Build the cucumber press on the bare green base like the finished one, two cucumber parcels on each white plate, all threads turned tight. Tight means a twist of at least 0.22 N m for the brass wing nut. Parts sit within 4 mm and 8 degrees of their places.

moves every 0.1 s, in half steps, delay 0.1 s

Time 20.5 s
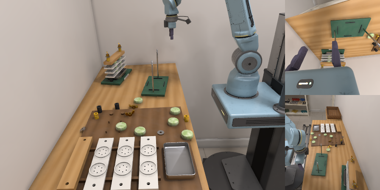C529 R535579555499600500496500400072e591497505

hold
B500504500
B500513500
B500526500
B500538500
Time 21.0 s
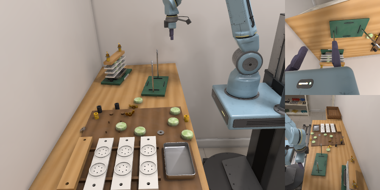C529 R535579552499600499496499400072e590497502

B500548500
B500554500
B501559500
B501560500
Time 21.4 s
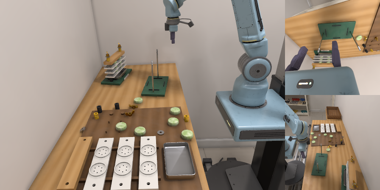C529 R534579526499600500496500400072e589497476

B500558500
B500554499
B500546499
B500536500
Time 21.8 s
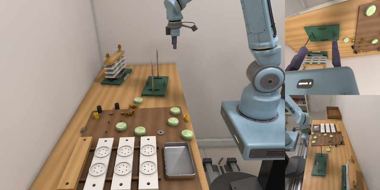C529 R533579505499600500496500400072e589497457

B500525500
B500513500
hold
hold
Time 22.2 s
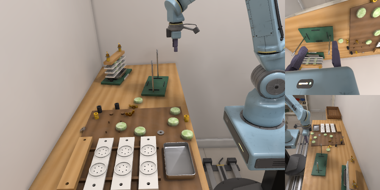C529 R533579495499600500496500400072e588497445

hold
hold
hold
R498500499500500500460
R494500498500496497500
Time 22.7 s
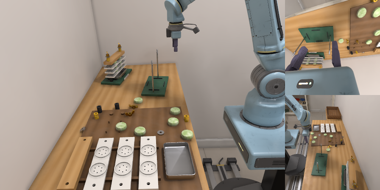C529 R533579496499600500496500400072e588497445

R485500495500490494500
R472500489499482492500
R460500481501474487500
R447500478502466483500
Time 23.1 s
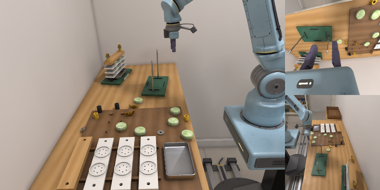C529 R530579494503600499504499400034e585498445

R440502477503462481500
R437510475504460480500
R434518475507458480500
R433532476509458481500
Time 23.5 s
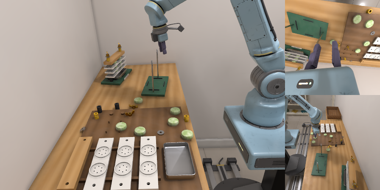C529 R516580488518598506535500406032e569505444

R435546478509458481500
R436558476510458482500
R435566478512458484500
R435570478513460485500
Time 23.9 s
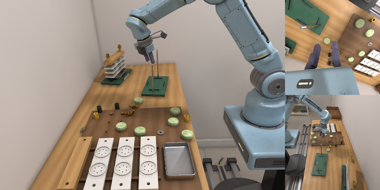C529 R503589483527594520560499420032e558512441

R433572479515460486500
R432570478516458488500
R432570478518458489500
R432570478519458490500
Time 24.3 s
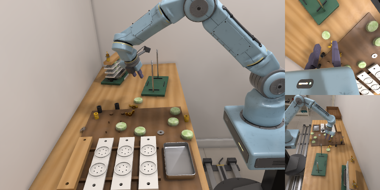C529 R486607477527587541584499446032e540527434

R431570479518458492500
R431570479519460493500
R432568478520460496500
R439558479518464497500
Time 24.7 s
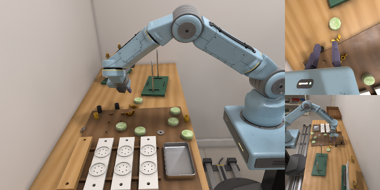C529 R471623472516578561597499475032e529542425

R449546485514470499500
R464534490510480501500
R477522493507488501500
hold
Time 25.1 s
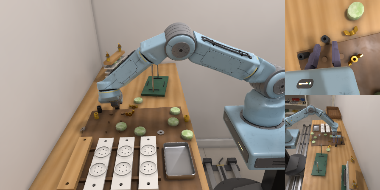C529 R462631469505572570600500493032e526550421

R497502500500498500500
hold
hold
hold
hold
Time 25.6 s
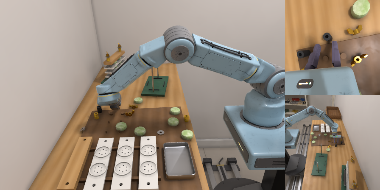C529 R461633468503571571600500496032e525551420

hold
hold
hold
R500500503
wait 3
R500504506
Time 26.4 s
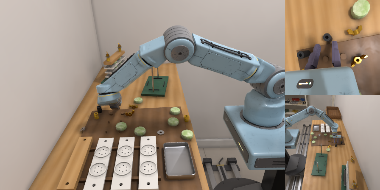C529 R461633469503571571600500496032e525551421

R501512511
R501520520502500501500
R500524524
R502524523
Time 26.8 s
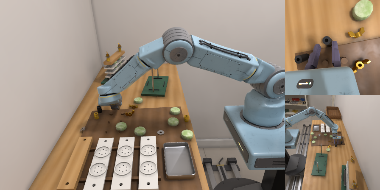C529 R461636472503570571600500496032e524552422

R500520518
R498512511
R498506506
hold
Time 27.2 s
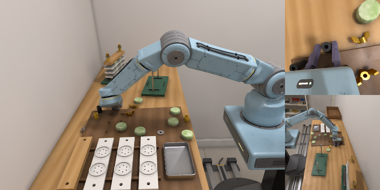C529 R460639476503570571600501496032e523555424

hold
R500500500500500500484
hold
hold
hold
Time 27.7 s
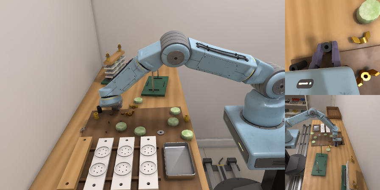C529 R460639476503570571600501496021e523555424

hold
hold
R500500500500500500494
hold
hold
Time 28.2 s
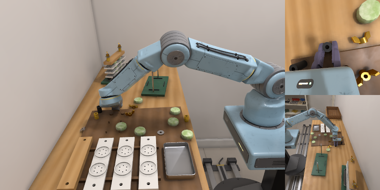C529 R460639476503570571600501496020e523555424

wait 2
R500494500
R500484500
R506468502
R510454506500504500500
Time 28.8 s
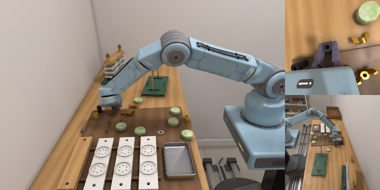C529 R460637476503570571600500496020e524553424

R522438514500508500500
R537430524500512500500
R552426532500518500500
R562426538500522500500e535444509
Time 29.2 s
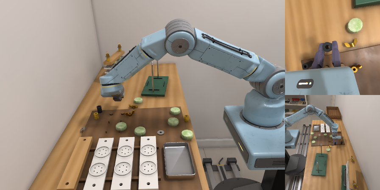C529 R467623480507570571599501489020e530541426

R568426541500524500500
R570426542501524498500
R570428542500524497500
R568428541498524499500
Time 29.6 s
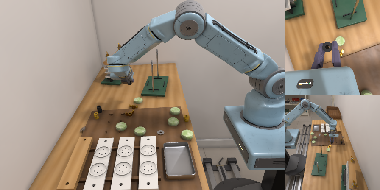C529 R481607489520570568596501472020e538530429

R570426542500526500500
R567430542501524498500
R559438536501520498500
R549446529500518500500
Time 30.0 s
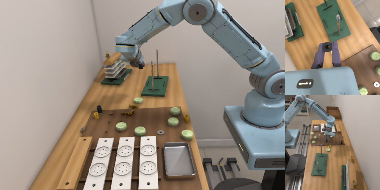C529 R496591499532570563589500455020e546521434

R535462520500514500500
R521478513500508500500
R509490505
R503496503
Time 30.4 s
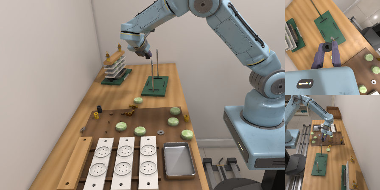C529 R503584502537571560585500447020e549518435

hold
hold
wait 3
R506504508
R514510515
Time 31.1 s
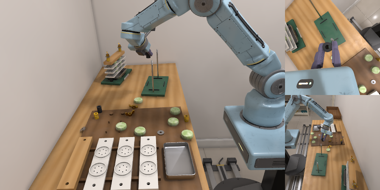C529 R503584503537571560585500447020e550518436

R518514519
R518516519
R512518513
R503518505
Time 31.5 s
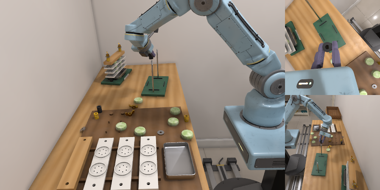C529 R507588507537571560585500447020e550517437

R500518500
R500516500
R500512500
R500508500
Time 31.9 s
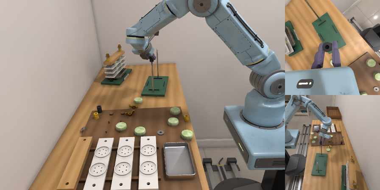C529 R507591507537571560585500447020e549518437

hold
hold
hold
R500504500498500499500
R497510500497500497500
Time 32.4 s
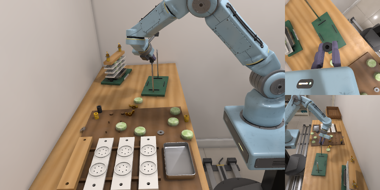C529 R507592507537571560585500447020e549519437

R497518500
R500522500498500499500
R498518499
R497512500
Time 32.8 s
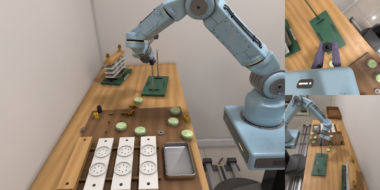C529 R507596507538571559585498447020e546521438

R498508499
hold
hold
hold
R498508499
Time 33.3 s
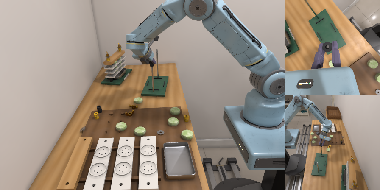C529 R507597507538571559585498447020e546521438

R498522499502500501500
R498548499
R498568499502500501500
R498582499
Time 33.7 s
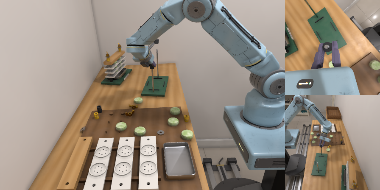C529 R507602507538571559585499447020e544523438

R498588499499498502500
R498592499
R498588499
R498576499e466546497
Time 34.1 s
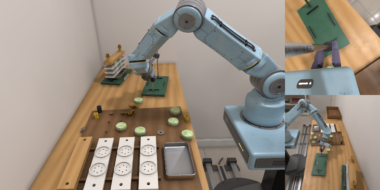C529 R507623507538571560585500447020e534534440

R498562499
R498536499
R498518499
R498506499
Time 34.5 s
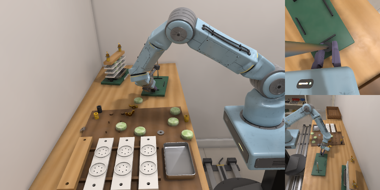C529 R507635507537571560585500447020e530540440

hold
hold
R498502499500500500511
hold
hold
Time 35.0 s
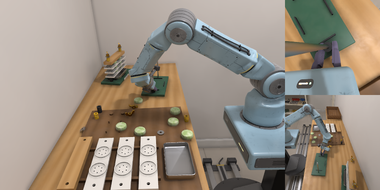C529 R506635507537571560585500447025e530541439

R502498501
hold
hold
hold
R498496496
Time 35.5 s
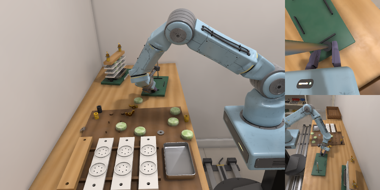C529 R507635507537571560585500447031e530541439

R495490490
R484482478500496500500
R469474468500492500500
R449472455500486500500
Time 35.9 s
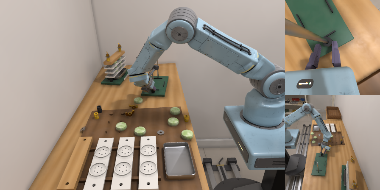C529 R503631503535571561586500450031e531539436

R431472448500480500500
R418478442500474500500
R410484443500468500500
R407488443500466500500
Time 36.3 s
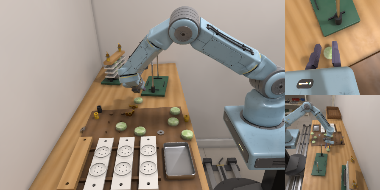C529 R486626490523571567595500467031e531539429

R407488443500466500500
R407488443500466500500
R407488443500466500500
R407488443502468501500
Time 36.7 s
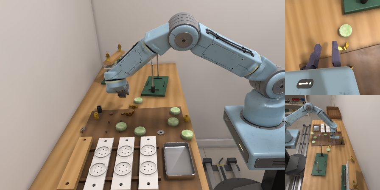C529 R468624478508571570599500489031e530542425

R405488441502468501500
R414498446500470500500
R422506453500472500500
R441520464500478500500
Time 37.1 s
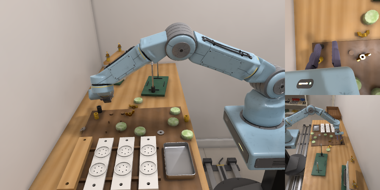C529 R447623464489570570599500516031e525551421

R462530477500486500500
R481532489500492500500
R493526496
R500514500
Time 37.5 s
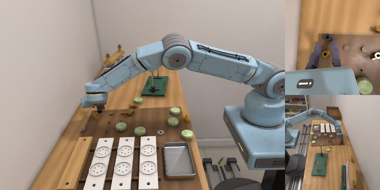C529 R442629460485571569597499523031e522557420

hold
hold
R500500500
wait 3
R498506506
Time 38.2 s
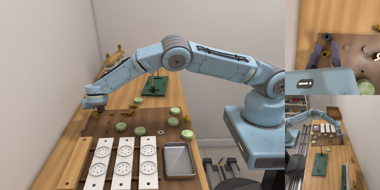C529 R442630461484571569597500522031e522558420

R497514513
R496524520499500502500
R496528523
R494526522
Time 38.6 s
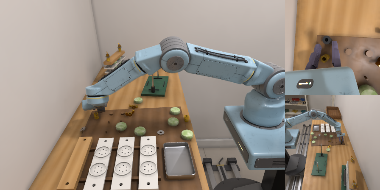C529 R441633464484571569597500522031e521560422

R494520519
R495514512
R495506506
hold
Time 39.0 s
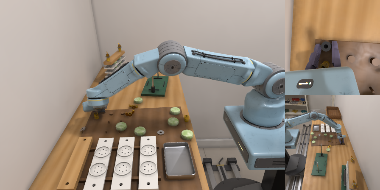C529 R440637467484571569597500523031e520563424

hold
hold
R500500500500500500485
hold
hold
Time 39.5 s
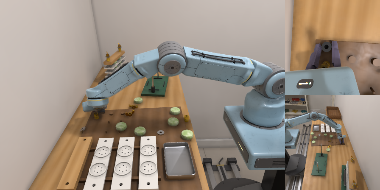C529 R439637467484571569597500523022e519564425

hold
hold
R500500500500500500492
hold
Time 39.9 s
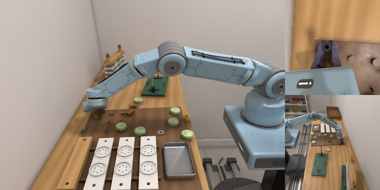C529 R439637467484571569597500523021e519564425

hold
R500494500
R500486500
R505472504
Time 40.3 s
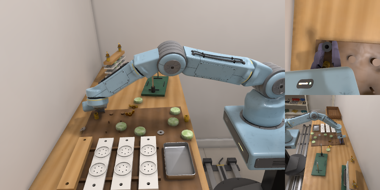C529 R439636467484571569597500523021e520563425

R509460511500498500500
R520452523500496500500
R529448536500494500500
R543450551500490500500
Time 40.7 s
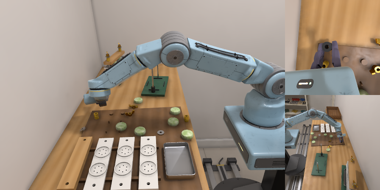C529 R443626472482571568597500525021e524552426

R554454563500488500500
R559456570500488500500
R560458571500488500500
R562460572500488500500
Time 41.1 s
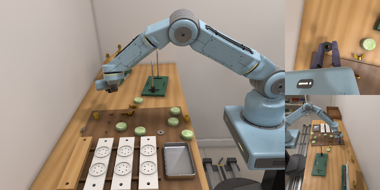C529 R455616487475571566594501534021e533536433

R562458572500488500500
R560458571500488500500
R560460571500488500500
R560460571500488500500
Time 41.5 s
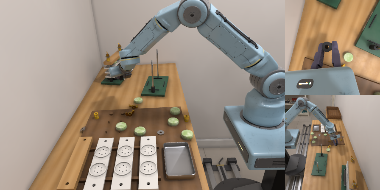C529 R468607503469570564590501543021e543524441

R560460574500486500500
R560460571500486500500
R560458571500488500500
R560458571500488500500
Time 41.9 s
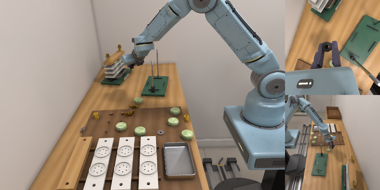C529 R480599518463570561586501551021e551517448

R560460571500488500500
R554464566500488500500
R552466562500490500500
R549470556500490500500
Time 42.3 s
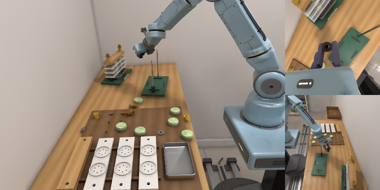C529 R492591533458570557581501559021e564510460

R545476552500490500500
R543480551499492502500
R545482552499492502500e556496549
R545486552500490500500
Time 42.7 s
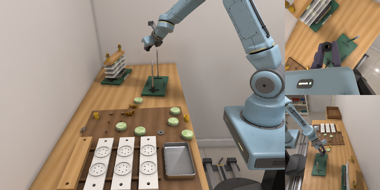C529 R502586545454570554577501564021e578508472

R537492543500492500500
R526496531500494500500
R512500516
R505502507
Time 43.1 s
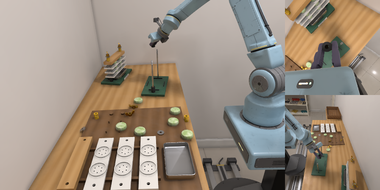C529 R509584553451570551573501568021e588508482

R502500501
hold
hold
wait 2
R508504509
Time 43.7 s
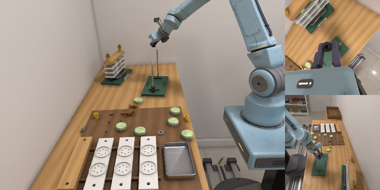C529 R509584553451570552573501568021e589508482

R515508519
R520512526
R520516526
R514518517498500499500
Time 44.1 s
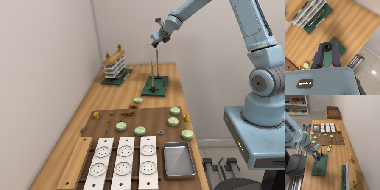C529 R512586558451570552573501568021e591510486

R505518507
R500516500
R500518500
R500520500501500498500
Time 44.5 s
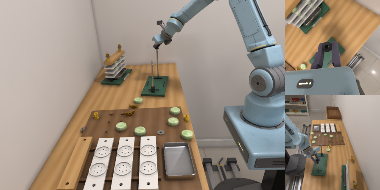C529 R513590559451571551573501568021e590511487

R497524500
R497522497501500498500
R498522499501500498500
R498518499
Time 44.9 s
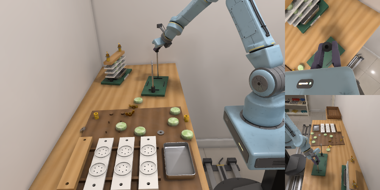C529 R513595559452571552573499568021e585512486

R498512499
hold
hold
hold
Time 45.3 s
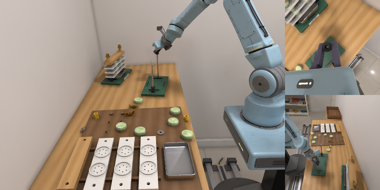C529 R513597559453571552573499568021e584512486

R497510500
R497524500499500502500
R498548499
R498570499499500502500
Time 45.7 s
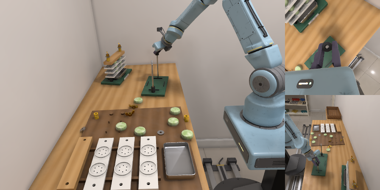C529 R513599559452571552573500568021e582513486

R497584500
R498590499499498502500
R498590499
R498590499
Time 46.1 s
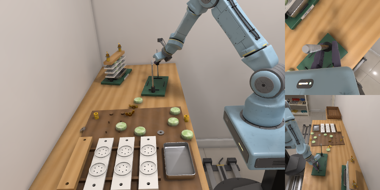C529 R513616560451571551573501568021e568521487

R498578499e455550519
R498564499e469540518
R498540499
R498520499
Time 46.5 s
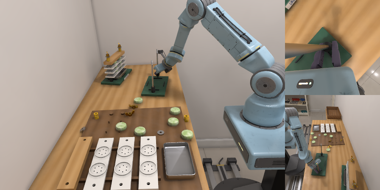C529 R513634560451571551573501568021e557532490

hold
hold
R498502499500500500510
hold
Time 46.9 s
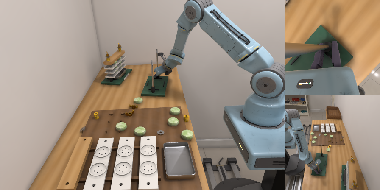C529 R513635560451570552573501568021e556533490

hold
hold
hold
hold
R501498496
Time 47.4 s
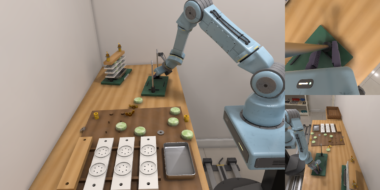C529 R513635560451570552573501568031e556533490

R507492492498500499500
R516480482497500497500
R526470470494500495500
R537466455489500491500
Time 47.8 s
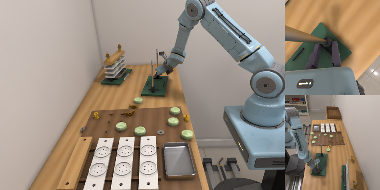C529 R517632556453573550573501568031e559528488

R543464447483502486500
R543468445480504483500
R540474445480504483500
R535480448480502483500
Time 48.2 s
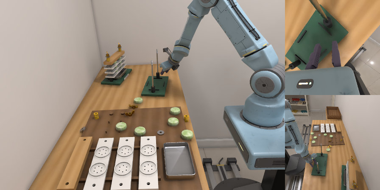C529 R526625544463583541574501567031e573516484

R534480452480502483500
R534480455480504483500
R535478451480504483500
R541474440477502480500
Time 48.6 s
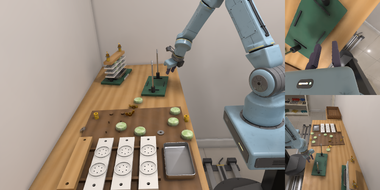C529 R533621535473592530576500565031e586512488

R549470429472502478500
R549470426470504477500
R543474423472506478500
R535478417476508482500
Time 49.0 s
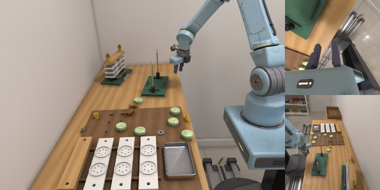C529 R544615517492599510577500563031e600507484

R524484412481510486500
R508492406487512491500
R493500401494516495500
R487504396497518497500
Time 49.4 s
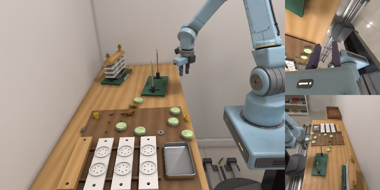C529 R547613497500600501583500556031e599502475

R483506395498518499500
R483506398499516502500
R481506396499516502500
R483506395500518500500
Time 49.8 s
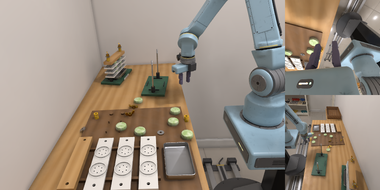C529 R544614474500600500590500545031e595499464

R481506396500518500500
R481506396497518500500
R481508396497518500500
R481508396500518500500
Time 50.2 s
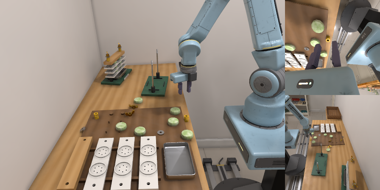C529 R541615451500600500595500532031e589499456

R481506396500516500500
R483506395500518500500
R481506396500518500500
R480506395499518502500
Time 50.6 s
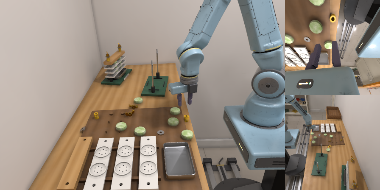C529 R538617428500600501598499519031e581500447

R481506396499518502500
R483508395500518500500
R483508401500516500500
R485506413499516502500
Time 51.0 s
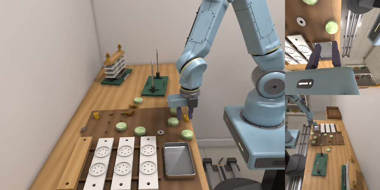C529 R534618405500600501600500506031e572503437

R488504431499512502500
R491502452500508500500
R495502472498506499500
R499500486
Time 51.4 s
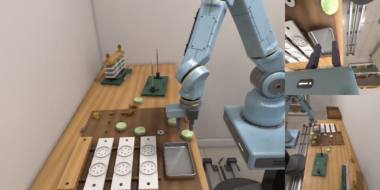C529 R533619394500600501600500499031e569504432

hold
R500500500
hold
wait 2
R500510497500500500483
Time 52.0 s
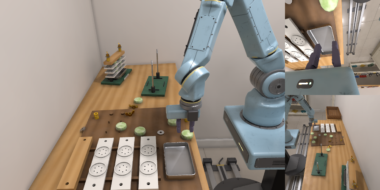C529 R533619393500600500600500499031e568505431

R501524490
R502542483
R504554480
R504556480
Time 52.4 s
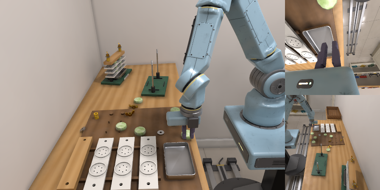C529 R533626391500600500600500499014e564507428

R503554484
R499544492
R498534499
R497520500
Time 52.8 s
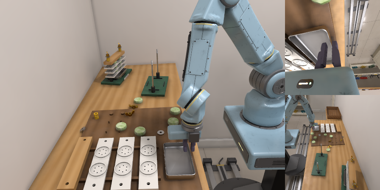C529 R533637388500600500600500499014e555514420

R497508500
R497502500
hold
hold
R500500500500502500486
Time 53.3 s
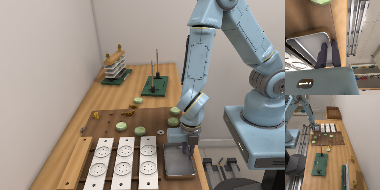C529 R533638388500600500600500499014e554515420

hold
hold
hold
hold
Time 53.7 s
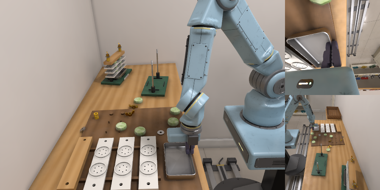C529 R533638388500600500600500498003e554515420

hold
hold
hold
R500492500
R500484500
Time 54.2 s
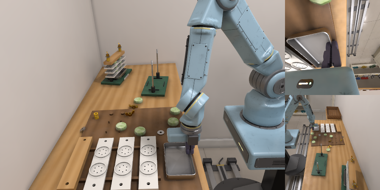C529 R533638388500600500600500498002e554515420

R499468504
R499448510
R499428523
R498418533
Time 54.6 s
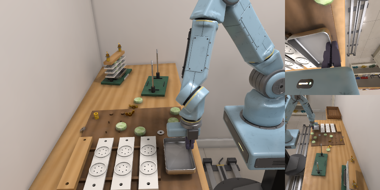C529 R533632389500600500600500498002e559511424

R498412546500502500500
R498410554
R497408558
R496410560500502500500
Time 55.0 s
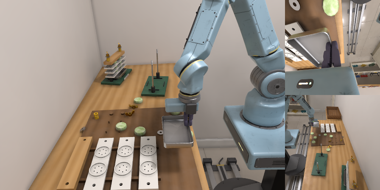C529 R532612399500600500600500497002e574502435

R496410560
R497410558500502500500
R496410560
R496414560500502500500
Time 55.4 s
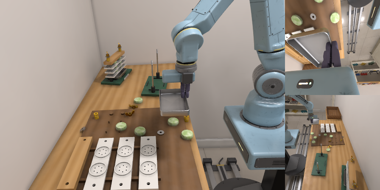C529 R531592412500600500600500496002e593495438

R496422565
R495432573503502500500
R494450583
R494470593500504500500
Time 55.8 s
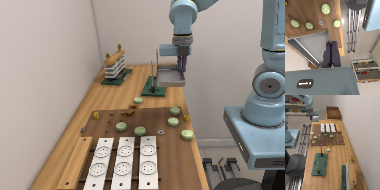C529 R530575426500600500600500494002e605494435

R494486601
R493496605500504500500
R493500608
R494502611500504500500
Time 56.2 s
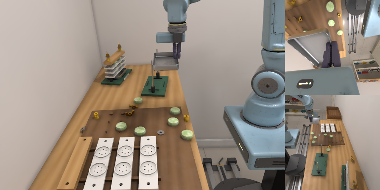C529 R527571450500600500600500491002e603494440

R495500607
R493500605500504500500
R495500607
R493500608502504501500
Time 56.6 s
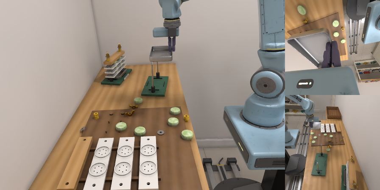C529 R526571471500600499599500489002e599495446

R493498608
R495500607500502500500
R496500608500504500500e473522564
R493500608
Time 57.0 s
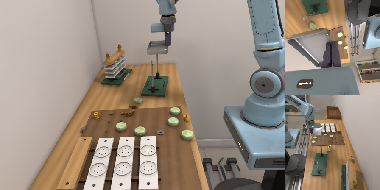C529 R523571498500600500599500487002e591499460

R495500610500504500500
R493500605500504500500
R493504603
R495512594502502501500
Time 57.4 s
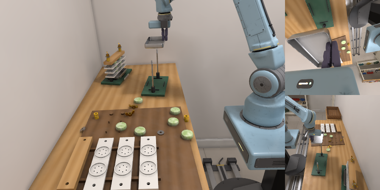C529 R521571522500600500599500484002e584507475

R497532574499504502500
R497554556
R498576533
R499592513502500501500
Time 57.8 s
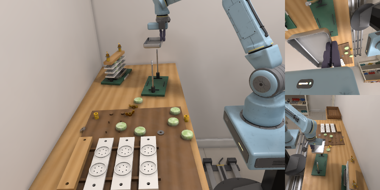C529 R520578536500600499598500482002e580512484

R499604502
R498606499
R500606497
R500604497
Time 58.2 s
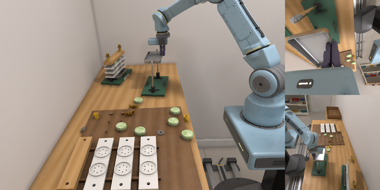C529 R520600538500600500598500482002e577517489

R500594500
R500578500
R500554500
R500534497
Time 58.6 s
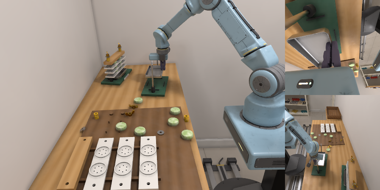C529 R520621538500600500598500482002e573524495

R500514500
hold
hold
hold
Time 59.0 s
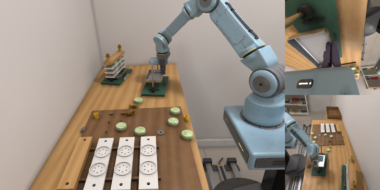C529 R520626538500600500598500482002e571526497

hold
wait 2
R500510500501500496500
R502520501502500491500
R503524503505500488500
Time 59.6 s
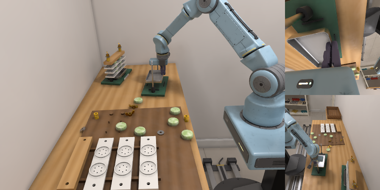C529 R520628538503600501598497482002e569528497

R505522504505500488500
R502520501504500493500
R498516499
R497510497
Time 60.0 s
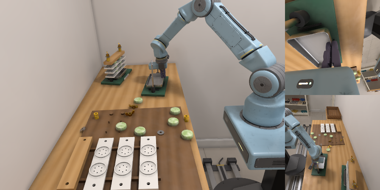C529 R520632538509600504598492482002e565531496

R494504498
R494502498497502503500
R497504497
R498506499499500504500
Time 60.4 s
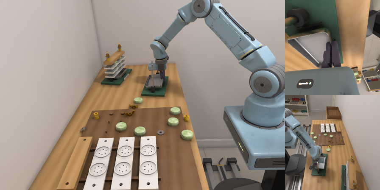C529 R520633538508600503598493481002e565531497

R498506499498500506500
R500506500498500506500
R500506500498500506500
R500506500498500506500
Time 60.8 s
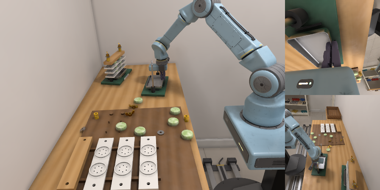C529 R520635538504600501598496481002e567531498

R499506502498500506500
R499506502498500506500
R500506500498500506500
R502504501
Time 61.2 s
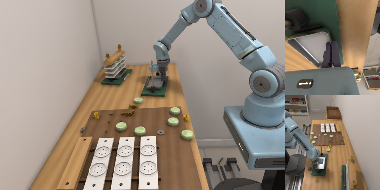C529 R520636538500600500598499481002e568532500

hold
hold
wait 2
R500502500500500500510
R500502500500500500508
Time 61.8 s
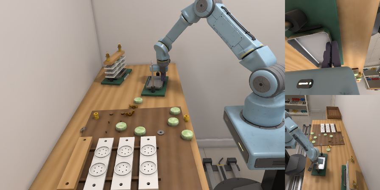C529 R520636538500600500598500481003e569532500

hold
R500500500
hold
hold
R503492500500500500540
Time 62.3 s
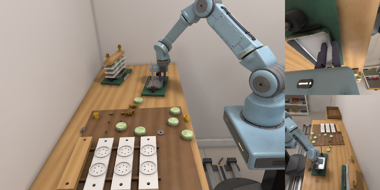C529 R520637538500600499598500481014e569532501

R504486498500500500540
R506476487500500500540
R510468474500498500540
R518464452
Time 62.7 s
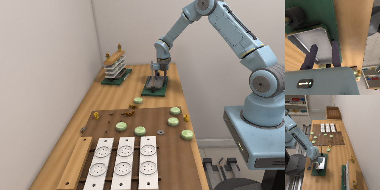C529 R522632535500600500598500482055e571528498

R525470432500498500500
R528482413
R533490398500498500500
R534494394500496500500
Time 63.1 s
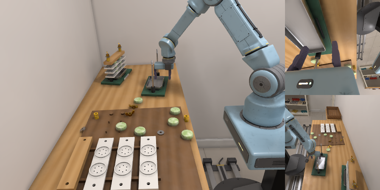C529 R529627517499600500599501483068e576516487

R535496395
R535496395498498499500
R534494397498496499500
R532494396
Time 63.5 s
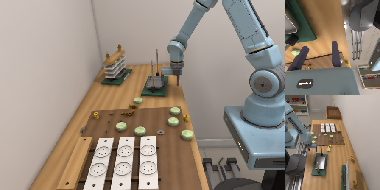C529 R536626497500600500599500485068e578510477

R528496397500498500500
R515496397500496500500
R499494398
R479494399498496499500
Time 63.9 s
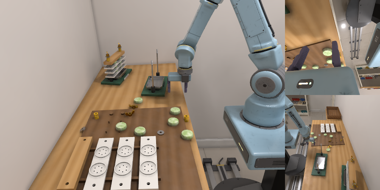C529 R541625472499600500599501488068e581503461

R462494401
R451494401500496500500
R449492403500496500500
R448494404500496500500
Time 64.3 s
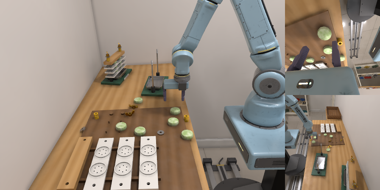C529 R534624452500600500600500491068e577503453

R445494402500496500500
R446494400498496499500
R448492404500496500500
R449494406500496500500
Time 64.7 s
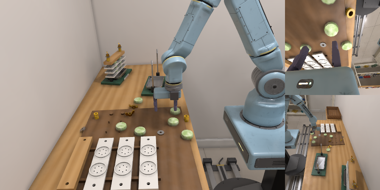C529 R522622430501600500600499494068e569505444

R446494403
R446494403499496502500
R448492404
R454494415500496500500
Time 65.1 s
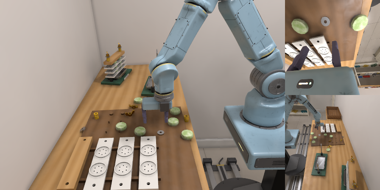C529 R512621409500600500600500497068e562509434

R461496426
R471496448
R482496469
R492498485
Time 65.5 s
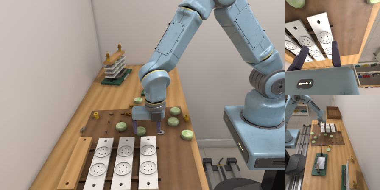C529 R504620395501600500600499498068e556513427

hold
R500500500
R500500500500498500500
hold
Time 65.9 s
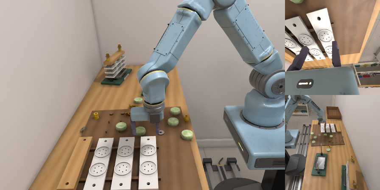C529 R504620393501600500600499499068e555514426

hold
R500510497
R499522492
R502538483
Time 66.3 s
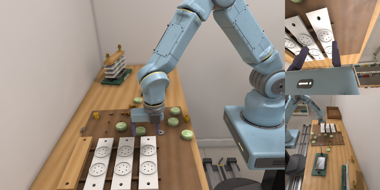C529 R504622393501600500600499499068e554515425

R503550479
R501554480
R500550484
R499542492
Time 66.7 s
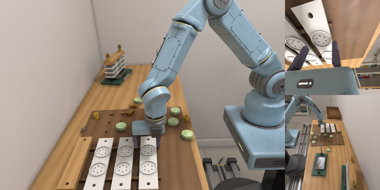C529 R504632389501600500600499499068e549519421

R498532499
R497520500
R497510500
hold
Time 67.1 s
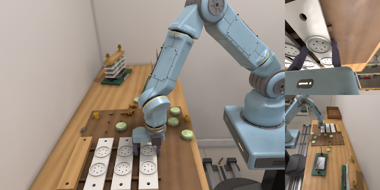C529 R504638388501600500600499499068e545523419

hold
R500500500
hold
R500500500500498500483
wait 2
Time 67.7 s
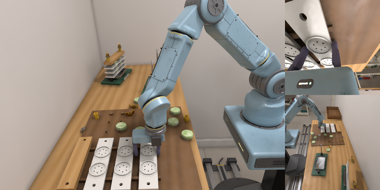C529 R504638388500600500600500500058e545524419

hold
hold
hold
R500500500500500500490
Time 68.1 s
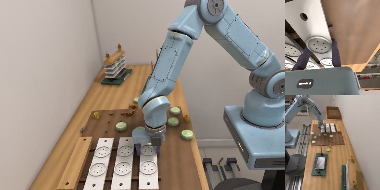C529 R504638388500600500600500500058e545524419

hold
hold
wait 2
R500494500
R499484502
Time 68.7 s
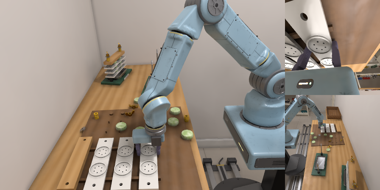C529 R504638388500600500600500500057e545524419

R499470507
R500458518500502500500
R496452539
R493454560500502500500
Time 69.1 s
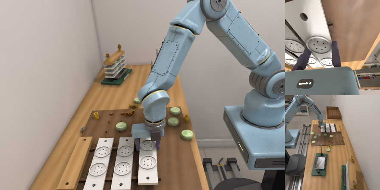C529 R504632390501600500600500499057e548520421

R490462581
R488468599500504500500
R489474607
R489476607500504500500
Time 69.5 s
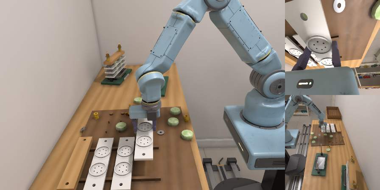C529 R501623407500600500600500497057e553515433

R488474606
R488474606500502500500
R486474607500504500500
R486474607
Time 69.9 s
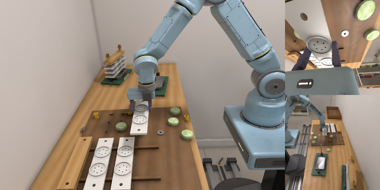C529 R498618430501600500600499495057e557513445

R488474606500504500500
R489474604
R489474607500504500500
R488476609
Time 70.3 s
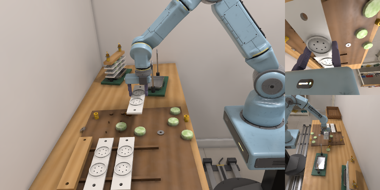C529 R494612454501600500600499493057e559512455

R488476606502504501500
R489474607
R490474606500504500500
R492474607
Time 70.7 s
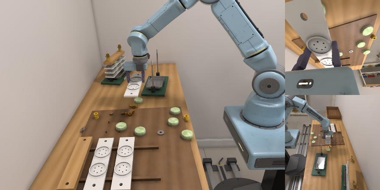C529 R491606480500600500599500490057e560516468

R497476606500504500500
R507474602
R518472601500504500500
R528470602500504500500
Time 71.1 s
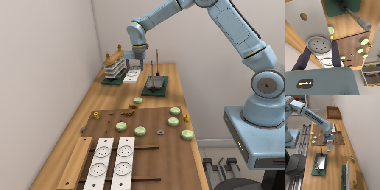C529 R490601500500600500599500488057e561519475

R534470601500504500500
R537470601500504500500
R537470601499504502500
R537472598500504500500
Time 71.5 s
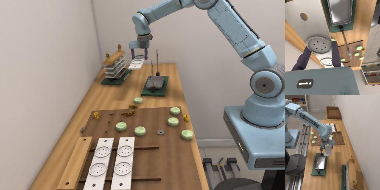C529 R496594523500600500599500485057e564522484

R532474589500504500500
R526478573
R521484552502502501500
R512492532
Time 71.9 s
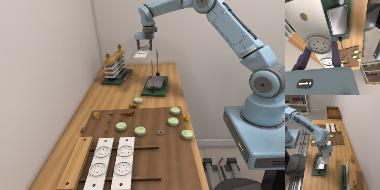C529 R503588544500600500598500482057e566527493

R504496514
hold
hold
hold
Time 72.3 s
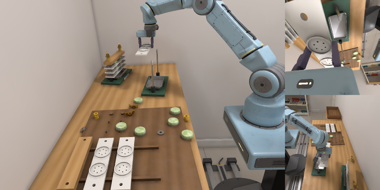C529 R504588547500600500598500482057e566528494

hold
hold
R500498500
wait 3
R512502492
R526504483
R541506472
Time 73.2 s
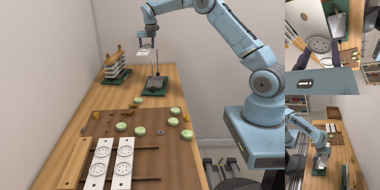C529 R506588546500600500598500482057e567527494

R549512465500498500500
R540514469
R528514480
R515516489
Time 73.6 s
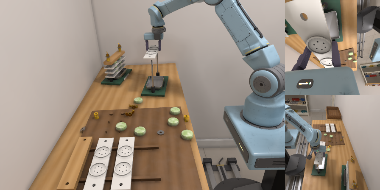C529 R515591539500600501598501483057e575519489

R505516497
R500516500
R500516500
R502514501
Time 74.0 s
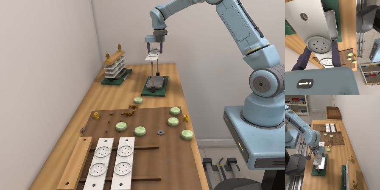C529 R516594539499600499598501482057e576518489

R502510501
R500506503
hold
hold
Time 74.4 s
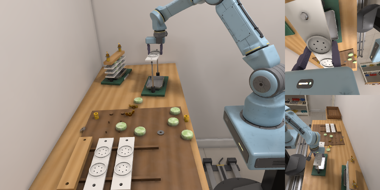C529 R516596539499600499598501482057e576518490

R500500500
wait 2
R500496500
R500490500
R500480500
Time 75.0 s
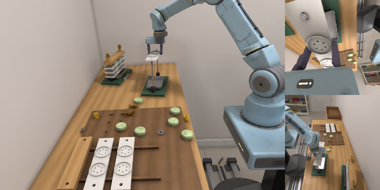C529 R516595539500600500598500482057e576518489

R497474503
R484474510501500498500
R466478518504500498500
R443482530506500500500
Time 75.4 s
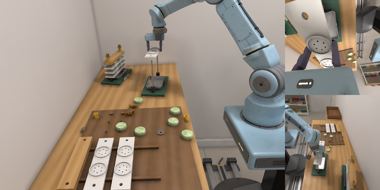C529 R514590540500600501598500482057e573519489

R430488537507500498500
R438494531506500500500
R458498521504500501500
R482496511
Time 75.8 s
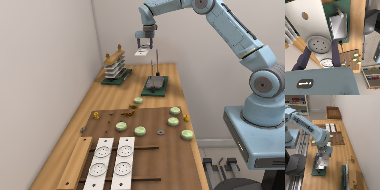C529 R500588547501600506598500482057e563530493

hold
hold
hold
hold
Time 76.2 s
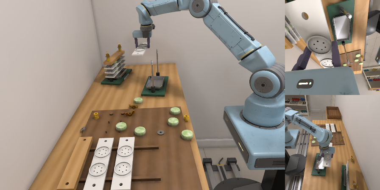C529 R499588547501600506598501483057e562530493

R510500495
R523502488
R541504477501498498500
R554508468
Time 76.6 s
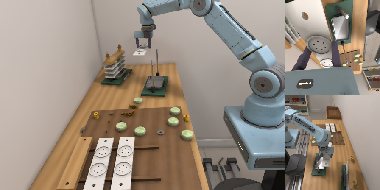C529 R503588546501600507598500483057e566525491

R557508468
R556510472
R538512480
R520512489
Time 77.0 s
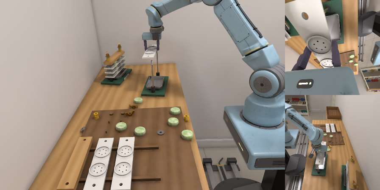C529 R514590540501600507599500483057e574518487

R507516495500500500500
R503516500
R500514500
R500514500
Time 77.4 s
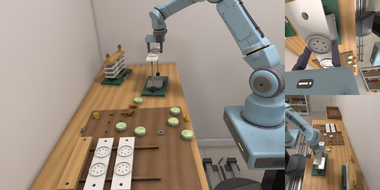C529 R516594539501600507599500483057e575516486

R500510500
R500506500
hold
hold
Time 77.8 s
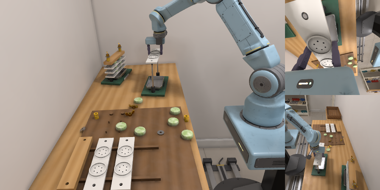C529 R516596539501600507599500483057e575517487

R500500500
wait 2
R500500500498500499500
R500500500495500496500
R499504502492500493500
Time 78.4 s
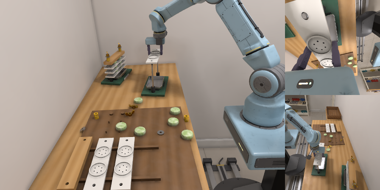C529 R516596539502600506599499483057e575517487

R499510502491500492500
R500518500494500495500
R500520500
R500518500
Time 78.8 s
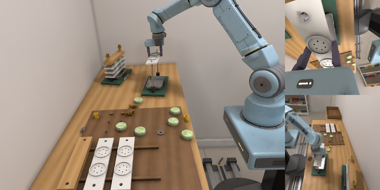C529 R516599539507600502598494483057e572520489

R500512500
R500506500
hold
hold
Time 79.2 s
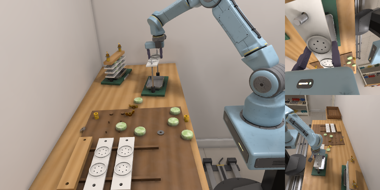C529 R516601539507600502598494483057e572521490

R500506500502500501500
R500516500505500504500
R500534500506500508500
R498550499508500509500
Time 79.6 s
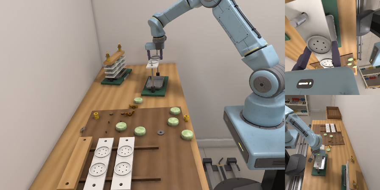C529 R516605539504600505599497483057e572521490

R498564499506500505500
R500570500
R500574500
R500572500
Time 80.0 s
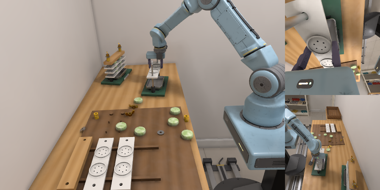C529 R516621539502600507599500483057e570525493

R498558499
R498544499
R500526500
R500514500
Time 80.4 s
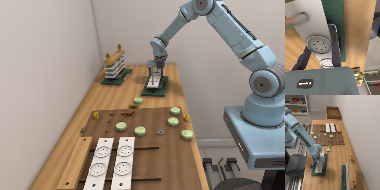C529 R516630539501600507599500483057e567529496

hold
hold
R500502500503500500510
hold
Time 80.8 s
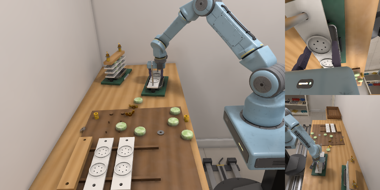C529 R516631539500600507599501483058e567530497

hold
hold
hold
hold
R500494500
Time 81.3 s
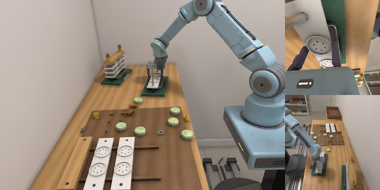C529 R516631539501600508598501483067e567529496

R501486498
R500468497500498500500
R500450494
R495428488
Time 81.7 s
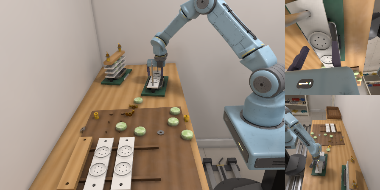C529 R516626538501600508599500484067e568528495

R490412481498498499500
R487404475498496499500
R485404471497496500500
R481404467497494500500
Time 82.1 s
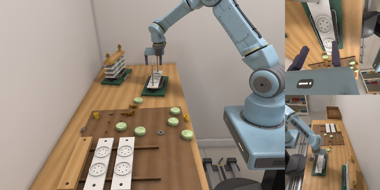C529 R514607534501600507599500486067e572520488

R479410463498494499500
R473426455498494499500
R468444443497492500500
R460466431497488500500
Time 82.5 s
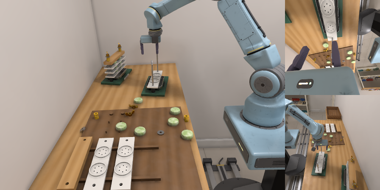C529 R509589524501600506600500491067e574513480

R453482420497488500500
R449494413496486499500
R448500410496486499500
R452510418494488500500
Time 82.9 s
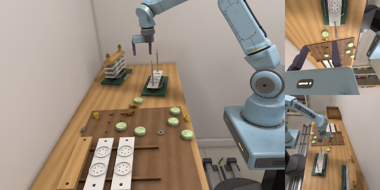C529 R500585506500600503600500501067e572511474

R458522426496488502500
R469542447497492500500
R477562462498494499500
R487584481
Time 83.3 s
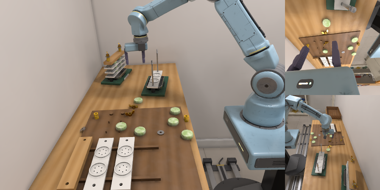C529 R492592491500600501600500508067e566513470

R497598495
R500604500
R498600499
R500592497
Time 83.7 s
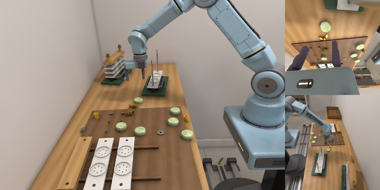C529 R491613490501600500600499509067e559519473

R500576500
R502554501
R502534501
R500514500
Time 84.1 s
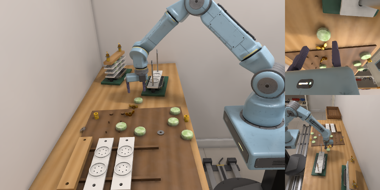C529 R491629490501600501600499509067e553526477

hold
hold
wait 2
R500510500499500502490
R497522500
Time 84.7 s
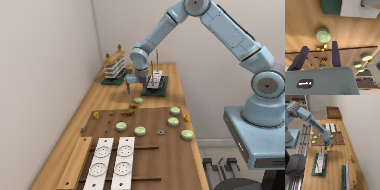C529 R491629490501600501600499509067e553526477

R496536499
R494544498
R496542499
R497534500
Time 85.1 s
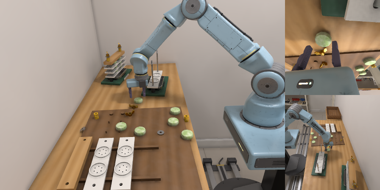C529 R490636490500600500600500509057e550530478

R497522500
R497510500
R498504499
hold
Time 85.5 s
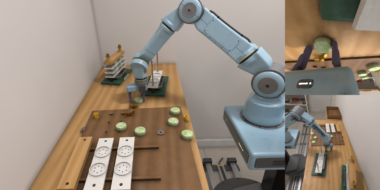C529 R489641490500600500600500509057e547534479

R500500500
hold
R500500500500500500487
R500500500
hold
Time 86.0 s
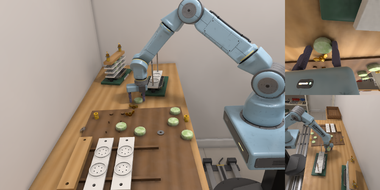C529 R489642490500600500600500509057e547534479

hold
hold
hold
R500494500
R500484500
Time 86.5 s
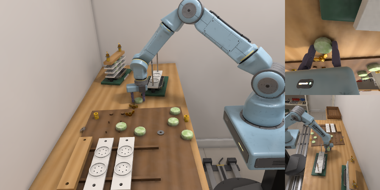C529 R489642490500600500600500509045e547534479

R502468501
R503452503
R503430505
R505414510
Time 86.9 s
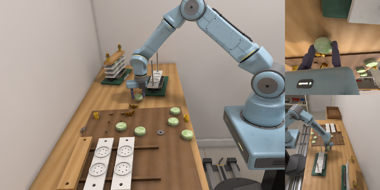C529 R490635490500600500600500509045e550530478

R509404514500502500500
R512400516
R512396516500502500500
R511396518
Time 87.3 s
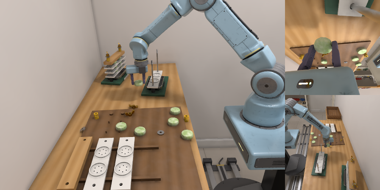C529 R492612493500600500600500508045e561518475

R513402519500502500500
R517406523500504500500
R526424534
R533442544500504500500
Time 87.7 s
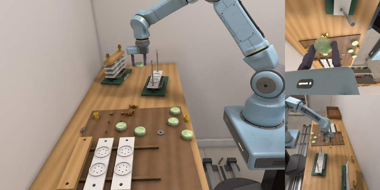C529 R495590498499600500600501506045e569512472

R544464562500508500500
R552484572500508500500
R553506573498508499500
R547522565498508499500
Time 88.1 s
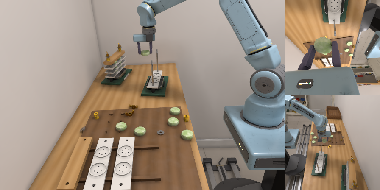C529 R503584510499600500600501502045e574511475

R537544548501506498500
R525564532
R510584516500502500500
R503596505
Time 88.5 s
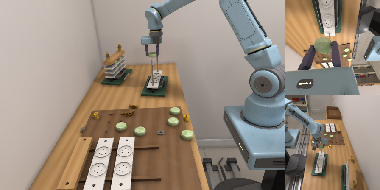C529 R511595522500600500600500497045e575514482

R500590500
R498574499
R500552500
R500532500
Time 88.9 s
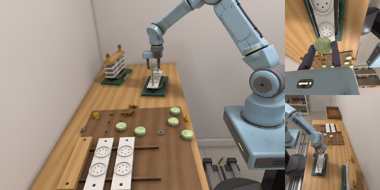C529 R512612522500600500600500497045e571518486

R501514498
hold
R500500500
hold
hold
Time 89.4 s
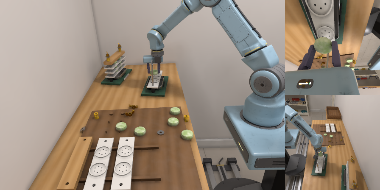C529 R512616522500600500600500497045e570520487

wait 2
R500510500
R500522500
R500534500
R500538500499500502500
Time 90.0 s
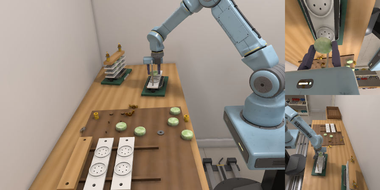C529 R512620522500600500600500497045e569522489

R502534501
R502524501
R500514500
R500510500
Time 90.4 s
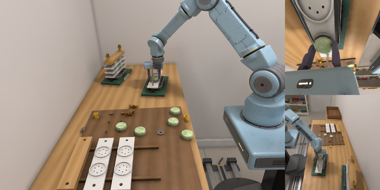C529 R512626522499600500600501497045e568524491

hold
hold
hold
R500500500499500502511
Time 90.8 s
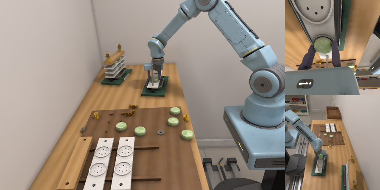C529 R512627522499600500600501497045e567524491

hold
hold
hold
hold
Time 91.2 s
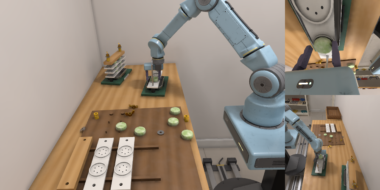C529 R512627522499600499600501497056e568524491

hold
R500494500
R503484500
R504466498
R504448495
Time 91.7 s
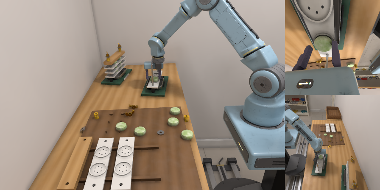C529 R512625522499600499600501497056e568524491

R502424494
R505408491
R506400487501500498500
R505396485
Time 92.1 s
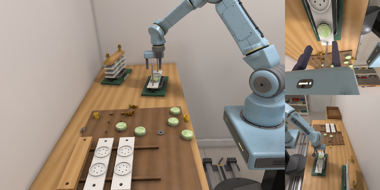C529 R513607520498600499600502497056e574517485

R503396484
R504400483
R507420474
R509446465
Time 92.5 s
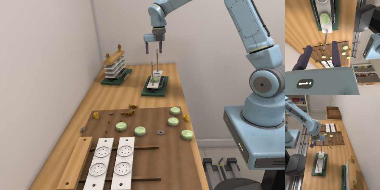C529 R514585516499600500600501497057e580509477

R514478454
R516512442
R518542431
R522562423
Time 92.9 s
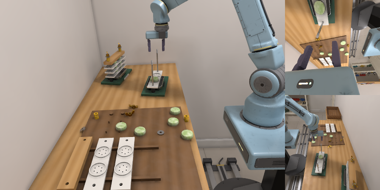C529 R518584503499600500600501497057e586503467

R523568422
R522566423
R521568421
R521568421
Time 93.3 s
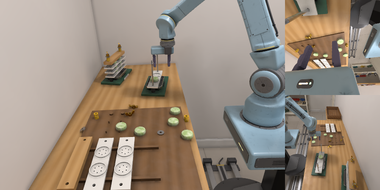C529 R523597488499600500600501496056e586501463

R521568421501498498500
R521566421
R521568421
R522566423
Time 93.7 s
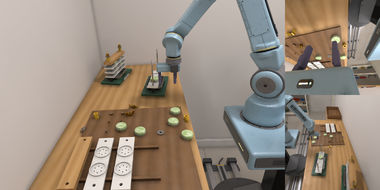C529 R529614469500600500600500497056e582502458

R519560432
R516548442
R513534458
R507520474
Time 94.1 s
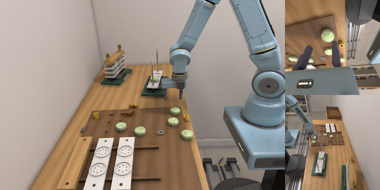C529 R533625456500600501600500497057e575504455

R502510489
hold
hold
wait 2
R502510501
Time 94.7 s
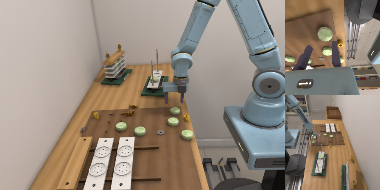C529 R534627455500600500600500497056e574504455

R503522503
R503536503
R503544503
R500542503
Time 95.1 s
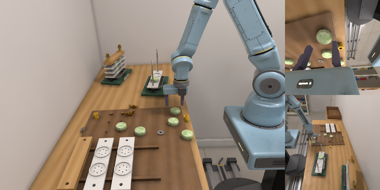C529 R534631455500600500600500497057e569506456

R499534502
R497522500
R497512500
hold
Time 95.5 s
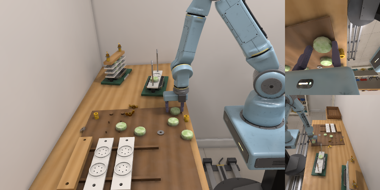C529 R534639455500600500600500497056e562511456

R500500500
hold
hold
R500500500500500500488
hold
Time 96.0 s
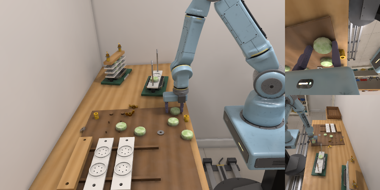C529 R534639456500600501600500497056e561511456

hold
hold
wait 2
R500494500
R502486501
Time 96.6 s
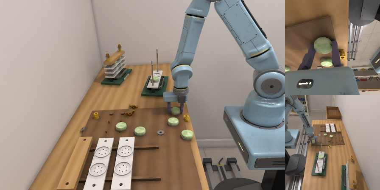C529 R534639456500600501600500497045e562511456

R502472507500502500500
R500460516500504500500
R500454534500508500500
R501454554500512500500
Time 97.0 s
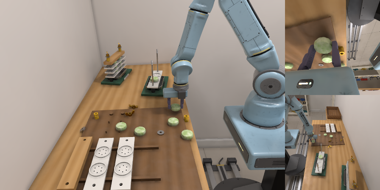C529 R534632458500600501600500495045e570507458

R502458576500516500500
R502466592500518500500
R501470599500520500500
R501472602500522500500
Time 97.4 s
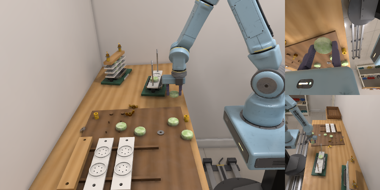C529 R534624473500600501599500484045e577505463

R501474602500522500500
R499476602500522500500
R488482599500520500500
R477486599500518500500
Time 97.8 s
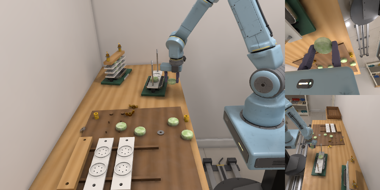C529 R533618498500600500594500466045e581507474

R467494599500514500500
R460498598500514500500
R456500597502514501500
R457500592502512501500
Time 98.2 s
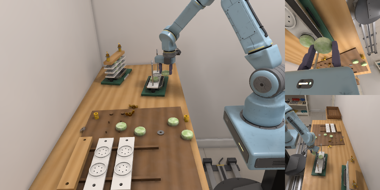C529 R526616517500600500590500457045e578513482

R462500583500512500500
R468502570500510500500
R478500547502506501500
R485498529502504501500
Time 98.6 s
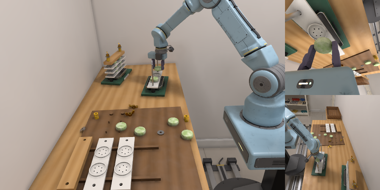C529 R517617535500600499586500449045e571523492

R493500515
hold
hold
hold
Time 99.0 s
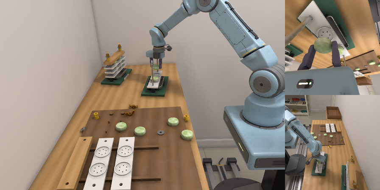C529 R515617539499600500585501447045e570525494

hold
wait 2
R500510500
R500522500
R500534500
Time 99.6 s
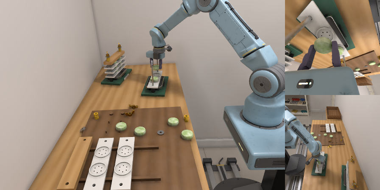C529 R515618539499600500585501448045e570525494

R498538499501500498500
R498534499
R500524500
R502514501
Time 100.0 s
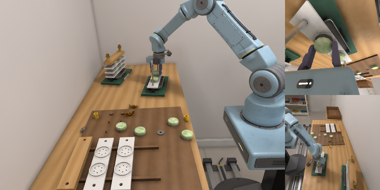C529 R515626539500600501585500448045e567529496

R500508500
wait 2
R499500502
hold
R500500500500500500511
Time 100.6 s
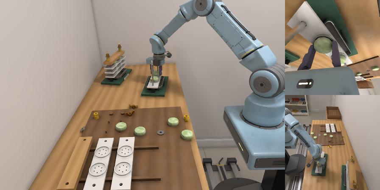C529 R514627539500600501585501447045e567530497

hold
hold
hold
hold
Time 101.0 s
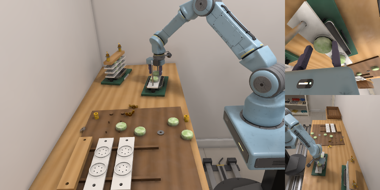C529 R514627539500600501585501447056e567530497

hold
R501494498500500500512
R501486498
R501468496
R501450490
R497430482500498500500
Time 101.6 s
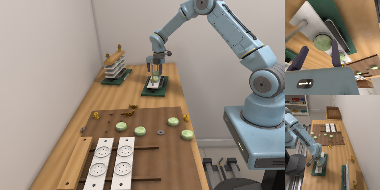C529 R515622538500600501585501447068e569526494

R494416473
R492406467500496500500
R492404461500496500500
R490412454500496500500
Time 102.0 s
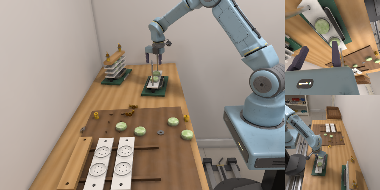C529 R514603532499600501586501450068e573517485

R488426450498494499500
R484448439498492499500
R481472428500492500500
R477496414500490500500
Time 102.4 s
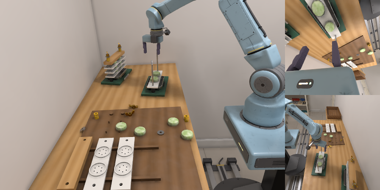C529 R511589522500600501588501453068e576512478

R475514407500490500500
R475524404500490500500
R473526400500488500500
R475528401498488499500
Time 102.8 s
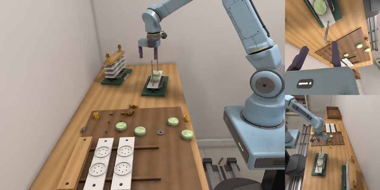C529 R507591501499600501592501460068e575508469

R475528401498490499500
R475526401500490500500
R474526398500488500500
R475526401500488500500
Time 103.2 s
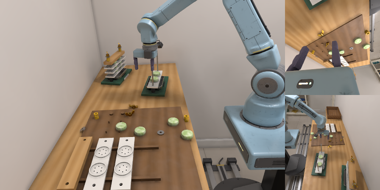C529 R501598476500600501595500469068e570507461

R475526401500490500500
R475526401500490500500
R475526401499488502500
R475526404499490502500
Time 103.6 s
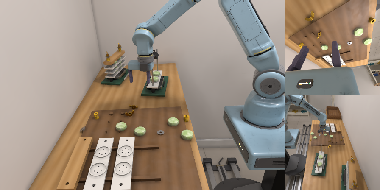C529 R497603457500600501597500476068e566508455

R476526400500490500500
R473526400500488500500
R473526400500488500500
R476526402500490500500
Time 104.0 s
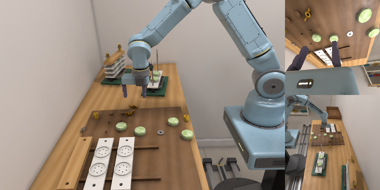C529 R491609432500600501599500486068e556513446

R475526401497490500500
R475526401497488500500
R476526405500490500500
R478524415500492500500
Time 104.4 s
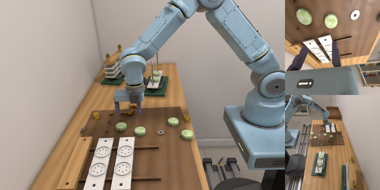C529 R487615410500600500600499494068e548519436

R481520428500492500500
R488514450500494500500
R494508468
R496502486499498502500
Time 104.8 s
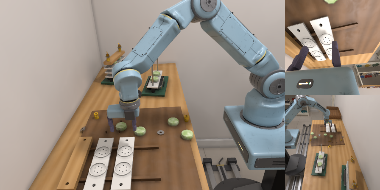C529 R484619397501600500600499499068e543523430

hold
hold
hold
hold
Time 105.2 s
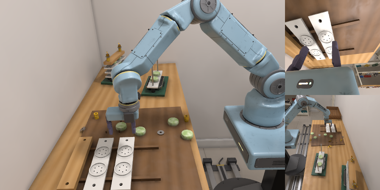C529 R483619395500600500600500500068e543524429

R501510496
R501522487
R500538479
R500548473
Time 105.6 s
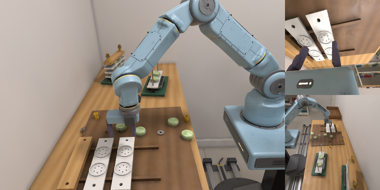C529 R483624393500600500600500500068e541526427

R502552473500502500500
R500550479
R501544487
R498534496
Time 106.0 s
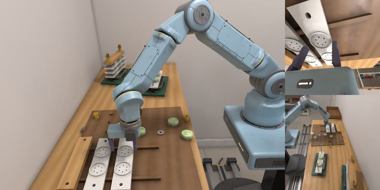C529 R484635388500600500600500499068e536532423

R498522499
R497510500
R499504502
hold
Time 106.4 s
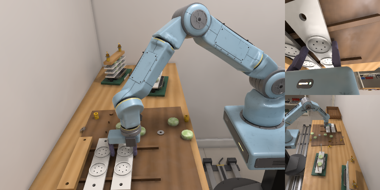C529 R483638388500600500600500499068e535534423

R500500500
hold
R500500500500500500482
R500500500
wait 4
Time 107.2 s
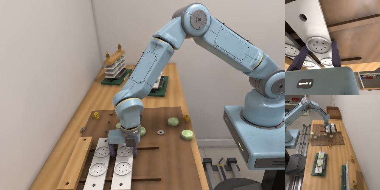C529 R483638388500600500600500499062e535534423

hold
hold
hold
R500500500500500500490
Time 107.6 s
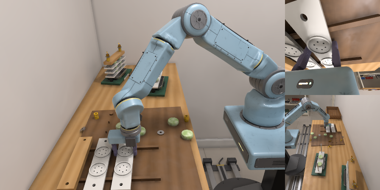C529 R483638388500600500600500499057e535534423

hold
hold
hold
hold
R500494500
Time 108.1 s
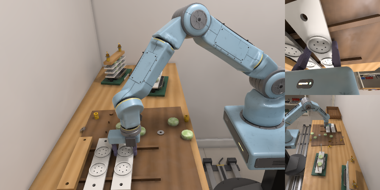C529 R483638388500600500600500499057e535534423

R500484500
R502468507
R503458518
R505450536
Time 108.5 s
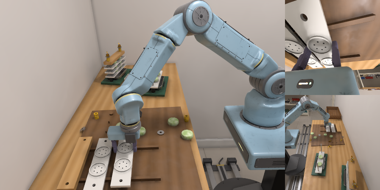C529 R484632390500600500600500499057e538530425

R510448556500502500500
R513450580500504500500
R514458594
R516462601500502500500
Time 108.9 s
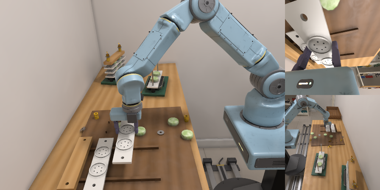C529 R485622403500600500600500497057e543524432

R517462602500504500500
R516462601
R516462604
R517462602500504500500
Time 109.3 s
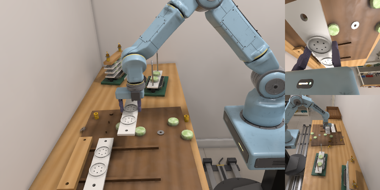C529 R489613429500600500600500495057e553515447

R516462601
R517462602501504498500
R516464601
R514462602500502500500
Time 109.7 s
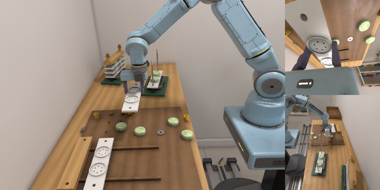C529 R491605451500600500600500492057e561511456

R516462601500504500500
R517462602500504500500
R517462602500504500500
R516464601
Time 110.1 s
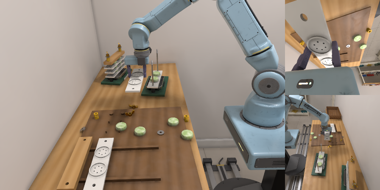C529 R494598471500600500600500490057e566510462

R516464604500502500500
R517468605500504500500
R517472602
R516478604502504501500
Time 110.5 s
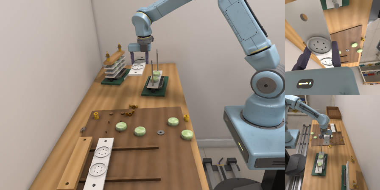C529 R497590494500600500599500488057e569511469

R516488607
R517496608500504500500
R517498608500504500500
R517500608500504500500
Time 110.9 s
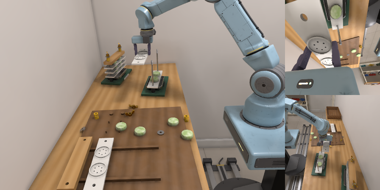C529 R500588518500600500599500485057e570515479

R517500605
R515500595500502500500
R514500578
R510500556502502501500
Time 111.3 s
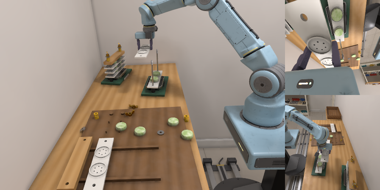C529 R503588541500600500599500483057e567526492

R505500536
R502498515
hold
hold
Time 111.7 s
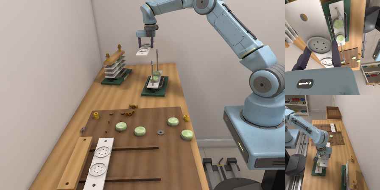C529 R504588546499600500598501483057e567528495

hold
R500500500
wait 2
R509502492
R524504484
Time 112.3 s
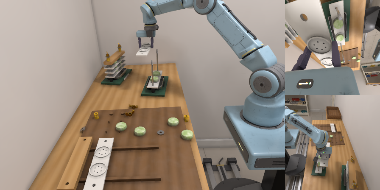C529 R505588546499600500598501482057e568527494

R542506473
R550510467
R543512471
R530514481
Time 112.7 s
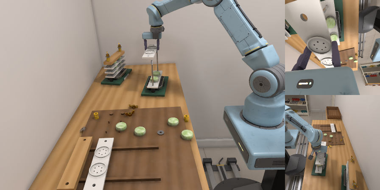C529 R514590540499600501598501482057e576519490

R516516490
R505516497
R500518500
R500516500
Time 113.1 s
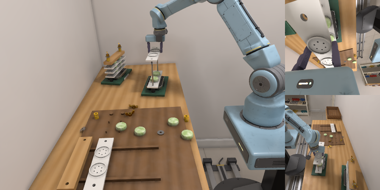C529 R516594539499600500598501482057e577518490

R500510500
R500506500
R500504500
hold
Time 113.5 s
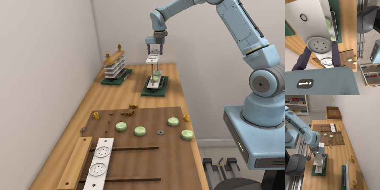C529 R516596539499600500598501482057e577518490

hold
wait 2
R500498500497500497500
R499500502493500496500
R499506502490500494500
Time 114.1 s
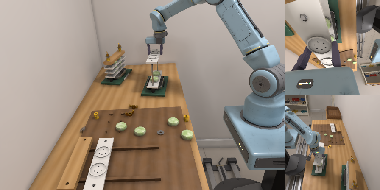C529 R516596539501600499598499482057e576519490

R500514500491500492500
R499524502
R500532500502500501500
R498544499506500505500
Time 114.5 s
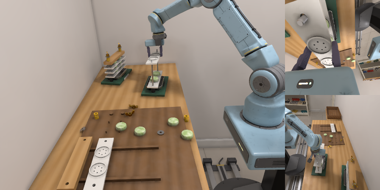C529 R516600539504600494598495482057e574522493

R498554499509500508500
R498568499508500507500
R500576500505500504500
R500570500
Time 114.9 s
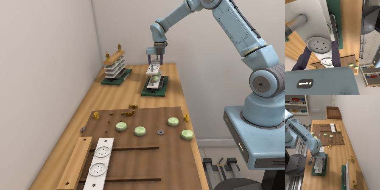C529 R516613539500600500598500482057e574523494

R500558500
R498534499
R500516500
R500504500
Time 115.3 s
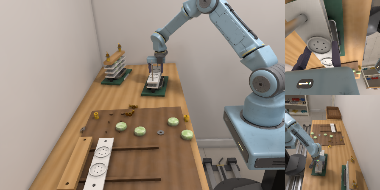C529 R516624539500600500598500482057e571528498

hold
hold
R500502500500500500510
hold
hold
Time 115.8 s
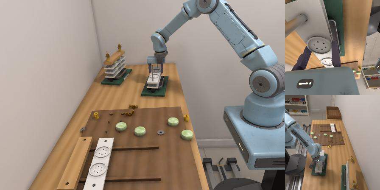C529 R516624539499600500598500482058e571528498

hold
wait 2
R500494500
R501486498
R504472493
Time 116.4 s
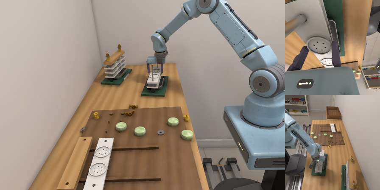C529 R516623539500600500598500482067e572527498

R509458484
R515444468
R518434452
R523432437
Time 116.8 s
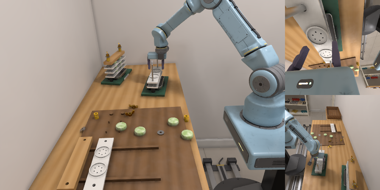C529 R519613534499600500598501482067e576518490

R526436427
R527438420
R527438420
R527438420
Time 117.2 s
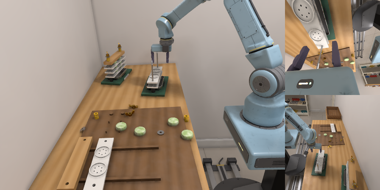C529 R525599517499600500598501482067e585506475

R527438420
R526446422
R523456419
R517480419
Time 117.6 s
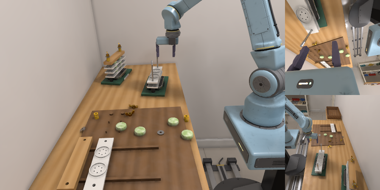C529 R531586500499600500598501482067e595498460

R508504417
R500532418
R493550420501500498500
R490560417
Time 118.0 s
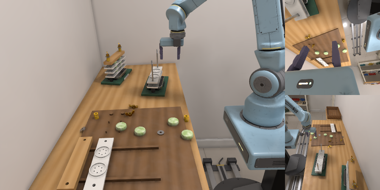C529 R533589482499600500598501482067e597496452

R491562418
R493564417
R491562416
R491562416
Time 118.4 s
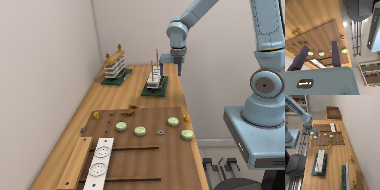C529 R532601466500600501598500482067e592497452

R490564417
R490564417499500502500
R493560420
R494552428
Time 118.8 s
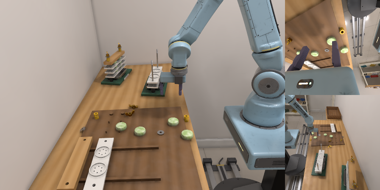C529 R531617445500600500598500482067e578501450

R493544441
R496532459
R498520475
R501508487
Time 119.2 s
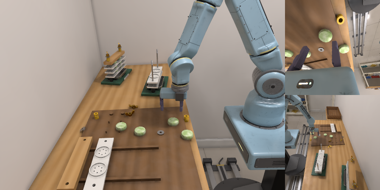C529 R530626434500600500598500482067e569505446

R500502497
hold
hold
hold
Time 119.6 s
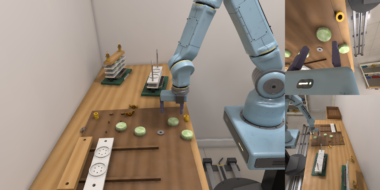C529 R530626433500600500598500482067e569505446

R499510502500500500490
R499522502
R499536504
R499544504
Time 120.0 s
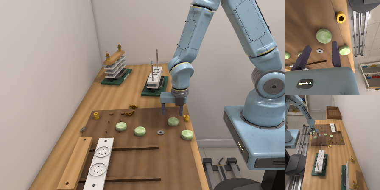C529 R530630433500600500598500482057e567506446

R499542502
R499532502
R499522502
R497512500
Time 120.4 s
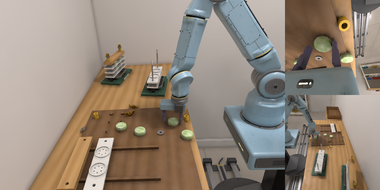C529 R529638434500600500598500482057e558512444

hold
hold
hold
R500500500500500500487
hold
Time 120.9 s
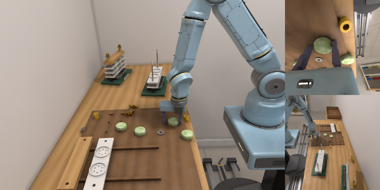C529 R529639434500600501598500482057e557512444

hold
hold
hold
hold
R500492500
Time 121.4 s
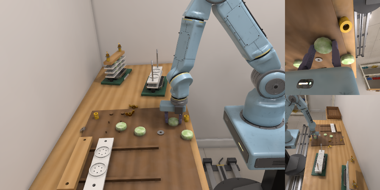C529 R529639434500600501598500482045e557512444

R499484502
R501470508
R501460517
R503452540
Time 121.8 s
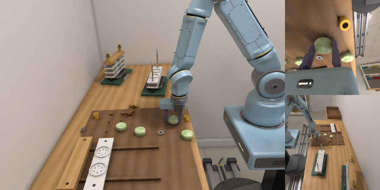C529 R529634435500600501598500482045e563508447

R503452561500502500500
R504460583498504499500
R508468597498504499500
R507472604500504500500
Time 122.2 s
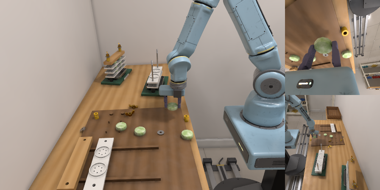C529 R529625447500600500598500480045e572505454

R507472607502504501500
R507472607500504500500
R506470609500504500500
R506472609500504500500
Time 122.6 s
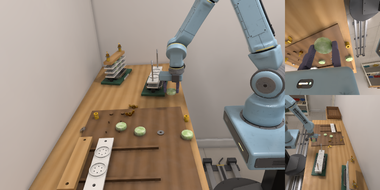C529 R531618473500600500597500477045e582504466

R507472607500506500500
R507472604
R506472606501504498500
R499476602501504498500
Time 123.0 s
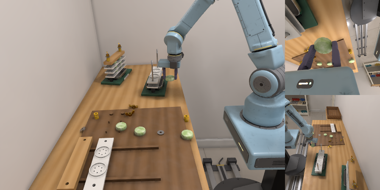C529 R531613494499600499597500474045e586505472

R488480590502504501500
R467486577
R446494559500502500500
R430504537
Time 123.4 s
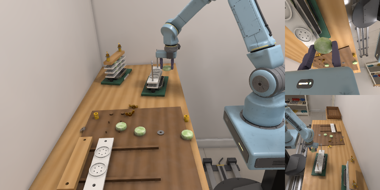C529 R528608514499600500596501471045e585509481

R429506523
R444506512
R462504507
R485502502
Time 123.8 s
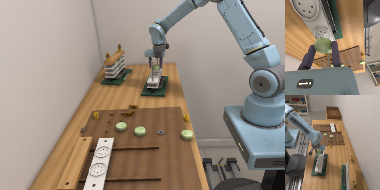C529 R512609520500600500596500471045e574517487

hold
R500500500
hold
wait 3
R500510500
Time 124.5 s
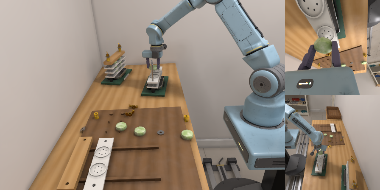C529 R511609520500600500596500471045e574518487

R500524500
R502534501499500502500
R503538500
R502532501497500500500
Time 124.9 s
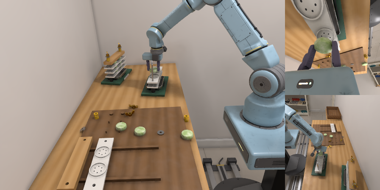C529 R511615520499600499596501471045e572520489

R500524500497500500500
R502514501499500502500
R502508501
R500504500
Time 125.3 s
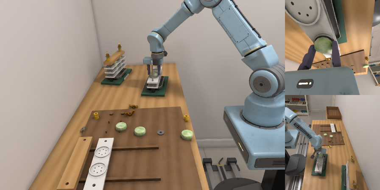C529 R512619521499600498596501471045e572522491

hold
hold
hold
R500500500500500500511
hold
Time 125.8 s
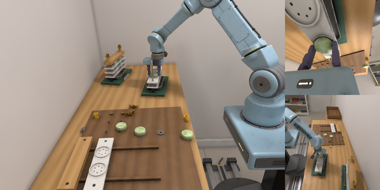C529 R512620521499600498596501471045e572522491

hold
hold
hold
hold
R500494500
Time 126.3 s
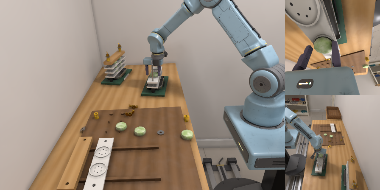C529 R512620521499600498596501471056e572522491

R501486498
R504468498
R504450498
R503426500
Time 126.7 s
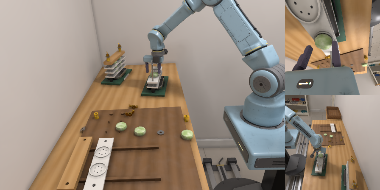C529 R512615520499600498596501471056e573520490

R500410500
R498404496
R494408489
R487426473
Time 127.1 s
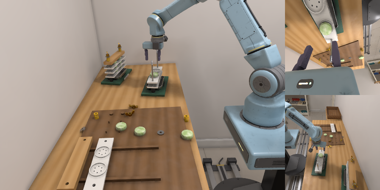C529 R512593519498600498596501471056e579512482

R480448453
R468470433
R462486416501500498500
R457496407
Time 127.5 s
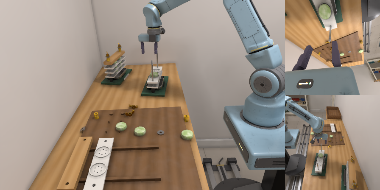C529 R506585505499600498596501471056e577509474

R455500405
R455500405
R455500405
R456500404e474504475
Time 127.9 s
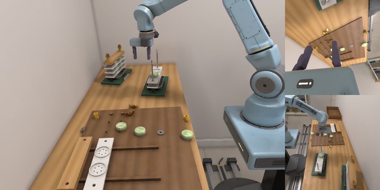C529 R498585486499600499596500471056e574508469

R457500407e473506476
R457502407501500498500e467508471
R455504405
R458516411
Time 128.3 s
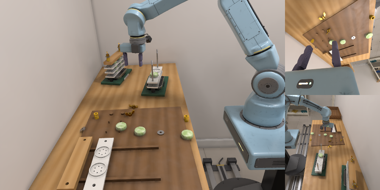C529 R489585465500600499596500471056e568509462

R463530423
R467550431
R472568438
R475580446
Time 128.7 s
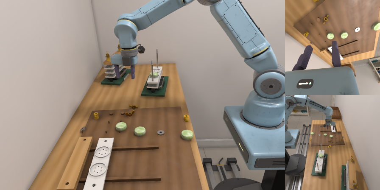C529 R481596447500600499596500471056e556515456

R477586451502500501500
R477590451
R478588452
R481580457
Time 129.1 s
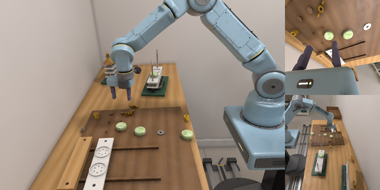C529 R476615436500600500596500471056e545524452

R485564466
R488546474
R492526485
R498512493
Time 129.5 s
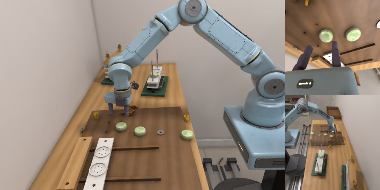C529 R474626430500600500596500471056e540529449

hold
R500500500
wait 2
R498510499
R500522497
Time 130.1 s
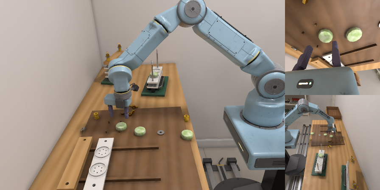C529 R474627429500600500596500471056e539530449

R501536496
R501544496
R500542497
R498534499
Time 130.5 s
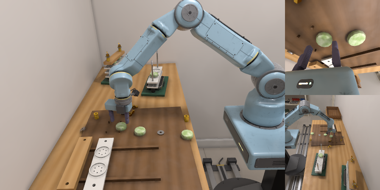C529 R473635429500600500596500471056e535534448

R498522499
R498512499
hold
hold
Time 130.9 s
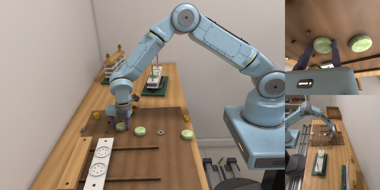C529 R473639428500600500596500471056e534536448

hold
R500500500500500500488
hold
hold
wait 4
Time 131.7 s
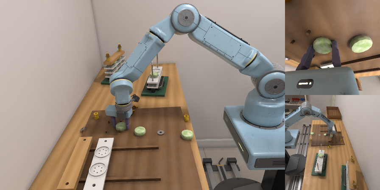C529 R473639428500600500596500471046e533536448

hold
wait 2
R500494500
R499484502
R500470506
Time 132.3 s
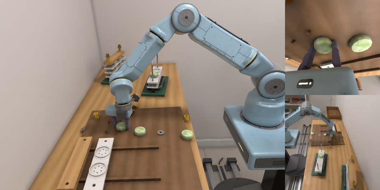C529 R473638428500600500596500471045e534536448

R502458513500502500500
R506444529
R509438548500502500500
R512438566500504500500
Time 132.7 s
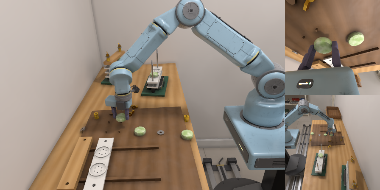C529 R474628433500600500595501470045e538531450

R513440580500506500500
R515442587498506499500
R515444590500506500500
R515446587500506500500
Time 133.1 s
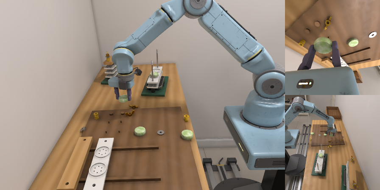C529 R477613453499600500594500466045e548523460

R515444587501506498500
R515444590501504498500e532486536
R516444588500504500500
R516444588500506500500
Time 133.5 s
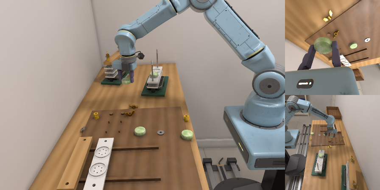C529 R479601473500600500593500462045e555519467

R515444590500506500500
R515446590500506500500
R516446588500506500500
R517448587500506500500
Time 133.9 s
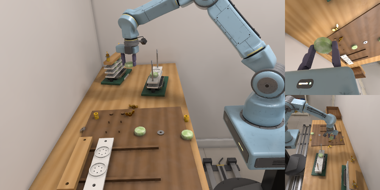C529 R482590490500600500591500458045e559519472

R520458584500506500500
R530480582500506500500
R539502574500504500500
R547526568501504498500
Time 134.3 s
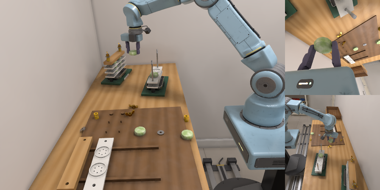C529 R488584510499600500589501454045e563520480

R556546564501506498500
R560558562500506500500
R561560558500506500500
R562562559500504500500
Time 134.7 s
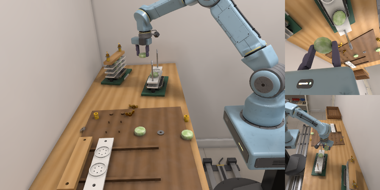C529 R500595524500600500587500450045e569520487

R561560558500504500500
R555552553500504500500
R544544541500504500500
R530530529
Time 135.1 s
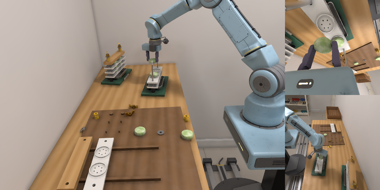C529 R512607536500600500585500448045e573523494

R520518520502502501500
R511510509
hold
hold
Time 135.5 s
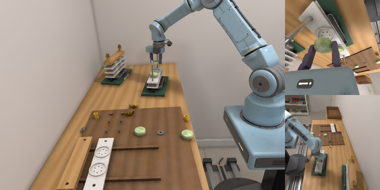C529 R515610539499600500585501447045e575523495

hold
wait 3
R500510500
R500522500
R500534500
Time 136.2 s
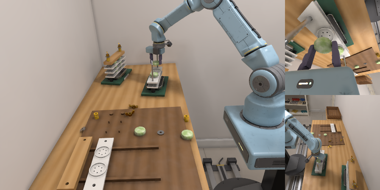C529 R515612539499600501585501447045e574524496

R498538499
R498532499499500502500
R498524499
R500514500
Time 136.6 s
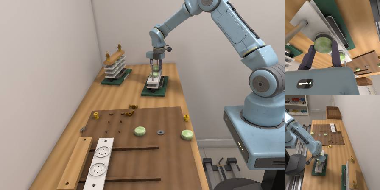C529 R515619539499600500585501447045e573527498

R500508500
hold
hold
hold
R500500500500500500511
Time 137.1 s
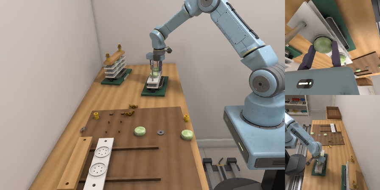C529 R515620539499600500585501447045e573527498

hold
hold
hold
hold
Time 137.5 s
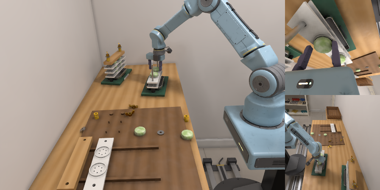C529 R515620539499600500585501447056e573527498

hold
R500494500500500500512
R500486497
R501472490
R500460479500498500500
R499448462500496500500
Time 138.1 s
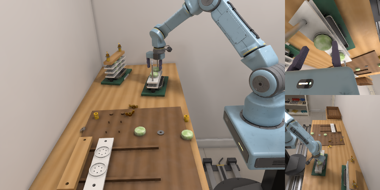C529 R515616537499600500585501447068e574524496

R496442444500494500500
R494442428498492499500
R491444416498492499500e518458449
R489448409500492500500e518460446
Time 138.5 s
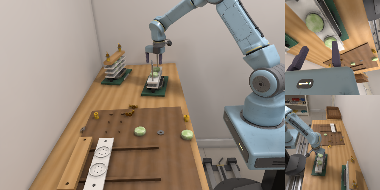C529 R514605526499600500587501451068e577517488

R491450410501492498500
R489450409500490500500
R489450409498490499500
R491450410498492499500
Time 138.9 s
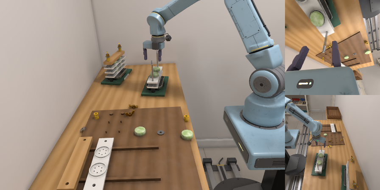C529 R512593506499600500590501457068e581508475

R487454409500492500500
R481468409500490500500
R474484411500490500500
R464504413500492500500
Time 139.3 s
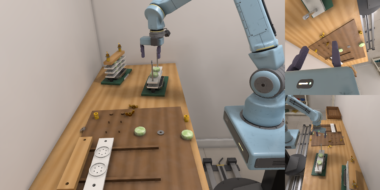C529 R510584483499600500593501464068e583502463

R460518415498492499500
R454530415498490499500
R450536417500490500500
R450538414500490500500
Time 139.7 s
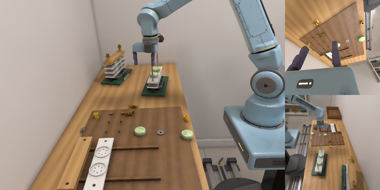C529 R502587467500600500595500470068e577504460

R450540414500490500500
R450540417499490502500
R450538417499490502500
R450538414500490500500
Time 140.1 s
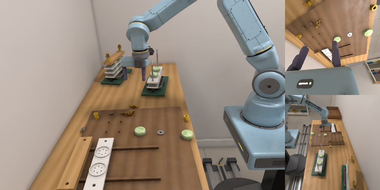C529 R491597445500600499598500478068e562511456

R450538414500490500500
R452538415500490500500e439540476
R453538417500490500500
R450538417499490502500
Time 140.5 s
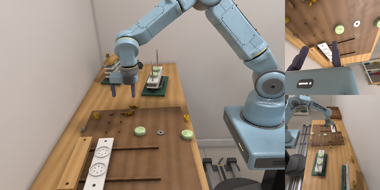C529 R481604428501600500599499485068e551518451

R450538414499490502500
R452538415500490500500
R452538418500492500500
R457534428500492500500
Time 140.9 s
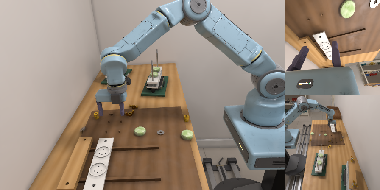C529 R471612410501600500600499493068e539528442

R465528440502492501500
R474520456
R484512473499498502500
R494504489
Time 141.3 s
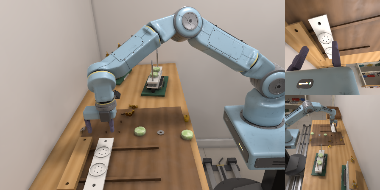C529 R463619395500600500600500498068e530540431

R498500496
hold
hold
hold
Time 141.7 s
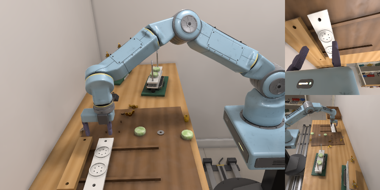C529 R463619394500600500600500498068e530540431

R501510496
R501522490
R500538482500498500500
R500550476
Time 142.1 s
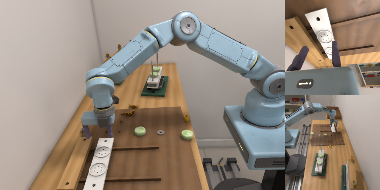C529 R463624392500600499600500499068e529542430

R500554476
R500550482
R501542490
R500534497
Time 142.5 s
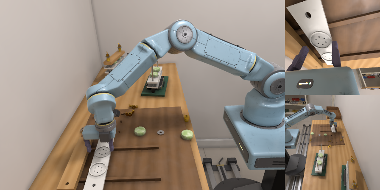C529 R463634388500600500600500499068e526547427

R498522499
R497512500
hold
hold
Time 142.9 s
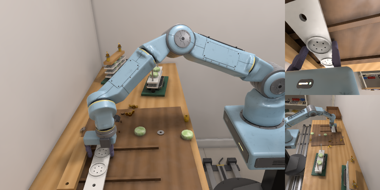C529 R463638388500600500600500499068e525550427

hold
R500500500500500500482
hold
hold
hold
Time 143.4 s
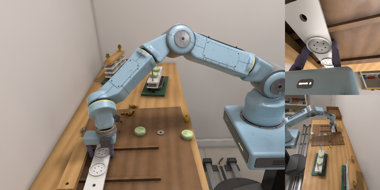C529 R463638388500600500600500499058e525550427

hold
hold
R500500500500500500490
hold
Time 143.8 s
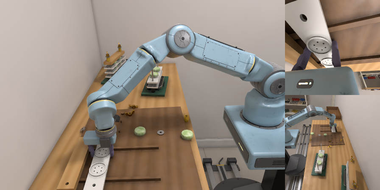C529 R463638388500600500600500499057e525550427

hold
hold
hold
R500492500
R500484500
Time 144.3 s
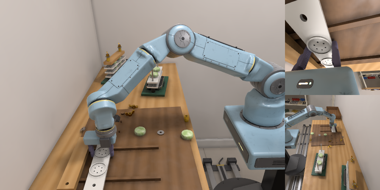C529 R463638388500600500600500499057e525550427

R502470507500500500500
R506458518
R511452539
R517452560500502500500
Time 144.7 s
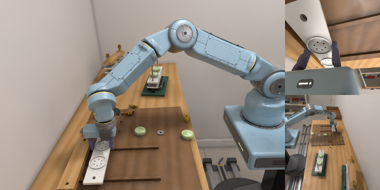C529 R464630392500600500600500499057e528544430

R523458581e530454560
R528468593500504500500
R530472603
R530472603500502500500
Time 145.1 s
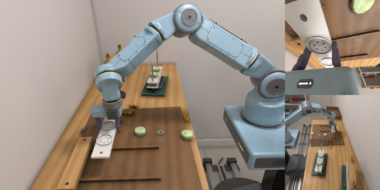C529 R468623409500600500600500497057e533536440

R530472603500504500500
R530474606
R531472604500504500500
R530474603
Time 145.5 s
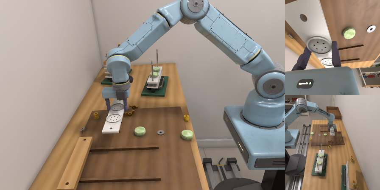C529 R475616435500600500600500494057e544526456

R530474603500502500500
R530474603500504500500
R530472603500504500500
R530472603500504500500
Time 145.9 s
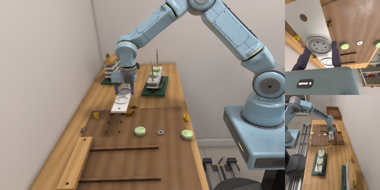C529 R480611455500600500600500492057e551522464

R530474603
R530474603500504500500
R530472603
R531472604500504500500e533498542
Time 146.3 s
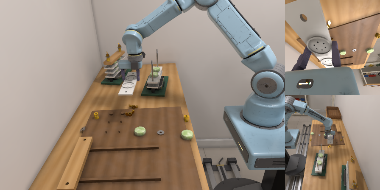C529 R486605478500600500599500489057e559519473

R531474604e530502542
R530474606500504500500e527504539
R528474602e522508535
R531474601501504498500e521510534
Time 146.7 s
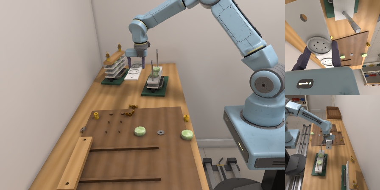C529 R493598504500600499599500487057e567519484

R531474604
R530474603500504500500
R528474602
R530474603502504501500
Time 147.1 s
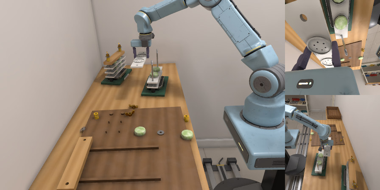C529 R499592527500600500599500484057e570523492

R529476592
R524480576500502500500
R515486553
R510492535500502500500
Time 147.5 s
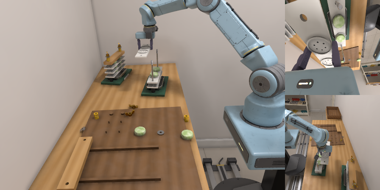C529 R503588543500600500598500482057e570527497

R504496517
R502498504
hold
hold
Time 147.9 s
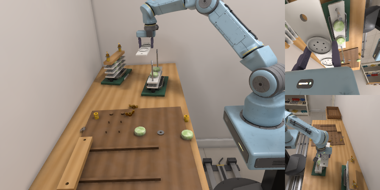C529 R504588547500600500598500482057e570530499

hold
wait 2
R509502492
R524504484
R542506473
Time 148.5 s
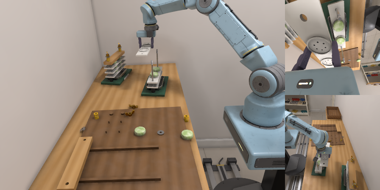C529 R505588545500600500598500482057e573527498

R550512467499500502500
R543514471
R530514481
R512516489
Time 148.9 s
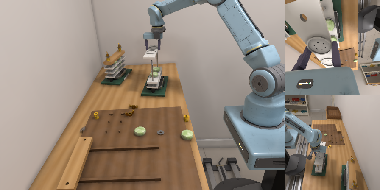C529 R515591540499600500598501482057e581519494

R505516497
R500518500
R500516500
R498512499
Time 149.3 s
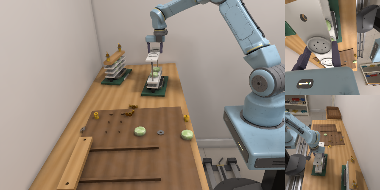C529 R516594539499600500598501482057e581520495

R500506500
R500502500
hold
hold
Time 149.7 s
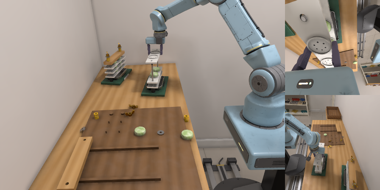C529 R516596539499600500598501482057e581520495

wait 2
R500500500497500497500
R500502500492500493500
R499508502491500492500
R499516502492500493500
R499526502
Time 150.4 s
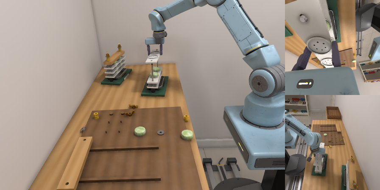C529 R516597539504600495598495482057e578523497

R499536502503500503500
R499552502508500507500
R500562500509500508500
R498564499506500508500e504514517
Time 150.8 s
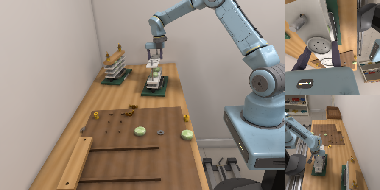C529 R516605539502600497598497482057e578524498

R498556499e500518518
R500536500e497514513
R500518500e496508507
R500506500e497502503
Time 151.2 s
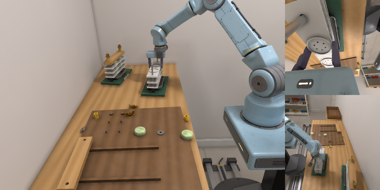C529 R516617539499600499598501482057e578527501

Re499500502
hold
hold
R498500499500500500510
hold
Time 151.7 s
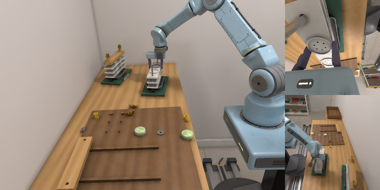C529 R516617539499600500598501482057e578527502

hold
hold
hold
hold
R500496500
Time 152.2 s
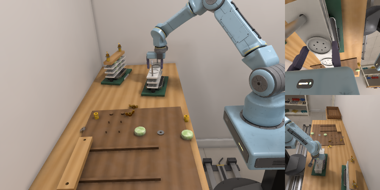C529 R516617539499600500598501482067e578527502

R500488497
R501474490
R498464477
R493458459
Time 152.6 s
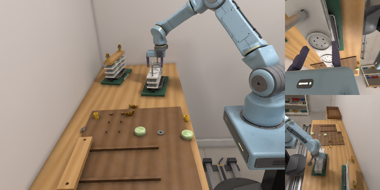C529 R516612536499600500598501482067e579524499

R487456439
R483464419
R481472406
R477478401
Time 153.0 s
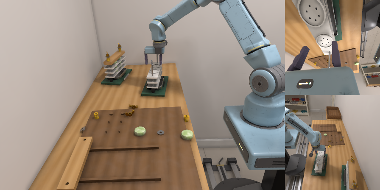C529 R514605522499600500598501482067e580518492

R477482398
R477494401
R477506401
R479518399501500498500
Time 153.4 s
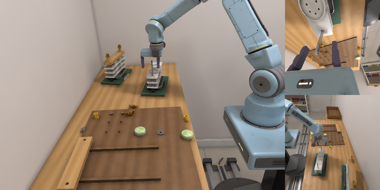C529 R509603497499600500598501481067e578511478

R479526399
R477530401
R479530402
R479532399e467508477
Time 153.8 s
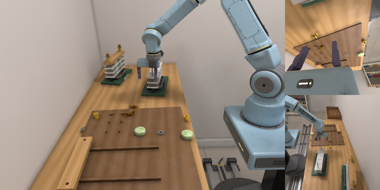C529 R506608478500600501598500481067e573510472

R477532401e464510477
R478530404e461510469
R479530402
R479532402
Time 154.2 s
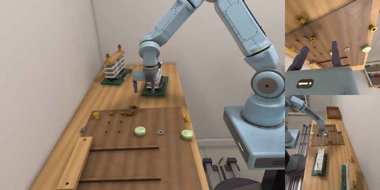C529 R502615456500600501598500481067e565512466

R479532402
R479532399
R478530404
R481526415
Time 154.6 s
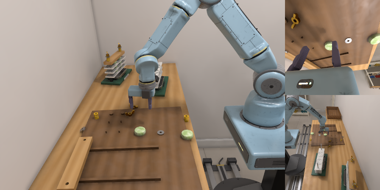C529 R498622434500600501598500481067e556515456

R485522429
R489516448
R494510468
R496504486
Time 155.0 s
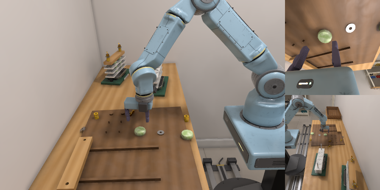C529 R495627420500600501598500481067e548520447

R498502496
hold
R502500501
hold
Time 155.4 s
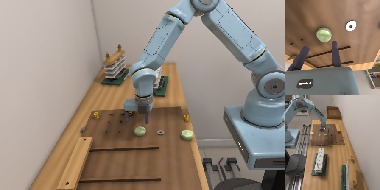C529 R495627419500600501598500481067e548520447

hold
hold
R499510502500500500490
R499522502
R500534503
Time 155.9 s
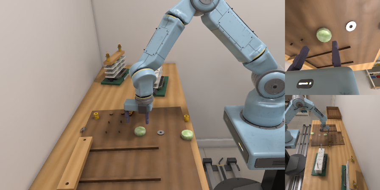C529 R495628419500600501598500481066e547520447

R500542503
R499542504
R497534503
R497520500
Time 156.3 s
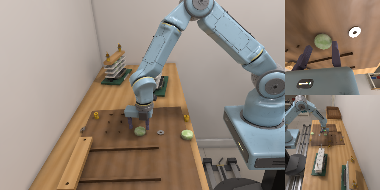C529 R495637420500600501598500481057e542525446

R497510500
hold
hold
R500500500
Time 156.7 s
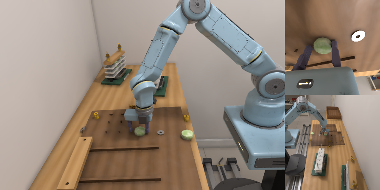C529 R494639420500600501598500481057e541526446

hold
R500500500498500499487
hold
hold
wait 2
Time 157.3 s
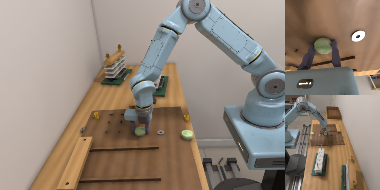C529 R494639420500600500598500481046e541527447

hold
R500494500
R500484500
R503470505
R507460517
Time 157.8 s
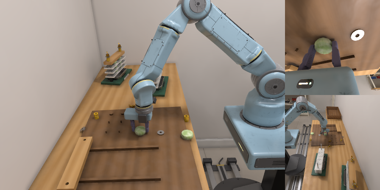C529 R494637420500600500598500481045e542526447

R515454537
R522452554500502500500
R531456574
R537466588500502500500
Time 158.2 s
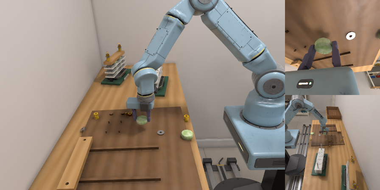C529 R497628428500600500598500481045e550519451

R541470594500504500500
R541470596
R542470598500502500500
R542472598500504500500
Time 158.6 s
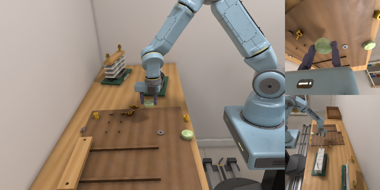C529 R505620448500600500598500479045e562512461

R542472595500504500500
R541470596
R542470598501504498500
R541472596
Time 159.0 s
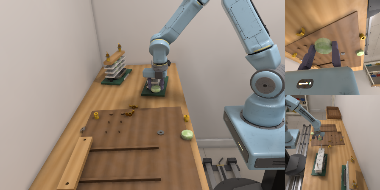C529 R515613472500600500597500476045e577507470

R541472596500504500500
R542470598
R541470596500502500500
R539472595500504500500
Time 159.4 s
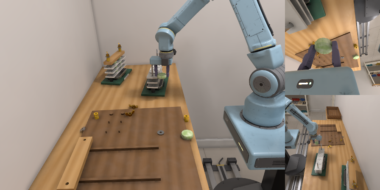C529 R523607494500600500596500474045e586506475

R532474591e528506532
R517478584501502498500
R486486570501502498500
R457496553500502500500
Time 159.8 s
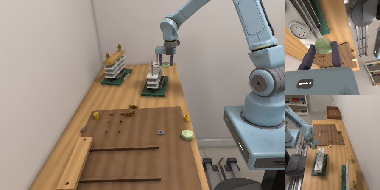C529 R528601513500600500596500471045e589508482

R439504534
R435506523
R447506512
R465504507
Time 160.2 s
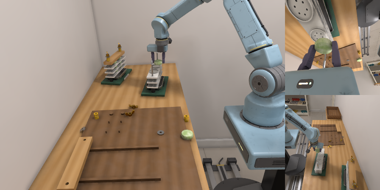C529 R516602520500600500596500471045e582514487

R485502502
R494500500
hold
hold
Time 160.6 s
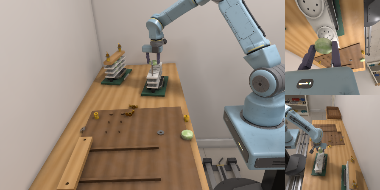C529 R511602521500600500596500471045e578516489

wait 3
R500510500
R500524500
R502534501
R502538501499500502500
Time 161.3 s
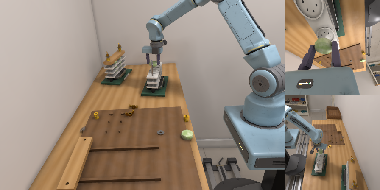C529 R511606521500600500596500471045e577518490

R502532501
R503524503497500500500
R502516501
R500508500
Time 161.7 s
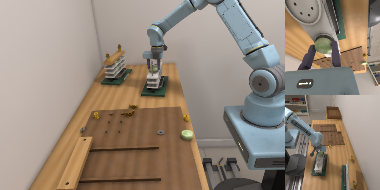C529 R512612521499600498596500471045e576520492

hold
hold
hold
R500500500500500500511
hold
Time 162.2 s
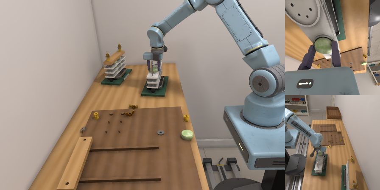C529 R512613521499600498596500471045e576520493

hold
hold
hold
hold
R502494501
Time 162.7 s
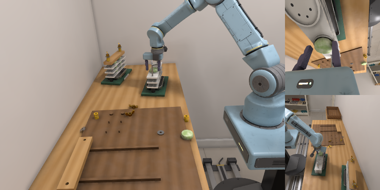C529 R512613521499600498596500471056e576520493

R501486498
R501472490502502501500
R499456480500504500500
R495442464500506500500
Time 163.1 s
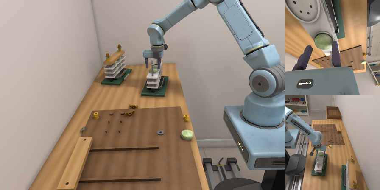C529 R512608520499600499595501470056e577518491

R489434448500508500500
R484432430500510500500
R480436419500512500500
R480440414501514498500
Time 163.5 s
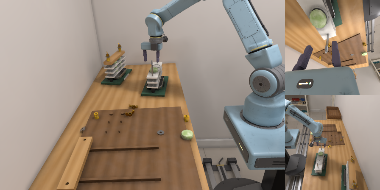C529 R510594507499600499593501464056e580511481

R484444415501514498500
R491462416500514500500
R503484415498512499500
R514510414498510499500
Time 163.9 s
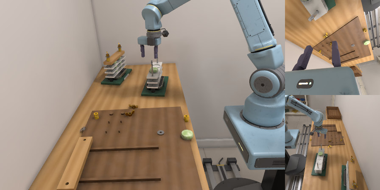C529 R508584488499600500589501454056e581505469

R521530412500510500500
R529542411500512500500
R532548411500512500500
R534550413500510500500e510492474
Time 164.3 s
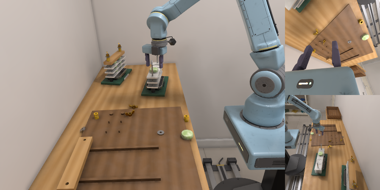C529 R514591469499600499585500447056e584501460

R533550410500510500500
R533550410500510500500
R532548411500510500500
R532548414500510500500
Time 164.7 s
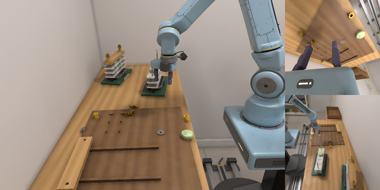C529 R521602449499600500580501440056e585500453

R535550411500510500500
R532550411498510499500
R532550411498510499500
R532550411500512500500
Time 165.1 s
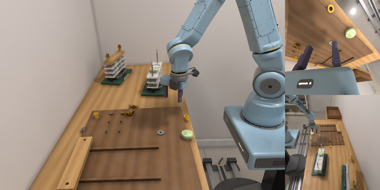C529 R530615428500600500575500434056e579501446

R532548414500512500500
R530542423500510500500
R525536434500508500500
R518526455
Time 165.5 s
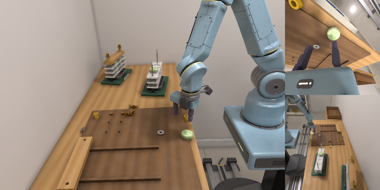C529 R537624413500600500570500428056e573503438

R511516472500504500500
R505508485
R501502496
hold
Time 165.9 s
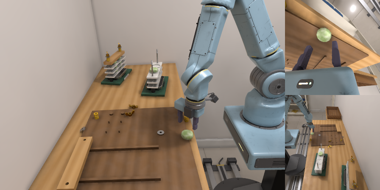C529 R539627407500600501568500427056e570504432

hold
hold
R500510500
R499522502
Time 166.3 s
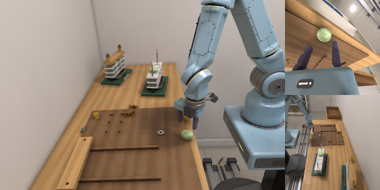C529 R539627407500600500568500427056e570504432

R499536502
R500544503
R500542503
R499534502
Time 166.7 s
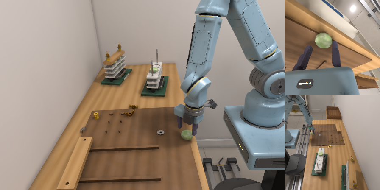C529 R539636408500600501568500427056e561509428

R499520502
R499512502
hold
hold
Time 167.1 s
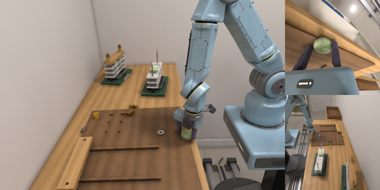C529 R539639408500600501568500427056e559511426

hold
R500500500498500499488
hold
hold
hold
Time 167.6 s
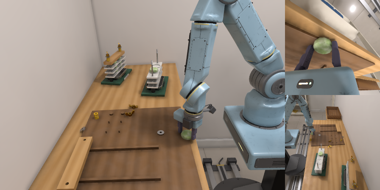C529 R539639408500600500568500427047e558511427

hold
hold
R500494500
R499484502
R499472507
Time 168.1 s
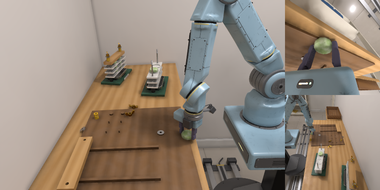C529 R539639408501600500568500427045e559511427

R498462514
R495454533
R491452553
R487458576
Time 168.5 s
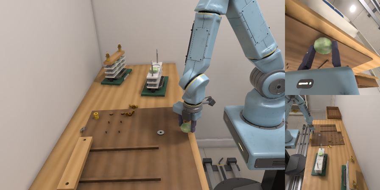C529 R538631412500600500568500427045e566506434

R485466590
R484470598502500501500
R486470599
R484470600500500500500
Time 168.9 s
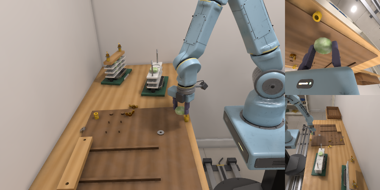C529 R534623430500600500568500427045e575503447

R483470602
R483472602
R484472600
R484472598
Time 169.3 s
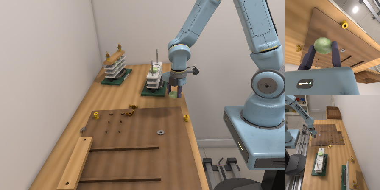C529 R530615455500600500568500427045e582502458

R484470600e516506543
R484472600
R484472600
R483472602
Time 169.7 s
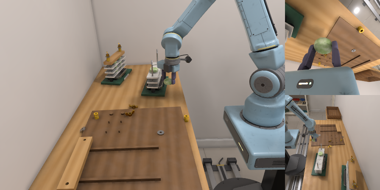C529 R526610474500600499568500427045e585503465

R484474600
R483478602
R485484603
R483490602
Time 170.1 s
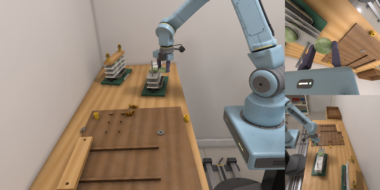C529 R522604497500600500568500427045e585506474

R483494605
R485498603
R486500602
R485502590
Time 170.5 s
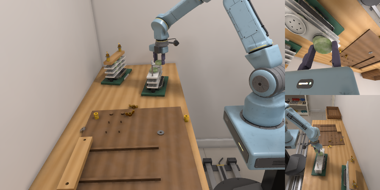C529 R517602519500600499569500427045e581513486

R488502575
R491500553
R495500533
R498500514
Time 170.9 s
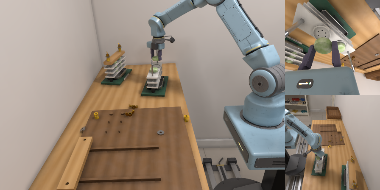C529 R514603537500600500569500427045e577522495

hold
R500498500
hold
hold
hold
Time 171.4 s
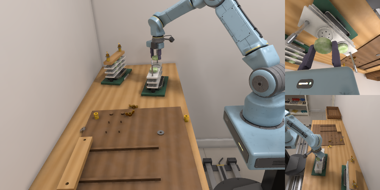C529 R514603538500600500569500427045e577522495

hold
R500512500
R500524500
R497534500
R498538499e498514514
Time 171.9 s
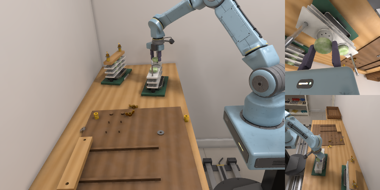C529 R514606538500600500569500427045e577523496

R500534500
R502522501502502501500
R500514500
R500510500
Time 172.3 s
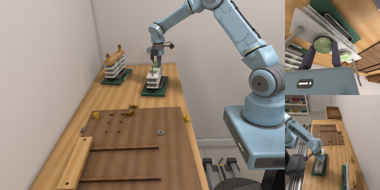C529 R514612538499600500568501427045e576525498

hold
hold
hold
R500500500500500500511
hold
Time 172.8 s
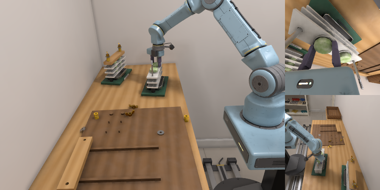C529 R514613538499600500568501427045e576526499

hold
hold
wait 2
R500494500500500500506
R500488497
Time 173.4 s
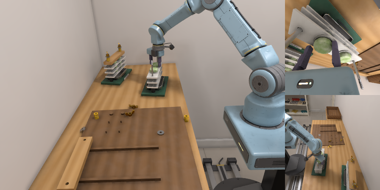C529 R514613538499600500568501427056e576525498

R495474490500498500500
R486462483500496500500
R472450471499494502500
R457448458499492502500
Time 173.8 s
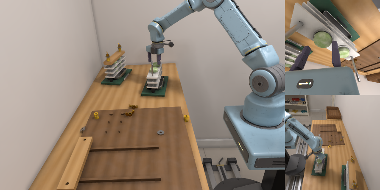C529 R512608536499600500569501428062e576523496

R444450443499490502500
R435456435497488500500
R430460434496486502500
R427460431497486503500
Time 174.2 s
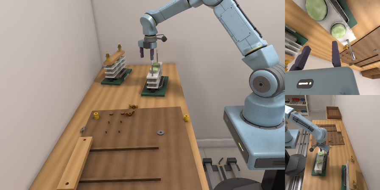C529 R501597524498600499574500433062e572521490

R428460430497486503500
R430460431497488503500
R431464432496488502500
R433466428496486502500
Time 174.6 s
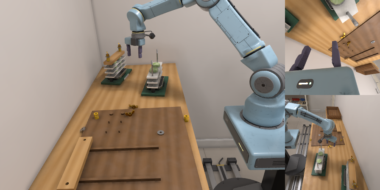C529 R486588508497600496581501441062e564522484

R437476424497486503500
R445490423497486503500
R452506415496486502500
R458522411496486502500e473512479
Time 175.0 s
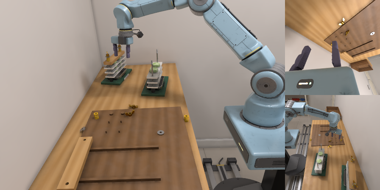C529 R473583491495600494587501450062e555525477

R465530409496486502500e475512481
R467534407496486502500e473512476
R466536405496486502500e471514472
R468538406496484502500e470518471
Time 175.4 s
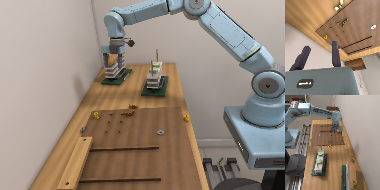C529 R465589471496599490592500460062e548528472

R468536406497484503500e467520468
R468536406497486503500e465522467
R468536406496486502500e461528466
R467536407496486502500
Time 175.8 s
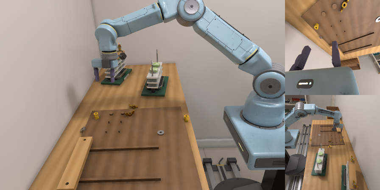C529 R459597450496599487596500471062e541532465

R467536407496486502500
R468536406497486500500
R469536404496486499500
R468536406494486500500
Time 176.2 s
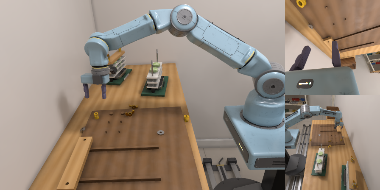C529 R451606426497599484599500483062e530543452

R468536409496486502500
R470536410496486502500
R473532418496486502500
R477526432497490500500
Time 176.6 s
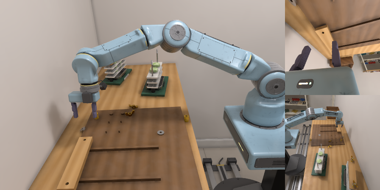C529 R445614405499598480600500494062e522555439

R484518452497494500500
R489512470499496502500
R495504488
R498502496500498500500
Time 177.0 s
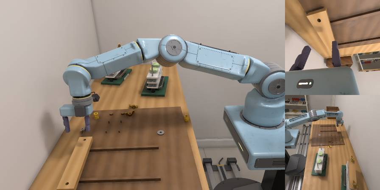C529 R442617396499598479600500499062e520561433

hold
hold
hold
R500510494
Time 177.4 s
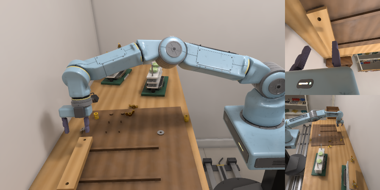C529 R442618396500598479600500500062e520561433

R501522487
R500538476
R499548470
R499552470
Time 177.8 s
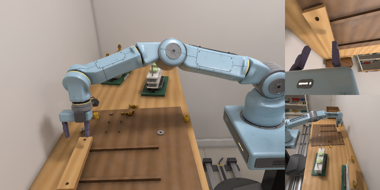C529 R442624392500598479600500500062e519565430

R500552476
R498544487
R498536496
R498522499
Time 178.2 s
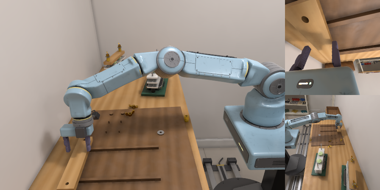C529 R442634388500598479600500500062e517570428

R497510500
R497504500
hold
hold
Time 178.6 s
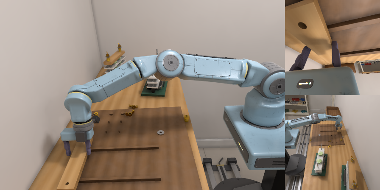C529 R442636388500598479600500500062e517572428

hold
R500500500500500500482
hold
hold
hold
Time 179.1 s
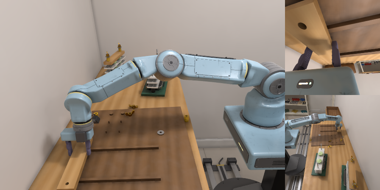C529 R442637388500598479600500500052e517572428

hold
hold
R500500500500500500490
hold
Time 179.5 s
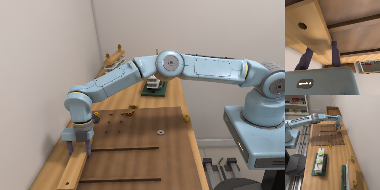C529 R442637388500598479600500500052e517572428

hold
hold
hold
R500492500
R502484501
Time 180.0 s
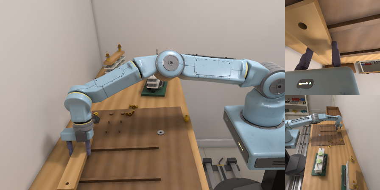C529 R442636388500598479600500500051e517571428

R503470505
R507458514
R514452533500502500500e511454539
R522452554
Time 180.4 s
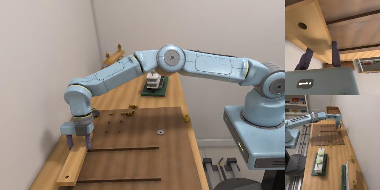C529 R443629390500598479600500499051e518567429

R531460574500502500500
R537468588500502500500
R541472596500502500500
R541472599500504500500
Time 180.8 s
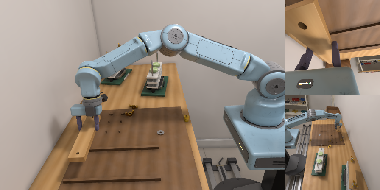C529 R450621411499598479600500497051e525550449

R539474595
R541474596500502500500
R541474596498504499500
R541474596
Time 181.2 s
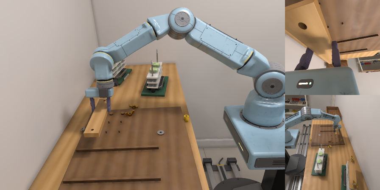C529 R459615432499598479600500495051e535540463

R541474596500502500500
R541474596500504500500e549474556
R539474595500504500500
R539476598
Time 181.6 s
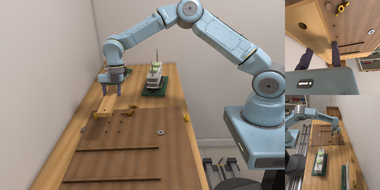C529 R466610451498598479600500492051e542535473

R541474596500502500500
R541474596500504500500
R541474596500504500500
R541474599500504500500
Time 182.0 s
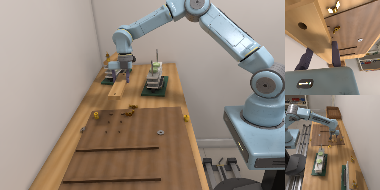C529 R475604475498598479600500490051e555529484

R541474599
R541476596500502500500
R541476596500504500500
R541474599
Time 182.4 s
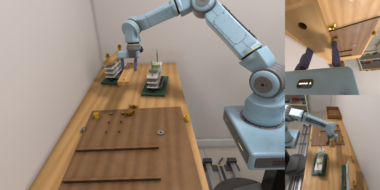C529 R484599497497598479599500488051e563528492

R541474596500504500500e531508535
R541476596
R541474599500502500500
R541476596500504500500
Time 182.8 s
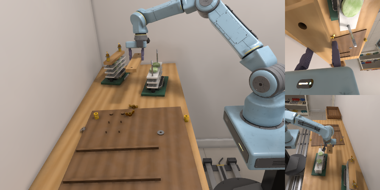C529 R491594517497598480599500486051e568530497

R541476596500504500500
R541476594500504500500
R536480584
R529482570500502500500
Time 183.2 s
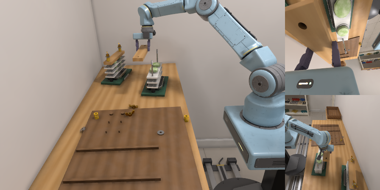C529 R500588540496598480599501483051e570535505

R522486551
R514492533
R507496514
hold
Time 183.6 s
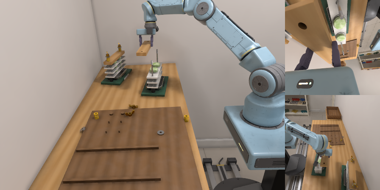C529 R503586548496598480598501482051e569539507

hold
hold
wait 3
R511502491
R524504481
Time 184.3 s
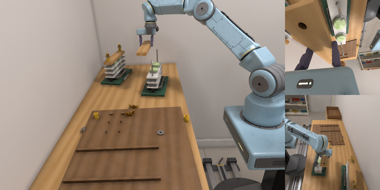C529 R503586548496598480598500483051e569539507

R541506472499502502500
R550510464
R543512469
R528514477e535478496
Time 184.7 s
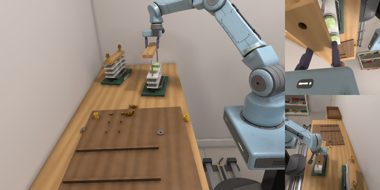C529 R513588541496598480598501481051e580530505

R512516489
R505518497
R501516498
R500518500
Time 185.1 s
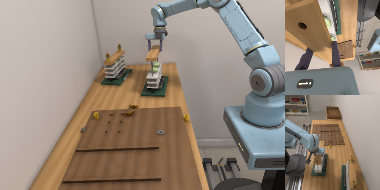C529 R515592539496598479598501481051e585527505

R500516500
R500516500
R500512500
R500506500
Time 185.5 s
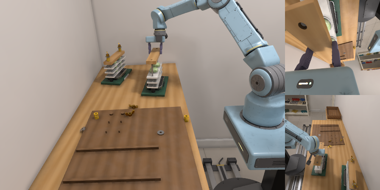C529 R516596539496598479598500481051e585528506

R500502500
hold
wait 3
R500498500497500497500
R499500502495500496500
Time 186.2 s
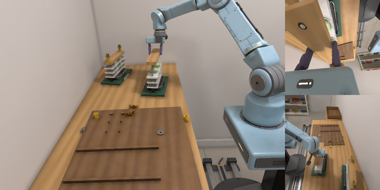C529 R516597539496598479598501481051e585528506

R499508502495500496500
R500516500
R500528500499500502500
R500538500502500504500
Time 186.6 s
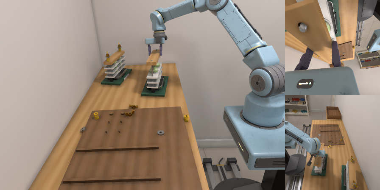C529 R515598539498597477598497482051e583530507

R500542500505500504500
R500538500
R500526500
R501512498
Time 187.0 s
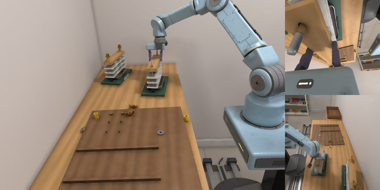C529 R516608539496598479598500482051e584532509

hold
R498500499
hold
R500500500
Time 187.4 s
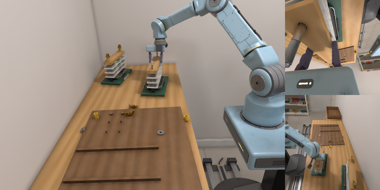C529 R516609539496598479598500482051e584532509

R500500500500500500510
hold
hold
hold
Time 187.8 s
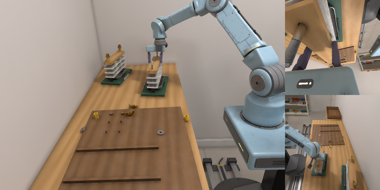C529 R516609539496598479598500482062e584532509

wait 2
R500494500
R501486498
R498470493502500501500
R490456484503500500500
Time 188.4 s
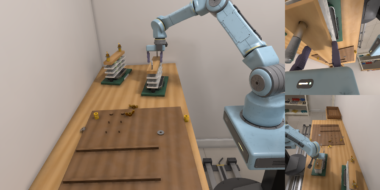C529 R516607539496598479598500482062e584531508

R475446471506500500500
R462446459507500498500
R451464444510500498500
R440488435513500498500
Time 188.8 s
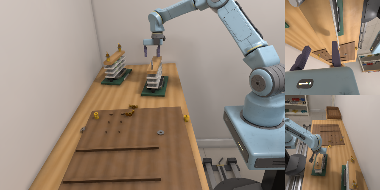C529 R510595531496599483598500482062e580525500

R434510429514500496500
R431526427514500496500
R432534425513500498500e447508473
R432536425513500498500e446512471
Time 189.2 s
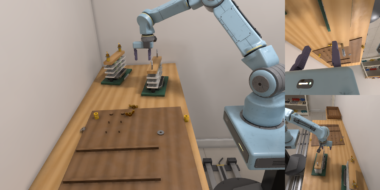C529 R496599515499600494598500482062e569525493

R434536427513500498500e441514467
R431536424514500496500e435520462
R431534427515500498500
R433536428514500499500
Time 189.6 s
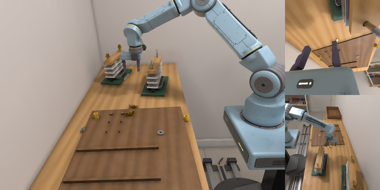C529 R481606498501600504598500481062e555529484

R432536425513500498500
R434534427513500498500
R434534427513500498500
R434536427514500496500
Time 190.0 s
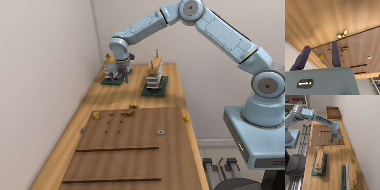C529 R469613484502599513598500481062e544534475

R431536427515500498500
R433534428514500499500
R434534427513500498500
R434536427513500498500
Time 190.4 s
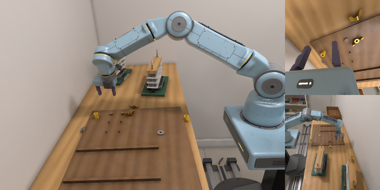C529 R452622465504597524598500481062e526551456

R440532435513500498500
R449526445510500498500
R465520461507500498500
R478512476506500500500
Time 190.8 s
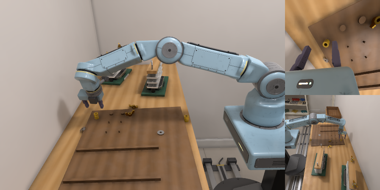C529 R442628452506595531598500481062e519565444

R491504489
hold
hold
hold
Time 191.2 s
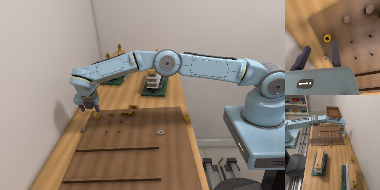C529 R439629449506594534598500481062e517572439

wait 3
R500508503500500500469
R498518506
R498528509
R499534510
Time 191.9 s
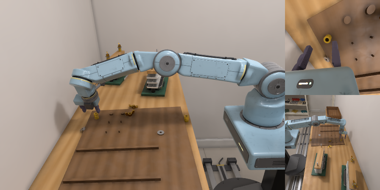C529 R439631449506594534598500481052e516573439

R501534511
R499526510
R499516507
R499508504
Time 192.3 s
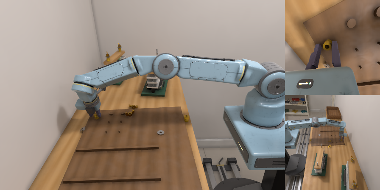C529 R439638452506594534598500481031e516577441

hold
hold
hold
R500500500500500500484
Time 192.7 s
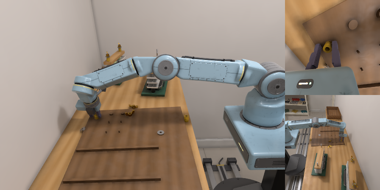C529 R438639452506594534598500481031e516577441

hold
hold
hold
R500500500500500500494
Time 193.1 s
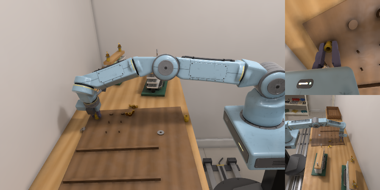C529 R438639452506594534598500481018e516577441

hold
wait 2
R500492500
R500484500
R505468504
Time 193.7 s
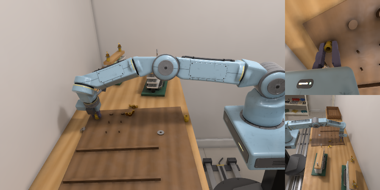C529 R438638452506594534598500481018e516576441

R513454509
R528444522
R545440534e534402546
R560442544498504499500e548400558
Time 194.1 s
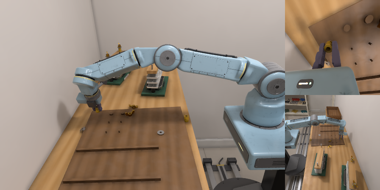C529 R443628456506594534598501481018e521560447

R572444555e556398557
R576448558500504500500
R578448560500504500500
R578448560
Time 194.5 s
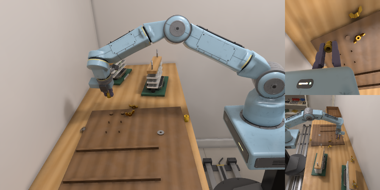C529 R456617467507594534598500479018e530544456

R578448560500504500500
R578448560500504500500
R578450560498504499500
R578450560498504499500
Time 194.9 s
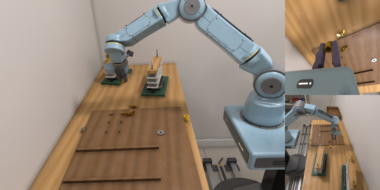C529 R473606480507594533597501476018e545527464

R578448560500504500500
R576448558501504498500
R575450560501504498500
R568456553
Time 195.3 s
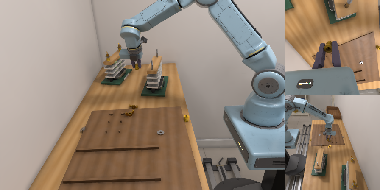C529 R490594494509594533596500473018e560516468

R558462546500504500500
R543472532
R525484519
R511494509
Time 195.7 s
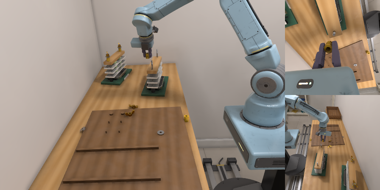C529 R503586505509594533596501471018e572509468

R503498503
hold
hold
hold
hold
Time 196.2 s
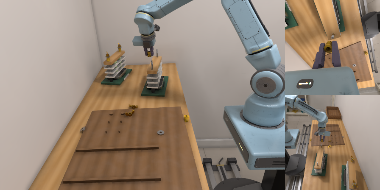C529 R504585505509594533596500471018e572509468

hold
R505506504
R508512507e505504512
R511518509e505504512
R511520509
R507520504
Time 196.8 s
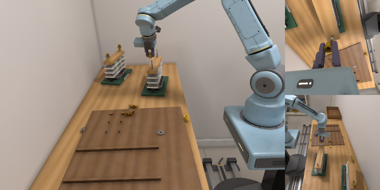C529 R505588507509594533596500471018e573509470

R503518503
R500516500
R500516500
R500518500
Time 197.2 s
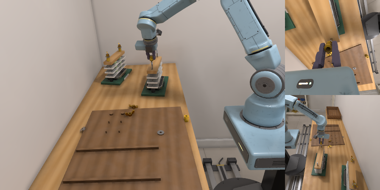C529 R506592508510594533596500471018e573510471

R500520500
R500522500
R500520500
R500516500
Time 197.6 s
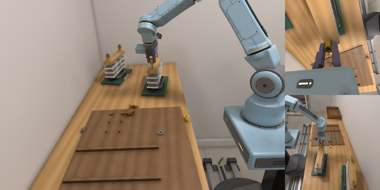C529 R506597508510594533596500471018e571511472

R500510500
hold
R500502500
hold
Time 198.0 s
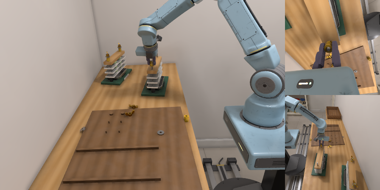C529 R506599508509594533596500471018e570512472

hold
hold
R500504500
R500510500
R500518500
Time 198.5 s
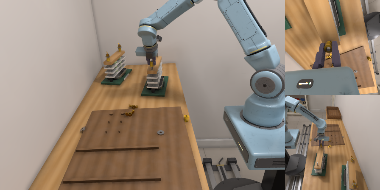C529 R506600507510594533596500471018e570512473

R500520500
R500516500
R500510500
hold
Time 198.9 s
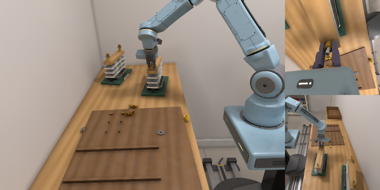C529 R506603508510594533596500471018e569513473

hold
hold
R500500500500500500511
hold
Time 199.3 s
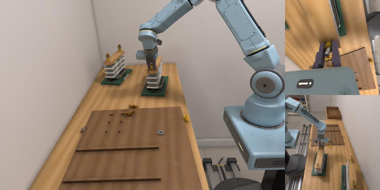C529 R506604508510594533596500471021e569513473

hold
hold
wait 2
R500496500
R501490498
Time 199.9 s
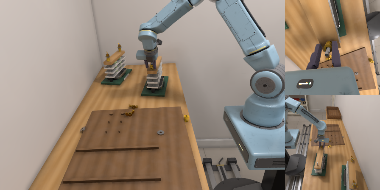C529 R506603508510594533596500471029e569513473

R501482496500504500500
R499478489501508498500
R494484479503514500500
R488494471504522498500
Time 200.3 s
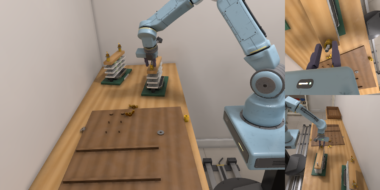C529 R506600506511594533594500467029e569512471

R483512461505532497500
R480530450507536495500
R483538446507538495500
R492540442507540495500
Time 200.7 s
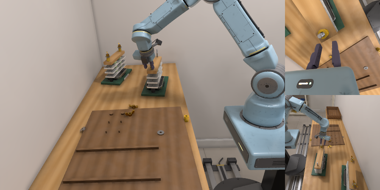C529 R503602498520592533586500448029e563514468

R507540437505540494500
R520538428505540494500
R534538421505538494500e483506483
R544538419502538494500
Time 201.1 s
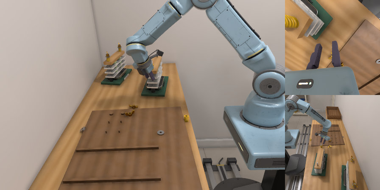C529 R506612482535589529563500422029e554519462

R550538419502538494500
R549538416504538493500
R551538414502538491500
R551540414501540493500
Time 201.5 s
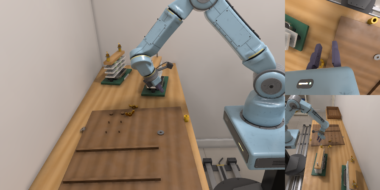C529 R517620464546587519538500408029e551519458

R549538416501540493500
R548536417501538493500
R540532426500532494500
R534526440500526494500
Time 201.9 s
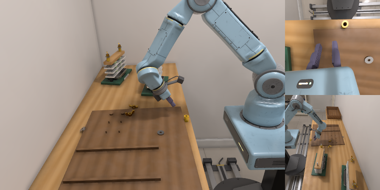C529 R528629446555584506510501400029e548521454

R524520457498520496500
R515512473498512496500
R508504488498506499500
hold
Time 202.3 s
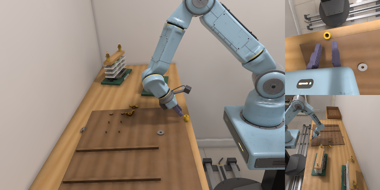C529 R533632438558582498497500400029e547522453

R499500502
hold
hold
hold
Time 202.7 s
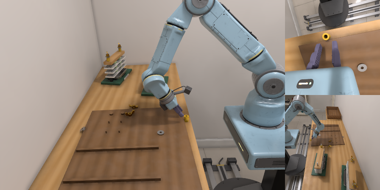C529 R533632438557582498496500400029e547522453

hold
R504506501
R511514502
R520524504
R524530505
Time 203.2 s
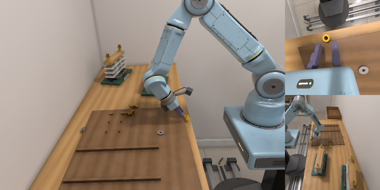C529 R536635438557582498497500400029e546523454

R523528504
R517522502
R510514501
R504508501
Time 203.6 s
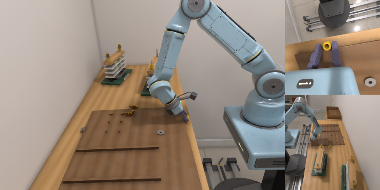C529 R539640439557582498496500400029e544525455

hold
hold
hold
R500500500500500500485
hold
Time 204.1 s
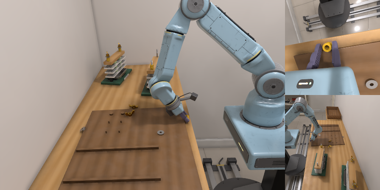C529 R540641439557582498496500400029e544526455

hold
hold
hold
R500500500500500500492
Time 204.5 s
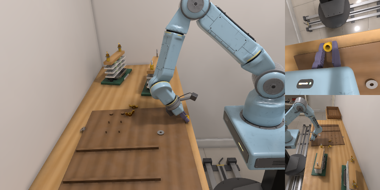C529 R540641439557582498496500400019e544526455

hold
hold
R500494500
R500486503
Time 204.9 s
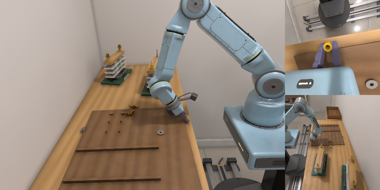C529 R540640439557582498496500400019e544525455

R499472507
R498458514500498500500
R498450530
R496444550500496500500
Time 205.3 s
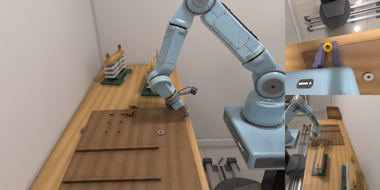C529 R539634441557582498497500400019e548522455

R496446571501494498500e543472524
R495452585501494498500
R494454593500494500500
R494454593500492500500
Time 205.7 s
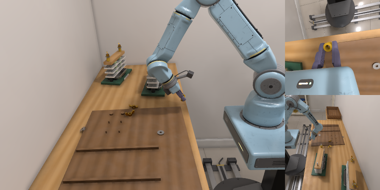C529 R538622458557582500501500400019e557516459

R494456595500492500500
R493456597501492498500
R494456595501492498500
R492456594500492500500
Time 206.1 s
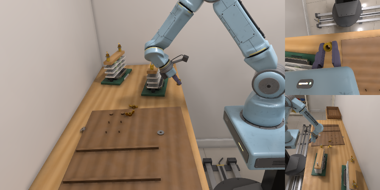C529 R536612479557582504507500400019e563513464

R491456596500492500500
R490458594500494500500
R482462593500494500500
R475464595503494500500
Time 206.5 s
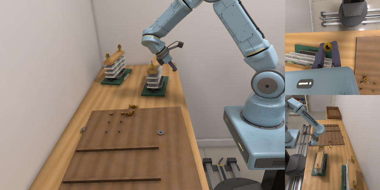C529 R533602500557582507513499401019e565513469

R468468592503494500500e484528537
R462468592500494500500
R460470592500494500500
R458470591500494500500
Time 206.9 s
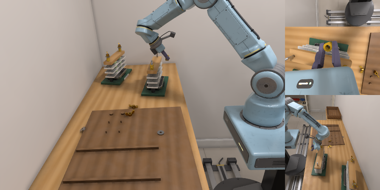C529 R523594522556582510518500402019e560522479

R461472588500496500500
R461472588500496500500
R464476578500496500500
R469478566500496500500
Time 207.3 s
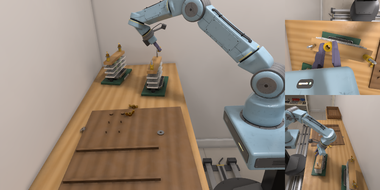C529 R514588541556582511521499402019e551536487

R479484548
R487490531
R493494515
R496500505500498500500
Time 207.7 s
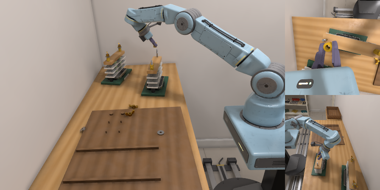C529 R511585548556582512522499402019e546546491

R500500500
hold
hold
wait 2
R506504511
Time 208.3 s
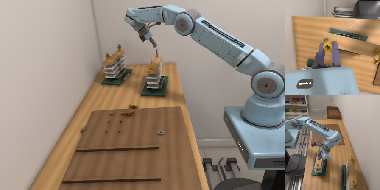C529 R511585548556582513523499403019e546546491

R511508520
R515512526
R513516525503500500500
R510518516
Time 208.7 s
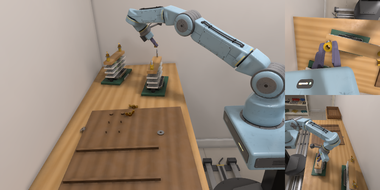C529 R513587552556582513523500403019e546547493

R505518507
R500516503
R500518500
R500520500
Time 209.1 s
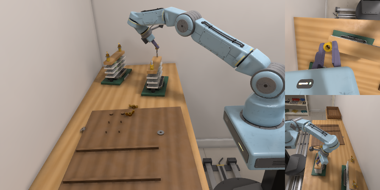C529 R514591554556582514523501403019e547548494

R500520500
R500522500
R500520500
R500516500
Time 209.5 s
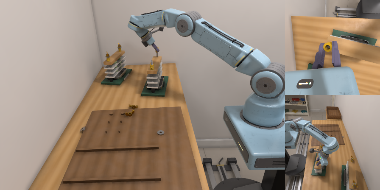C529 R514596554556582514523501403019e547548495

R500512500
hold
hold
hold
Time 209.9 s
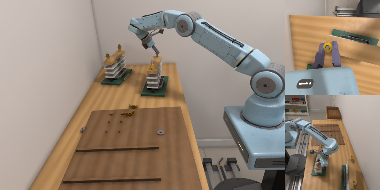C529 R514598554556582514523501403019e547549495

R500504500
R500512500
R500518500
R500520500
R500516500
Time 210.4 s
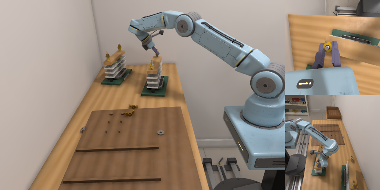C529 R514600554556582513523501403019e547549495

R500510500
hold
R500502500
hold
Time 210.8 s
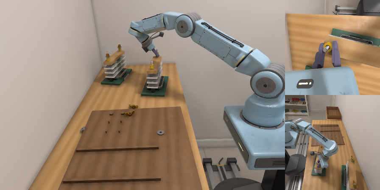C529 R514603554556582514523501403019e547550496

hold
R500500500500500500510
hold
hold
hold
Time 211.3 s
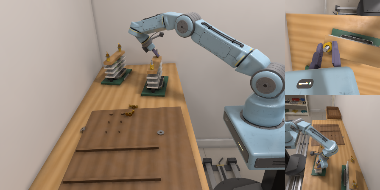C529 R514603554556582514523501403029e547550496

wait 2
R497494497500500500506
R492488493
R483476486499500502500
R475466473497500503500
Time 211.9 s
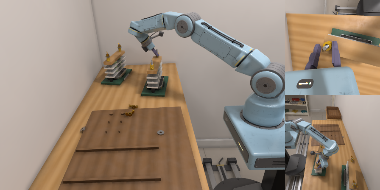C529 R513602554556582514523501403035e547549495

R464458453499500507500e496476478
R459452435499500510500e501462469
R459452419498500511500e504450459
R460458409497500513500
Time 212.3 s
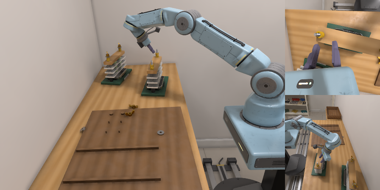C529 R505591542551585512523501403035e546542488

R461460405497500513500
R464464408497500513500
R469476407495500515500
R478490404497500516500
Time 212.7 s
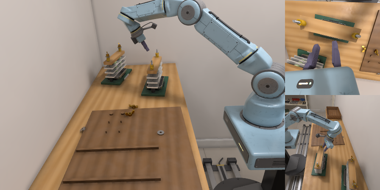C529 R497583521542590510523500403035e549530477

R489510403497500513500
R498528405498500511500
R505540406498500511500
R512544404498500511500
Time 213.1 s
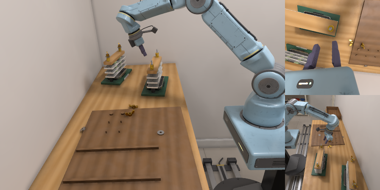C529 R496587499533594508523501403035e556520469

R513548403498500511500e527470475
R512550404496500510500e521476479
R510550406496500510500
R510550403498500511500
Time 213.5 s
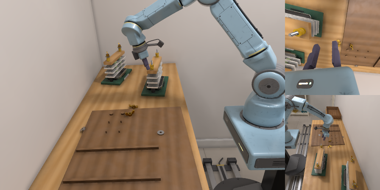C529 R500596481526596506523500403035e560515465

R513548403498500511500
R513548403497500513500
R512548404497500513500
R512548404496500510500
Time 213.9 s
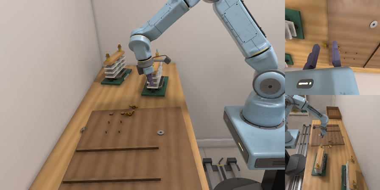C529 R503609457516599504522500403035e562511457

R512550401496500510500
R510550403498500511500
R513548403498500511500
R512546407496500510500
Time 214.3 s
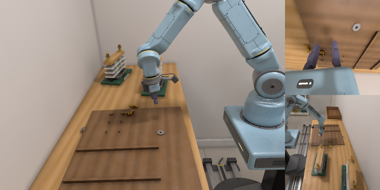C529 R506619438509600502522500403035e559512450

R510544416496500510500
R509536428498500509500
R508526448
R503516469499500504500
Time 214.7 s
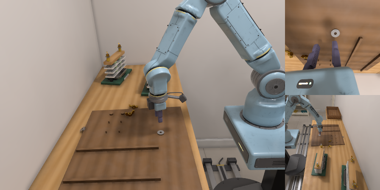C529 R509629418502600500522500403035e554514440

R502508486
R501500496
hold
hold
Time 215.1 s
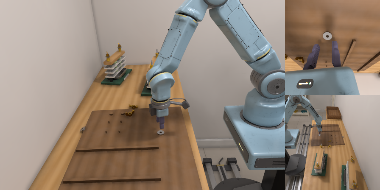C529 R510630415500600500522500403035e554514438

hold
R500512500
R500526500
R501538498
R502544501
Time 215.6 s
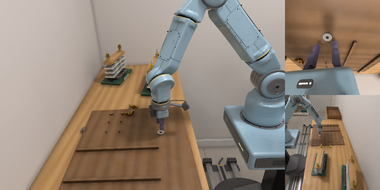C529 R510634415500600500522500403035e551517437

R502536501
R500522500
R500508500
R500504500
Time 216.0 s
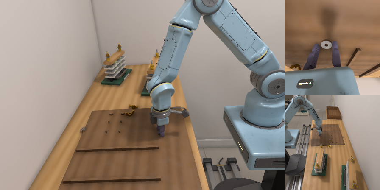C529 R510640415500600500522500403035e547519436

hold
hold
R500500500500500500488
hold
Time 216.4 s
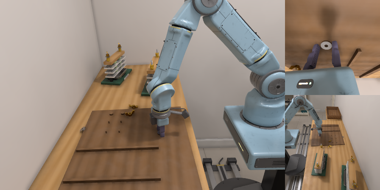C529 R510641415500600500522500403035e547520436

hold
R500500500500498500495
hold
hold
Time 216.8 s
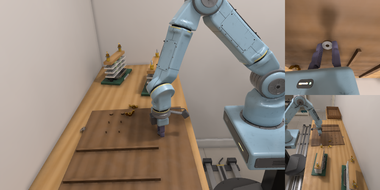C529 R510641415500600500523500403026e547520436

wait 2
R500492500
R500484500e509492511
R499468507
R500454518
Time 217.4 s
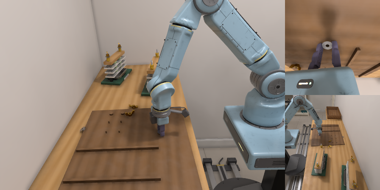C529 R510638416500600500523500403025e549518438

R498442536
R497438556
R497440574
R496442590
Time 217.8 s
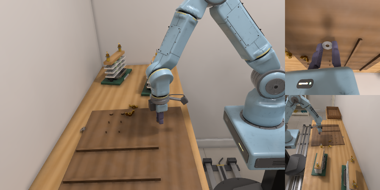C529 R509625425500600500523500403025e559511446

R495444597
R497444598501502498500
R497444595
R495446597
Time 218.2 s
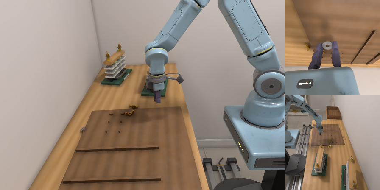C529 R508613446500600500522500403025e569507455

R495446597
R497444598
R497446595
R497446595
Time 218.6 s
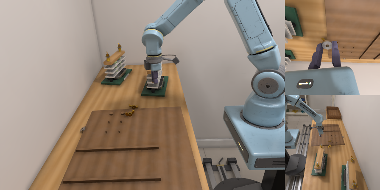C529 R506601467500600500522500403025e575505461

R496448600
R497454595e508508536
R496466587
R497476577
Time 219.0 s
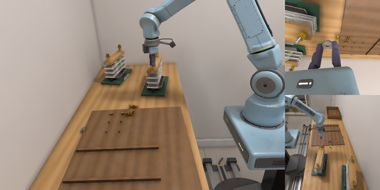C529 R505591486500600500523500403025e577506466

R497486556
R498494536
R500500516
hold
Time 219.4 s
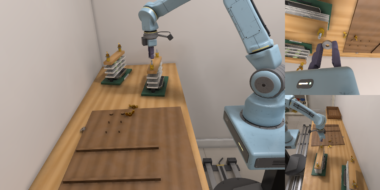C529 R504587498500600500523500403025e576508472

R500500500
hold
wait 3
R501504508
R501510517
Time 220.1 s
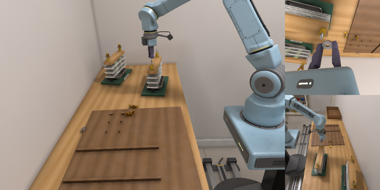C529 R504587499500600500523500403025e576508472

R503516524497500500500
R503520521
R501520514497500500500
R500516506
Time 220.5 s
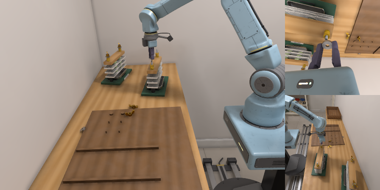C529 R504590503500600499523499403025e575510475

R500514503
R500516500
R500512500
R500508500
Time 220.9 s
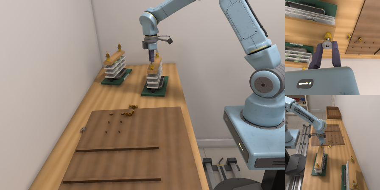C529 R504594504500600498523498403025e574511476

hold
hold
hold
R500502500
R500506500
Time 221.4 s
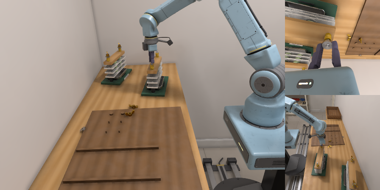C529 R504595504500600498523498403025e574512477

R500512500
R500516500
R500514500
R500508500
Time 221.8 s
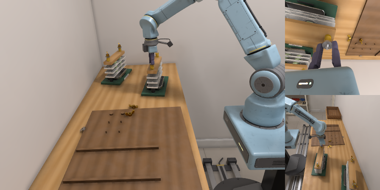C529 R504598504500600498523498403025e573512477

R500504500
hold
hold
R500500500500500500512
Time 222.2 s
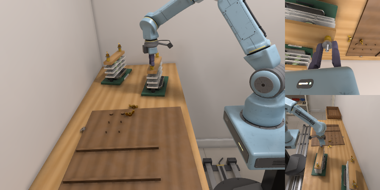C529 R504599504500600498523498403025e573513478

hold
hold
hold
hold
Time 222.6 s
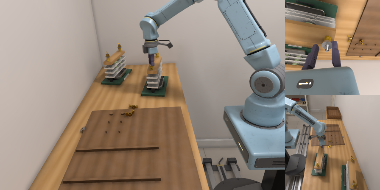C529 R504599504500600498523498403038e573513478

hold
R501494498
R500486497
R495472493501508498500
R488460487501516498500
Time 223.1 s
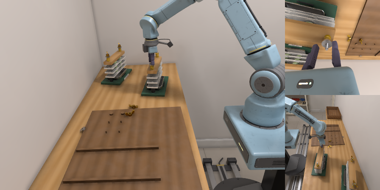C529 R504595503501600498520498402038e573512476

R477450477501528496500
R470450471500542494500
R461468463498552493500
R455488458499560492500
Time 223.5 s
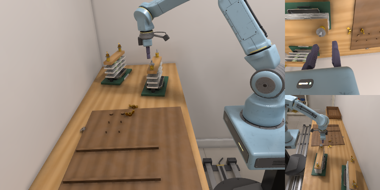C529 R498586497504600498490498400038e569511471

R450510457499562492500
R450526457497564492500
R452534458495562493500e452532498
R452536458495562493500
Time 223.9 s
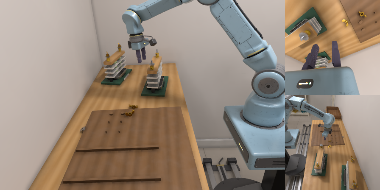C529 R489589488508599494450499413038e561515468

R450536457495562493500
R452536455494562495500
R452536455493564496500
R450536457493564496500
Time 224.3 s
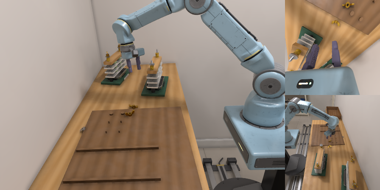C529 R478597478508599486416499446038e551523466

R447536457491562498500
R450536457491562498500
R450534457492562501500
R447536457492564501500
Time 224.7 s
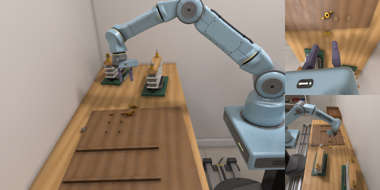C529 R466606467500597477400499497038e541531461

R447534457492564501500
R447536457492562503500
R449534458493562505500
R448536460493564505500
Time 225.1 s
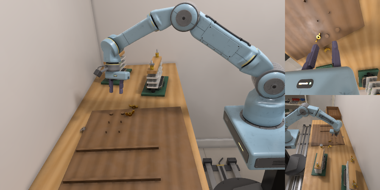C529 R454614457487596474410500544038e535535454

R446536458492564506500
R446536461492562506500
R446534461495564506500
R446536461496564507500
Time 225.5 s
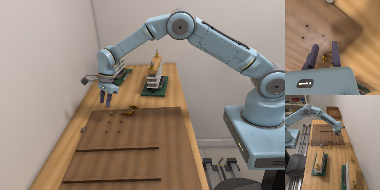C529 R443622448472594479441500581038e530541444

R449534461498562509500
R449536464498562509500
R455530466499554510500
R463526473501548508500
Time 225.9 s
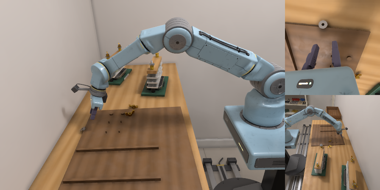C529 R433628441461591491478500598038e526546433

R473518482500534506500
R484512488500520503500
R493504496502510501500
hold
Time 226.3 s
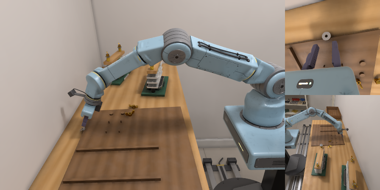C529 R428632437456590500501500600038e524553423

hold
hold
hold
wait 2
R494506500499500504500
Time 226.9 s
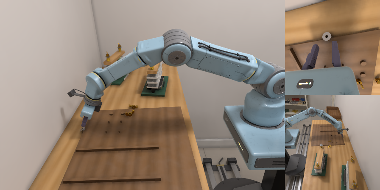C529 R428632437456590501501500600038e523554422

R487514499499500507500
R481524497501500508500
R478530494501500511500
R480532496499500510500
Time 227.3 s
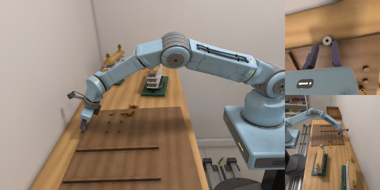C529 R424637436450587501501500600038e522558423

R486526498500500506500
R494518498500500503500
R498508496
R500504500
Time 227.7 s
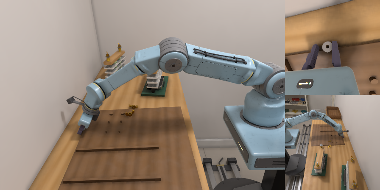C529 R422640435448585501501500600038e521561423

hold
hold
hold
R500500500500500500485
hold
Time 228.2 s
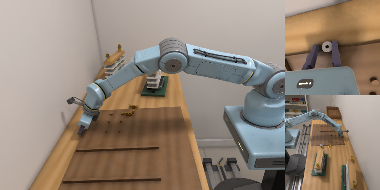C529 R422641436448585501501500600038e520561423

hold
hold
hold
hold
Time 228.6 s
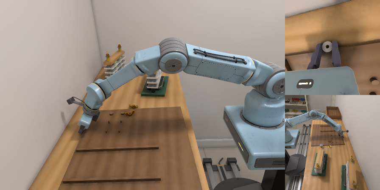C529 R422641436448585501501500600027e520561423

R500500500500500500493
R500500500500500500504
hold
hold
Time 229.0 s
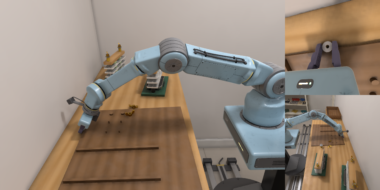C529 R422641436448585501501500600027e520561423

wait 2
R500492500
R502484501e503488505
R506468505e509474511
R509456514500498503500e514462515
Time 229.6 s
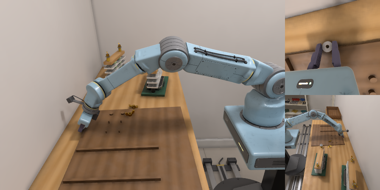C529 R423639436448585501501500600027e521560423

R519446530499494504500
R533444547500490506500
R546446566501488508500
R552452574499486510500
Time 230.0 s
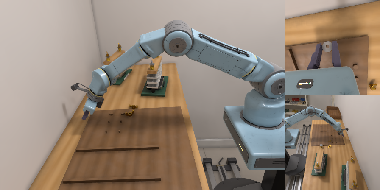C529 R429626446444583497495500600027e528544434

R557456581499484510500
R558456580499484510500
R558454580496484510500
R557456581496484510500
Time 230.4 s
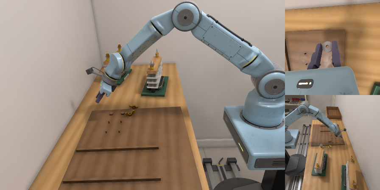C529 R440617462439579491485500599027e537533452

R558456585498486511500
R558456582498486511500
R558456582496484510500e574484591
R558458582496484510500
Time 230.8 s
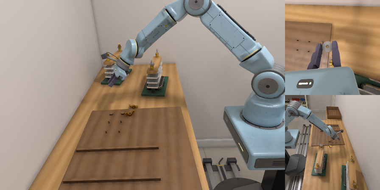C529 R454606482434573481472500596027e556525479

R558458582496484510500
R558458580495484509500
R558458580495484509500
R560458581496486510500
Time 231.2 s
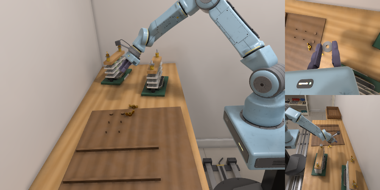C529 R465598498432567472462500592027e567524490

R561460582496486510500
R558464582495484509500e552516547
R560470584495484509500e548526552
R563478586494484510500
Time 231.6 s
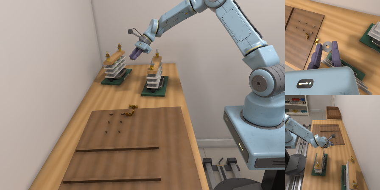C529 R478589517431561462451500587027e579525500

R564488585494484510500
R564496585494484510500
R564498588494484510500
R564500585493484508500
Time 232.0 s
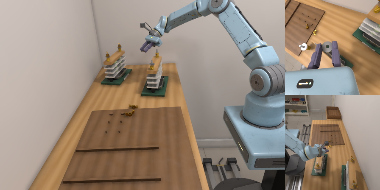C529 R493586538432553449440500580027e589537515

R559500578493486508500
R550500565493488508500
R534500546496492505500
R519500527497494503500
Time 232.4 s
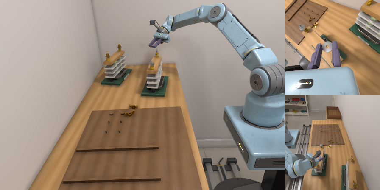C529 R504586553435547441433500574027e591549523

R508500512
R502500504
hold
hold
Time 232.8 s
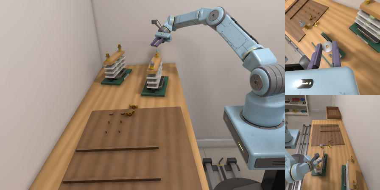C529 R505586555435546439431500573027e590551524

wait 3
R507506504
R513512509
R518516513
R516518512
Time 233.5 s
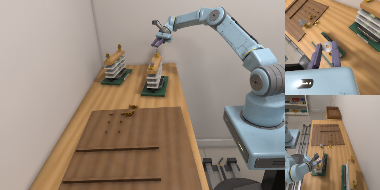C529 R507588556435546439432500573027e591552525

R512518508
R506516502
R503516500
R500516500
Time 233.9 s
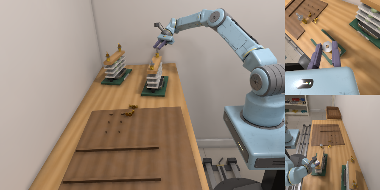C529 R509591558435546439432500573027e592554526

R500514500
R498508499
R501502498
hold
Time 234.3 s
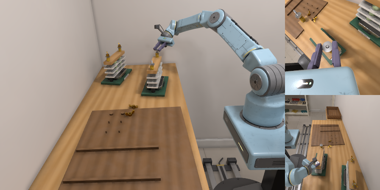C529 R509594558435547440432500573027e592554526

hold
R500504500
R500508500
R500512500e506508505
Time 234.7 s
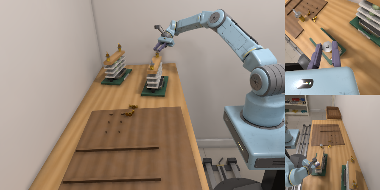C529 R509595558435546439432500573027e592555526

R500514500
R500514500
R498510499
hold
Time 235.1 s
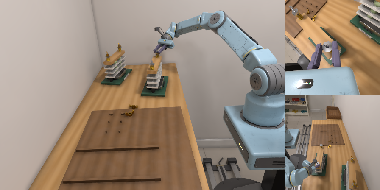C529 R509598558435546439432500573027e593556527

hold
hold
R500502500500500500510
hold
hold
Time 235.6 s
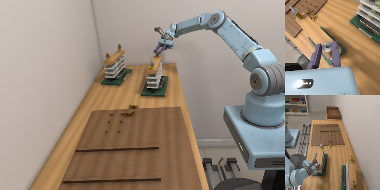C529 R509598558435546439432500573037e593557527

hold
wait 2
R503496503
R508490507
R514478515
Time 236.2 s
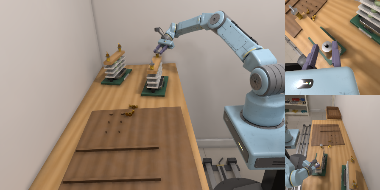C529 R509598558435546439432500573037e593557527

R517462517501500498500
R512450508503500497500
R504444490504502495500
R489452464508502491500
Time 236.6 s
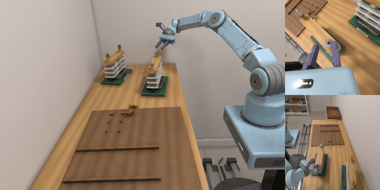C529 R512590561436548440432500573037e593554526

R476468442512502486500
R463484420516504482500
R461498408518506479500e491414437
R461504405518504479500
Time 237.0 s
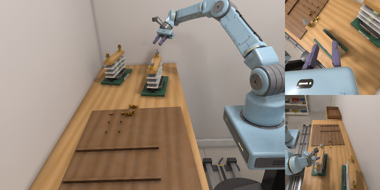C529 R507583549439559446433500575037e593538517

R459504404517504478500
R459502404517506478500
R461502405517506478500
R461504408517504478500
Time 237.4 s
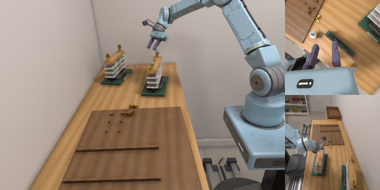C529 R499584527448574458437500577037e588522501

R459504406518504476500
R461502405518504476500e458468429
R462502403517504478500e460476433
R464506408515506476500e456484435
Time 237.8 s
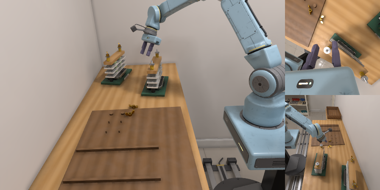C529 R491584506461587471439500579037e579513485

R462510409515506476500
R464522416514504481500
R468540424513504482500
R473562434510504482500
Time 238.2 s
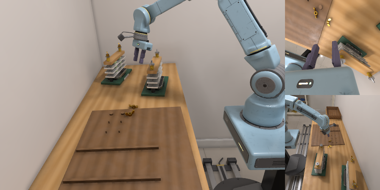C529 R483588484477596484443500582037e567512468

R476578439509502484500
R479584445509502487500
R478586446509504487500e442534479
R478590446509504487500
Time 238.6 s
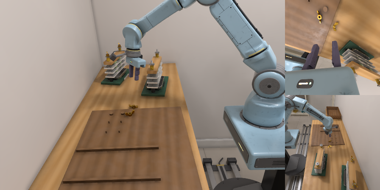C529 R479603472487599491444500583037e557516463

R478588449508502488500
R483576453506502490500
R486564461505502491500
R490546472504500493500
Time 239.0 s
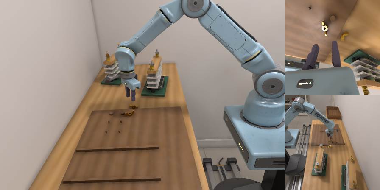C529 R474623460497600498446500584037e542527456

R492530482504500495500
R497512492
R500502497
hold
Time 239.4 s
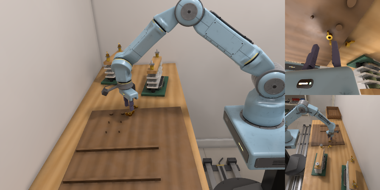C529 R473629456500600500446500584037e539530453

hold
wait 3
R502508501498504499492
R502520501498506499500
R500532503500508500500
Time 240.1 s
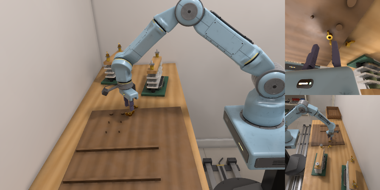C529 R473630456500600500448500585037e538531454

R502540501500510500500
R503538500500508500500
R503530500
R501518498
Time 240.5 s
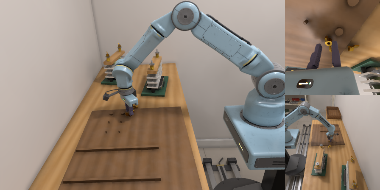C529 R473637457500600500453500588029e536534453

R501508498e499506507
hold
R500500500
hold
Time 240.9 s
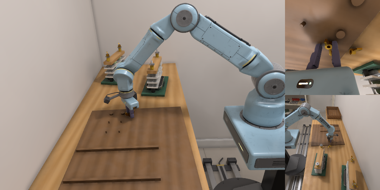C529 R474640457500600500453500588029e535535454

hold
R500500500500500500482
hold
hold
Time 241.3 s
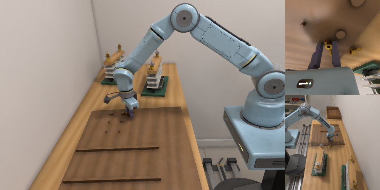C529 R474640456500600500453500588022e535535454

hold
hold
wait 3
R500494500
R500486500
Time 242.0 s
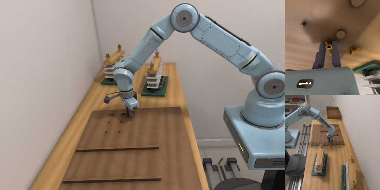C529 R474640456500600500453500588018e535535454

R500470506500498500500
R502456515500492500500
R505444531500480500500
R508438549500470500500
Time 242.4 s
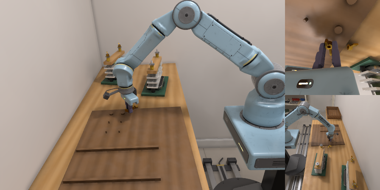C529 R474634458500600500451500587018e538532455

R510438567500458500500
R511440581500448500500
R513444588500446500500
R513444591501444498500e532494557
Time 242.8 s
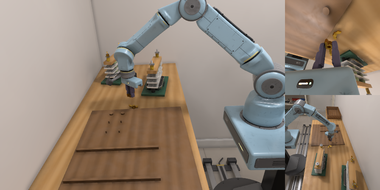C529 R476619474500600500423500564018e547526466

R513444591501442498500
R513446591500442500500
R513446588500444500500
R512444590500442500500
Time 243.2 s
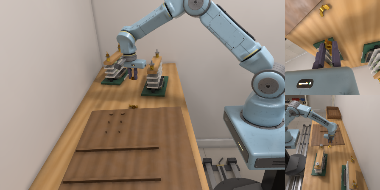C529 R478608492500600500405500531018e552526475

R513446591500442500500
R515446590500442500500
R517450587500444500500
R522454585500444500500
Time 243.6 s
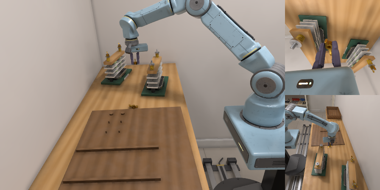C529 R480595512500600499401500487018e555529484

R532464579500442500500
R545476571500440500500e528508538
R554486563500442500500e539498537
R562494559500442500500e548492531
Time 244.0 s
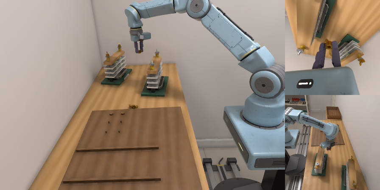C529 R488587531500600499419499442018e561532494

R568498556502440501500e552488529
R568500553503442500500
R561500548501448498500
R551500542500456500500
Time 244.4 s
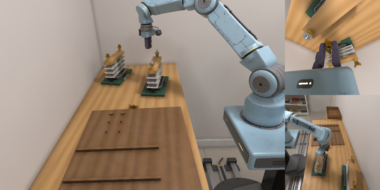C529 R501587542500600500447500415018e569530499

R535500527500470500500
R522498517500482500500
R509500508500492500500
hold
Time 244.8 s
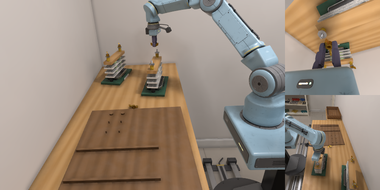C529 R509587549500600500470500405018e575529502

hold
hold
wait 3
R505504507
R511510515497498500500
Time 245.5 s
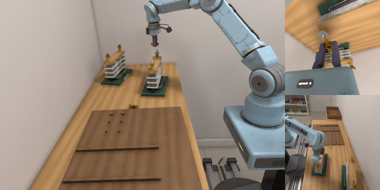C529 R509587550500600500470500405018e575529502

R514514520496498502500
R513518519496500502500
R506518511
R502516504
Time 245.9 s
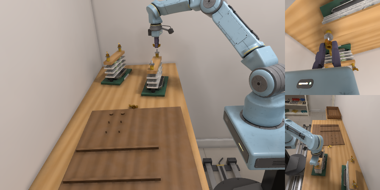C529 R512591554499600497471497404018e576532505

R500516500
R500516500
R500512500
R500508500
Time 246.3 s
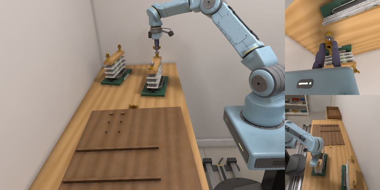C529 R512594554500600497471497404018e577533506

hold
hold
hold
R500504500
R500506500
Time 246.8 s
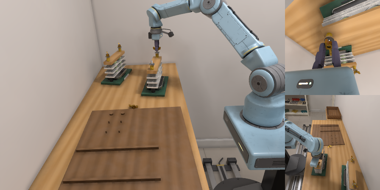C529 R512594554500600497471497404018e577533506

R500508500
R500508500
hold
hold
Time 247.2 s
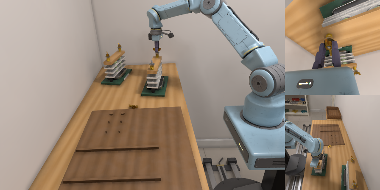C529 R512596554500600497471497404018e577533506

R498502499500516500500
R497502500500536500500
R496502502500558500500e497500500
R496502502499574502500
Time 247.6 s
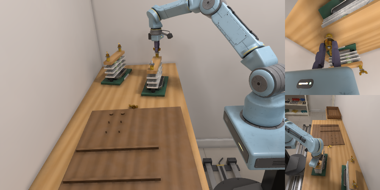C529 R511596554499600498454497411018e576533506

R495502503499582502500
R496504505500586500500
R496504505500584500500
R499504504500584500500
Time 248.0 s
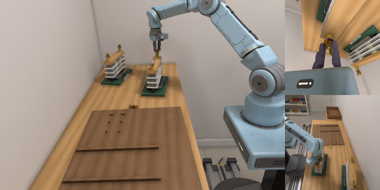C529 R510596555497600499411497455018e574532504

R499504504499584502500
R499504504499582502500
R500504503497566500500e494502498
R502504501499544502500
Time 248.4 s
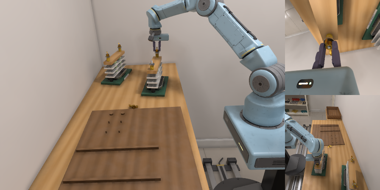C529 R510596556497600501401497514018e571531502

R502504501499524502500
hold
hold
R501504498500500500534
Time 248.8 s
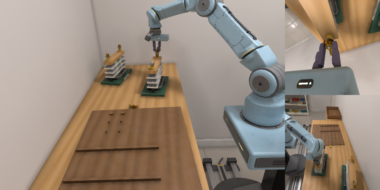C529 R510596557497600501404497529018e571532502

hold
hold
hold
hold
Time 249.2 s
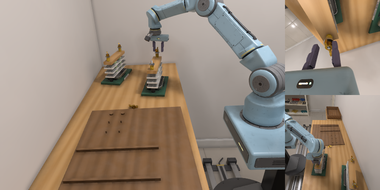C529 R510596557497600501405497530051e571532502

hold
hold
R500500500
R499498502498498496500
R496494505
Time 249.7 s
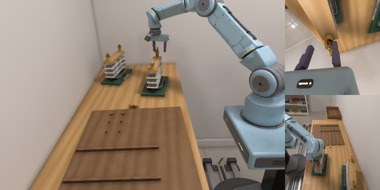C529 R510596557497600501404497529052e571532502

R492490509498500496500
R492488509
R495492509
R512494516
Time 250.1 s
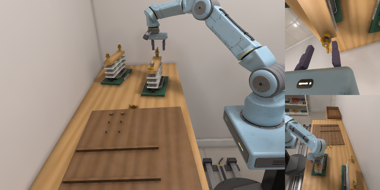C529 R508594558500600500404500529052e567535503

R531498522
R542500513
R545500494
R535500475
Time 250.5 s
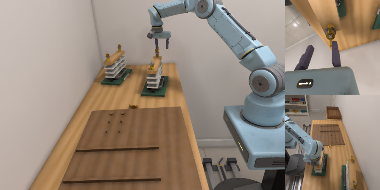C529 R515594561500600500404500529052e571534504

R524498463
R504498456
R487500457
R468502467
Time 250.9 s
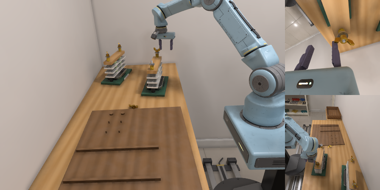C529 R519593554500600500404500529052e576525499

R458500482
R456500502
R460502518
R474502536
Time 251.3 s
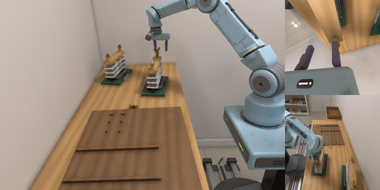C529 R510594551500600500404500529052e571527497

R490502545
R512502545e501532530
R528502538
R541500523
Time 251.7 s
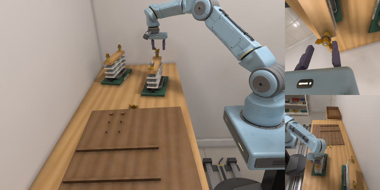C529 R510594560500600499404500529052e569536504

R546500502
R541500480
R532498467
R513498458
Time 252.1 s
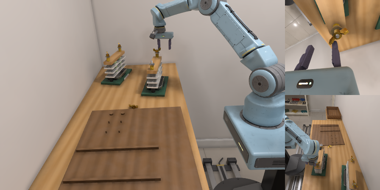C529 R519594558500600500404500529052e576528501

R494500455
R475500462
R460500473
R454500495
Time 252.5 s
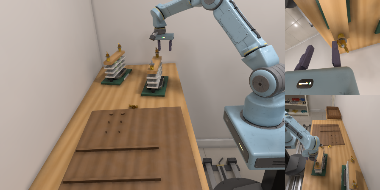C529 R515594550500600500404500529052e574525497

R457502513
R467502529
R483502541
R505502546
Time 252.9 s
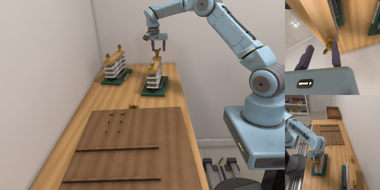C529 R508594555500600500404500529052e568533501

R521502542
R536500529
R543500511
R543500490e541466493
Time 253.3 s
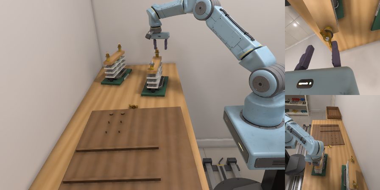C529 R514594561500600500404500529052e571534504

R536500473
R523498462
R504498453
R481500457
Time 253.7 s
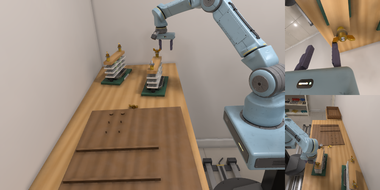C529 R519594554500600500404500529052e577526499

R467500468
R456500486
R456502504
R462502523
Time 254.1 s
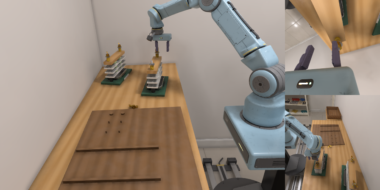C529 R512594550500600500404500530052e573526497

R473502537
R493502544
R514502544
R534500535
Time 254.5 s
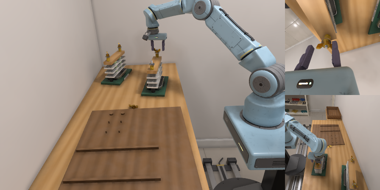C529 R509594559500600500404500529052e567536503

R540500521
R521494510
R499488504
hold
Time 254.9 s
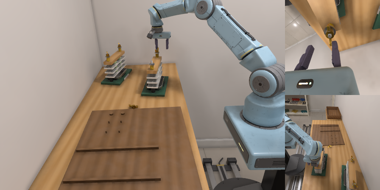C529 R513594562500600500404500529052e570535504

R497498497
hold
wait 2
R498494499500496500505
R497488495500492500500
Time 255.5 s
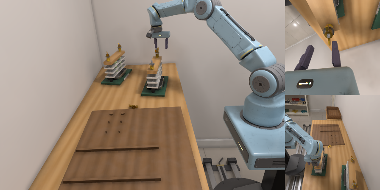C529 R513593562500600500404500529052e570535504

R493484483501480498500
R491482474501468498500
R486482464501454498500e510476485
R484486457503442497500e510474482
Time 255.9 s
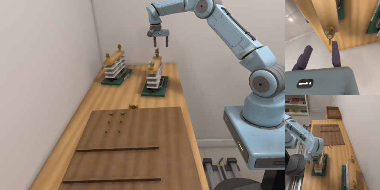C529 R511589557500600501401500510057e570531501

R483486453504438498500e510472477
R481488449504438498500e510474477
R482490450504438498500e508474478
R481492452503438500500e510476479
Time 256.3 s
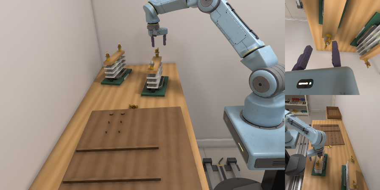C529 R508587548501600504405502469057e572527497

R480494450503436500500e510478482
R481494452503436500500
R480498450504436501500
R480500450504436501500
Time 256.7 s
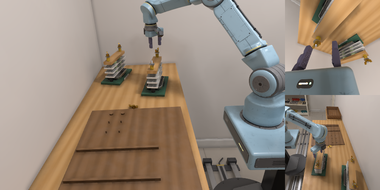C529 R504585536498600506435504424057e575521492

R481500449503438503500
R481500452503438503500
R481498452503438503500
R480498450502438501500e511494499
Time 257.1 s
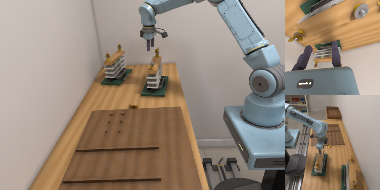C529 R500585525493600507478505403057e577518490

R480500450500438503500
R481500449502436504500
R481500449502436504500
R481498449502436504500
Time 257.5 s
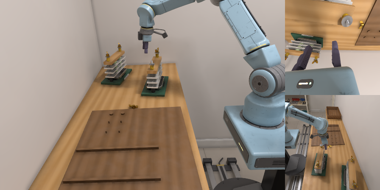C529 R496585513488599504526507404057e579517490

R481500449500436503500
R481500449500438503500
R481500449499438504500e498512514
R481500449497438503500
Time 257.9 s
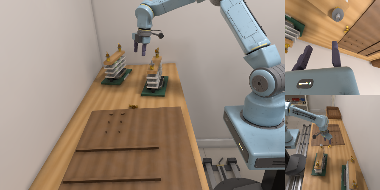C529 R492585502485599498568508427057e578518491

R482500450497436503500
R481500449499436504500
R482500447497436503500
R484502449497438503500
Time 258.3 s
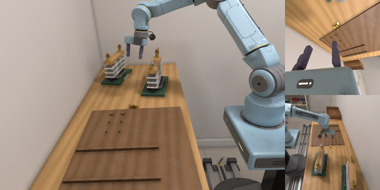C529 R488585492486598490592510462057e576520493

R484510452497442503500
R486522458499450502500e476526516
R489544470497464500500
R493564481497476500500
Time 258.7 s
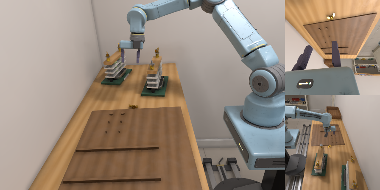C529 R485589480491598483599511508057e570527496

R497584492499486502500
R498600496
R500606500
R500604500e478550526
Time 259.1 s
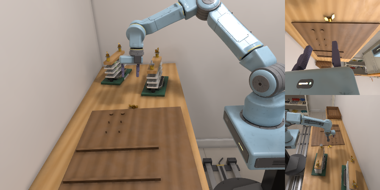C529 R484606478492598481598511517057e567533500

R500594500e479548524
R500580500
R500554500
R500536500
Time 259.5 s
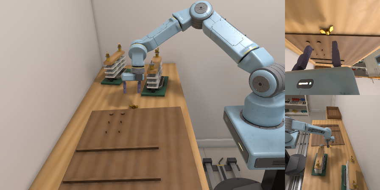C529 R484626478492598481598511516057e562542504

R500516500
hold
hold
hold
hold
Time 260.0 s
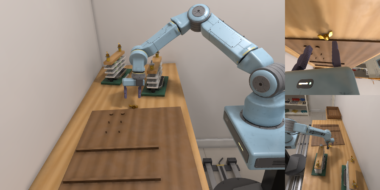C529 R484631478492598481598511516057e561545505

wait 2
R500510500
R498522499502500501500
R498536496502502504500
R497544495503502505500
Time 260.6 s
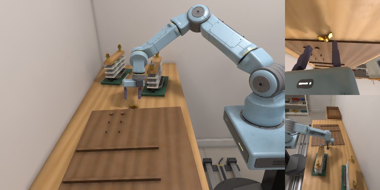C529 R484633478491598481598512516057e560546505

R498542496
R497532497
R497520497
R496510499
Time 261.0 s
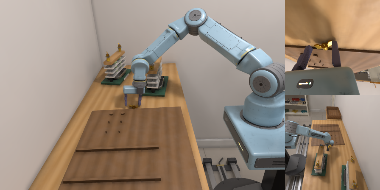C529 R484642477489598483598514516057e557550506

R497504500
hold
hold
R500504500499500502483
hold
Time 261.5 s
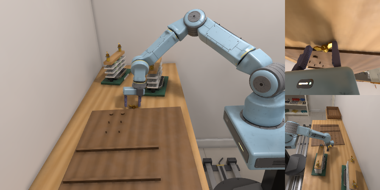C529 R484643477489598483598514516057e557550505

hold
hold
hold
R500504500
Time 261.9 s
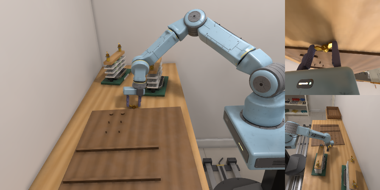C529 R483643477488598482598515516047e557550506

R500504500501500498490
hold
hold
hold
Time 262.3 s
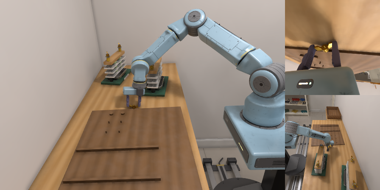C529 R483643477488598483598514516046e557550506

hold
R500496500
R500486500
R499466502503502500500
R496446507506506500500e515468489
R493422515513510501500
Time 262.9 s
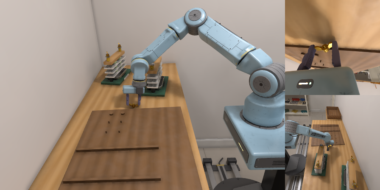C529 R483639477489598484598514515046e558547505

R487408524521516500500
R484398531528522498500
R481398537532524496500
R481396540535526496500
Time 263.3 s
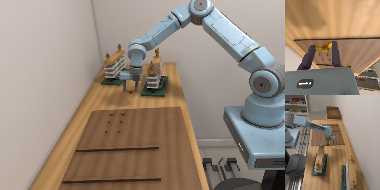C529 R480617483488599503599512503046e560531491

R483396538536526495500e488456434
R488404538536528492500e483470437
R496412539540530490500e477476435
R512434532543530487500
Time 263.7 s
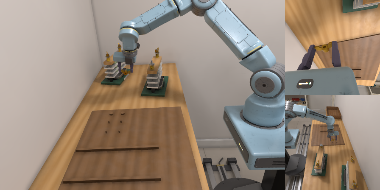C529 R477598491494596528599510488046e558524481

R528454529544532483500
R546474527548536478500
R557488523549536474500
R564496521549536471500
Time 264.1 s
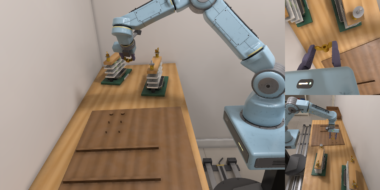C529 R482586498514581557594507467046e553521468

R565496520547538467500
R565496517544536464500
R562494514541534462500
R556496512536532462500e457536473
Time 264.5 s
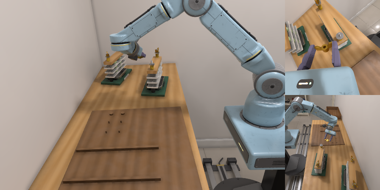C529 R498584503551547573581503441046e544526456

R547496509529528467500
R533498508519520475500
R521500503512512484500
R510500501505504491500
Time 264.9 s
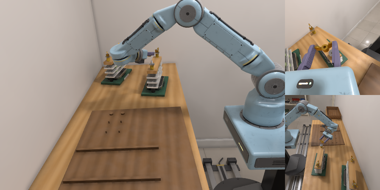C529 R507583505571520568569500428046e538531452

hold
R500500500500500500500
hold
hold
hold
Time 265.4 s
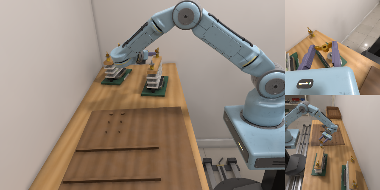C529 R508583505572517567568500427046e538531452

hold
R501506498
R501512496502500501500
R501518493
R501520493502500501500
R501518496502500501500
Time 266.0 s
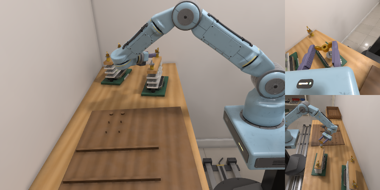C529 R508586504572517568568501427046e537533452

R501516498
R500514500
R500514500
R500512500
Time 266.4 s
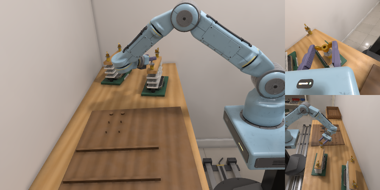C529 R508589504572517568568502427046e536534452

R500506500
R500502500
hold
hold
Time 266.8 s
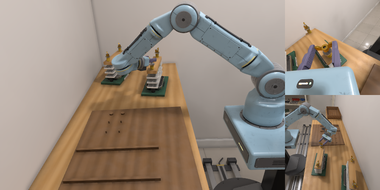C529 R508591504572517568568502427046e536534453

hold
R500504500
R500506500
R500508500
R500508500
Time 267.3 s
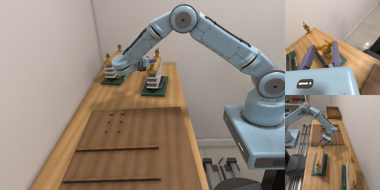C529 R508592504572517568568502427046e535535453

hold
R500500500500500500500
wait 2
R500500500500500500510
hold
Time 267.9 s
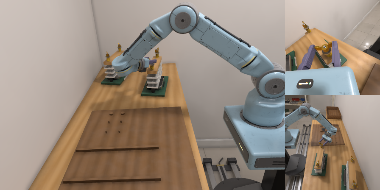C529 R508592504572517568568502427046e535535453

hold
hold
hold
hold
R495500496
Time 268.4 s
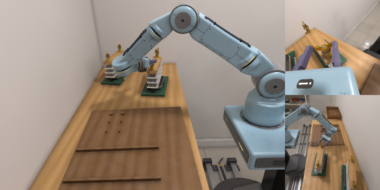C529 R508592503572517567568502427056e535535453

R491498489
R482490481496504505500
R480482477492510509500
R483472480488520516500
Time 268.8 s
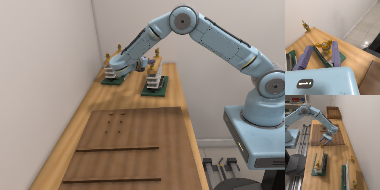C529 R505590500574521564565502424056e534535451

R486462485483530522500e506496511
R494456495481538531500
R502458501480544538500
R503468503482546542500
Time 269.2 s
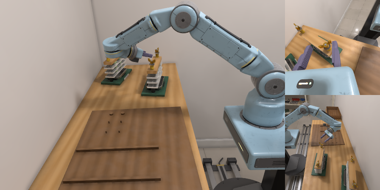C529 R504582498580542543546502411056e536534453

R502482504485546545500
R500498506489546546500
R500510506493546544500
R499518507497544543500
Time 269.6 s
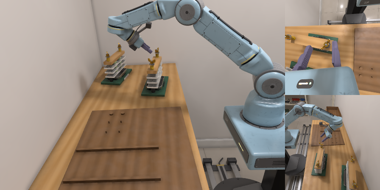C529 R504580499569572509512501401056e542530463

R498518506501542541500
R496516507506544545500
R493518508509546545500
R494516510513546543500
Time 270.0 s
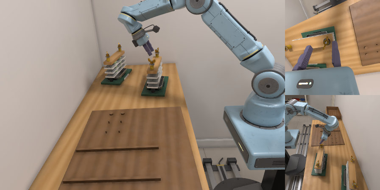C529 R503584500542590492479501402056e554523473

R492516512517546544500
R494514510518542540500
R495512512518536531500
R496508510516526522500
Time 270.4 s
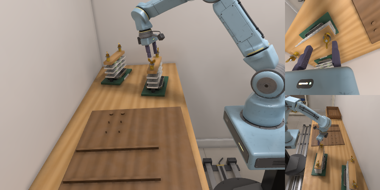C529 R502587503510599494448500415056e566514472

R499504507511518515500
R499502504506510508500
hold
hold
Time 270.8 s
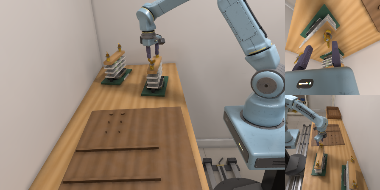C529 R501588504500600500438500422056e570510470

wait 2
R496510499500500500496
R494520498
R494524498
R496522502
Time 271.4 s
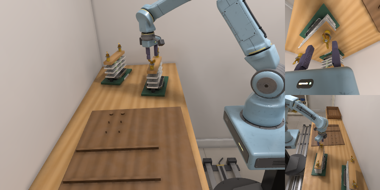C529 R501590504500600500438500422052e569511470

R493514518
R490506536
R499500544
R516500540
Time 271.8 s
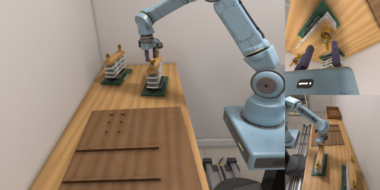C529 R499594509500600500438500422052e566514474

R533500529
R542500518
R545500497
R538500477
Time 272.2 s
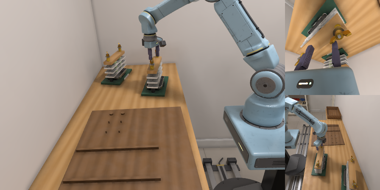C529 R504594514500600500438500422052e570513475

R524500463
R508500457
R488500455
R471500464
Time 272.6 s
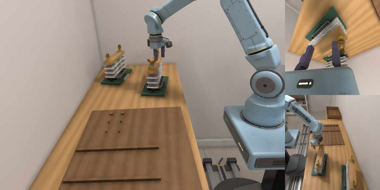C529 R510594508500600500437500422052e574509470

R459500480
R453500499e474520515
R459500520
R471502536
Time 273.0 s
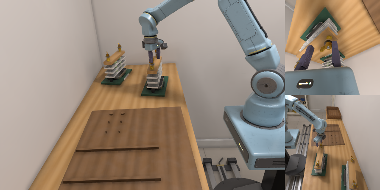C529 R503594503500600500438500422052e570511470

R490502542
R507500543
R527500536
R540500524
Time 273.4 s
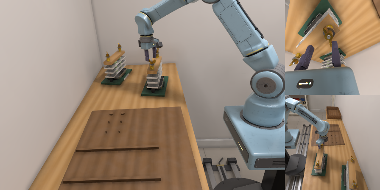C529 R499594511500600500438500422052e567515475

R546500505
R543500487
R532500469
R515500458500498500500
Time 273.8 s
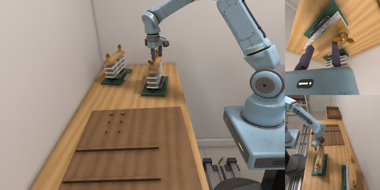C529 R508594513500600500438500422052e572511474

R495500454500490500500
R477500459500482500500
R463500476500472500500
R453500491498462499500
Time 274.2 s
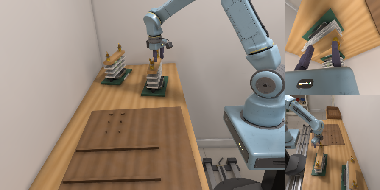C529 R507594503500600500446500416052e573509470

R454502513498460499500
R462502528500460500500
R480500541502460501500
R498500546500458500500
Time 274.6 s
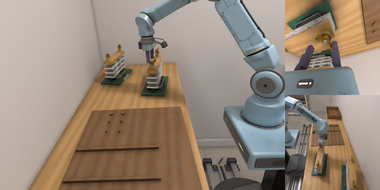C529 R499594505501600500470500405052e568514474

R517500541499460502500
R532502533500460500500
R542500515502460501500
R542500494500460500500
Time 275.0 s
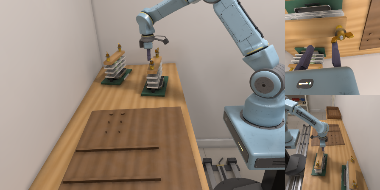C529 R502594514500600500505500400052e572514480

R536500473500458500500
R523500462500460500500e528480490
R502500454500460500500e515488492
R486500456500460500500
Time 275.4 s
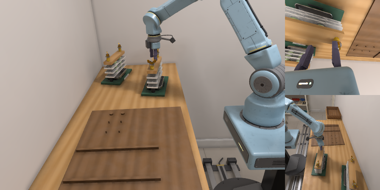C529 R509594509500600500535500406052e577511478

R466500465500460500500
R456500480500460500500
R453502502500460500500
R457500519500460500500
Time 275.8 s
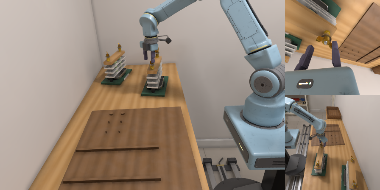C529 R502594502500600500562500422052e573513479

R474500536500460500500
R489502543500460500500
R510502543500460500500
R527500536500460500500
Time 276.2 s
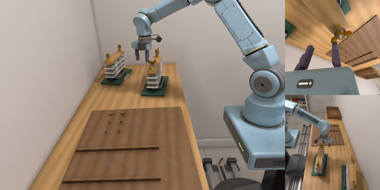C529 R497594509500600500581500442052e570518484

R541500520500460500500
R541498504500462500500
R524492500500476500500
R504488501
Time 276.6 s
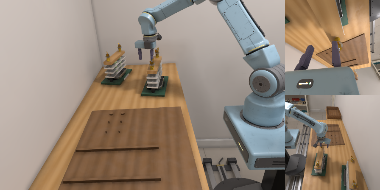C529 R504594513500600500595500469052e576516487

R497482500
R501480493
R511486469
R515496452
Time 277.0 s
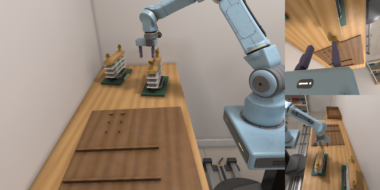C529 R504591513500600500596500472052e577515485

R510500464
R503500487
hold
hold
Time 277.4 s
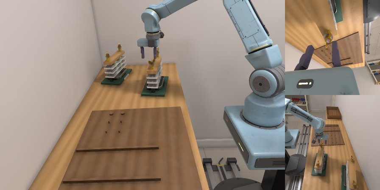C529 R507590506500600500596500472052e580511482

hold
hold
R502508501500496500476
R502514501500492500500
R499524502500492500500
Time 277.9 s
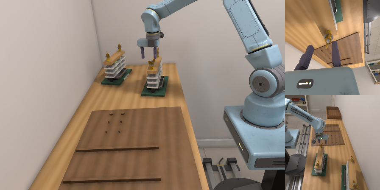C529 R507591506500600500596500473050e580512482

R497528500
R496522502500498500500
R496512502
hold
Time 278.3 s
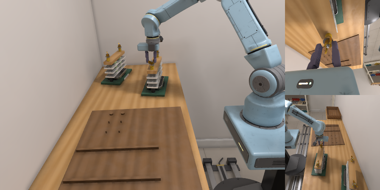C529 R506596507500600500597500477028e578514484

hold
hold
R500500500500500500472
hold
hold
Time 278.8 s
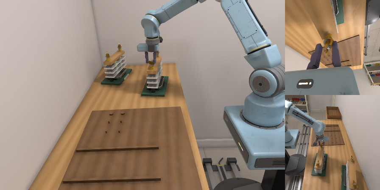C529 R506597507500600500597500477028e578514484

hold
hold
hold
hold
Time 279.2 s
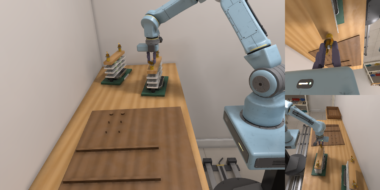C529 R506597507500600500597500477018e578514484

hold
R501500498500520500500e502500501
R501500496500542500500
R500500494500566500500
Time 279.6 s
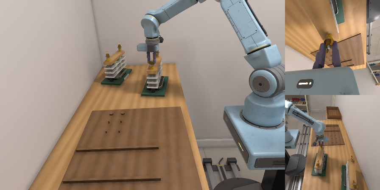C529 R506597506500600500593500463017e578513484

R498500493500584500500
R497500495500592500500
R495500496500594500500
R495500496500596500500
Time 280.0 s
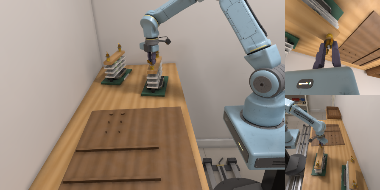C529 R505597505500600500557500418017e575512480

R494500498500594500500
R494502498500592500500
R493502499500594500500
R493502502500594500500
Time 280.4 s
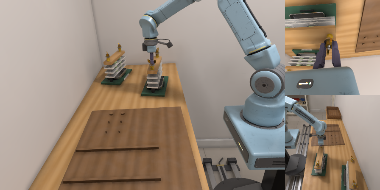C529 R504597505500600500489500401017e572512475

R493502502500590500500e486502488
R495502503500574500500
R497502503500552500500
R499502502500530500500
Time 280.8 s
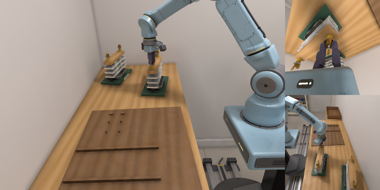C529 R502597506500600500432500426017e569512472

hold
hold
hold
hold
R500502500500518500500
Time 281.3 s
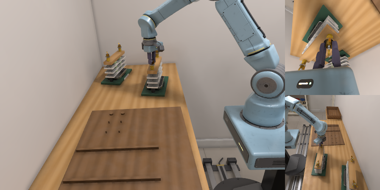C529 R502597506500600500429500430017e568512471

R500502503500540500500
R499502504500562500500
R499502507500580500500
R501502508501590498500
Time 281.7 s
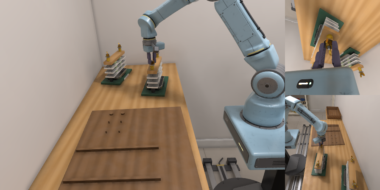C529 R502597506499600500406499465018e566512469

R501502508501588498500
R502502507500570500500
R503502505500548500500
R503502505500528500500
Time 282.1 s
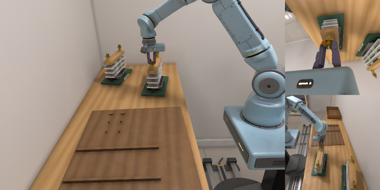C529 R501597507499600500401499515018e564513466

hold
hold
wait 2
R503502503498504499512
hold
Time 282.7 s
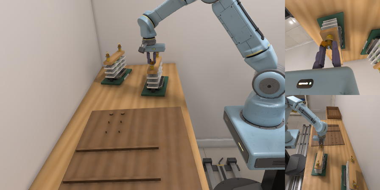C529 R501597507499600500402499519018e564513466

hold
R504502501501500498500
hold
hold
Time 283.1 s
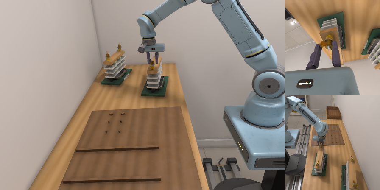C529 R501597507499600500402499521030e563513466

R503496500500496500500
R502490501500492500500
R502474504498484499500
R501462508500476497500
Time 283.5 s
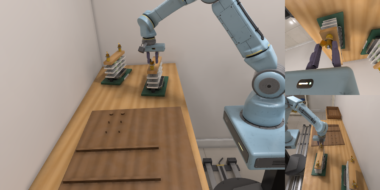C529 R501596508500600500401500517030e564512466

R504460517501458498500
R507468525500442500500
R513482537499424502500
R514496544500412500500e519508543
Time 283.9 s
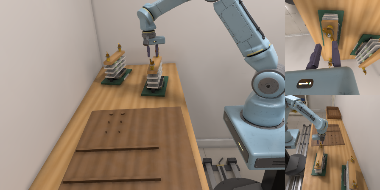C529 R503587512500600500402500480030e567512470

R515502547500408500500
R516502548500404500500
R517504547500406500500
R517504547500406500500
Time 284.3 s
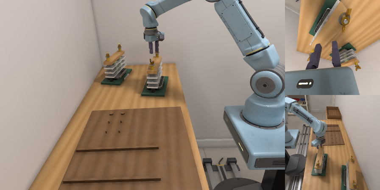C529 R506588523500600500438500421030e571515480

R518502550500404500500
R516504548500406500500
R516504546502410501500
R516504546500408500500
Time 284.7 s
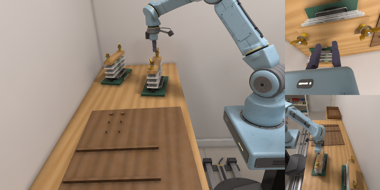C529 R508588532500600500496500400030e573518486

R516502546500408500500
R515504547500408500500
R517502547500408500500e520524541
R516504546500410500500e525530548
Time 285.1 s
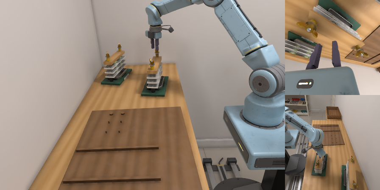C529 R512589542500600500562500421030e576522494

R516504546500410500500e534538556
R516504543500416500500e527536548
R516502540499424502500
R510502528499444502500
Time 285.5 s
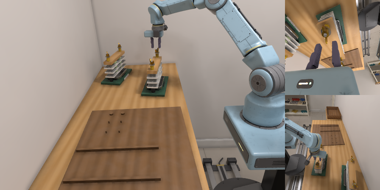C529 R515590553500600500599500484030e582531507

R506502518500464500500
R502500510500482500500
R500500503500494500500
hold
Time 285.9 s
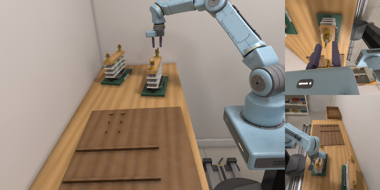C529 R516590557500600499600500508030e582532508

hold
hold
R496506499500496500500
R493514499503494500500
R493524499503494500500
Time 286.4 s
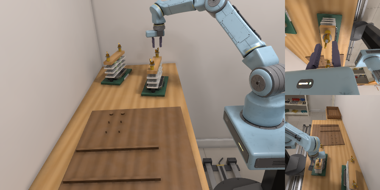C529 R516591557500600499600500509030e582532509

R494528500500496500500
R494522500
R494512500
R498504499
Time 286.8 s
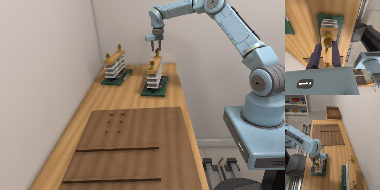C529 R515596557500600500599500512030e581534510

R500502500
hold
hold
R500500500500500500470
hold
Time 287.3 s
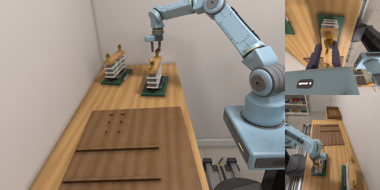C529 R514596557500600500599500512030e581534510

hold
hold
hold
hold
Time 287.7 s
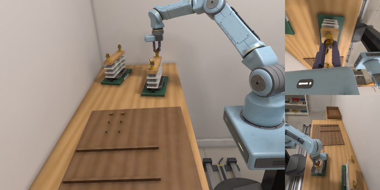C529 R514596557500600500599500512018e581534510

hold
hold
R501500498500518500500
R500500497500542500500
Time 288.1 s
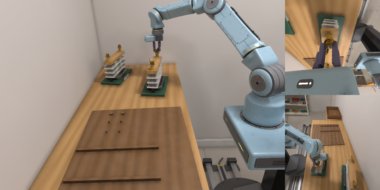C529 R514596557500600500599500511017e581535510

R500500494500566500500
R498500493500584500500
R497500495500592500500e492494491
R495500493500592500500
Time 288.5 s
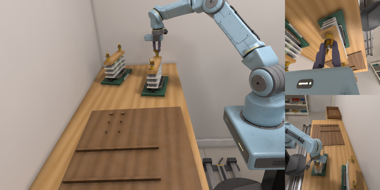C529 R514596555500600500591500458017e579533508

R494500495500594500500
R493500496500594500500
R491502498500592500500
R490502499500594500500
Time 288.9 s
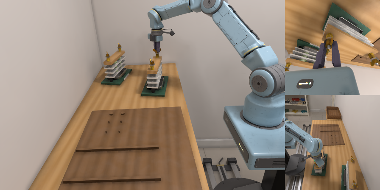C529 R513596554500600500533500406017e576531504

R492502501500592500500e484502494
R492502501500588500500
R493502502500574500500
R495502503500554500500
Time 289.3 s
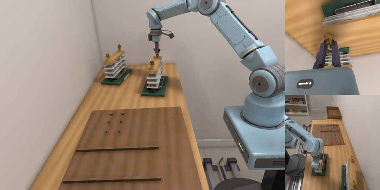C529 R511596554500600500469500405017e573531502

R496502502500526500500
R499502502500508500500
hold
R499502502
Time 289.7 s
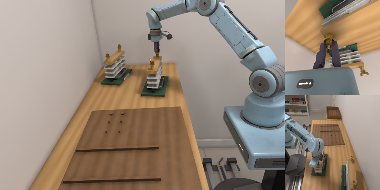C529 R511596554500600500458500409017e572531502

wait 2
R499502502500520500500
R497502503500542500500
R496502505500566500500
R496502505500586500500
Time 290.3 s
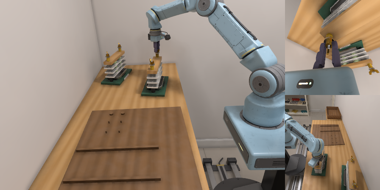C529 R511596555500600500439500421017e571531501

R496502507500594500500
R496502507500592500500e486506498
R499502507500576500500
R500502506500554500500
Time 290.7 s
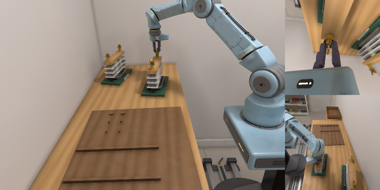C529 R510596556500600500403500477017e568532500

R500502503500528500500
R500502503500510500500
hold
hold
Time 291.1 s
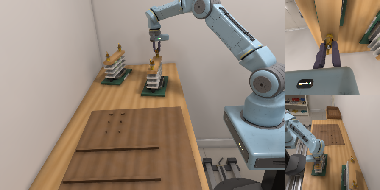C529 R510596556500600500400500496017e566532499

hold
R500502503500518500500
R502502504500542500500
R503502505500566500500
R505502507500584500500
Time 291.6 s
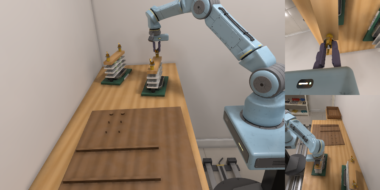C529 R510596557500600500401500511017e566532499

R505502507500592500500
R506502505500592500500
R507502504500578500500
R507502504498556499500
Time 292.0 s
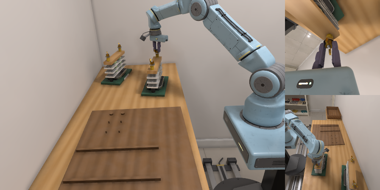C529 R511596558499600500427499569018e563533496

R506502502498530499500
R503502500
hold
hold
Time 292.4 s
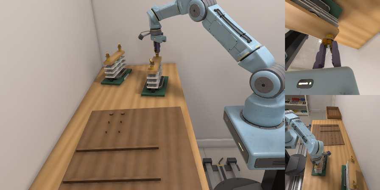C529 R511596558499600500448500585017e562533496

hold
R503502500500510500500
R503502500500524500500
R504502501501540498500
R504502501500550500500e498498496
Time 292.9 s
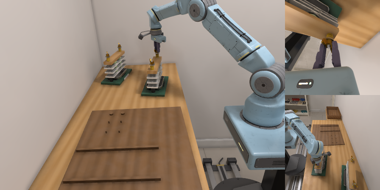C529 R512596559499600500455500589017e561533495

R504502501500544500500
R506502500500534500500
R503502500500520500500
hold
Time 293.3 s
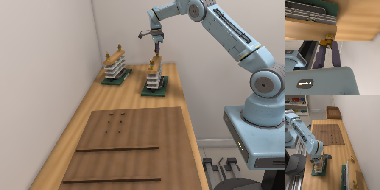C529 R512596559499600500484500599018e561533494

hold
hold
hold
R503502500500504500512
hold
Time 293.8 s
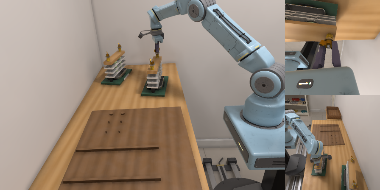C529 R512596559499600500486500599021e561533494

hold
hold
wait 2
R503496500498496499530
R504486501498492499500
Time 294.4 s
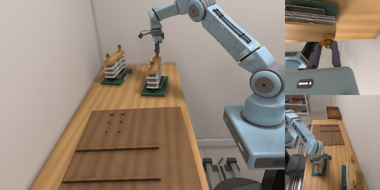C529 R512596559499600500487499599030e561533494

R504462501500488500500
R505436497500486500500
R516424485500490500500
R528420471500494500500
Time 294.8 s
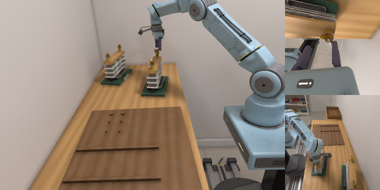C529 R513589559500600500479500598060e562531494

R539426455
R545438449
R537454458
R524472473
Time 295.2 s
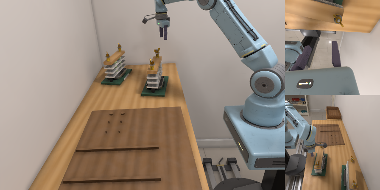C529 R521573550499600500476500597060e569519485

R510488488
R504496495
hold
hold
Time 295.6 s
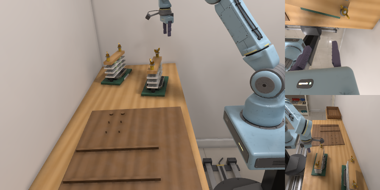C529 R524569547499600500476500597060e572515481

hold
hold
hold
hold
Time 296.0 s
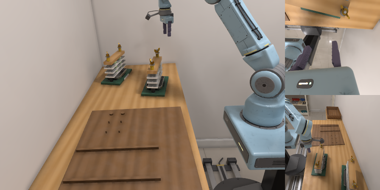C529 R524569547499600500476500597060e572515481

hold
hold
hold
hold
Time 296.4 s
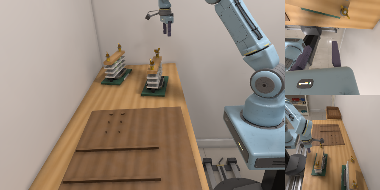C529 R524569547499600500476500597060e572515481

done
